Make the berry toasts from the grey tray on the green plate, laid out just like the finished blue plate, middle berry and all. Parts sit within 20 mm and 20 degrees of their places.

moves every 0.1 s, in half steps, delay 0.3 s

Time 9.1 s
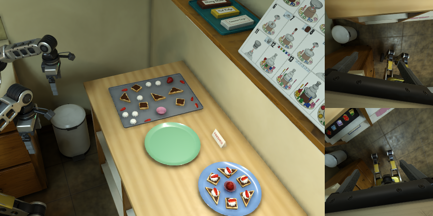C544 R393727439500600500511500401110e357694381 L391735526500600500511500401110e325709535

hold
R500498500 L500496500
R500490500e500490500 L500490500e500490500
R500478500e500476500 L500480500e500478500
R500468500e500466500 L500468500e498466501
R500460500e500460500 L500458500e500460500
R500450500e501458502 L500450500e501456497
R498448501e500458504 L500450500e503454496
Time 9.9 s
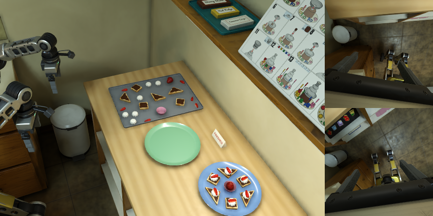C544 R393722439500600500511500401110e357690381 L391731527500600500511500401110e325704535

R500452500e499458503 L500454500e501456497
R500458500e500458500 L500458500e500458500
R500460500e500458500 L500458500e500458500
R500458500e500460500 L500458500e500458500
R500460500e500460500 L500460500e500460500
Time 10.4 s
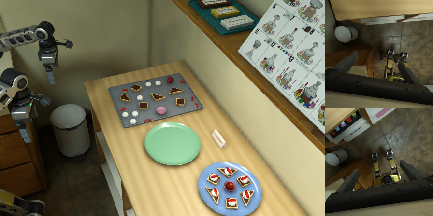C544 R393709439500600500511500401110e357678381 L390718526500600500511500401110e325692534

R500464500e501460497 L500462500e499462503
R500462500e502460499 L500462500e500460500
R500460500e500460500 L500462500e500460500
R500460500e500460500 L500460500e500460500
R500458500e500460500 L500458500e500460500
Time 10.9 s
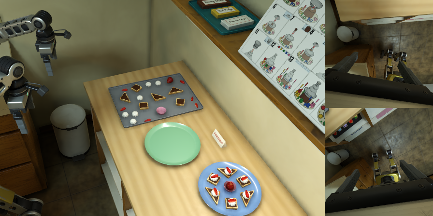C544 R393698439500600500511500401110e357667381 L390707526500600500511500401110e325681534

R500458500e500460500 L500460500e500460500
R500462500e500460500 L500462500e500460500
R500464500e499460498 L500462500e500460500
R500460500e500460500 L500460500e500460500
R500458500e500460500 L500460500e500460500
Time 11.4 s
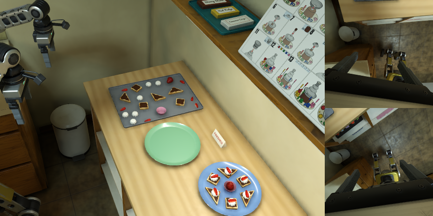C544 R393687439500600500511500401110e357656381 L390696526500600500511500401110e325670534

R500460500e500460500 L500460500e500460500
R500466500e499460498 L500464500e499462503
R500472500e500458496 L500472500e498464505
R500482500e500470496 L500482500e498474505
R500492500
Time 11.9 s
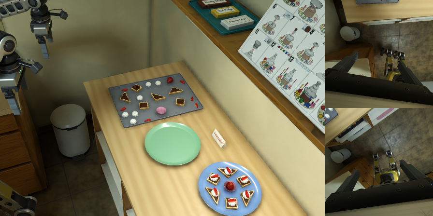C544 R393677439500600500511500401110e357645381 L390685526500600500511500401110e325660534

hold
hold
hold
hold
hold
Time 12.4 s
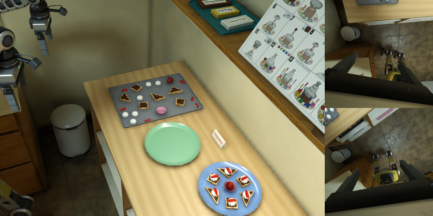C544 R393674439500600500511500401110e357641380 L390683526500600500511500401110e325656535

B506500499
B515500498
B527500496
B537500495
B547500494
B554500493
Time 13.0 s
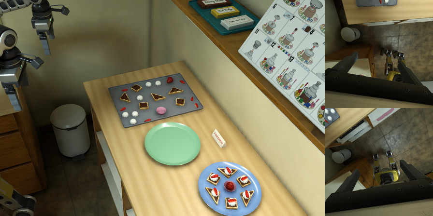C544 R398674439500600500510500401110e362641381 L396682527500600500511500401110e331656535

B560499492
B563499491
B566499491
B566500491
B565500491
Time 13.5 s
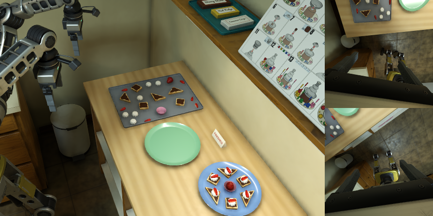C544 R429674439500600500508500400110e391641382 L429683527500600500508500400110e364656537

B561499491
B556499492
B549500493
B541500495
B531500496
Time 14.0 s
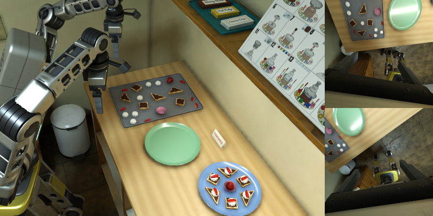C544 R466674438500600500504500400110e423641383 L470683526500600500504500400110e402656539

B521500497
B510500498
hold
hold
L495526503500514500460 B500500500
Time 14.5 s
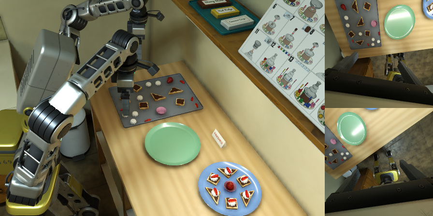C544 R479674438500600500503500400110e438641383 L484683525500600500503500400110e419656539

L492556506500528500460
L487584511500532500460
L484598512500532500460
L481606512500532500464
L481608512500532500500
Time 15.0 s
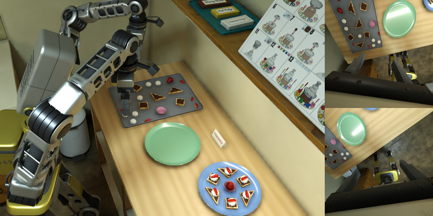C544 R479674438500600500503500400110e438641383 L482694527500600500487500401066e416662545

L480608514500532500500
L478606515500532500500
L477606516500532500500
L475606517500532500500
L472604520500532500500
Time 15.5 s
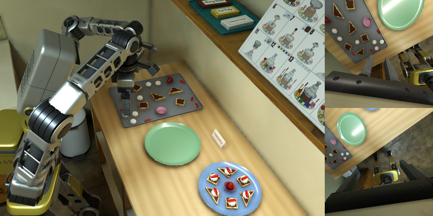C544 R479674438500600500503500400110e438641383 L476723530500600500458500409030e411682558

L470602520500532500500
L468602520500534500500e477658498
L461600526500534500500e456628484
L448592535501530502500e435596477
L440582541501530502500e420568473
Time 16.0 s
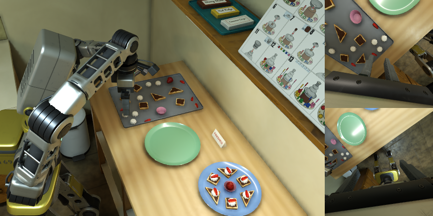C544 R479674438500600500503500400110e438641383 L469751535501600500432500427030e406719563

L432572547501532502500e407542470
L430564548500534500500e404518469
L443562537500534500500e421508472
L463558525503530501500
L484536512503518501500
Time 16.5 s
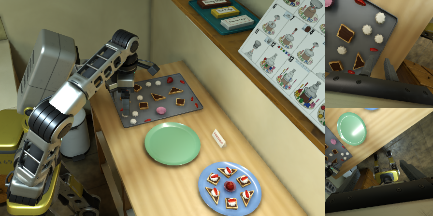C544 R479674438500600500503500400110e438642383 L453773546500600499413500451030e383736555

L495512503500508500500
hold
hold
L502500499
hold
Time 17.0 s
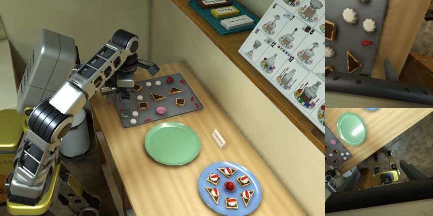C544 R479674438500600500503500400110e438641383 L447781550500600500407500464030e376737552

L503506501
L504516503
L502524504
L501526502
L500522500
L500516500
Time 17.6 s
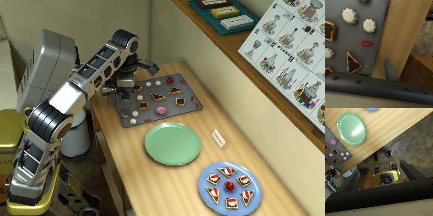C544 R479674438500600500503500400110e438641383 L448783550500600500407500464030e376737552

L499512498
L496506497
L492500497
L485498496
L480500492
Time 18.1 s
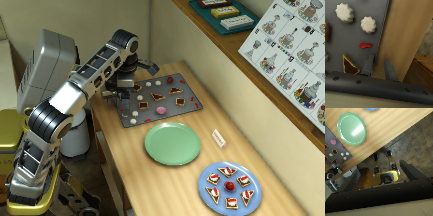C544 R479674438500600500503500400110e438641383 L448788550500600500407500464030e376738551

L478500491
L475500490
L475500490
L475500490
L479500493
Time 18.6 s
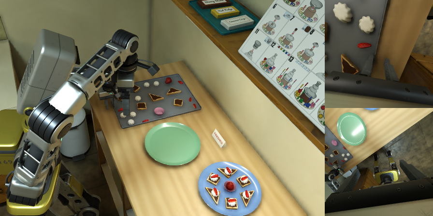C544 R479674438500600500503500400110e438641383 L443788549500600500407500464030e370739548

L483500493
L488500495
L495498498
L500494500
L503484501
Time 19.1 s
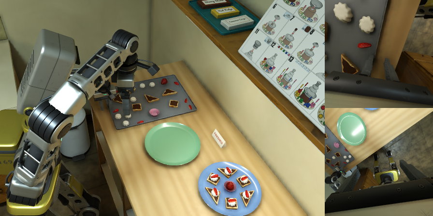C544 R479674438500600500503500400110e438641383 L438788546500600500407500464030e366740545

L504474500
L503476501
L503488501
L501496502
hold
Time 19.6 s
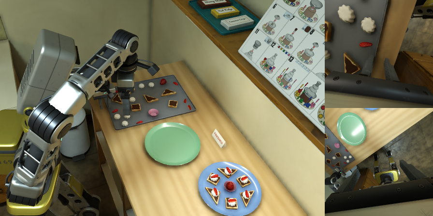C544 R479674438500600500503500400110e438641383 L438784546500600500407500464030e366739545

hold
L510482497500494500529
L525464496500490500500
L555464493500488500500
L581474491500486500500
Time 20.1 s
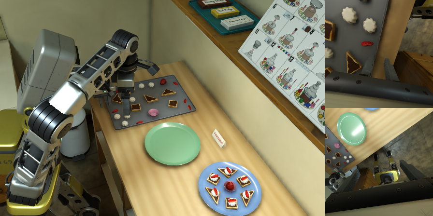C544 R479674438500600500503500400110e438641383 L439782546500600500407500463044e368739546

L596484490500486500500e597446557
L600492490500486500500
L599498489500486500500
L601500488499486498500
L602500490499488498500
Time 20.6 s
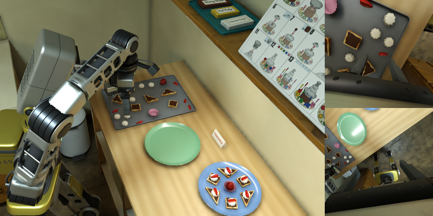C544 R479674438500600500503500400110e438641383 L460775544500600500413500451059e390728559

L600500490499488498500e621378491
L599506489499486498500
L596516486499486498500
L578526490499488498500e594458460
L554534491497488499500e572476464
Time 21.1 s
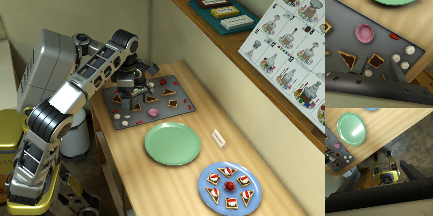C544 R479674438500600500503500400110e438641383 L487776541499600500420500440059e421698560

L527524496e539488479
hold
L500502500
hold
L500496500
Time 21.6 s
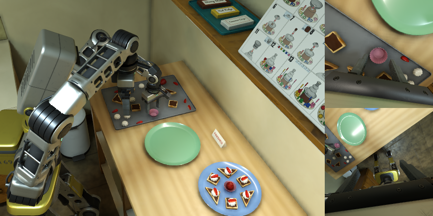C544 R479674438500600500503500400110e438642383 L499781539500600499425499434059e438691553

L500474500
L498450501502500499500
L498434501
L500434500
L500458500
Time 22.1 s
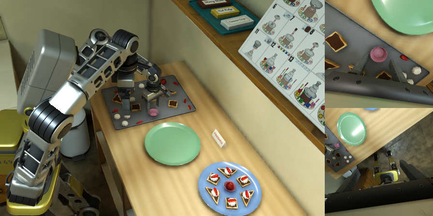C544 R479674438500600500503500400110e438642383 L499776539500600500425500434059e435689553

L500486500
hold
hold
hold
hold
L499500503
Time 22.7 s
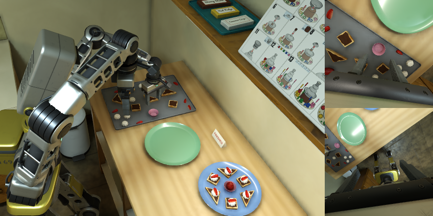C544 R479674438500600500503500400110e438642383 L499766540500600500425500434059e433687554

L498498505500498500500
L496496511
L495494516502496499500
L493492521504494498500e487496504
L490490525502494499500e484492504
L486490531502492499500e480494505
L484490535504490498500e477496507
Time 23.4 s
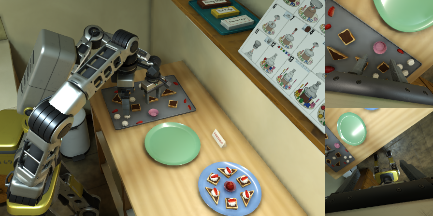C544 R479674438500600500503500400110e438641383 L498765542501600501426501432059e430687555

L483488538504490498500e472496507
L479488539502490499500e470498508
L478490540501488497500e469500509
L475494539501488497500e467504510
L472496538500486500500e467508510
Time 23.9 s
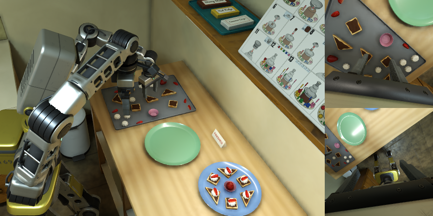C544 R479674438500600500503500400110e438642383 L494762551502600503432504427059e424686557

L469498537500486500500e464508509
L468500534497488499500e464510509
L470506529496488497500e462516510
L470510524496488500500
L471514519494488501500
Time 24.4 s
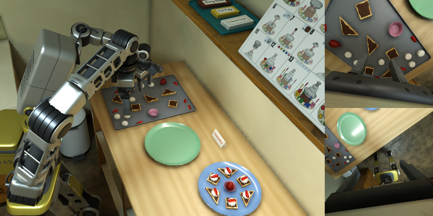C544 R479674438500600500503500400110e438642383 L487761562503600503442505419059e414688559

L475518512493490499500e475526508
L479522506493492499500e475532508
L481524498491494500500e481534507
L487526493491496500500e483536506
L493528486491498500500e494536505
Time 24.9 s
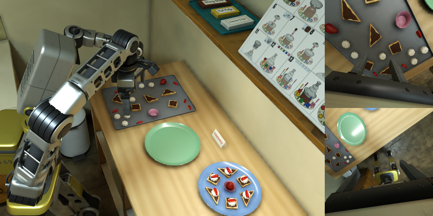C544 R479674438500600500503500400110e438641383 L479765567505600498450500413059e406695562

L498528479490500503500e496538504
L504526476490502503500e502536504
L510524471491504500500e509534504
L513522467491506500500e513532503
L518518464494506501500
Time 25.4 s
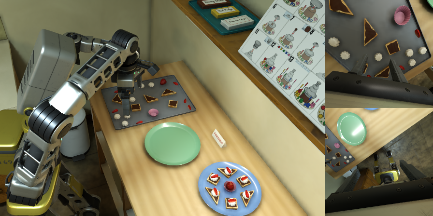C544 R479674438500600500503500400110e438641383 L477772563504599489452492412059e404704563

L522514464496508500500
Re500498500 L524510463496510500500e526522498
L524506463498512501500e530514498
L530502461500514500500e535510498
L529498463500514500500e535506498
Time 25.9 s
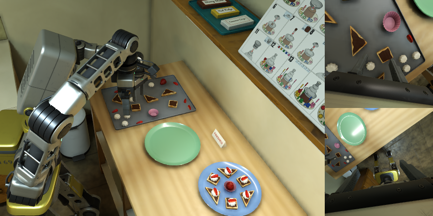C544 R479674438500600500503500400110e438642383 L481777554503598482447486416059e409712563

L527494469502512499500e532500497
L527490473504512500500e531498496
L526488476504512500500e531496496
L523488479506512499500e527492496
L522484485508510498500e527490496
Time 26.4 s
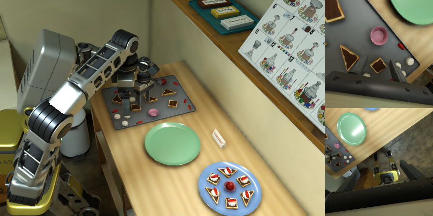C544 R479674438500600500503500400110e438641383 L489777545500598483438487423059e418714562

L520482486509510500500e524490495
L519482488509508500500e522488496
L516484492508508498500e521484496
Re499500498 L515484495506508499500e518482496
L513484496506506499500e519486493
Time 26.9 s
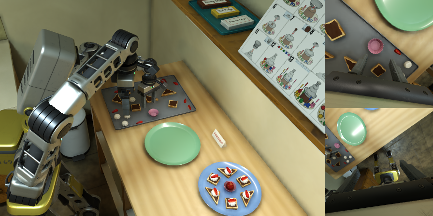C544 R479674438500600500503500400110e438641383 L495773540499599490430492429059e425711560

L511484499509504500500e511486495
L509486500506504499500e513488496
L507488501504504500500e507488496
L505490502504502500500
L504492500504502498500
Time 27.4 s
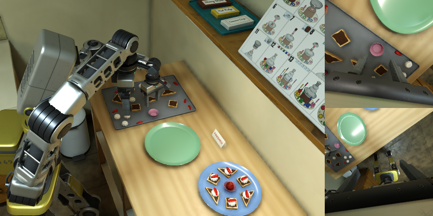C544 R479674438500600500503500400110e438641383 L498768539500600497426498433059e429707559

hold
hold
hold
L502506499
L503514501501500502500
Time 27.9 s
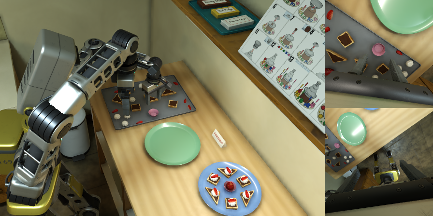C544 R479674438500600500503500400110e438641383 L499766539500600500425500434059e430706559

L503538501
L500560500
L498564501
L500552500502500499500
L500530500
hold
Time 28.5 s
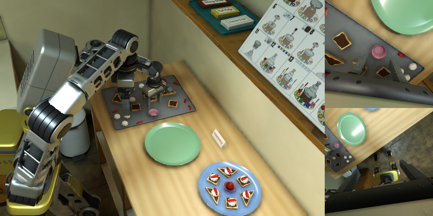C544 R479674438500600500503500400110e438641383 L500776539499600500425499434059e432709558

hold
hold
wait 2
L502498499
hold
hold
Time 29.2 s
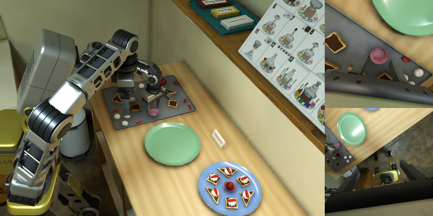C544 R479674438500600500503500400110e438641383 L500781539500600501425500434059e432710558

hold
L500514500e504498500
L498528501500500500497e506502499
L498526501e504502500
L500518500500500500497
hold
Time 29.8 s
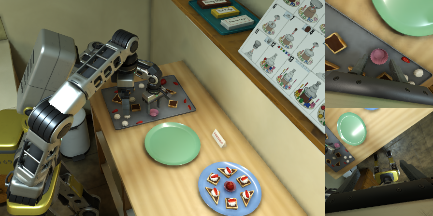C544 R479674438500600500503500400110e438641383 L500783539500600501425500434059e433710557

L500502500500500500497
hold
L498500501500500500497
hold
hold
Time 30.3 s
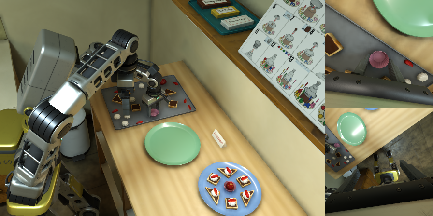C544 R479674438500600500503500400110e438641383 L500786539500600501425500434051e433710557

L500500500500500500497
hold
L501496497
L502478495
L505456488500500500497
L518448464
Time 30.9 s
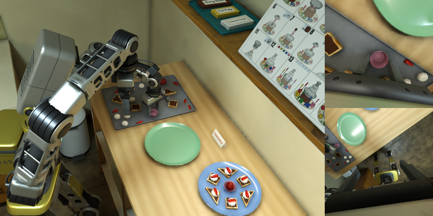C544 R479674438500600500503500400110e438641383 L500786539500600501425500434047e433710557

L532454435
L540468415
L544484409
L543494407e569488455
L543500407
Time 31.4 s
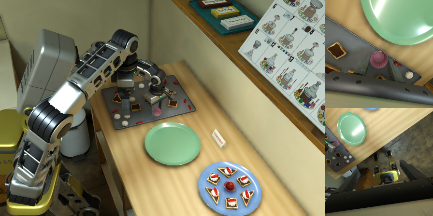C544 R479674438500600500503500400110e438641383 L506775527500600501425501434045e440707554

L546504408
L544512409
L540528418
L532542430497500499500
L520548459
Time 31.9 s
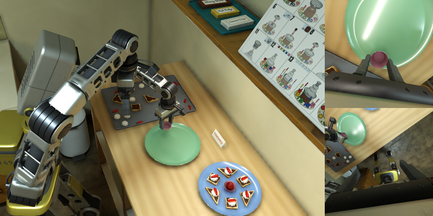C544 R479674438500600500503500400110e438642383 L518775501499600501425500434045e459706540

L508544485
L501526497
L500508500
hold
hold
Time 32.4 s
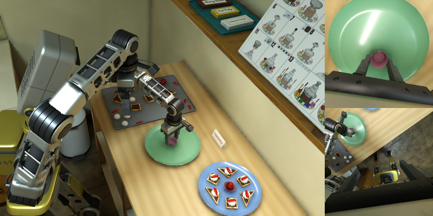C544 R479674438500600500503500400110e438642383 L522786491499600500425500434045e465712531

L500500500500500500514
hold
L500500500
hold
L499488503499496498500e499486503
L499466507496486496500
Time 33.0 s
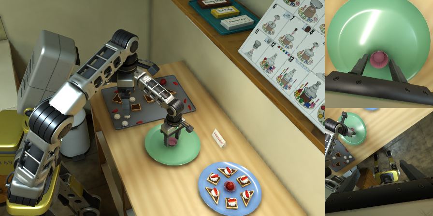C544 R479674438500600500503500400110e438642383 L522786491500600500425500434059e465712531

L498454528494476492500
L494460561489466487500
L494470588488460484497
L491484598488458484500
L489492599490458485497
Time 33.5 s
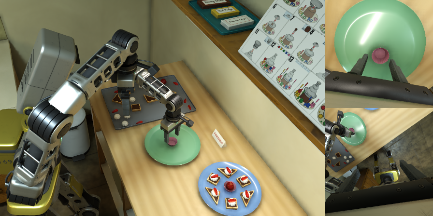C544 R479674438500600500503500400110e438641382 L522779496504600497434501425059e459708539

L490498601492458484500
Re500502500 L493500602493458481497e429500542
L492500605495458480500
L492498605497458481497
L490498606499458480500
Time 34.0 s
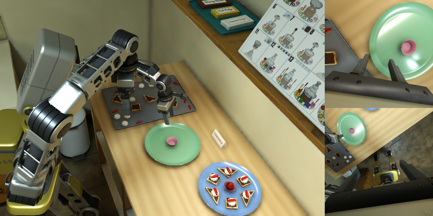C544 R479674438500600500503500400110e438641382 L520775523523597492468500405051e439709554

L491498607499458480497
L491498607502458481500
L489498608504458480500
L489498608505458479500
L488498611506456481500
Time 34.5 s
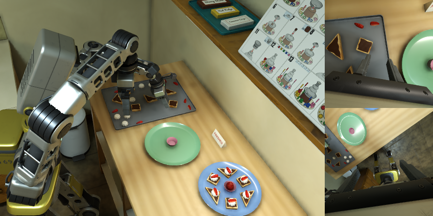C544 R479674438500600500503500400110e438641383 L517775552542591503508500400045e423710561

L487498609507456483500
L487500609509458482500
L487504609511458481500
L487512596512458483500
L490522574513458485500
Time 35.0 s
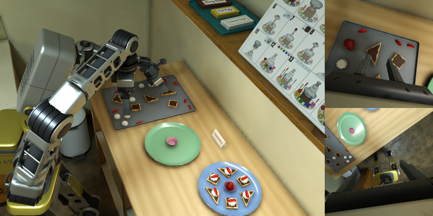C544 R479674438500600500503500400110e438641383 L514774581551582527547500412045e416711562

L494522546513468489500e521504498
L496512520506484495500e513498498
hold
hold
hold
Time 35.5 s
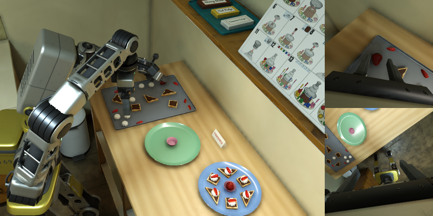C544 R479674438500600500503500400110e438642383 L511778601548571552573500432045e419712562

hold
hold
L500502500
hold
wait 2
L499512498500504500500
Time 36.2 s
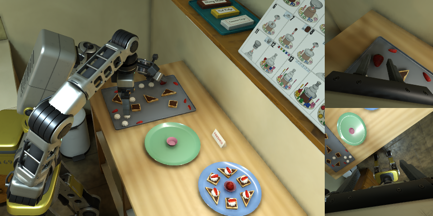C544 R479674438500600500503500400110e438642383 L511779602548571552574500433045e419712562

L498526496500508500500
L497532499
L500528500500502500497
L499522498500500500496
L499516498
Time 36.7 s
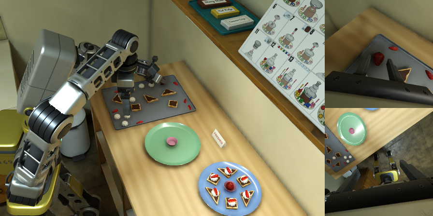C544 R479674438500600500503500400110e438642383 L511783601549571550572500430045e420713561

L500508500500500500497
hold
L500500500500500500497
hold
L500500500500500500497
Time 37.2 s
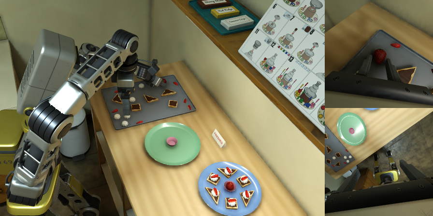C544 R479674438500600500503500400110e438642383 L511787601549571550571500430038e421714561

hold
L500500500500500500497
hold
L500496500498498501500
L496478497491490509500
L496456488481482516500
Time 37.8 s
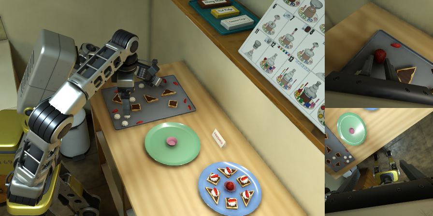C544 R479674438500600500503500400110e438642383 L511787601549571550571500430030e421714561

L498446456471472523500
L498450425462466528500
L501466399458464528500
L502484387454462525500e560486481
L505496384453462521500e558490478
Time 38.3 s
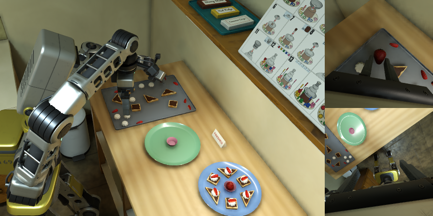C544 R479674438500600500503500400110e438642383 L510776592528587542584499445030e426711560

L506500381453462519500e552498479
L507502380452462515500e539504480
L509502379452462511500e530506485
L512500380450462507500e517506489
L512500380448464503500
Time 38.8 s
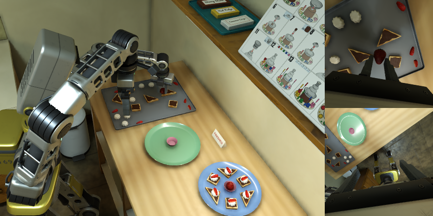C544 R479674438500600500503500400110e438641383 L511774561501600504598500478030e439710554

L515498381448462499500
L516496383449462496500
L518494384452462493500
L520494383452462488500
L521496385450462485500e470520512
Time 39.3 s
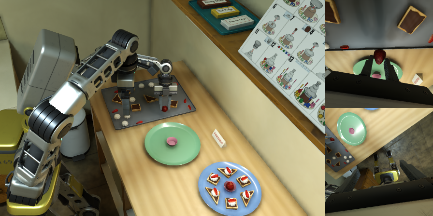C544 R479674438500600500503500400110e438641383 L515774528505591459599500513030e441713554

L521500389451462482500e474518511
L521514398454462478500
L520528414457464477500
L513536449470472479500
L507540483481482485500
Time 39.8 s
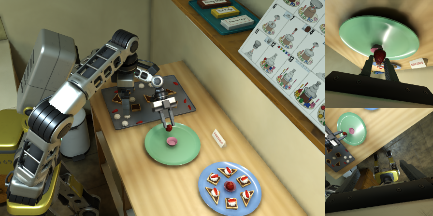C544 R479674438500600500503500400110e438642383 L521774498536562431589501546030e435719556

L504528498491490491500
hold
hold
hold
L498502501500500500515
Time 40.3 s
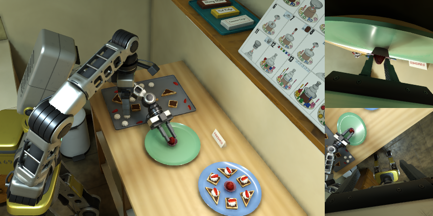C544 R479674438500600500503500400110e438642383 L523781491553545428580500559030e432728555

hold
L500500500
hold
hold
hold
L500496500
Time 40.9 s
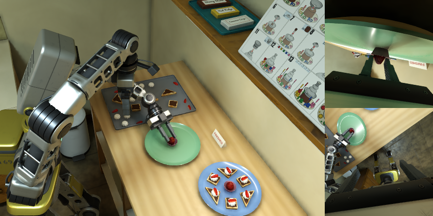C544 R479674438500600500503500400110e438642383 L522781491553545428580500559030e432728555

L500474500503502501500
L500456509506504504500
L500460545519516511500
L500480585533528522500
L502494608541534524500
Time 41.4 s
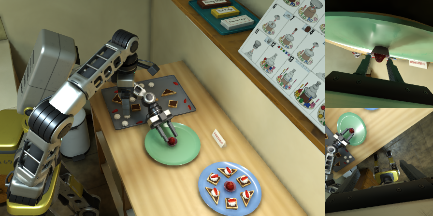C544 R479674438500600500503500400110e438641383 L523777491552547428581500559045e432725556

L502504613545534522510
L503508614547534519500
L505508618548534516500
L505508618546536513500
L505510618547536510500
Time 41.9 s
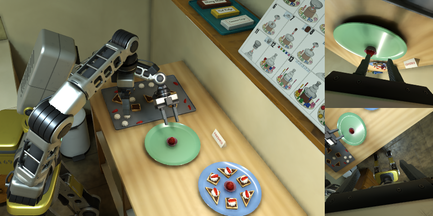C544 R479674438500600500503500400110e438642383 L523774516523576439594499535055e441718553

L508516619550534506500
L508524615550534502500e548490461
L507538590549534500500e533496472
L506546562544532498500
L504534531528522497500
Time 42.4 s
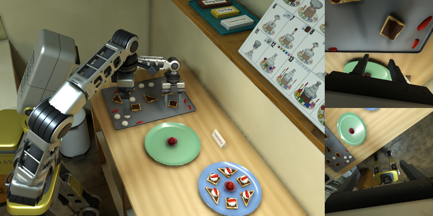C544 R479674438500600500503500400110e438641383 L524777548501597475600500504055e455714543

hold
hold
hold
L500516500500498500500
L501528497500496500497
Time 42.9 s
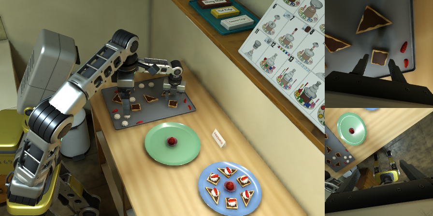C544 R479674438500600500503500400110e438641383 L525784559500600500599500485055e457715541

L501526497
L502516499500500500497
L500508500
L500502500500500500497
L500500500
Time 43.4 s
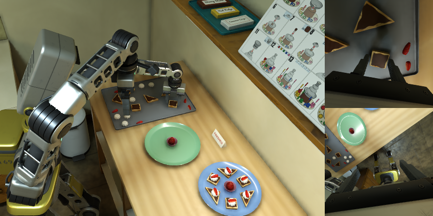C544 R479674438500600500503500400110e438641383 L525788559500600500599500487049e458718540

L500500500500500500497
hold
hold
L501476497500494500500
L502452490500490500500
L509438464500486500500
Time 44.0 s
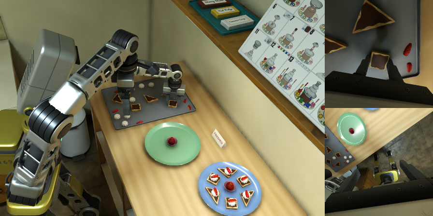C544 R479674438500600500503500400110e438641383 L526789559500600500599500487044e458718540

L515442437500482500500
L520458414500478500500
L522476404500478500500e517482485
Re499496498 L524492399500480500500e525486474
L525498398500480500500e531494469
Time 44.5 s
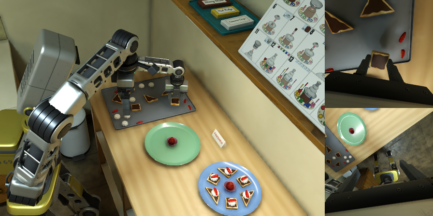C544 R479674438500600500503500400110e438641383 L529776546500600500600500502044e457711541

L524502399498480501500e533500463
L524502399498480501500e532500457
L524508399500480500500e534502452
L523518402500480500500
L521538416500478500500
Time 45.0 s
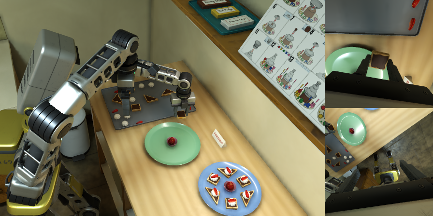C544 R479674438500600500503500400110e438641383 L535775519500600500598500521044e465709532

L516554434499480498500
L510556462499484498500
L504546485500490500500
L501528497500494500500
hold
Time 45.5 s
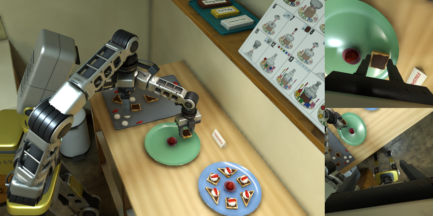C544 R479674438500600500503500400110e438641383 L540785499500600500592500538044e472715519

hold
hold
L500500500500500500507
hold
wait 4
L499488503
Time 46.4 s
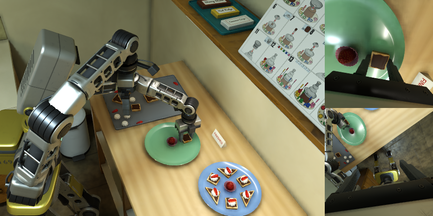C544 R479674438500600500503500400110e438641383 L540789498500600500591500541048e472717518

L497464504500502500500
L481448516500504500500
L457446535500506500500e467460568
L436458552500508500503e448464584
L426474562498508501500e434478588
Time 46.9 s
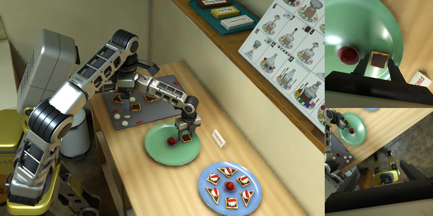C544 R479674438500600500503500400110e438641383 L539784499500600500592500540051e471714522

L420490564498508501500e429484582
L419498567501508502500e424494576
L418500565501508502500e421498566
L418500565500506500500e418496559
L419500567500506500500
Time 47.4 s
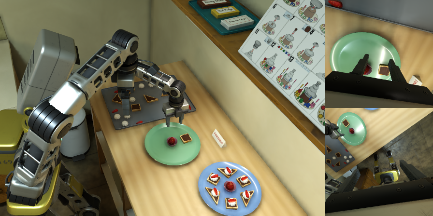C544 R479674438500600500503500400110e438641383 L521776514501600500594500533054e453708545

L419500567499508503500
L419500567499508503500
L420502564501508502500
L420506564501508502500
L422516563500506500500
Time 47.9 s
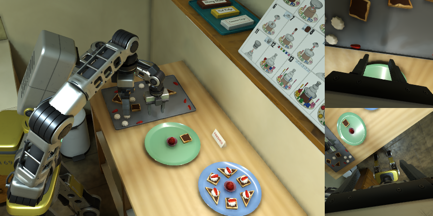C544 R479674438500600500503500400110e438642383 L499776532500600500596500526054e429708559

L434528555500506500500
L454540538501508502500
L475538521501506502500
L490520507
hold
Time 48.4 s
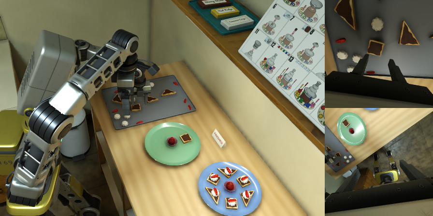C544 R478674438500600500503500400110e438642383 L479780548500600500598500520054e409711563

hold
hold
hold
hold
L501498502
hold
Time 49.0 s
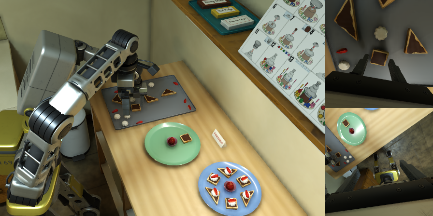C544 R479674438500600500503500400110e438642383 L477784550500600500598500518054e408711563

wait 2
L501514497
L500526496500500500497
L501526497
L500518500500500500497
L500508500
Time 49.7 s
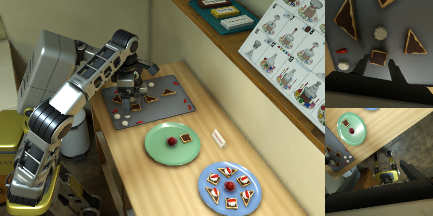C544 R479674438500600500503500400110e438642383 L477786550500600500598500518054e409712563

L500502500500500500497
hold
L500500500500500500497
hold
hold
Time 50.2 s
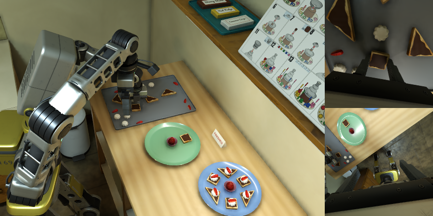C544 R479674438500600500503500400110e438642383 L477789550500600500598500518045e410712563

L499478498500502500500
L502452495500504500500
L513432478500506500500
L526428458500508500500
L538442437500508500500e547484495
L546462421500508500500e564482489
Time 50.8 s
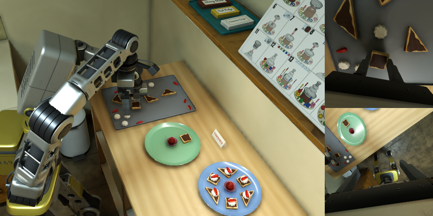C544 R479674438500600500503500400110e438642383 L478780548500600500599500516044e409711563

L550482412500508500500e577484484
L549494411498508501500
L550498412498506501500
L550500412500506500500
L552500412500508500500
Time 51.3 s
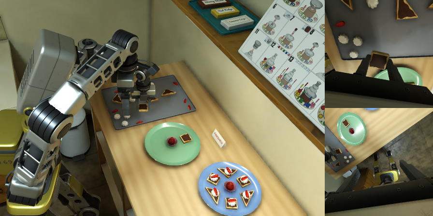C544 R479674438500600500503500400110e438642383 L490771527500600500600500508044e426707560

L552500412499508498500
L552500412499508498500e579492447
L552500412500508500500e574490443
L552502412500508500500e574496434
L550506412500506500500e568502430
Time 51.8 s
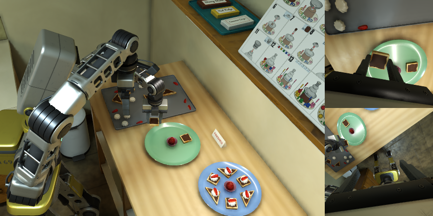C544 R479674438500600500503500400110e438642383 L504771503500600500600500501044e449706548

L549516413499506498500e559506430
L545530420499508498500
L538552437499508498500
L527568455499508498500
L513564478500506500500
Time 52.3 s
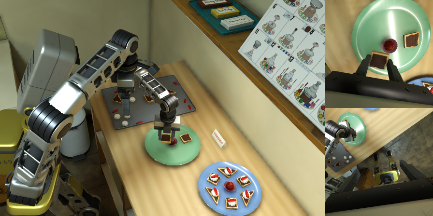C544 R479674438500600500503500400110e438641383 L517774479499600500600501494044e467707529

L504550494500504500500
L500526500
L500508500499502498500
hold
hold
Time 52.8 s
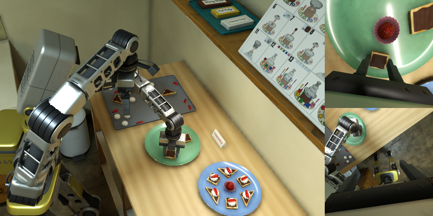C544 R479674438500600500503500400110e438641383 L521788473499600500599501489044e471715521

L500500500500500500507
hold
L500496500
L499474503500510500500
L496448511500520500500
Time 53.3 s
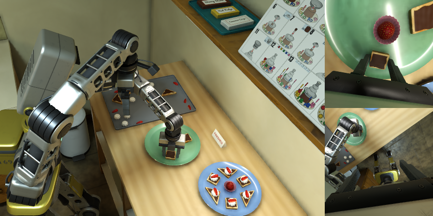C544 R479674438500600500503500400110e438641383 L521788473500600500599500489051e471715521

L489432537500534500500e484462535
L481432565500546500503e469460554
L475452588500550500500e455472567
L469476600500552500500
L468490607501552502500
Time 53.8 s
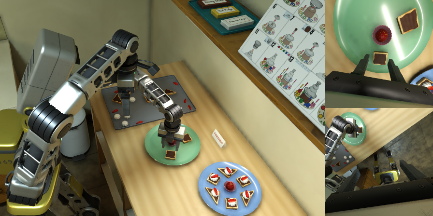C544 R479674438500600500503500400110e438641382 L519775480500600500594500465055e467708529

L468498607501552502500
L468500607500552500500
L468502607500552500500
L468502607501552502500e436500543
L468500607501552502500e437496536
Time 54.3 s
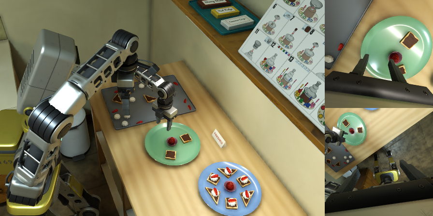C544 R479674438500600500503500400110e438641383 L511772509500600500567499425054e450707548

L468500607500552500500
L468500607500552500500
L468500607502552499500
L468506607502552499500
L471520604503552501500
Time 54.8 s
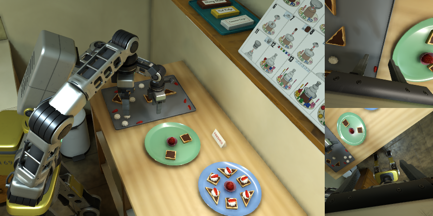C544 R479674438500600500503500400110e438642383 L502772538500600499524499403054e433708558

L473534594501552502500
L480550568500554500500e488504504
L488558539500550500500
L495538516502530499500
L498514505502510499500
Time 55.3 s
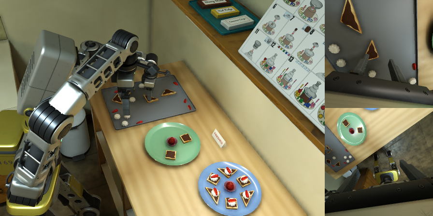C544 R479674438500600500503500400110e438642383 L494779564500600499476499403054e424710561

L500500500
hold
hold
hold
L503514501
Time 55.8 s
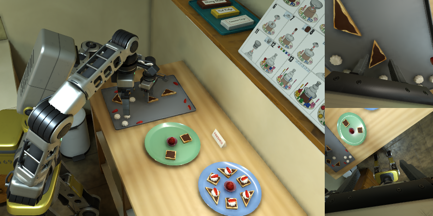C544 R479674438500600500503500400110e438641383 L494784566500600500463500407054e424711561

L503526501500502500497
L500526500
L500516500500500500500
L500508500500500500497
hold
L500500500500500500497
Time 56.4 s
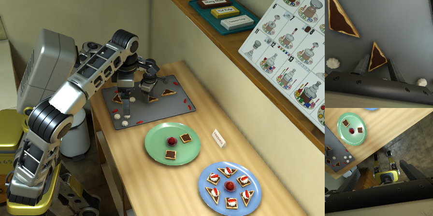C544 R479674438500600500503500400110e438641383 L494788566500600500462500407051e425712560

hold
L500498500500500500497
hold
hold
hold
L503476496500496500500
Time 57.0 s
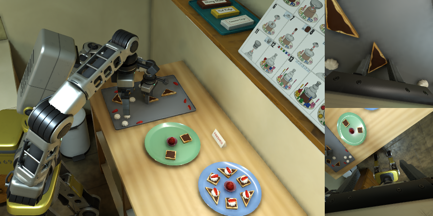C544 R479674438500600500503500400110e438641383 L494789566500600500462500407044e425712560

L506450490500494500500
L518440464500492500500
L534444438500490500500
L547460419500490500500
Re500502500 L551478410500490500500e555488480
L551492405500490500500
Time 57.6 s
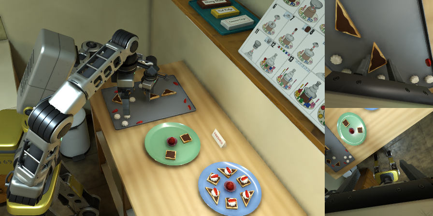C544 R479674438500600500503500400110e438641383 L497779561500600500467500406044e427710560

L551498405500490500500
L551500405498490501500
L551502405498490501500
L551508405500490500500e565496452
L549516409500490500500
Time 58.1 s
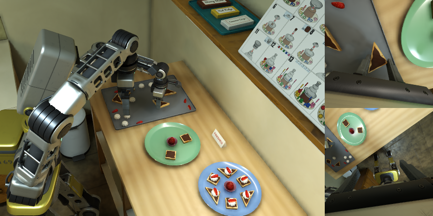C544 R479674438500600500503500400110e438641383 L512774533500600500477500403044e443708552

L545534420499490498500
L537552435499492498500
L522556462500492500500
L508548485500494500500
L501528497
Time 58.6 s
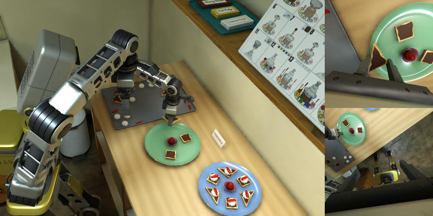C544 R479674438500600500503500400110e438642383 L523780512500600500486500401044e460711539

hold
hold
L498500501
hold
L500500500500500500507
hold
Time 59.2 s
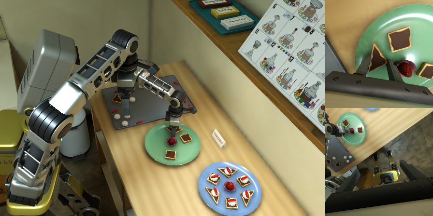C544 R479674438500600500503500400110e438642383 L525788509500600500489500401044e461714536

L500500500
hold
L501488502500498500500
L499466503499496498500
L499444516500492496500
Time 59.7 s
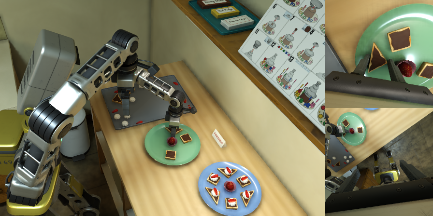C544 R479674438500600500503500400110e438642383 L525788509500600500489500401051e461714536

L498432541500488496500
L494440565500486496503e468472534
L491460585500486496500e460478536
L493480597499486494500e461490535
L493494602500486496500e461500530
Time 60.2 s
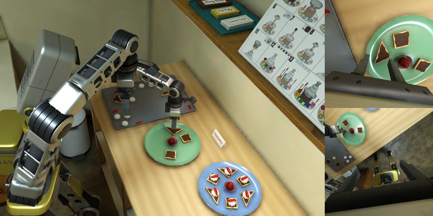C544 R479674438500600500503500400110e438641383 L525775517503600500497500400054e456709542

L493498602500486496500
L490500601502486495500
L490500601502486495500
L490500601502486495500
L493502602502486495500
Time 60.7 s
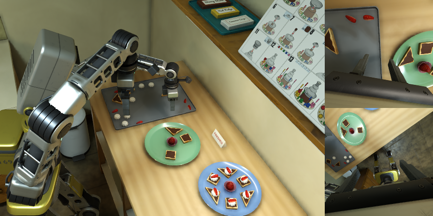C544 R479674438500600500503500400110e438641383 L522772544508600501511500401054e447708550

L493504602501486493500
L491514598502484495500e496504502
L491528594502484495500
L495540576502486495500
L497554548502488495500
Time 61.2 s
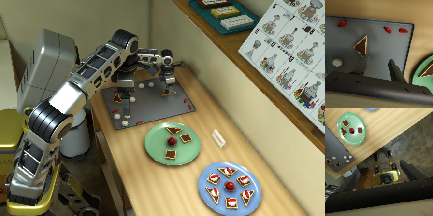C544 R479674438500600500503500400110e438641383 L520773572513599503524500403054e443710552

L500546522503490496500
L499522507
hold
hold
hold
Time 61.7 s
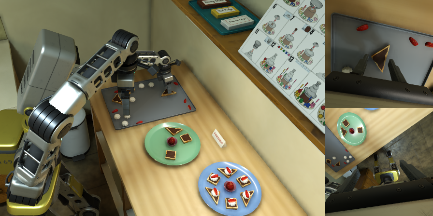C544 R479674438500600500503500400110e438641383 L519784583516599505534500406054e446715550

L500514500
L498526501502498499497
L498526501
L500516500500500500497
hold
L500502500500500500497
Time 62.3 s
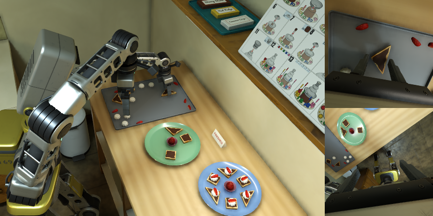C544 R479674438500600500503500400110e438641383 L519787583516598507534501406051e446717550

hold
L498500501500500500497
L500500500
hold
hold
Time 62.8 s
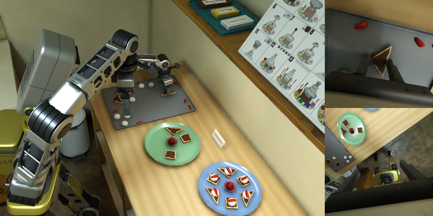C544 R479674438500600500503500400110e438641383 L519788583516598506535500406045e446718550

L500478496500510500500
L499456489500518500500
L497442468499526498500
L494444443500534500500
L491458419500536500500e462472523
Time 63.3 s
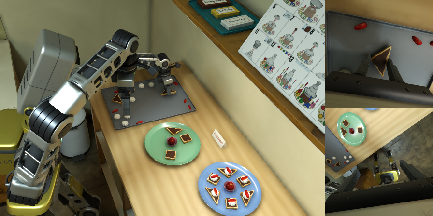C544 R479674438500600500503500400110e438641383 L519784582517598505528500404044e445715551

L490476407500536500500e469480518
L490490402498536501500e478490513
L490498402498536501500e487496506
L490500402498536501500
L490500402500536500500
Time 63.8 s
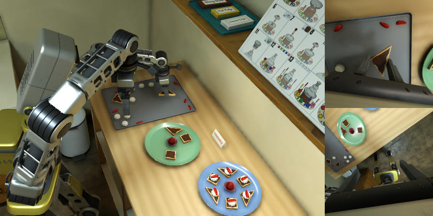C544 R479674438500600500503500400110e438641383 L516774561518598500495501400044e435710556

L489500401500536500500
L489500401498534501500
L490500402498534501500
L488502403500536500500e522496491
L488500403500536500500e528496488
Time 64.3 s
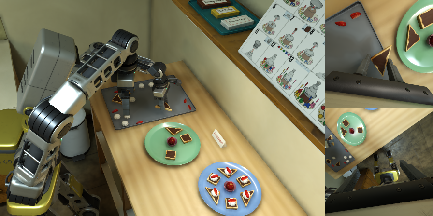C544 R479674438500600500503500400110e438641383 L513774534517598494463500407044e435710556

L490500402498536501500e532498484
L490500402498536501500e537500480
L490502402500536500500e539500476
L488510403500536500500e543504474
L488520408500536500500e545506469
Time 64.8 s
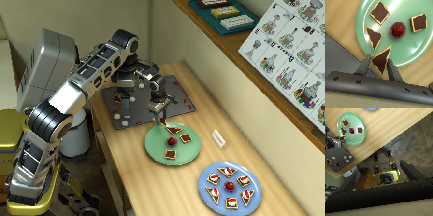C544 R479674438500600500503500400110e438641383 L510774508513598488434500425044e443709553

L490536422500536500500e540510469
L492550439500534500500
L496552464498528501500
L498544487498520501500
L499526498500510500500
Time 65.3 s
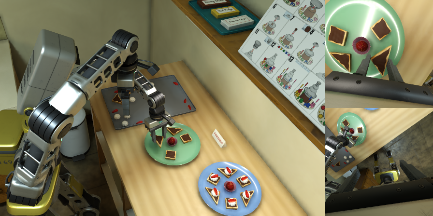C544 R479674438500600500503500400110e438642383 L507782485509599485413500451044e454712544

hold
hold
hold
L500500500500500500507
hold
hold
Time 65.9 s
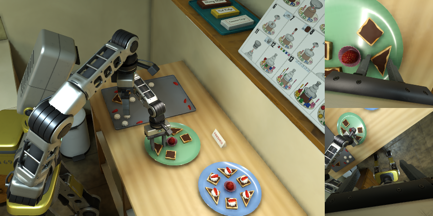C544 R479674438500600500503500400110e438642383 L507788483507599484408500460044e455714543

hold
L501496502
L497476504
L492452511
L474446537503500501500
L455454562505500502504
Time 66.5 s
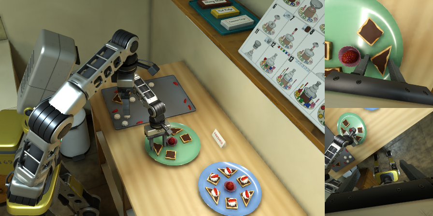C544 R479674438500600500503500400110e438642383 L507787484507599484408500460051e455714543

L442470580505500502500
L438486587504500503500
L437496589504500504500
L437500589
L436500587505502502500
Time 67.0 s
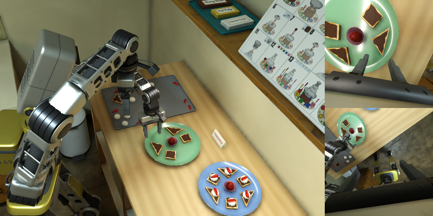C544 R479674438500600500503500400110e438642383 L496776498506599487409501460055e438710555

L436500587505500502500
L436500587506500504500
L437502589
L437502589504500503500
L436500587506500504500
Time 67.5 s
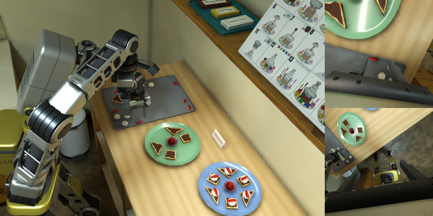C544 R479674438500600500503500400110e438642383 L479775522504600491408501460055e412710563

Re500498500 L436500587e418508492
L439502588505500502500
L438510587505500502500
L441520583506500504500
L456534564
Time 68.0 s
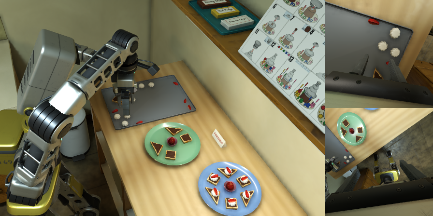C544 R479674438500600500503500400110e438641383 L462776547502600495408500460055e388711561

L469544542504500503500
L486530521
L496510506503500501500
hold
hold
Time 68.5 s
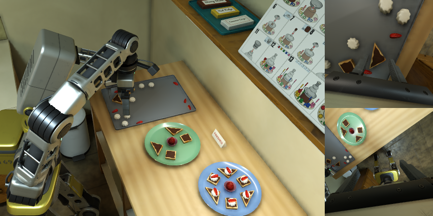C544 R479674438500600500503500400110e438641383 L450783564500600499408500460055e380711559

L502514499e497508499
L501526497500500500497
L500524500
L500516500500500500497
L500508500
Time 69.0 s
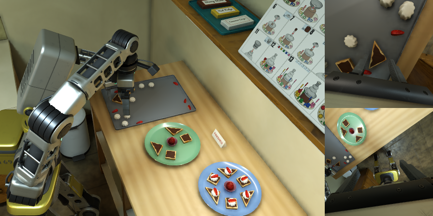C544 R479674438500600500503500400110e438642383 L450786564500600500408500460054e381712559

L500502500500500500497
hold
L500500500500500500497
hold
hold
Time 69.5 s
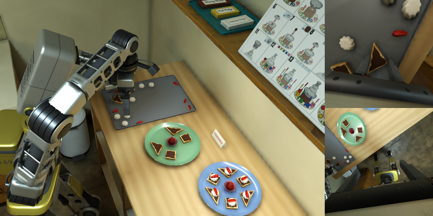C544 R479674438500600500503500400110e438642383 L450789564500600500408500460045e381712559

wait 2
L501476497500506500500
L503448496500512500500
L513426487500516500500
L530418474500518500500
L549428455500520500500
L563448442500522500500
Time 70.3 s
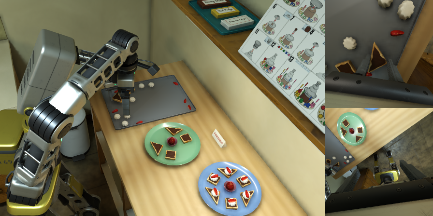C544 R479674438500600500503500400110e438642383 L450781563500600500406500466044e380711559

L571472431500522500500
L574488430500520500500
L576498429500520500500
L576500429500520500500
L577500426500520500500
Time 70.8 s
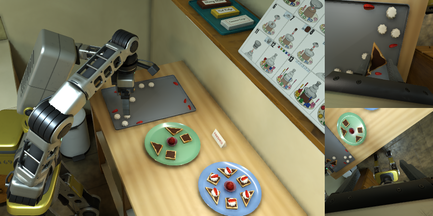C544 R479674438500600500503500400110e438642383 L466767549500600500401500485044e397710563

Re502500499 L577500426500520500500e600490486
L578500428499522498500
L576498429499522498500
L575500427498520501500
L576500429500520500500
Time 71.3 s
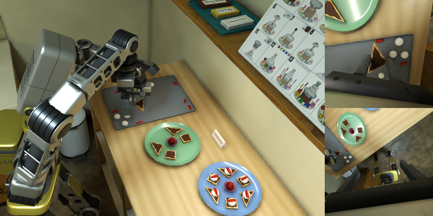C544 R479674438500600500503500400110e438642383 L487767529500600500400500504044e425708560

L576500429499520498500
L576500429499520498500
L576500429500520500500e583496434
L577500426500522500500e578494428
L577502426499522498500
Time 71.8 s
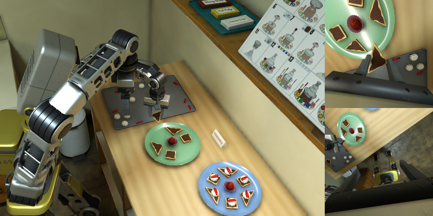C544 R479674438500600500503500400110e438642383 L507767509500600500403500523044e450708548

L574510430501520497500
L570528434501520497500
L566546440499520498500
L549568455499520498500
L530580471500520500500
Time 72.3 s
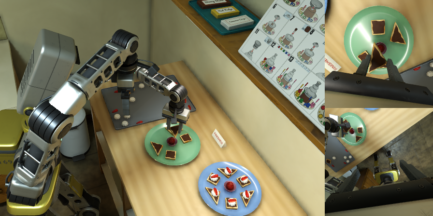C544 R479674438500600500503500400110e438641383 L528768489500600500409500542044e469709526

L514572488502518499500
L507552496501514497500
L503528501
hold
hold
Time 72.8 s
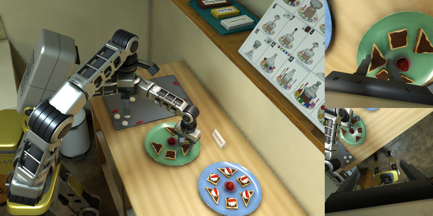C544 R479674438500600500503500400110e438641383 L537786480499600500418499558044e474719512

hold
L500500500500500500507
hold
hold
hold
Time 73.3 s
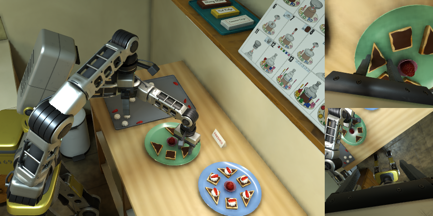C544 R479674438500600500503500400110e438641383 L538788480500600500419500559052e474720512

L498486501e502486504
L499460503e502472508
L492434515
L478420531
L462426554498500501503
L450448574
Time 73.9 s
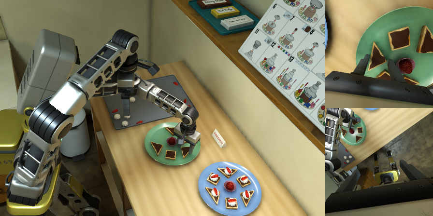C544 R479674438500600500503500400110e438641383 L537782481500600500419500559051e474715515

L440472586
L437488589e436484583
L436498592e433488576
Re498500501 L436500592
L436500592
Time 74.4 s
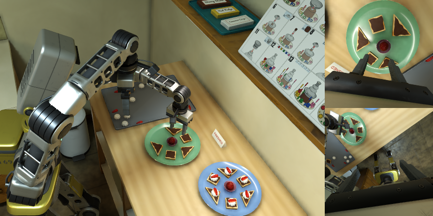C544 R479674438500600500503500400110e438642383 L525768499500600500419501559054e461708537

L438500591
L436502592
L436500592
L436500592
L438500591
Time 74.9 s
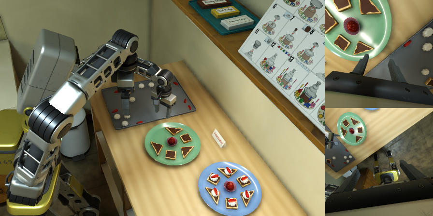C544 R479674438500600500503500400110e438642383 L506768526500600499419501559054e439708554

L438500591
L438500591
L436500592
L436500592
L436504592
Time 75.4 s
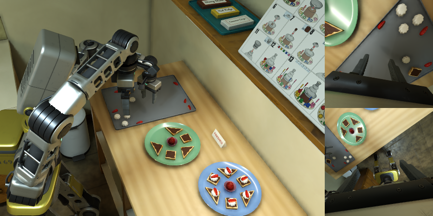C544 R479674438500600500503500400110e438642383 L490768549500600499419501559054e417709562

L438508591
L440522586
L445542579
L459560561
L478568536
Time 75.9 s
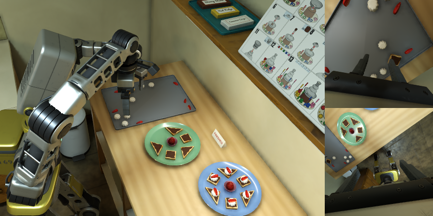C544 R479674438500600500503500400110e438642383 L473769574500600499419501559054e401710563

L490554516502500499500
L496526504
hold
hold
hold
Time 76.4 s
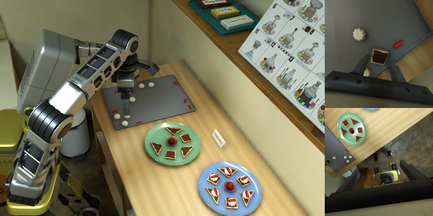C544 R479674438500600500503500400110e438642383 L465784585500600500419500559054e399710563

L503512501
L503526501500500500497
L502526499
L502516499
L500508500500500500497
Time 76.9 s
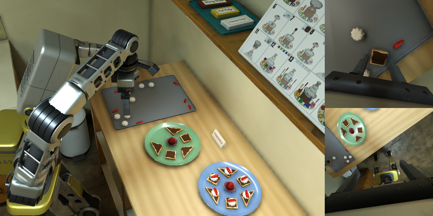C544 R479674438500600500503500400110e438642383 L465786585500600500419500559054e400710563

hold
L500500500500500500497
hold
L500498500500500500497
hold
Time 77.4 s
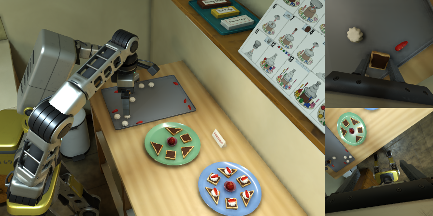C544 R479674438500600500503500400110e438642383 L466789585500600500420500559046e401710563

L500500500
L500500500500500500496
L500496500500500500509
L503474496
L507450487
L521440461
L533444432
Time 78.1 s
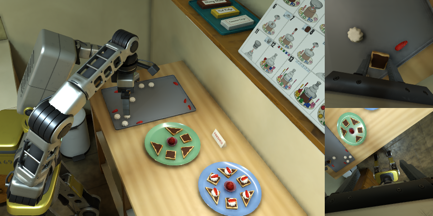C544 R479674438500600500503500400110e438642383 L466786585500600500420500559044e400710563

L544462413
L550480404
L551494401
L551500401
Re502500499 L550500399e563498496
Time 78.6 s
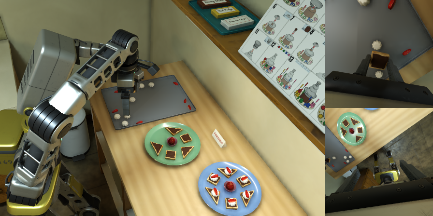C544 R479674438500600500503500400110e438642383 L475774567500600500420500559045e404710563

L552500398
L553498400
L551502401
L551500401
L551500401
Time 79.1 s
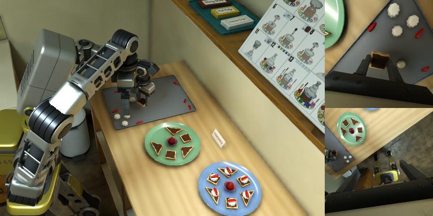C544 R479674438500600500503500400110e438642383 L489774539500600500420500559045e421710561

L551506401e585498464
L550514404e582498455
L544532413
L536552429
L522558455
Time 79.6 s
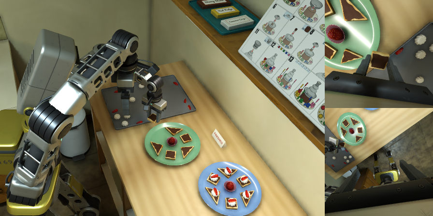C544 R479674438500600500503500400110e438642383 L503776512500600500419500559045e444710552

L509550482
L501530497
hold
hold
hold
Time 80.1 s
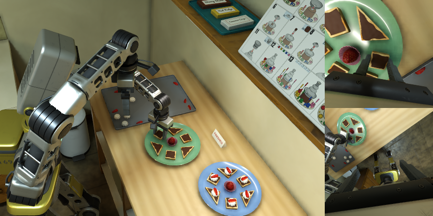C544 R479674438500600500503500400110e438641382 L508788502500600500419500559045e453715545

L501500502500500500510
L501500502500500500507
L500500500
hold
L500486500
L498464501
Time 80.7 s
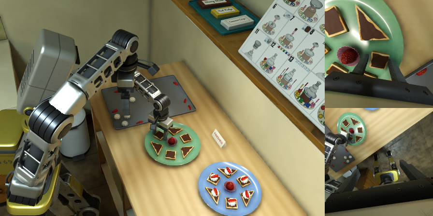C544 R479674438500600500503500400110e438641382 L508788502500600500420500559052e453715545

L487444511
L466434526
L444442541500500500497
Re498500501 L431460554500500500496e425480546
L423480561
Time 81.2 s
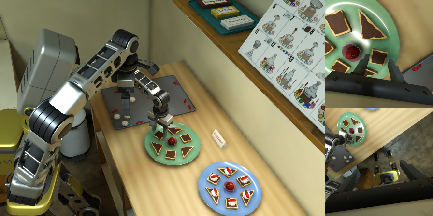C544 R479674438500600500503500400110e438641382 L506779503500600500420500559052e449711549

L419492562501500502497
L419500562
L419506562501500502497
L421516561
L424530558498500501497
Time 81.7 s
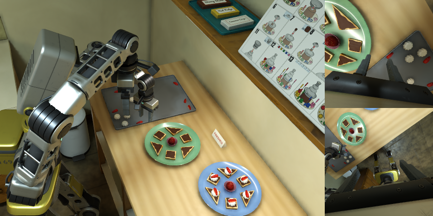C544 R479674438500600500503500400110e438641383 L487772519500600500419500559045e425709560

L440544545
L462554528
L484544512
L494522505
hold
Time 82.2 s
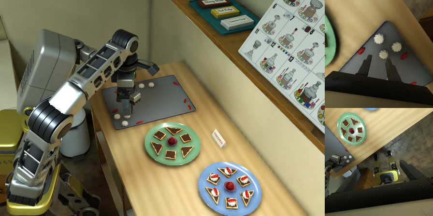C544 R478674438500600500503500400110e438641383 L468779533500600499419501559039e403710563

hold
L502500499
L502508499
L502520499
L500524500500500500497
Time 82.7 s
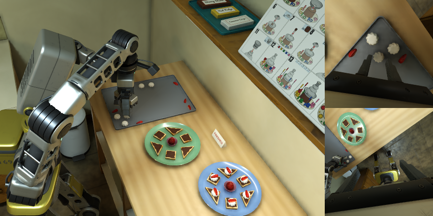C544 R479674438500600500503500400110e438641383 L466784534500600500420500559039e403711563

L500520500
L500512500502500499497
L500506500
L500502500500500500497
hold
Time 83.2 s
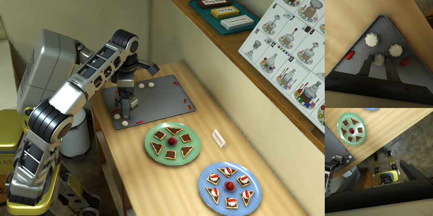C544 R479674438500600500503500400110e438641383 L467789534500600500419500559032e404711563

L500500500
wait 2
L504476498
L510452493
L529440477
L551442459
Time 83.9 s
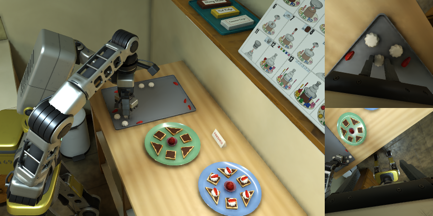C544 R479674438500600500503500400110e438641383 L467787534500600500419500559030e404711563

L570458447
L578478441e602494485
Re499498498 L582492437e606490474
L584498436e603494465
L582504437e599498460
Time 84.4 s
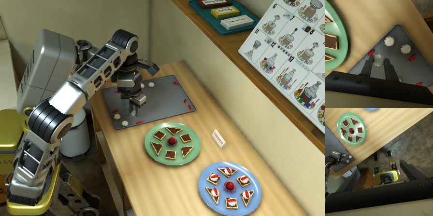C544 R479674438500600500503500400110e438641383 L481775523500600500420500559030e421710561

L581508438
L574524441
L563538451
L539544470
L516542488
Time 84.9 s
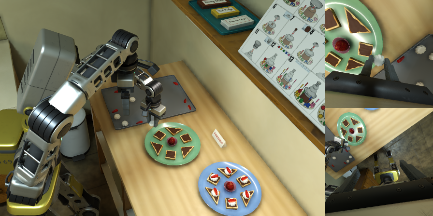C544 R479674438500600500503500400110e438641383 L503777506500600500419500559030e447710550

L504526498
L501510502
hold
hold
L498500501500500500510
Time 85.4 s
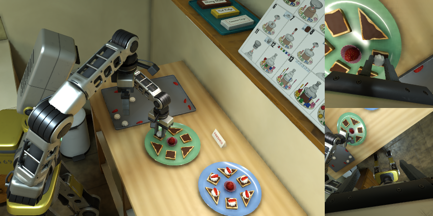C544 R479674438500600500503500400110e438641383 L509785502500600500419500559030e453714545

hold
hold
hold
L500496500500498500500
L496478502500492500500
L489458505500484500500
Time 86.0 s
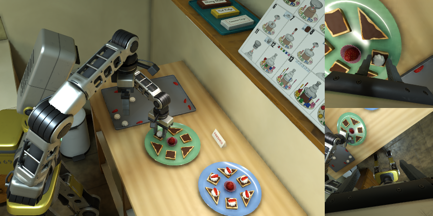C544 R479674438500600500503500400110e438641383 L508785502500600500419500559040e453714545

L461458517500468500500
L430468530500454500500e440482545
L414480538500448500500e424486549
L410490538500448500500e416494546
L408498539498448501500
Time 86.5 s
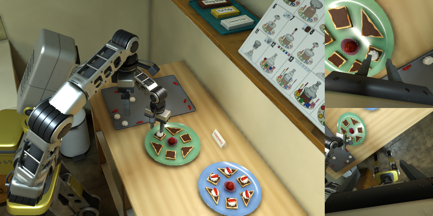C544 R479674438500600500503500400110e438641383 L500777505500600500408500539040e445710551

L408504539499448503500
L410512540501448502500
L416522537501448502500
L436534528500448500500
L459542516500454500500
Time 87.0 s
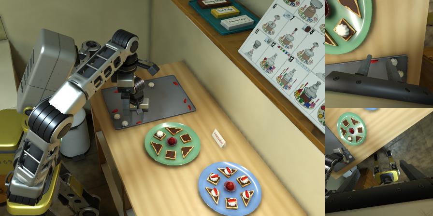C544 R479674438500600500503500400110e438641383 L475777516500600500400500491040e420710561

L481528507499472503500
L495510503
L500502500500498500500
L500500500
hold
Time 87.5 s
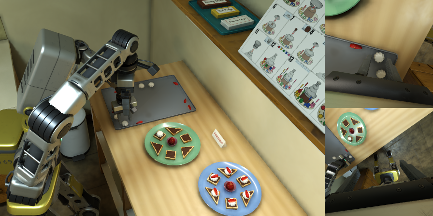C544 R479674438500600500503500400110e438641383 L465784520500600500409500460040e410711563

L501502502
L501514502
L498524501500500500497
L498524501
L500516500500500500497
L500508500
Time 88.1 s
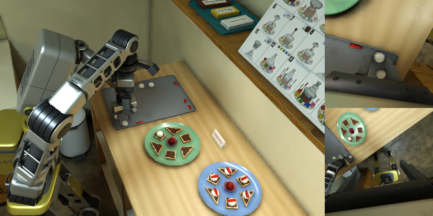C544 R479674438500600500503500400110e438641383 L465786521500600500409500459040e410711563

L500502500500500500497
hold
L500500500500500500497
hold
hold
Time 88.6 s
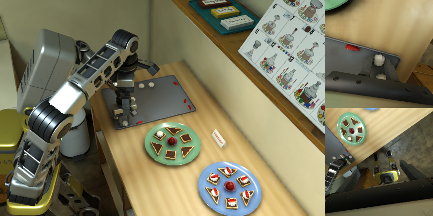C544 R479674438500600500503500400110e438641383 L465789521500600500409500459031e411712563

L503474496
L509450491
L530440474
L553442454
L570460438e600492482
L577480430e613490471
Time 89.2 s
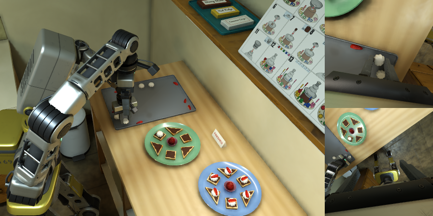C544 R478674438500600500503500400110e438641383 L468780518500600500409500459030e413711563

L578492428e609492459
L578498428
L581502429
L579510430
L572524433
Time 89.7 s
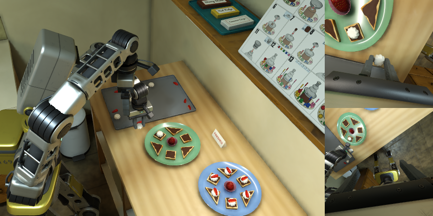C544 R479674438500600500503500400110e438641383 L488774500500600500409500459030e441709553

L563536442
L540544464
L518544487e517514480
L504528498
hold
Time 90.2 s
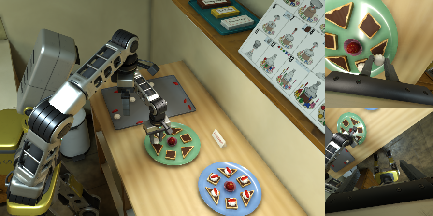C544 R479674438500600500503500400110e438641383 L506781484499600500409499459030e460713538

hold
hold
L501500502500502500510
hold
L500500500500500500500
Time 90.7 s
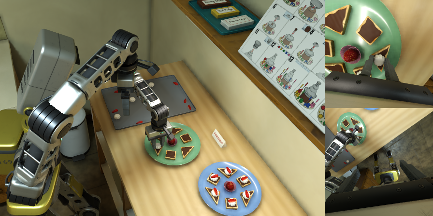C544 R479674438500600500503500400110e438641383 L506785483500600500409500459030e461714537

hold
L498496501500498500500
L496478504500494500500
L487458511500488500500
L465458533500476500500
L443468555500466500500
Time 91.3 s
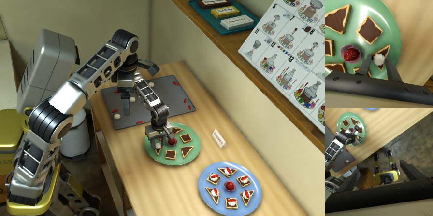C544 R479674438500600500503500400110e438641383 L506783484500600500409500458040e460713538

L428482567500462500500
L425492569500462500500
L426498570501462502500
L426500570501462502500
L426500570500462500500
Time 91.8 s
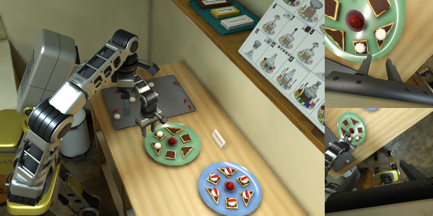C544 R479674438500600500503500400110e438641383 L491776498501600500426500433040e444710552

L425500569498464501500
L425502569499464503500
L426504570501462502500
L427512570501462502500
L432520565501462502500
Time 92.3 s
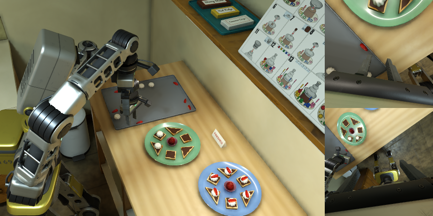C544 R479674438500600500503500400110e438641383 L470776517500600499454500411040e415710562

L448534548500464500500e425500493
L466542530500468500500e457504495
Re500498500 L483530515501480502500e483504497
hold
hold
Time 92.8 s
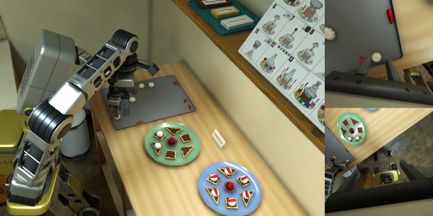C544 R479674438500600500503500400110e438642383 L455783532500600499486499401040e392710562

hold
L502514499
L500526500500500500497
L501524502
L501516502499500498497
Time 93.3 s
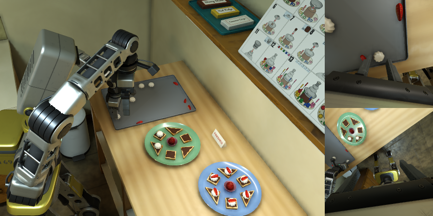C544 R479674438500600500503500400110e438642383 L454785532500600500489500401040e392710562

hold
L499502498500500500497
hold
L500500500500500500497
hold
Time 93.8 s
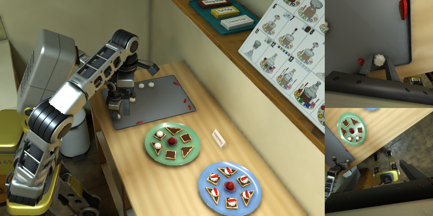C544 R479674438500600500503500400110e438642383 L454789532500600500489500401031e393710562

hold
hold
L504476498
L509450491
L530440474
L551444455
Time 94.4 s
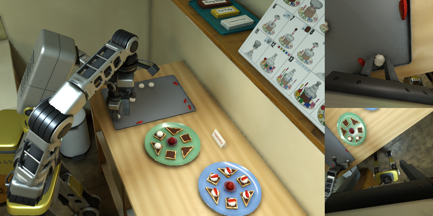C544 R479674438500600500503500400110e438642383 L454788532500600500489500401029e392710562

L568460439
L576478433
L580492431
L579498430e620494476
L579500430e615494467
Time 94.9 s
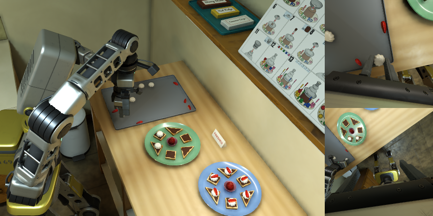C544 R479674438500600500503500400110e438642383 L466775521500600500489500401030e412710563

L579500430e607496460
L579500430e600498450
L581498429e595498444
L581500429e588500439
L579502430e581502433
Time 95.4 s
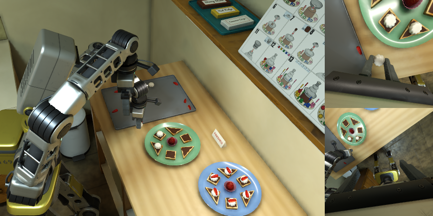C544 R479674438500600500503500400110e438641383 L488774502500600500489500401030e442709553

L580504431e574504428
L578508432
L571522436
L562536445
L539544467
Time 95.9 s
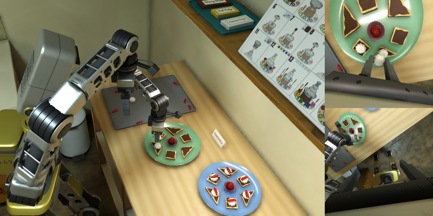C544 R479674438500600500503500400110e438642383 L510775483500600500490500401030e464710534

L518544487
L504528500
L501510502
hold
hold
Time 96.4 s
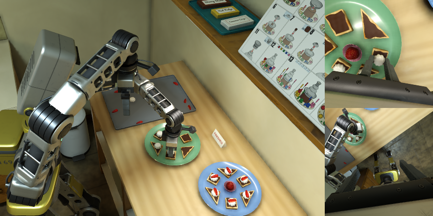C544 R479674438500600500503500400110e438642383 L521785473500600500489500401030e471716522

L498500501500500500511
hold
L500500500
hold
L500496500
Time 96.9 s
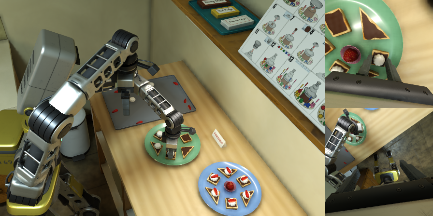C544 R479674438500600500503500400110e438642383 L521785473500600500489500401041e470716523

L499476503
L496452509
L480444537e481464538
L465450564
L454466583
L451482591
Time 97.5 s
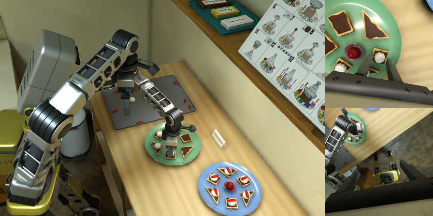C544 R479674438500600500503500400110e438642383 L520778475500600500489500401041e468711527

L451494594
L449500595
L448502593
L448500593e419496553
L449500595e418496547
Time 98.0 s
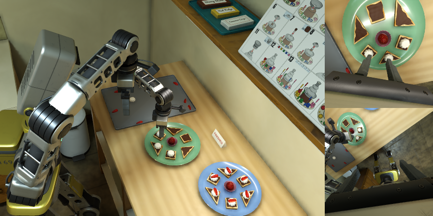C544 R479674438500600500503500400110e438642383 L508772498501600500489500401041e451709547

L449500595e418500538
L449502595e419502534
L451500594
L448500593
L448500593
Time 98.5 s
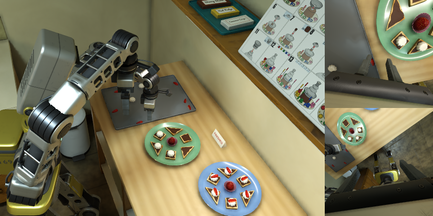C544 R479674438500600500503500400110e438641383 L494772524500600499489499401041e428709559

L451502594
L451508594
L451520589
L456534582
L469550558
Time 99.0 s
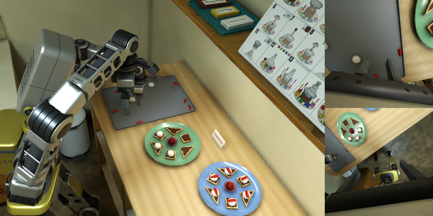C544 R479674438500600500503500400110e438641383 L480772549500600499489499401041e407710563

L482556531
L493536513
L499512503
hold
hold
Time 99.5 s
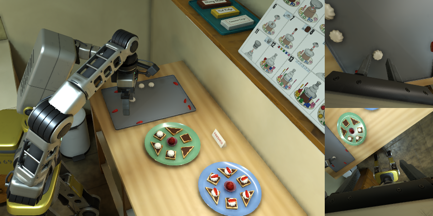C544 R479674438500600500503500400110e438641383 L471783565500600499489499401041e401710563

L502512499
L503526501500500500497
L501526502
L500516500500500500497
hold
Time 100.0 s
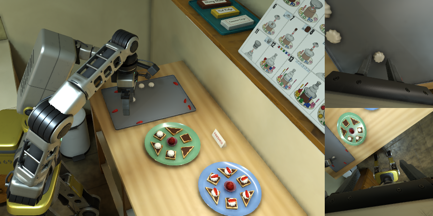C544 R479674438500600500503500400110e438641383 L471787565500600500489500401037e402710563

L500502500502500499497
hold
L500500500500500500497
hold
hold
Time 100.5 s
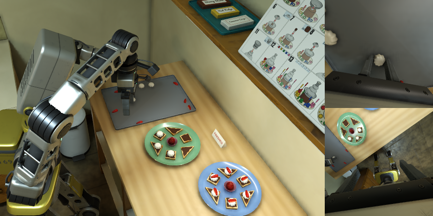C544 R479674438500600500503500400110e438641383 L471789565500600500489500401032e403710563

L501474497
L505448493
L518430478
L534428456
L551444437
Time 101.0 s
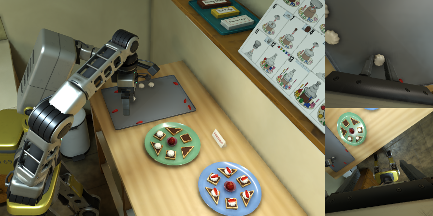C544 R479674438500600500503500400110e438641383 L472783565500600500489500401030e402710563

L560466423
L564484417
Re500502500 L566496416e583494488
L566500416
L568498417
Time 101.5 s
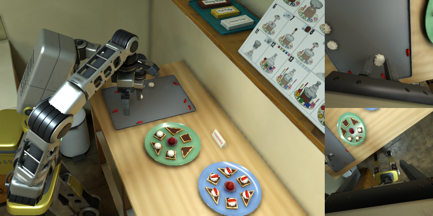C544 R479674438500600500503500400110e438641383 L487771545500600500489500401030e415710562

L566502416
L566500416
L566500416
L567500415e583492447
L567500415
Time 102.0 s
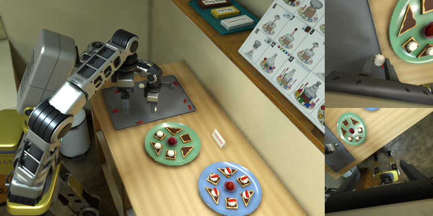C544 R479674438500600500503500400110e438641383 L503771525500600500489500401030e438709555

L567498415
L565500414
L566502416
L566510416
L563518420
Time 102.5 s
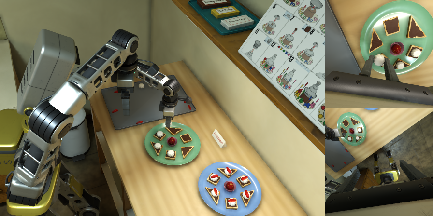C544 R479674438500600500503500400110e438642383 L521770501500600500489500401030e460708538

L555538430
L546554444
L527558469e521526447
L511550490
L503528501
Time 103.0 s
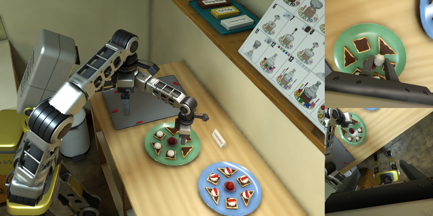C544 R479674438500600500503500400110e438642383 L537778481499600500489500401030e474714515

hold
L500500500
hold
L500500500500500500510
hold
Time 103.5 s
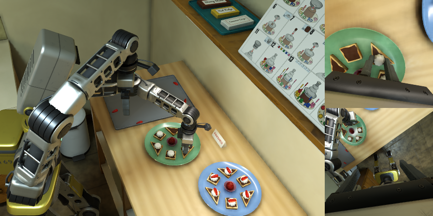C544 R479674438500600500503500400110e438641383 L538785480500600500489500401030e475717512

hold
hold
L500496500
L499476503
L496454511
L486446538
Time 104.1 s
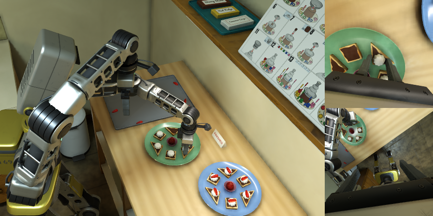C544 R479674438500600500503500400110e438641383 L538785480500600500489500401040e475717512

L477448565
L469464587e466474575
L465482596
L464494598
L465498600
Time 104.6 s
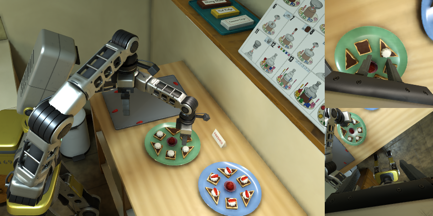C544 R479674438500600500503500400110e438641383 L535773490501600500489500401040e469710525

L464500598
L464502598
L464502598e451496549
L464500598e452494542
L466498597e454498538
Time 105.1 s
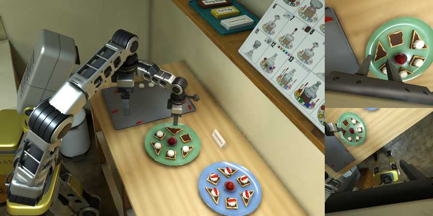C544 R479674438500600500503500400110e438642383 L525772517500600500489500401040e456710543

L464500598e456502533
L465500600e456500528
L465500600e461500526
L464500598e465500520
L464500598
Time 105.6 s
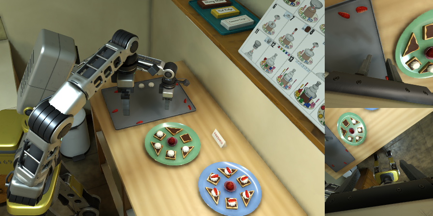C544 R479674438500600500503500400110e438641383 L515772544500600500489500401040e443709553

L464500598
L464502598
L467504599
L466508597
L468520592
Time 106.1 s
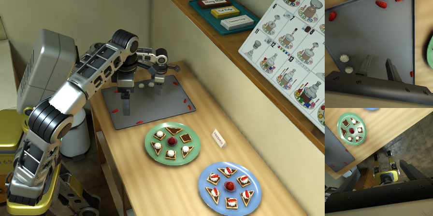C544 R479674438500600500503500400110e438641383 L505772571500600500489500401040e434710557

L471536586
L478550560
L487554533
L495536513
hold
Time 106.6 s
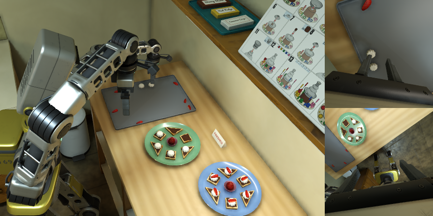C544 R479674438500600500503500400110e438641383 L497778595500600500489500401040e438714555

hold
hold
L501514502
L504526503500500500497
L503524501
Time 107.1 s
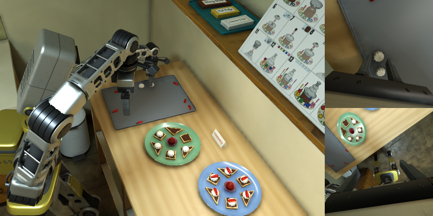C544 R479674438500600500503500400110e438641383 L496784598500600500489500401040e440717554

L500516500500500500497
L500508500
L500502500500500500497
hold
L500500500500500500497
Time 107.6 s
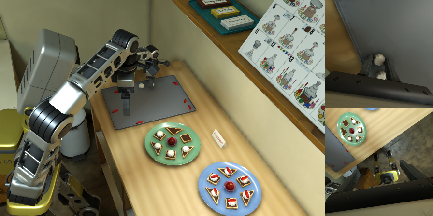C544 R479674438500600500503500400110e438641383 L496789598500600500489500401034e442719552

hold
hold
L501476497500500500496
L504452491500500500509
L514440469e471460519
L526442440
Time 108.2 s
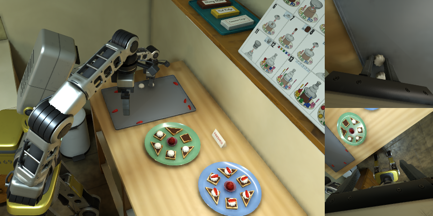C544 R479674438500600500503500400110e438641383 L496788598500600500489500401029e442718553

L533458419
L539478412
L541492406
L542496405
L543498403
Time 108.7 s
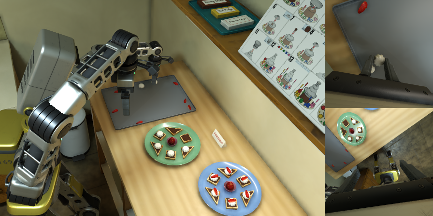C544 R479674438500600500503500400110e438641383 L502775584500600500489500401030e436711556

L542502405e530494485
L541502406e535492480
L542500405
L541500404
L540500404
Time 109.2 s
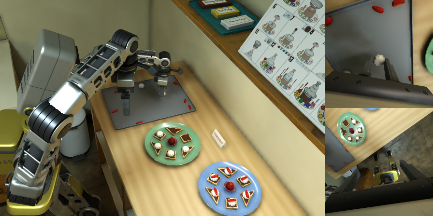C544 R479674438500600500503500400110e438641383 L513774558500600500489500401030e443710552

L541500406
L542500405
L542500405e550496453
L542500405
L542504405
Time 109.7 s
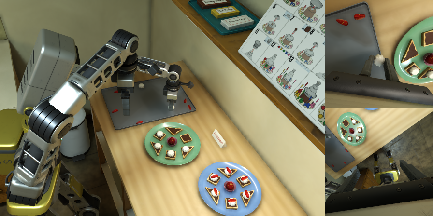C544 R479674438500600500503500400110e438641383 L525774532500600500489500401030e455711543

L541510408
L537524417
L532536429
L520544454
L508542480500500500500
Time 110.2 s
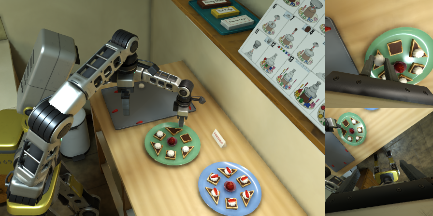C544 R479674438500600500503500400110e438641383 L536776507500600500489500401030e469713526

L503526496
L500508500
hold
hold
L500500500500500500510
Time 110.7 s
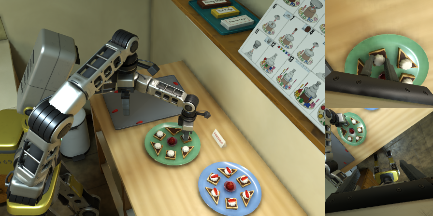C544 R479674438500600500503500400110e438641383 L539785498500600500489500401030e472717520

hold
hold
hold
L499496503
L496476506e498480510
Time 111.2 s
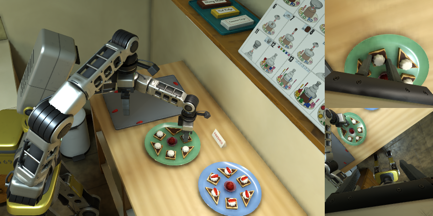C544 R479674438500600500503500400110e438641383 L539785498500600500489500401040e472717520

L490456516
L473456545
L457470575
L447484591
L443492593
L443496593e440490568
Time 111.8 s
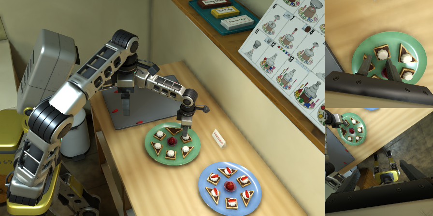C544 R479674438500600500503500400110e438641383 L535777505500600500489500401040e466712531

L445500592
L443500593
L444500595
L444502595
L445502592
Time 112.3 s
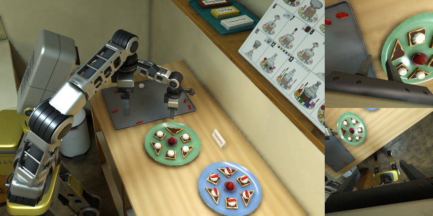C544 R479674438500600500503500400110e438642383 L520775531500600500489500401040e449710549

L445500592
L443500593e444494526
L443500593e448492521
L446500594
L446500594
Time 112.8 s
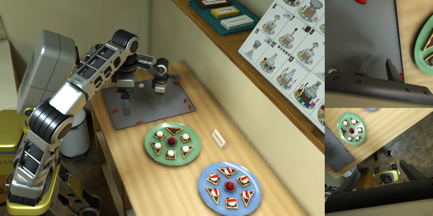C544 R479674438500600500503500400110e438642383 L505776556500600500489500401040e432711558

L443502593
L445510592
L448520588
L460534567
L475544544
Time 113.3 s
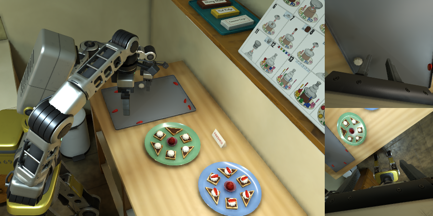C544 R479674438500600500503500400110e438641383 L490776582500600500489500401040e421711561

L488530521
hold
hold
hold
L502514499
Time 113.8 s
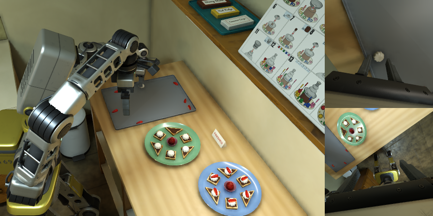C544 R479674438500600500503500400110e438641383 L482784595500600500489500401040e420712561

L502528499500500500497
L500526500
L500516500500500500497
L500508500
L500504500500500500497
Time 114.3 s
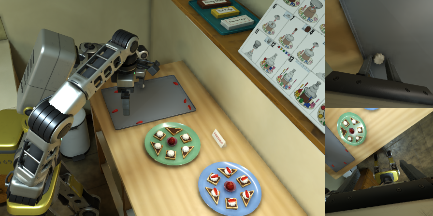C544 R479674438500600500503500400110e438641383 L482788595500600500489500401037e422713561

hold
L500500500500500500497
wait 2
L501476497500500500496
L504452491500500500509
L516440470
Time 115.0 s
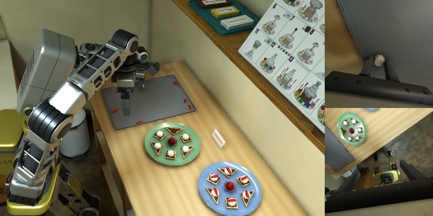C544 R479674438500600500503500400110e438641383 L482789595500600500489500401030e422714561

L528444444
L539458425
L542476414
L546490408e525492496
L548498407e535494494
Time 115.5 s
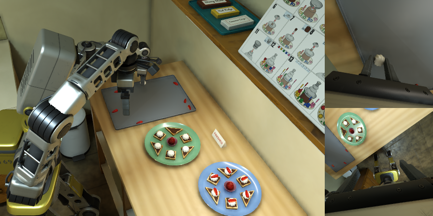C544 R479674438500600500503500400110e438641383 L487776586500600500489500401030e420711562

L549500409e540496491
L547500410
L546500408
L546502408
L546500408
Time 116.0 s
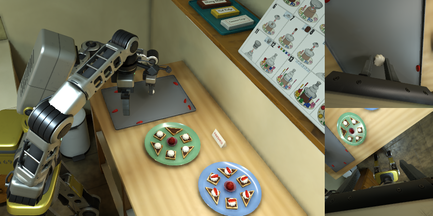C544 R479674438500600500503500400110e438641383 L499774562500600500489500401030e429710559

L547500410
L547500410e558496469
L547500410e557496463
L547504410e560496459
L545512411
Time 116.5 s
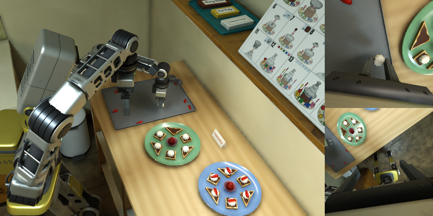C544 R479674438500600500503500400110e438641383 L512774537500600500489500401030e444710552

L541524417
L534538429
L522544458
L508540485
L501524497
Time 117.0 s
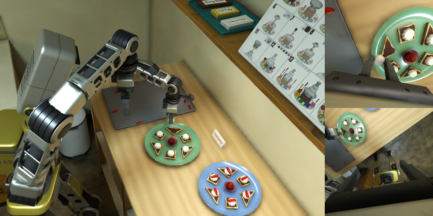C544 R479674438500600500503500400110e438641383 L523778513499600500489500401030e459712539

L500508500
hold
L500500500
L500500500500500500510
hold
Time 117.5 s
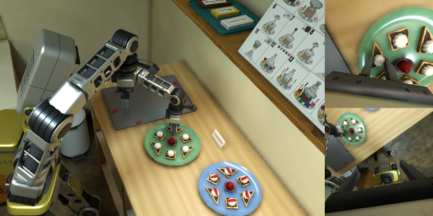C544 R479674438500600500503500400110e438641383 L525785509500600500489500401030e461715537

hold
hold
L498496501
L497478504500504500500
L490458512500510500500
L467456532500520500500
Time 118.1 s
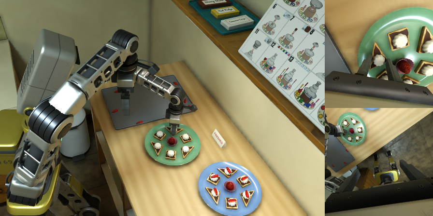C544 R479674438500600500503500400110e438641383 L525785509500600500489500401040e461715537

L443468555500526500503
L428482567500528500500
L426492570500530500500e422488559
L426496570501530502500
L426498570501530502500
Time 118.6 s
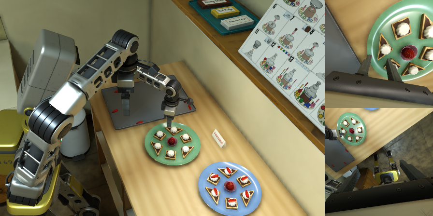C544 R479674438500600500503500400110e438642383 L517776518500600500473500404043e449711548

L424502571500530500500
L424502571500528500500
L426500570501528502500
L426500570501530502500
L426500570500530500500
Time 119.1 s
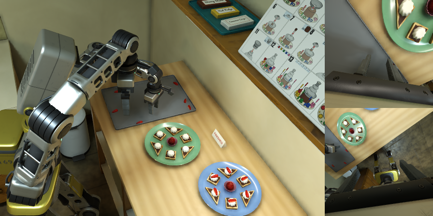C544 R479674438500600500503500400110e438641383 L496776537501600500447501415043e425710560

L426500570500530500500
L426500572501530502500
L426500570501530502500
L426502570500528500500
L426504570500528500500e431504487
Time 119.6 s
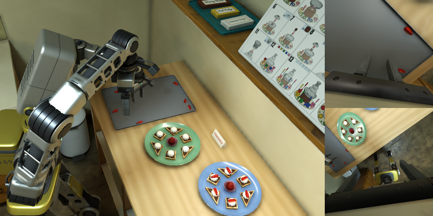C544 R479674438500600500503500400110e438641383 L476775557501600500426501433043e402710563

L427512570501530502500e441508485
L432522565501530502500e451506486
L449536550500530500500
L467544532500528500500
L485530514500518500500
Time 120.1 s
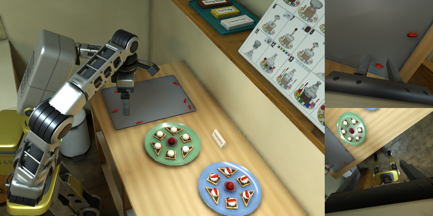C544 R479674438500600500503500400110e438642383 L456777576500600500411500455043e385711560

L496510504
hold
hold
L500514500
L500526500501500502497
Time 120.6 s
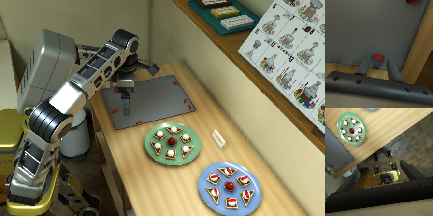C544 R479674438500600500503500400110e438641383 L449784582501600500405500470043e383711560

L502526499
L501516497500500500497
L500508500
L498502501500500500497
hold
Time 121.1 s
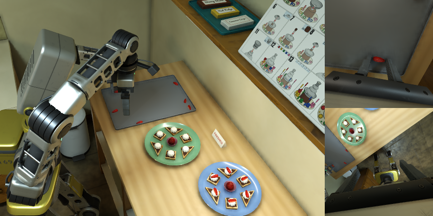C544 R479674438500600500503500400110e438641383 L449789581500600500405500470037e385711560

L500500500500500500497
hold
hold
hold
L501476497500506500500
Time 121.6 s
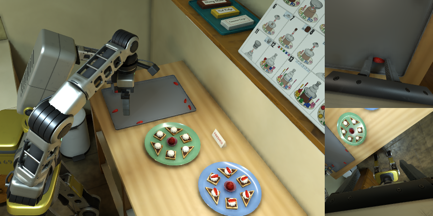C544 R479674438500600500503500400110e438641383 L449789582500600500405500470032e385710560

L505452493500512500500
L522440471500518500500
L539440449500522500500
L553456431500524500500
L559476421500526500500
L562490418500524500500
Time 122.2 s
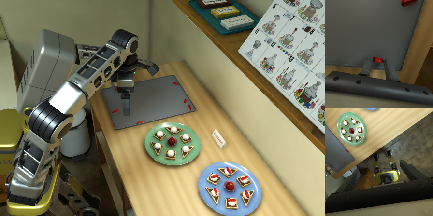C544 R479674438500600500503500400110e438641383 L452779577500600500402500480032e384710560

L561498416500524500500
L561500416500524500500
L564500417498524501500
L564500417498524501500
L562500418499524498500
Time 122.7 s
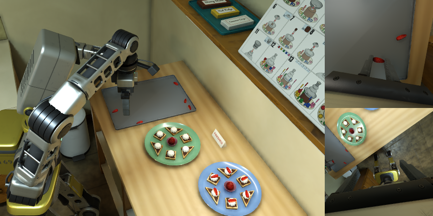C544 R479674438500600500503500400110e438641383 L468774556500600501400500503032e399710563

L561500416499524498500e583498492
L561500416500524500500e589496485
L564500417500524500500e592496479
L564502417500524500500e590498471
L562502418499526498500e587498464
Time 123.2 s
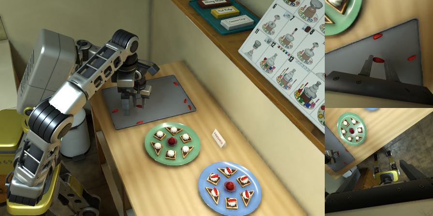C544 R479674438500600500503500400110e438641382 L485774533500600500403500526032e422710561

L560504419499526498500
L557512422500524500500
L552520429500522500500
L535530454500518500500
L518534478499514498500
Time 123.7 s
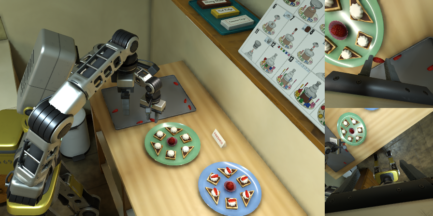C544 R479674438500600500503500400110e438641383 L502775510500600500412500548032e446710550

L505524493499508498500
hold
hold
hold
L500500500500500500511
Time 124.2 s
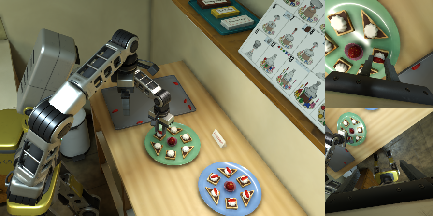C544 R479674438500600500503500400110e438641383 L509782502500600500419500559032e453713545

hold
hold
hold
L497488504
L494466505500502500500
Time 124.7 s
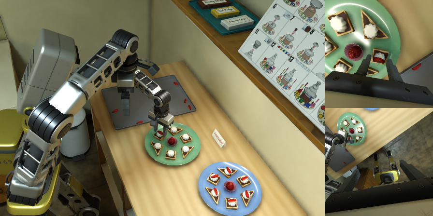C544 R479674438500600500503500400110e438641383 L509782502500600500419500559043e453713545

L475454517500506500500
L445458538500510500500
L423472556500510500497
L414486561500510500500
L412494561501510502497
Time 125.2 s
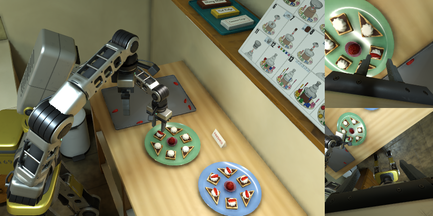C544 R479674438500600500503500400110e438641383 L503774506500600500422500562043e446710550

L412498561499510503500
L412500561498510501497
L412502561500512500500
L414502561501512502497
L414504561501510502500e386502501
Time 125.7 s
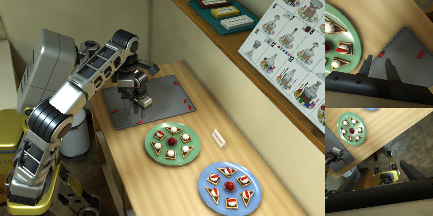C544 R479674438500600500503500400110e438641383 L479772523501600500428501569034e418710562

Re499502503 L416514560501510502497e386508492
L418528559501510502500
L434544546500510500497
L458556528500510500500
L480548514501508502497
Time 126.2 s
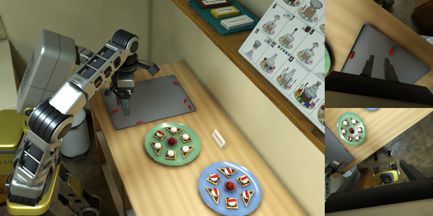C544 R479674438500600500503500400110e438642383 L456775539500600500436500576028e388711561

L494524505
L500506500500500500500
L500500500
hold
L500506500
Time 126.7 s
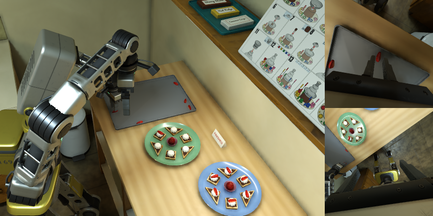C544 R479674438500600500503500400110e438642383 L450784543500600500440500580022e383710560

L502518499500498500500
L504524498
L503520501
L504512496
L509504487
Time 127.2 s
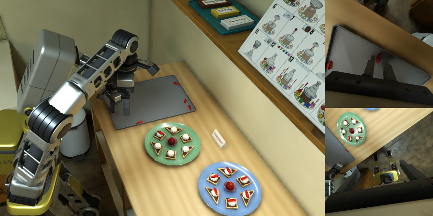C544 R479674438500600500503500400110e438642383 L450787543500600500439500579022e384710560

L513502480
L516500479
L517500480
L515500481
L511494486500492500500
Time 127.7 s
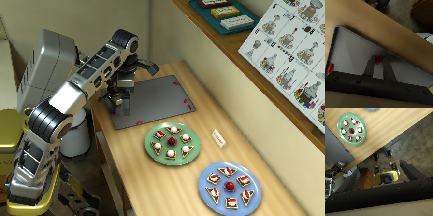C544 R479674438500600500503500400110e438642383 L453789539500600500439500579022e388710561

L505480493500480500500
L504478498500460500521
L500486500500440500500e492504497
L500492500500428500500e494508496
L498496501500424500500
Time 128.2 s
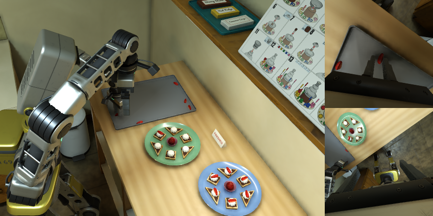C544 R479674438500600500503500400110e438642383 L455786536500600500427500569022e391710562

L499496503500422500500
L499498503500422500500
L499498503500424500500
L497500504500424500500
L497500504500422500500e492506497
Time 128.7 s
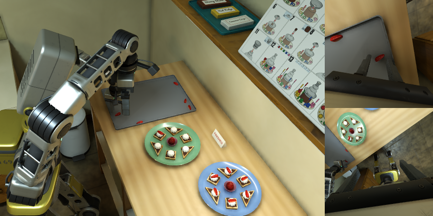C544 R479674438500600500503500400110e438641383 L455784537500600500400500505043e390711562

L497500504500422500500
L499500503500440500500
L498500501500472500500
hold
L500500500500500500500
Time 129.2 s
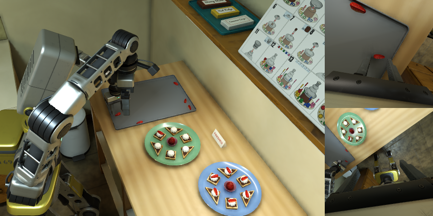C544 R479674438500600500503500400110e438642383 L455784538500600500419500441043e389711562

hold
L501508497
L500520496500498500500
L501524497500496500497
L500520500
L500512500500500500497
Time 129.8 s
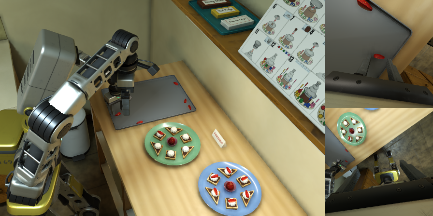C544 R479674438500600500503500400110e438642383 L455786537500600500421500439043e390711562

hold
L500502500500500500497
hold
L500500500500500500497
hold
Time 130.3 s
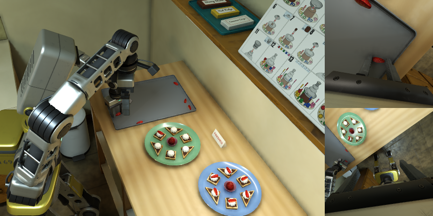C544 R479674438500600500503500400110e438642383 L455789537500600500422500438033e391711562

hold
hold
L502478499500502500500
L505454493500504500500
L523440475500506500500
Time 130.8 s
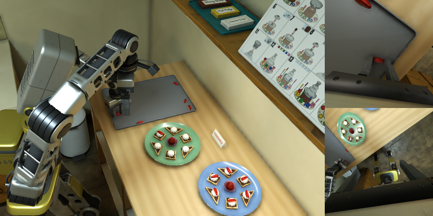C544 R479674438500600500503500400110e438642383 L455789537500600500422500438032e391711562

L543440456500508500500
L557456440500508500500
L566474431500508500500
L569490428500508500500
L571498427500510500500
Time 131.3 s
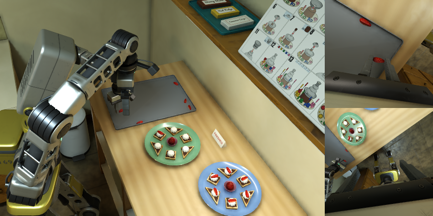C544 R479674438500600500503500400110e438642383 L463776529500600500418500442032e400711563

Re502500499 L570500425498510501500e614486477
L570500425499508498500
L572498429499508498500
L571500427500508500500
L571502427500508500500
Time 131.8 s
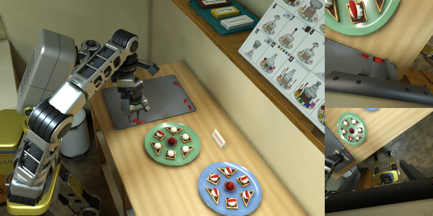C544 R479674438500600500503500400110e438641383 L482774509500600500414500449032e431708558

L568506426499508498500
L565512430499508498500
L559520439499508498500e563506442
L539532461500508500500e541508457
L518536482500506500500
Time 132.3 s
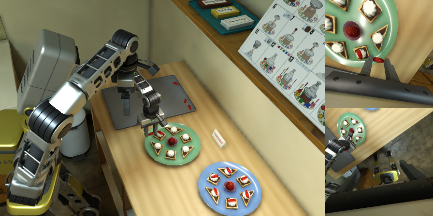C544 R479674438500600500503500400110e438641383 L501776489500600500410500456032e455709543

L506524495
hold
hold
hold
hold
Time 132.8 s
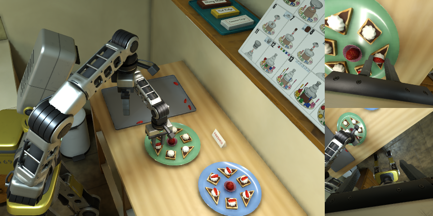C544 R479674438500600500503500400110e438641383 L506782483500600500409500460032e461711537

L501500502500500500511
hold
hold
hold
L498496501
L495480512
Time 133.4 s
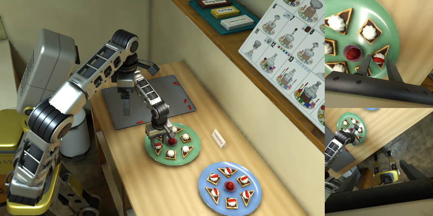C544 R479674438500600500503500400110e438641383 L506782483500600500409500460043e461711537

L490464525499502498500
L479470557
L468482588500502500500
L463492601
L462498604501504502500
L460506605e417498548
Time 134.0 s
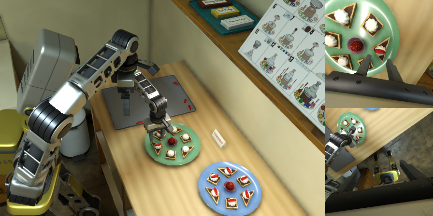C544 R479674438500600500503500400110e438641382 L503776492500600500408500460043e452708546

L462512599500504500500e423498538
L470522580
L479530557500502500500
L489522532
L496508511
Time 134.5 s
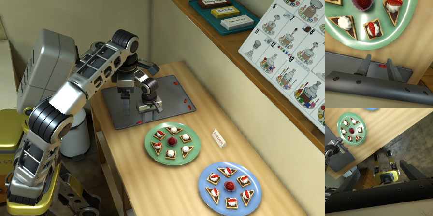C544 R479674438500600500503500400110e438642383 L493777519501600500407500463043e431709558

hold
hold
L500512500
L499522503
L499524503
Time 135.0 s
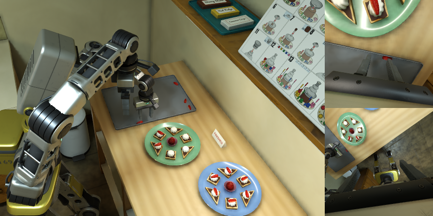C544 R479674438500600500503500400110e438642383 L491781525500600500407500464043e429710559

L500520500
L500516500
L500510500
hold
L500502500
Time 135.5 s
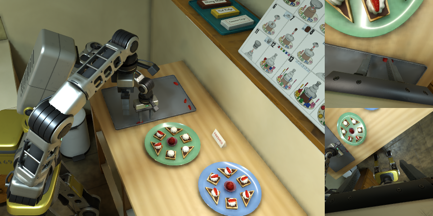C544 R479674438500600500503500400110e438642383 L490786526500600500407500464043e430711559

L497502508
L493502517
L491502522
L490504525
L490502525
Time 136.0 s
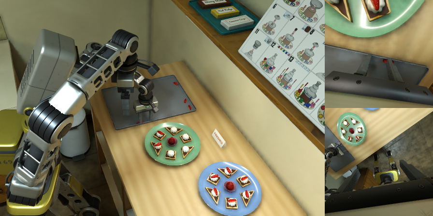C544 R479674438500600500503500400110e438641383 L490787526500600500407500464043e428711559

L492502524
L495496516
L499486507
L501474502
L500468500
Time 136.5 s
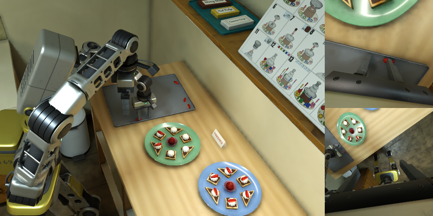C544 R479674438500600500503500400110e438642383 L488786532500600499407500464043e424711560

L500478500
hold
hold
hold
L484494495
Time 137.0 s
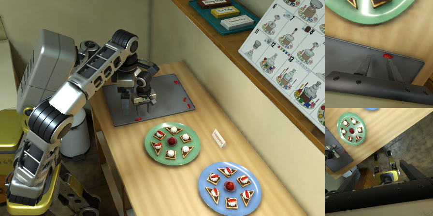C544 R479674438500600500503500400110e438642383 L488781533500600500407500464043e423710561

L468494489500498500500
L465512488500496500500
L472530489501494502500
L484526495
hold
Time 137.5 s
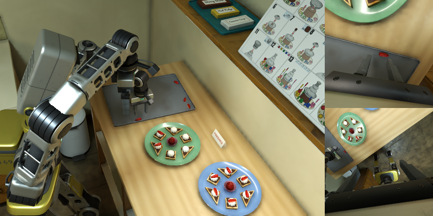C544 R478674438500600500503500400110e438642383 L483781531500600500407500463043e419710562

hold
hold
L500514500
L500526500500502500497
L498526501
L500516500499500498497
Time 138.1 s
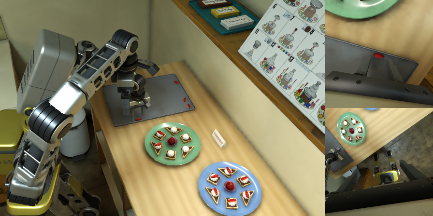C544 R479674438500600500503500400110e438642383 L481785530500600500408500461043e419711562

L500508500
L501502502500500500497
hold
L500500500500500500497
hold
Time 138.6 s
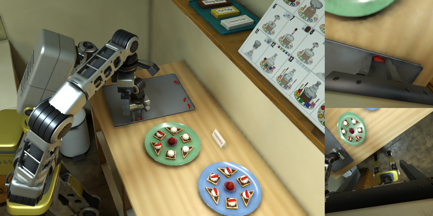C544 R479674438500600500503500400110e438641383 L481789530500600500408500462033e420712562

hold
L502480499500518500500
L505458497500540500500
L521446489500558500500
L539446483500570500500e535486494
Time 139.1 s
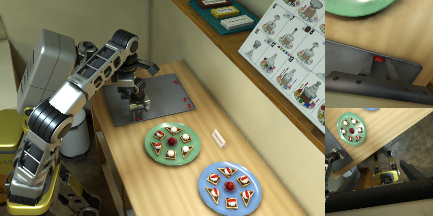C544 R479674438500600500503500400110e438642383 L481789530500600500407500463032e419712562

L556456474500576500500e558484487
L567470469500578500500e569488477
L574484465500578500500e575494472
L576492464502578499500e575496467
L576498464502578499500e574494461
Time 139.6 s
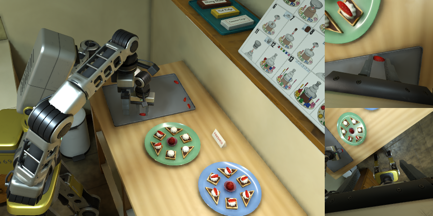C544 R479674438500600500503500400110e438641382 L490776526500600500403500523032e430709559

L574500465500578500500e569498459
L576502464499578498500e568500453
L574508465499578498500
L569514468500578500500
L558522473500576500500
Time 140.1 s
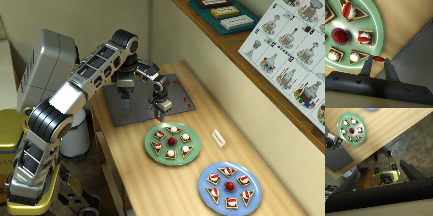C544 R479674438500600500503500400110e438642383 L511774516499600500443500582032e450708548

L538530481499562498500
L518532491501544497500
L506522499501524497500
hold
hold
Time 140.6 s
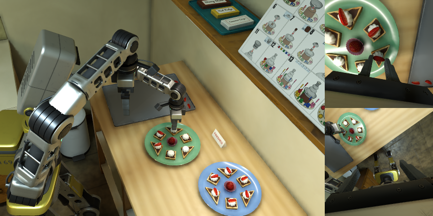C544 R479674438500600500503500400110e438642383 L526780509499600500504500600032e461712537

L498500501500500500500
hold
L500500500500500500511
hold
hold
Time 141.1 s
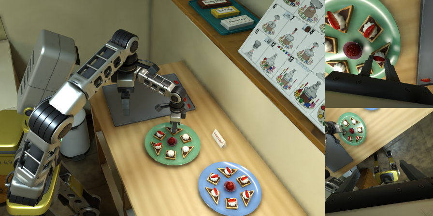C544 R479674438500600500503500400110e438642383 L526782509500600500511500599032e461713537

hold
L500496500
L500474500
L497446499e496472506
L483424497e487462515
Re500500500 L465418493e476460523
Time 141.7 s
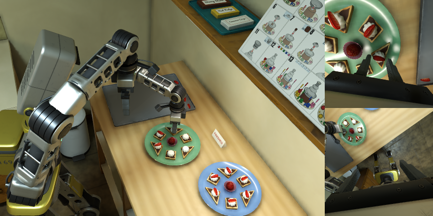C544 R479674438500600500503500400110e438642383 L526780509500600500511500599043e461712537

L446446491
L437480491
L459496494
hold
L499500498499500503500
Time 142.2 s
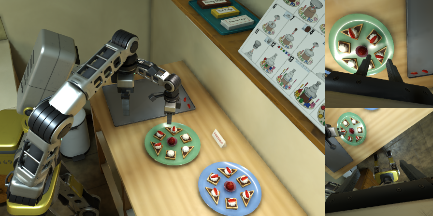C544 R479674438500600500503500400110e438641383 L516765507501600500511500599043e454704544

hold
hold
hold
B500500496
B500500489
B500500480
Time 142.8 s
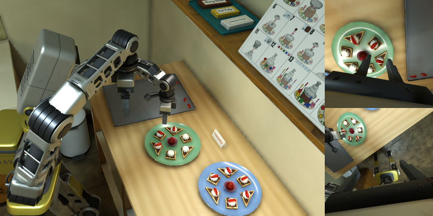C544 R479674438500600500503500400110e438641383 L514764507500600500511500599043e453704545

B500500472
B500500464
L502500499 B500500457
R501500497 B500500450
B500500444
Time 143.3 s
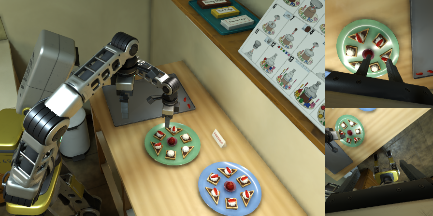C544 R479674432500600500496500400110e433641379 L519764498500600500518500598043e462704540

L499500498 B500500438
B500500433
B500500428
B500500425
B500500422
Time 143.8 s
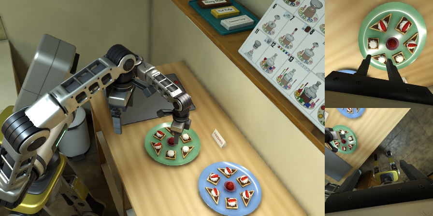C544 R477674414500600500475500403110e421641371 L530764471500600500538500593043e484704522

B500500419
L501500497 B500500417
B500500417
B500500418
R498500501 B500500419
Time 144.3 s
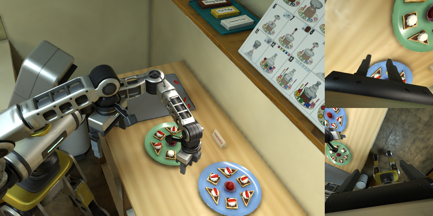C544 R468674390500600500448500415110e401641366 L535765429500600500563500578043e506704491

B500500421
B500500423
B500500427
L501500502 B500500431
B500500436
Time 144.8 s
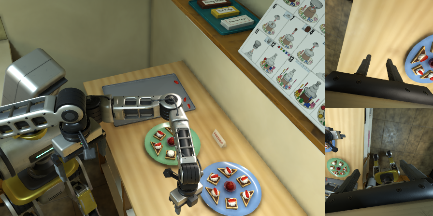C544 R451674370500600500425500434110e381641367 L527765386500600500584500555043e519704454

B500500441
B500500448
B500500455
L501500502 B500500462
R503500501 B500500469
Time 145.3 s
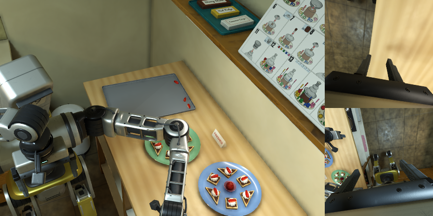C544 R434674358500600500411500455110e366641372 L512765355500600500595500532043e520704424

B500500477
L501500502 B500500485
B500500493
B494500499
L503500501 B480500501
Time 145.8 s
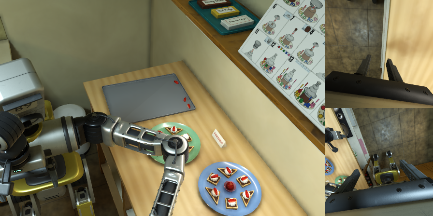C544 R425674353500600500406500466110e359641375 L501765341500600500598500521043e519704411

B465500500
B453500499
L497496504 B446500500
B445500500
B450500500
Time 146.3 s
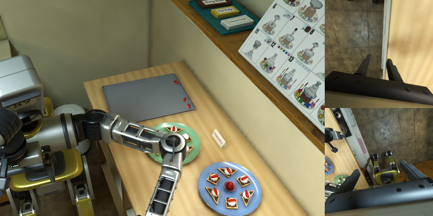C544 R421674363500600500406500467110e355641387 L498765351500600500598500520043e514704423

B459500500
B473500500
hold
B500500507
B502500519
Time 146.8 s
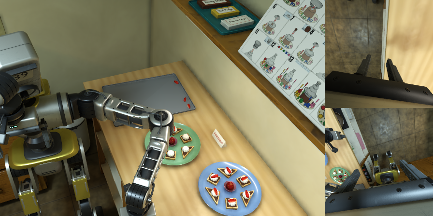C544 R412674388500600500406500467110e347641411 L489764376500600500598500520043e506704446

R503500501 B501500533
L503498505 B500500546
B499500557
B499501565
R501500502 B500501570
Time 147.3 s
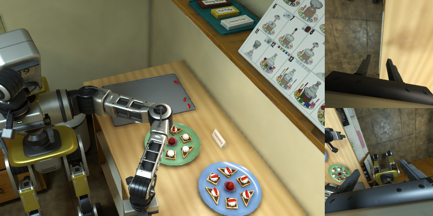C544 R417674391500600500408500460110e352641408 L495764384500600500596500527043e508704458

L501500502 B500500574
B500499574
L498500501 B500500572
B500500567
B500500560
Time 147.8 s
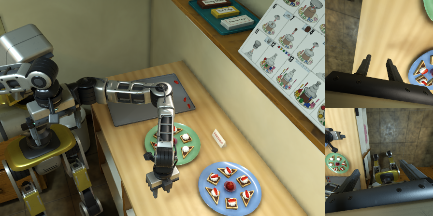C544 R437674403500600500422500438110e370642402 L513764417500600500586500551043e506704492

B500500550
B500500538
L499500498 B500500525
R499500498 L500500496 B500500512
R498500496
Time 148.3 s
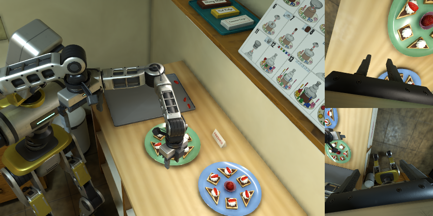C544 R450674417500600500438500422110e384642402 L521764448500600500573500569043e498704518

hold
hold
hold
L504502521500468500500
L508504543500436500500
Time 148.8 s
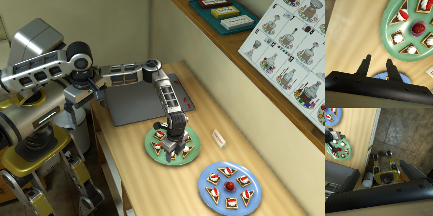C544 R451674419500600500440500420110e385641401 L521764452500600500570500571043e497704520

L511506568500424500500
L512508583500424500500
L514510591500424500500
L515510593500424500500e469504569
L515508593500424500500e466500566
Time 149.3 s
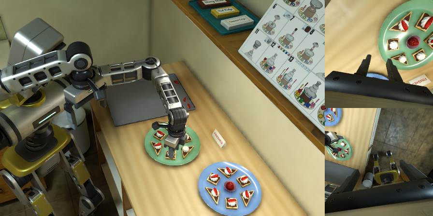C544 R451674419500600500440500420110e385641401 L523765463500600500532500595043e494706531

L517508592500424500500
L517508592501424502500
L515510593501424502500
L515510593502424499500
L518508594502424499500
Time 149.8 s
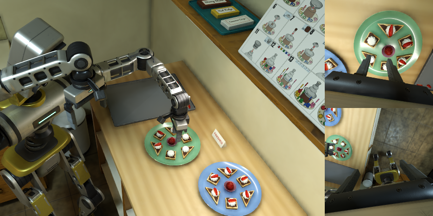C544 R451674419500600500440500420110e385641401 L527768488500600499462501592043e485707549

L517508592500424500500
L515508593500424500500
L515508593500426500500
L515508593500426500500
L517510592500424500500
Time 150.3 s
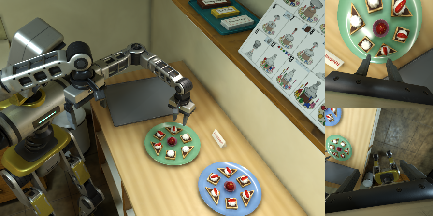C544 R451674419500600500440500420110e385641401 L532770513500600500410500544043e475709560

L517510592500424500500
L515508593501424502500
L515508593503424501500
L517510592502426499500
L517514592500426500500
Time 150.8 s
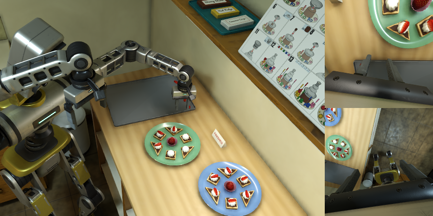C544 R451674419500600500440500420110e385641401 L536773539500600499403500474043e469710565

L515524589500424500500
L513532581502424499500
L510542560502424499500
L506544535500430500500
L503528514500458500500
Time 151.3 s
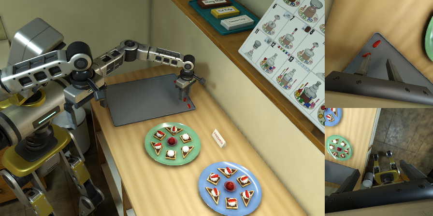C544 R451674419500600500440500420110e385641401 L540777564500600500445499417043e470710564

L500510504502486499500
hold
hold
L502512499500502500500
L502524499500504500497
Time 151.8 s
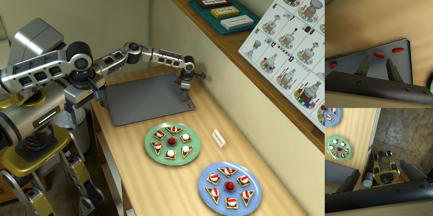C544 R451674419500600500440500420110e385641401 L541784571500600500482500402043e472711562

L502524499
L501516502500500500497
L500508500
L500504500500500500497
hold
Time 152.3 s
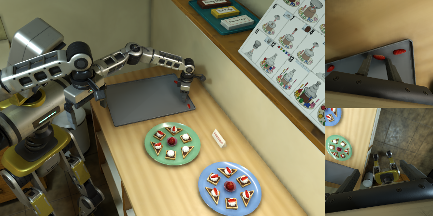C544 R451674419500600500440500420110e385641401 L542789571500600500481500402037e474712561

L500500500500500500497
hold
hold
hold
L500474496500510500500
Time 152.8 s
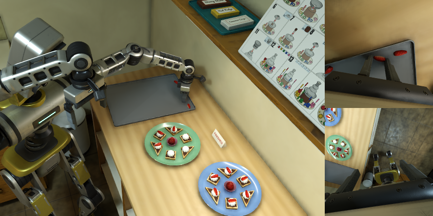C544 R451674419500600500440500420110e385641401 L542789571500600500481500402032e474712561

L500448487500520500500
L497436459500528500500
L496440428500532500500
L496458406500534500500
L497480394500536500500
L497494390498536501500
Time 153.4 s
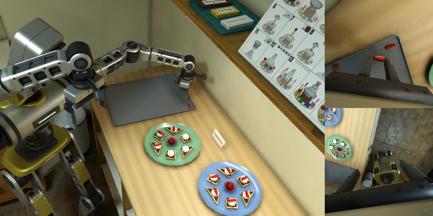C544 R451674419500600500440500420110e385641401 L541777562500600500462500407032e470710564

L495498391498536501500
L494500389500536500500
L496502388500534500500
L497502390501534502500
L495504391498536501500
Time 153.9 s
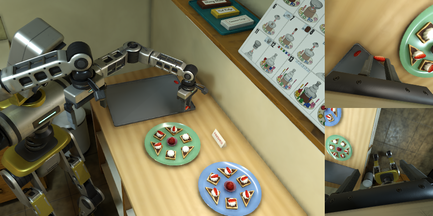C544 R451674419500600500440500420110e385641401 L540774529501600500431501427032e474710561

L496510393498536501500e539500456
L497520403500534500500e538500454
L498530434500528500500
L497538468500520500500
L500526491500512500500
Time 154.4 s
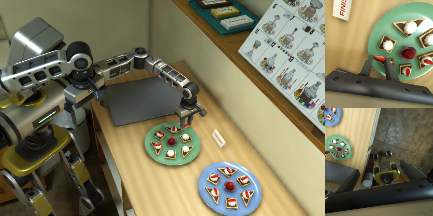C544 R451674419500600500440500420110e385641401 L539777504500600500413500451032e484711549

hold
L500500500
hold
hold
hold
hold
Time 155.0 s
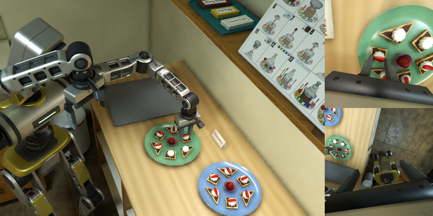C544 R451674419500600500440500420110e385641401 L539782499500600501408500460032e486712546

hold
L498500501
hold
hold
hold
L500500500500500500511
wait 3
L502486504
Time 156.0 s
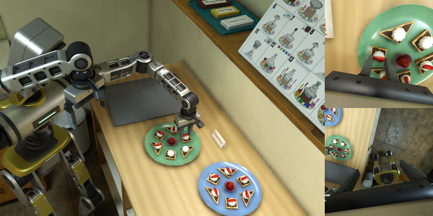C544 R451674419500600500440500420110e385641401 L538782499500600501408500460043e486712547

L502466508
L505454529498504501500
L510460564500506500500
L513472589500506500497
L514486600500506500496
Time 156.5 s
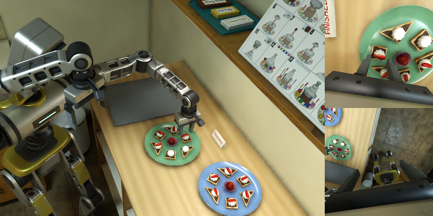C544 R451674419500600500440500420110e385641401 L539777501500600500408500461043e485711549

L516494604500508500500
L516500604500508500497
L515502602500506500500
L515504602500506500497
L515514602500506500500
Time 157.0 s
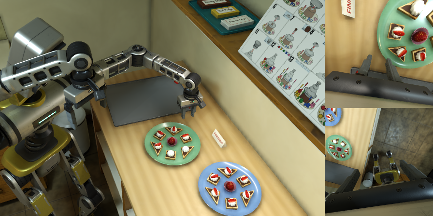C544 R451674419500600500440500420110e385641401 L542772526500600500406500467036e477710558

L514530596502508499497
L511544577502508499500
L508554547500506500497
L504546522502504499500
L501522506502502499497
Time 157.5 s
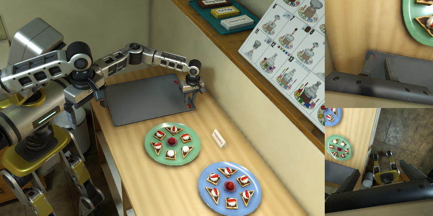C544 R451674419500600500440500420110e385641401 L546776553500600500404500473030e476711559

L500504500
L500500500500500500497
hold
hold
hold
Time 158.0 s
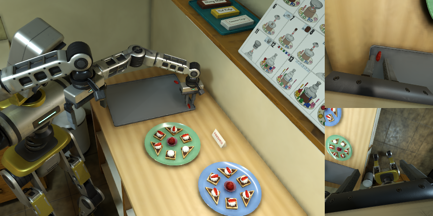C544 R451674419500600500440500420110e385641401 L547784557500600500403500475021e477712558

hold
L501500497
hold
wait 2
L500514500
L502526499
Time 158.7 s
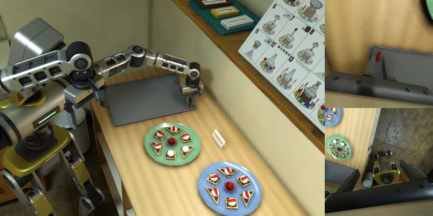C544 R451674419500600500440500420110e385641401 L547784557500600500403500475021e477712558

L502524499
L500514500
L500506500
L498504501500504500500
L493502499500528500500
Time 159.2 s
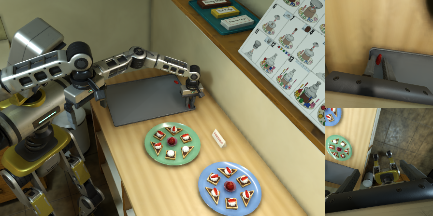C544 R451674419500600500440500420110e385641401 L547788557500600500403500475021e478713556

L488500499500554500500
L485500501500564500500
L483500502500560500500
L481500503500540500500
L480498505500518500500
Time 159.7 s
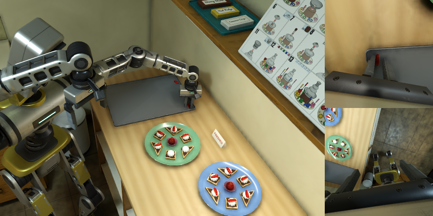C544 R451674419500600500440500420110e385641401 L545789557500600500400500508021e476713558

L487488504500496500500
L495478503500478500522
L500480500500456500500
L500490500500438500500
L502496499500432500500
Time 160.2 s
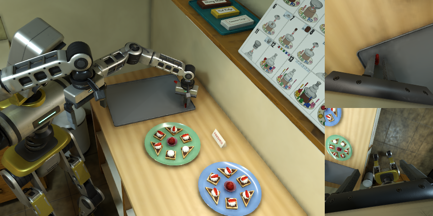C544 R451674419500600500440500420110e385641401 L541786558500600500402500519041e472711562

L502496499500430500500
L502498499500430500500
L502498499500430500500
L502498499500430500500
L504498498500430500500
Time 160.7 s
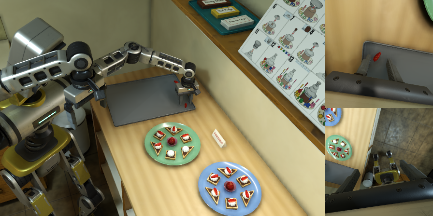C544 R451674419500600500440500420110e385641401 L542785558500600500409500458043e472711562

L504500498500430500500
L502500499500430500500
L503500501500430500500
L504500500500434500500
L502500499499460498500
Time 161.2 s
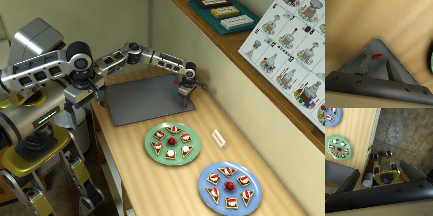C544 R451674419500600500440500420110e385641401 L542784557500600500454500411043e473711562

L500500500500486500500
L498500501500498500500
hold
L500500500
L500500500500498500500
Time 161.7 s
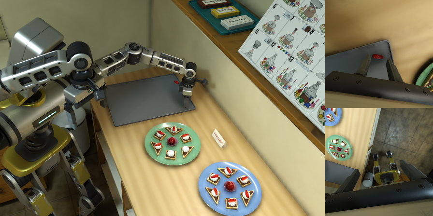C544 R451674419500600500440500420110e385641401 L543784557500600500483500401043e473711561

L500504504500492500500
L501508506500486500500
L500514504500488500500
L501520502500496500497
L500520500500500500496
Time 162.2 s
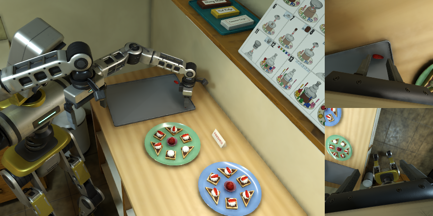C544 R451674419500600500440500420110e385641401 L543785558500600500489500401043e473711561

L499514498
L500508500500500500497
hold
L500500500500500500497
hold
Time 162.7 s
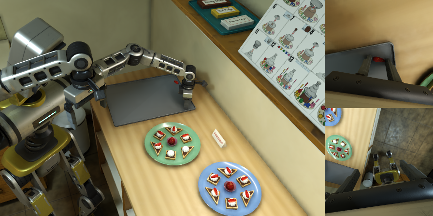C544 R451674419500600500440500420110e385641401 L543789558500600500491500400036e474712561

hold
L499474498
L498448492500500500497
L493428472500500500509
L486424449500500500497
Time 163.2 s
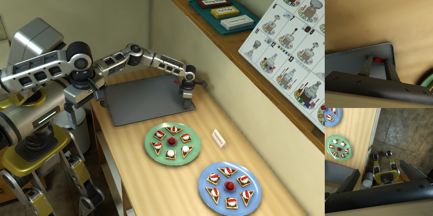C544 R451674419500600500440500420110e385641401 L543787558500600500491500400033e474712561

L482442424
L478464406500500500497
L475484401
L482496437499502503497
hold
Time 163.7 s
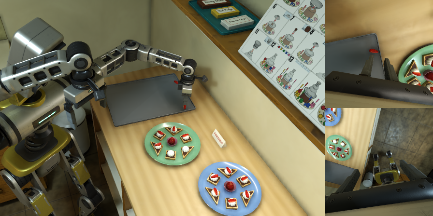C544 R451674419500600500440500420110e385641401 L539771542501600500491500400026e470709564

L500502500498500501497
hold
L500500500500500500497
hold
L500500500500500500497
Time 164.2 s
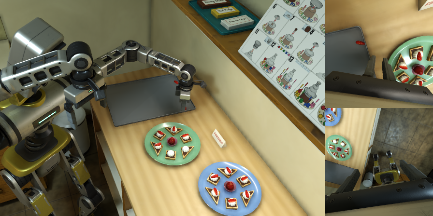C544 R451674419500600500440500420110e385641401 L537771534500600500491500400020e471709563

hold
L500500500500500500497
hold
L500500500500500500497
hold
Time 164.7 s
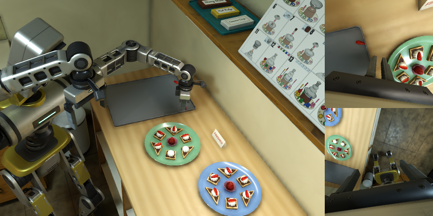C544 R451674419500600500440500420110e385641401 L537771534500600500491500400011e471709563

L500500500500502500516
L502502508500524500500
L505504520500556500500
L510508533500574500500
L512512541500580500500
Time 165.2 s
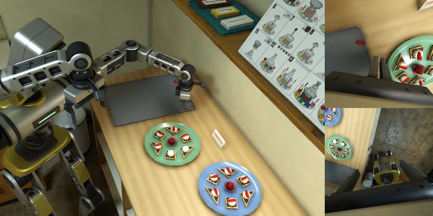C544 R451674419500600500440500420110e385641401 L537771535500600500483500401021e471709563

L513516549500580500500
L514520555500580500500
L514528551500580500500
L512536541500580500500
L507540528499578498500
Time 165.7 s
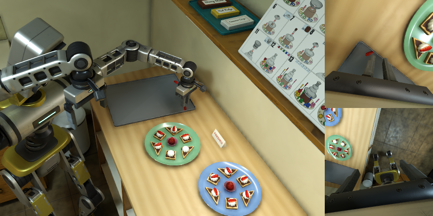C544 R451674419500600500440500420110e385641401 L540774546500600500422500437021e471709563

L503538514501576497500
L500526504502554499500
L501510502
L500502500500504500500
L500500500
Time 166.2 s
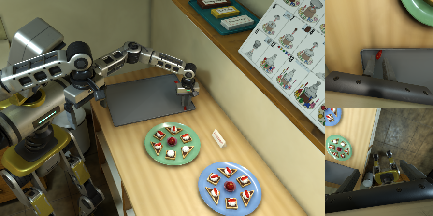C544 R451674419500600500440500420110e385641401 L542784553500600500400500498021e472711562

hold
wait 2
L502514499500502500500
L502526499500504500500
L502524499500504500500
L498516501
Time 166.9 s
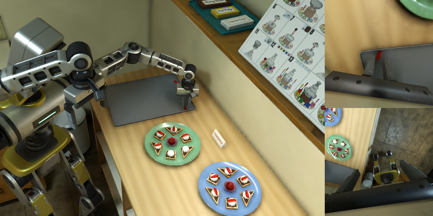C544 R451674419500600500440500420110e385641401 L542785553500600500400500501021e473711562

L488508499
L480502496
L476500496
L476500496
L477500498
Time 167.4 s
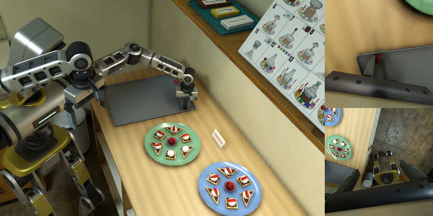C544 R451674419500600500440500420110e385641401 L540789553500600500400500503021e472711562

L474500497
L474500497
L476500496
L477500498
L477500498
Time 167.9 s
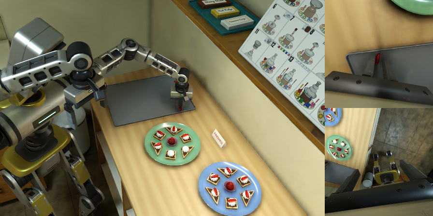C544 R451674419500600500440500420110e385641401 L533789552500600500400500503021e467708566

L476500496
L478498495500498500500e483494511
L486488498500486500500e485500510
L496478500500472500521
L501480502500450500500
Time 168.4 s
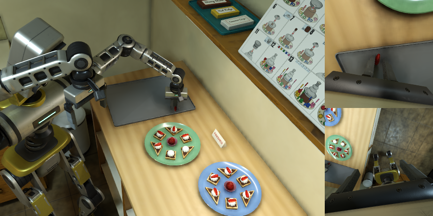C544 R451674419500600500440500420110e385641401 L527789551500600500400500502021e463705569

L501490502498432501500
L501496502498424501500
L503496501500424500500
L503496501500422500500
L503498501500422500500
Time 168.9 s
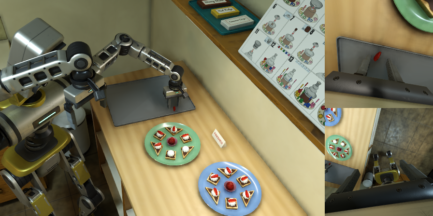C544 R451674419500600500440500420110e385641401 L526785551500600500411500454042e461704570

L505498502500424500500
L505500502500424500500
L503500501500422500500
L503500501500428500500
L503500501500456500500
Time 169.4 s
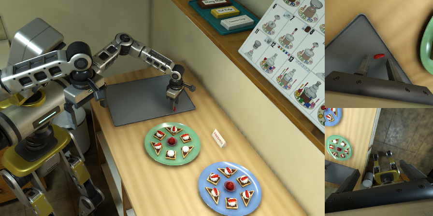C544 R451674419500600500440500420110e385641401 L527784552500600500464500407042e462704569

L500500500500484500500
L500500500
hold
hold
hold
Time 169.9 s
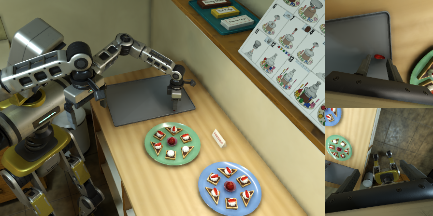C544 R451674419500600500440500420110e385641401 L528784552500600500498500400042e462704569

hold
hold
L501500502
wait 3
L496504497500498500500
L495510498498496501500
L496516500
L497520499
L500518500
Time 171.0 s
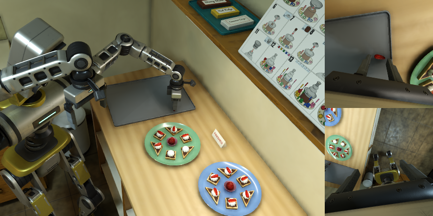C544 R451674419500600500440500420110e385641401 L527785552500600500499500400042e462704569

L500512500502500499497
L500506500502500499496
L500504500500500500500
L500502500500500500497
hold
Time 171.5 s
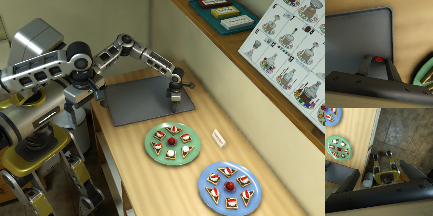C544 R451674419500600500440500420110e385641401 L527789552500600500499500400038e463705569

L500500500500500500497
hold
hold
L499474498
L498446492500502500497
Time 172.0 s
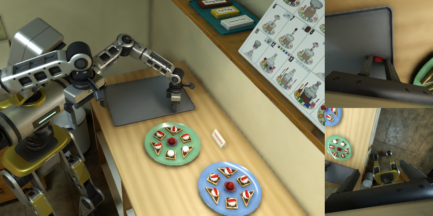C544 R451674419500600500440500420110e385641401 L527789552500600500499500400033e463705569

L498428470500502500496e487500509
L497426444500502500500e495502503
L495442418500504500500e509504496
L491466402
L492484390498504501500
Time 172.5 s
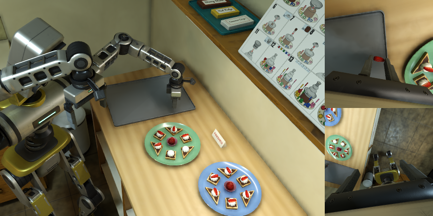C544 R451674419500600500440500420110e385641401 L527775545501600500498500400030e461704570

L492496390
L492500390500504500500
L491500388
L491500388500504500500
L492502390498504501500
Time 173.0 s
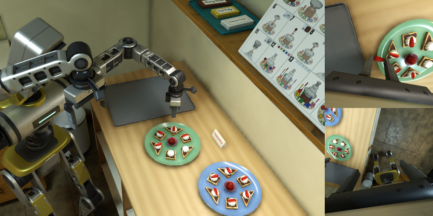C544 R451674419500600500440500420110e385641401 L524771517500600500494500400030e470708564

L492504390
L492510390500502500500
L492524399500504500500e546526430
L493538414e536522437
L496546446499504498500
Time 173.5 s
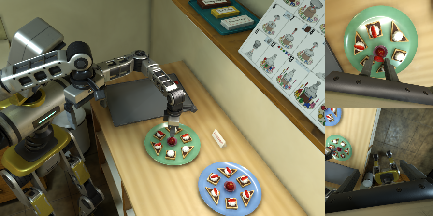C544 R451674419500600500440500420110e385641401 L522772486500600500492500400030e485717548

L497546477
L499530494
hold
hold
hold
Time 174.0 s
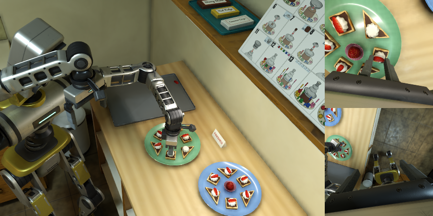C544 R451674419500600500440500420110e385641401 L521782473500600500489500401030e490722538

L501500502501500502513
hold
L500500500
hold
L500486500
L501464502499496498500
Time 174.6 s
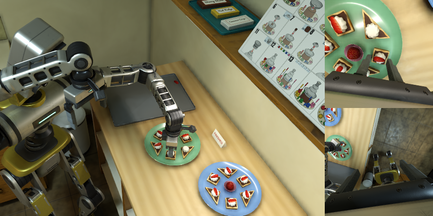C544 R451674419500600500440500420110e385641401 L521782474500600500489500401043e490722538

L503448523499492498500
L504442554499488498500
L504452581500488500500
L505472596500486500500
L507488604500486500500
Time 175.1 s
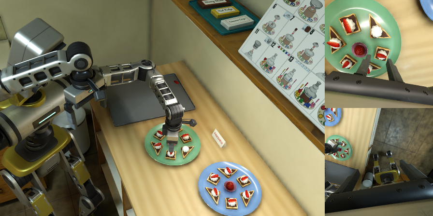C544 R451674419500600500440500420110e385641401 L522772479501600500495500400043e488718543

L508496606501486497500
L510498605501486497500
L507500604500486500500
L508500606500486500500
L508500606501486497500
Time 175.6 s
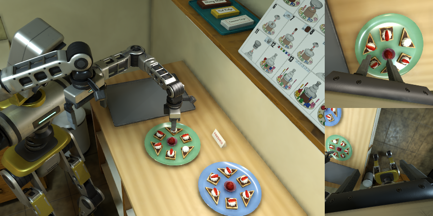C544 R451674419500600500440500420110e385641401 L523768507503600500508500400043e474711561

L508500606501486497500
L507502604502486499500
L509500603502486499500e463490520
L510500605501486497500
L508500606501486497500
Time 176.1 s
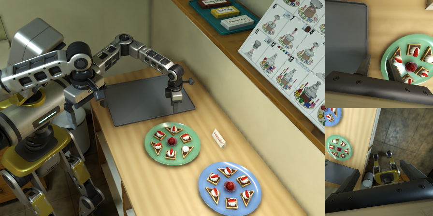C544 R451674419500600500440500420110e385641401 L525768535504600500521500402043e461703570

L508500606502486499500
L507500604502486499500
L507500604501486497500
L508500606501486497500
L508500606502486499500
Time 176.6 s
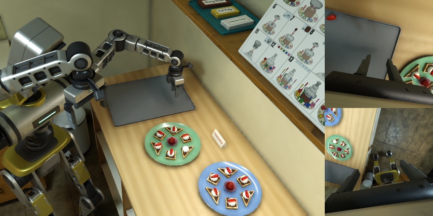C544 R451674419500600500440500420110e385641401 L528768564505600502534500406043e455701573

L509504603502486499500
L507510604502486499500
L508526597501486497500
L508548588501486497500
L506562566502486499500
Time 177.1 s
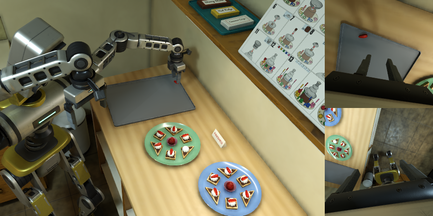C544 R451674419500600500440500420110e385641401 L530769592506600503546500411043e458703572

L503566537504486498500
L504550516504490498500
L501524506502494499500
L501506502
hold
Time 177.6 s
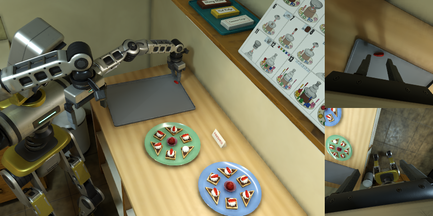C544 R451674419500600500440500420110e385641401 L531783607507600504556500417043e470711564

hold
L500514500500498500500
L498524501500496500500
L498522501
L500514500500500500497
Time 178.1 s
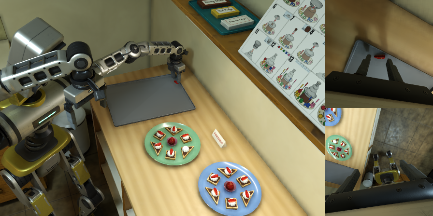C544 R451674419500600500440500420110e385641401 L531785607507600505557500418043e471712563

L500508500500500500496
L500504500
L500502500500500500497
hold
L499500498500500500497
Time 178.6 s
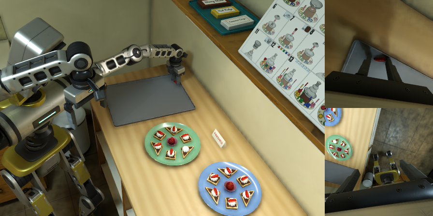C544 R451674419500600500440500420110e385641401 L531789608507600505558500419039e472714562

hold
L500500500500500500497
hold
hold
hold
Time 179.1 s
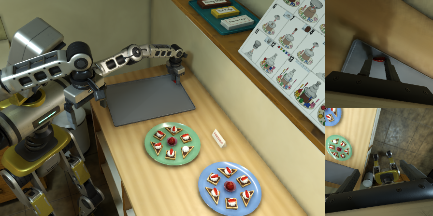C544 R451674419500600500440500420110e385641401 L531789607507600505558500419032e472714562

L500476496500518500500
L501452488500538500500
L502440463500550500500
L506442435500558500500
L508456413500564500500
L508476400500566500500
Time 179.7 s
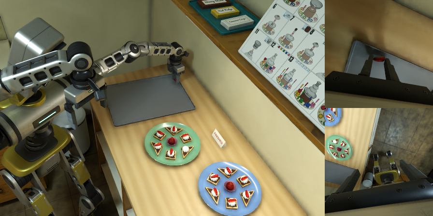C544 R451674419500600500440500420110e385641401 L531783605508600504542500409031e466708567

L507492392500566500500
L507498392498566501500e489504505
L507500392498566501500
L507500389498566501500
L506502390498564501500
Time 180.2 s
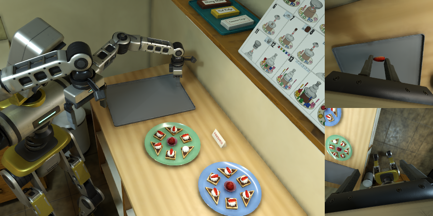C544 R451674419500600500440500420110e385641401 L533774580509600499483501401031e458704572

L507502392500564500500
L507502392500566500500
L507500394498566501500
L507500394498564501500
L507500392500564500500
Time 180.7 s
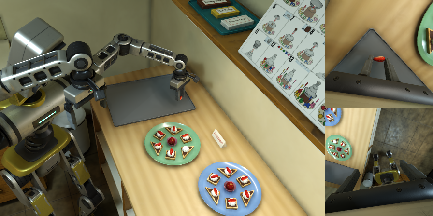C544 R451674419500600500440500420110e385641401 L534774550506600494429501430031e463706569

L507500392500566500500
L507500394500566500500
L506500394500564500500
L506500394498564501500
L507500394498564501500
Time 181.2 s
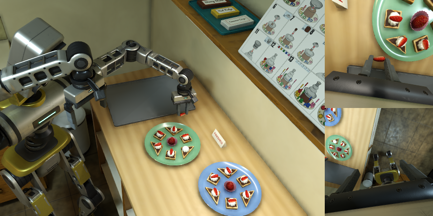C544 R451674419500600500440500420110e385641401 L536774521501600492401500485031e475711560

L507502394499566498500
L506510399499566498500e546514430
L504520409500564500500e542510428
L505530437500554500500
L502536468500544500500
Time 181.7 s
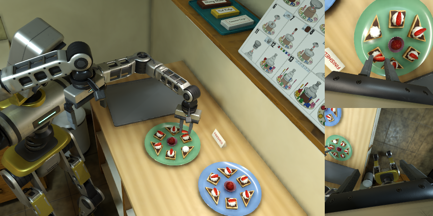C544 R451674419500600500440500420110e385641401 L538775492496600492411500545031e488716543

L500526491500526500500
hold
L500500500
hold
L500500500499500498512
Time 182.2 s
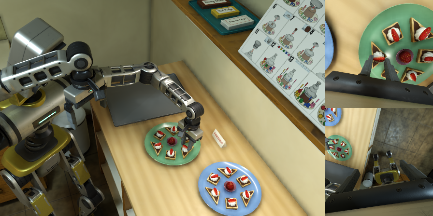C544 R451674419500600500440500420110e385641401 L538782481493600495435499576031e492719535

hold
hold
hold
L500498500
L500480500
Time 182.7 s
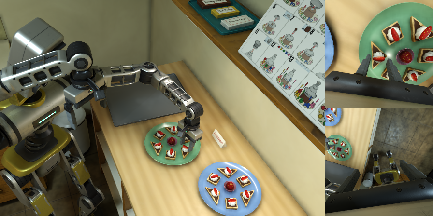C544 R451674419500600500440500420110e385641401 L538782481494600494435500576043e492719535

L500458500
L496432502502500499500
L488414504504500498500
L474412506503500496500
L455420509503500496500
L434442515503500496500
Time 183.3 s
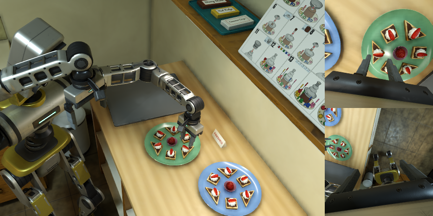C544 R451674419500600500440500420110e385641401 L537768481495600495435500576043e492715537

L418466519504500498500
L408484521504500498500
L408496521504500498500
L418502519504500498500
L433502513502500499500
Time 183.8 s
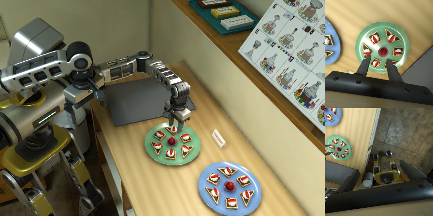C544 R451674419500600500440500420110e385641401 L519754485499600498435500576043e485711548

L461502506
L486502503
hold
hold
hold
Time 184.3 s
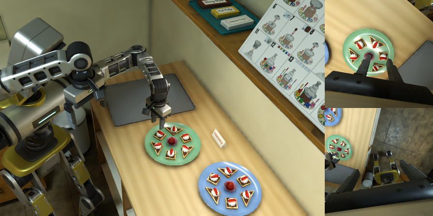C544 R451674419500600500440500420110e385641401 L505754488500600500435500576043e480710555

hold
hold
hold
hold
hold
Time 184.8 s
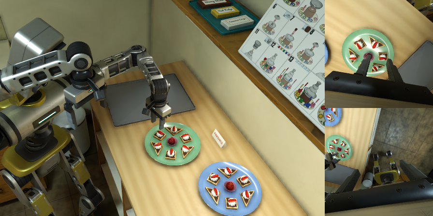C544 R451674419500600500440500420110e385641401 L505754488500600500435500576043e480710555

hold
hold
hold
hold
hold
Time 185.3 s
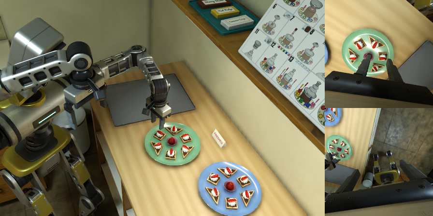C544 R451674419500600500440500420110e385641401 L505754488500600500435500576043e480710555

done
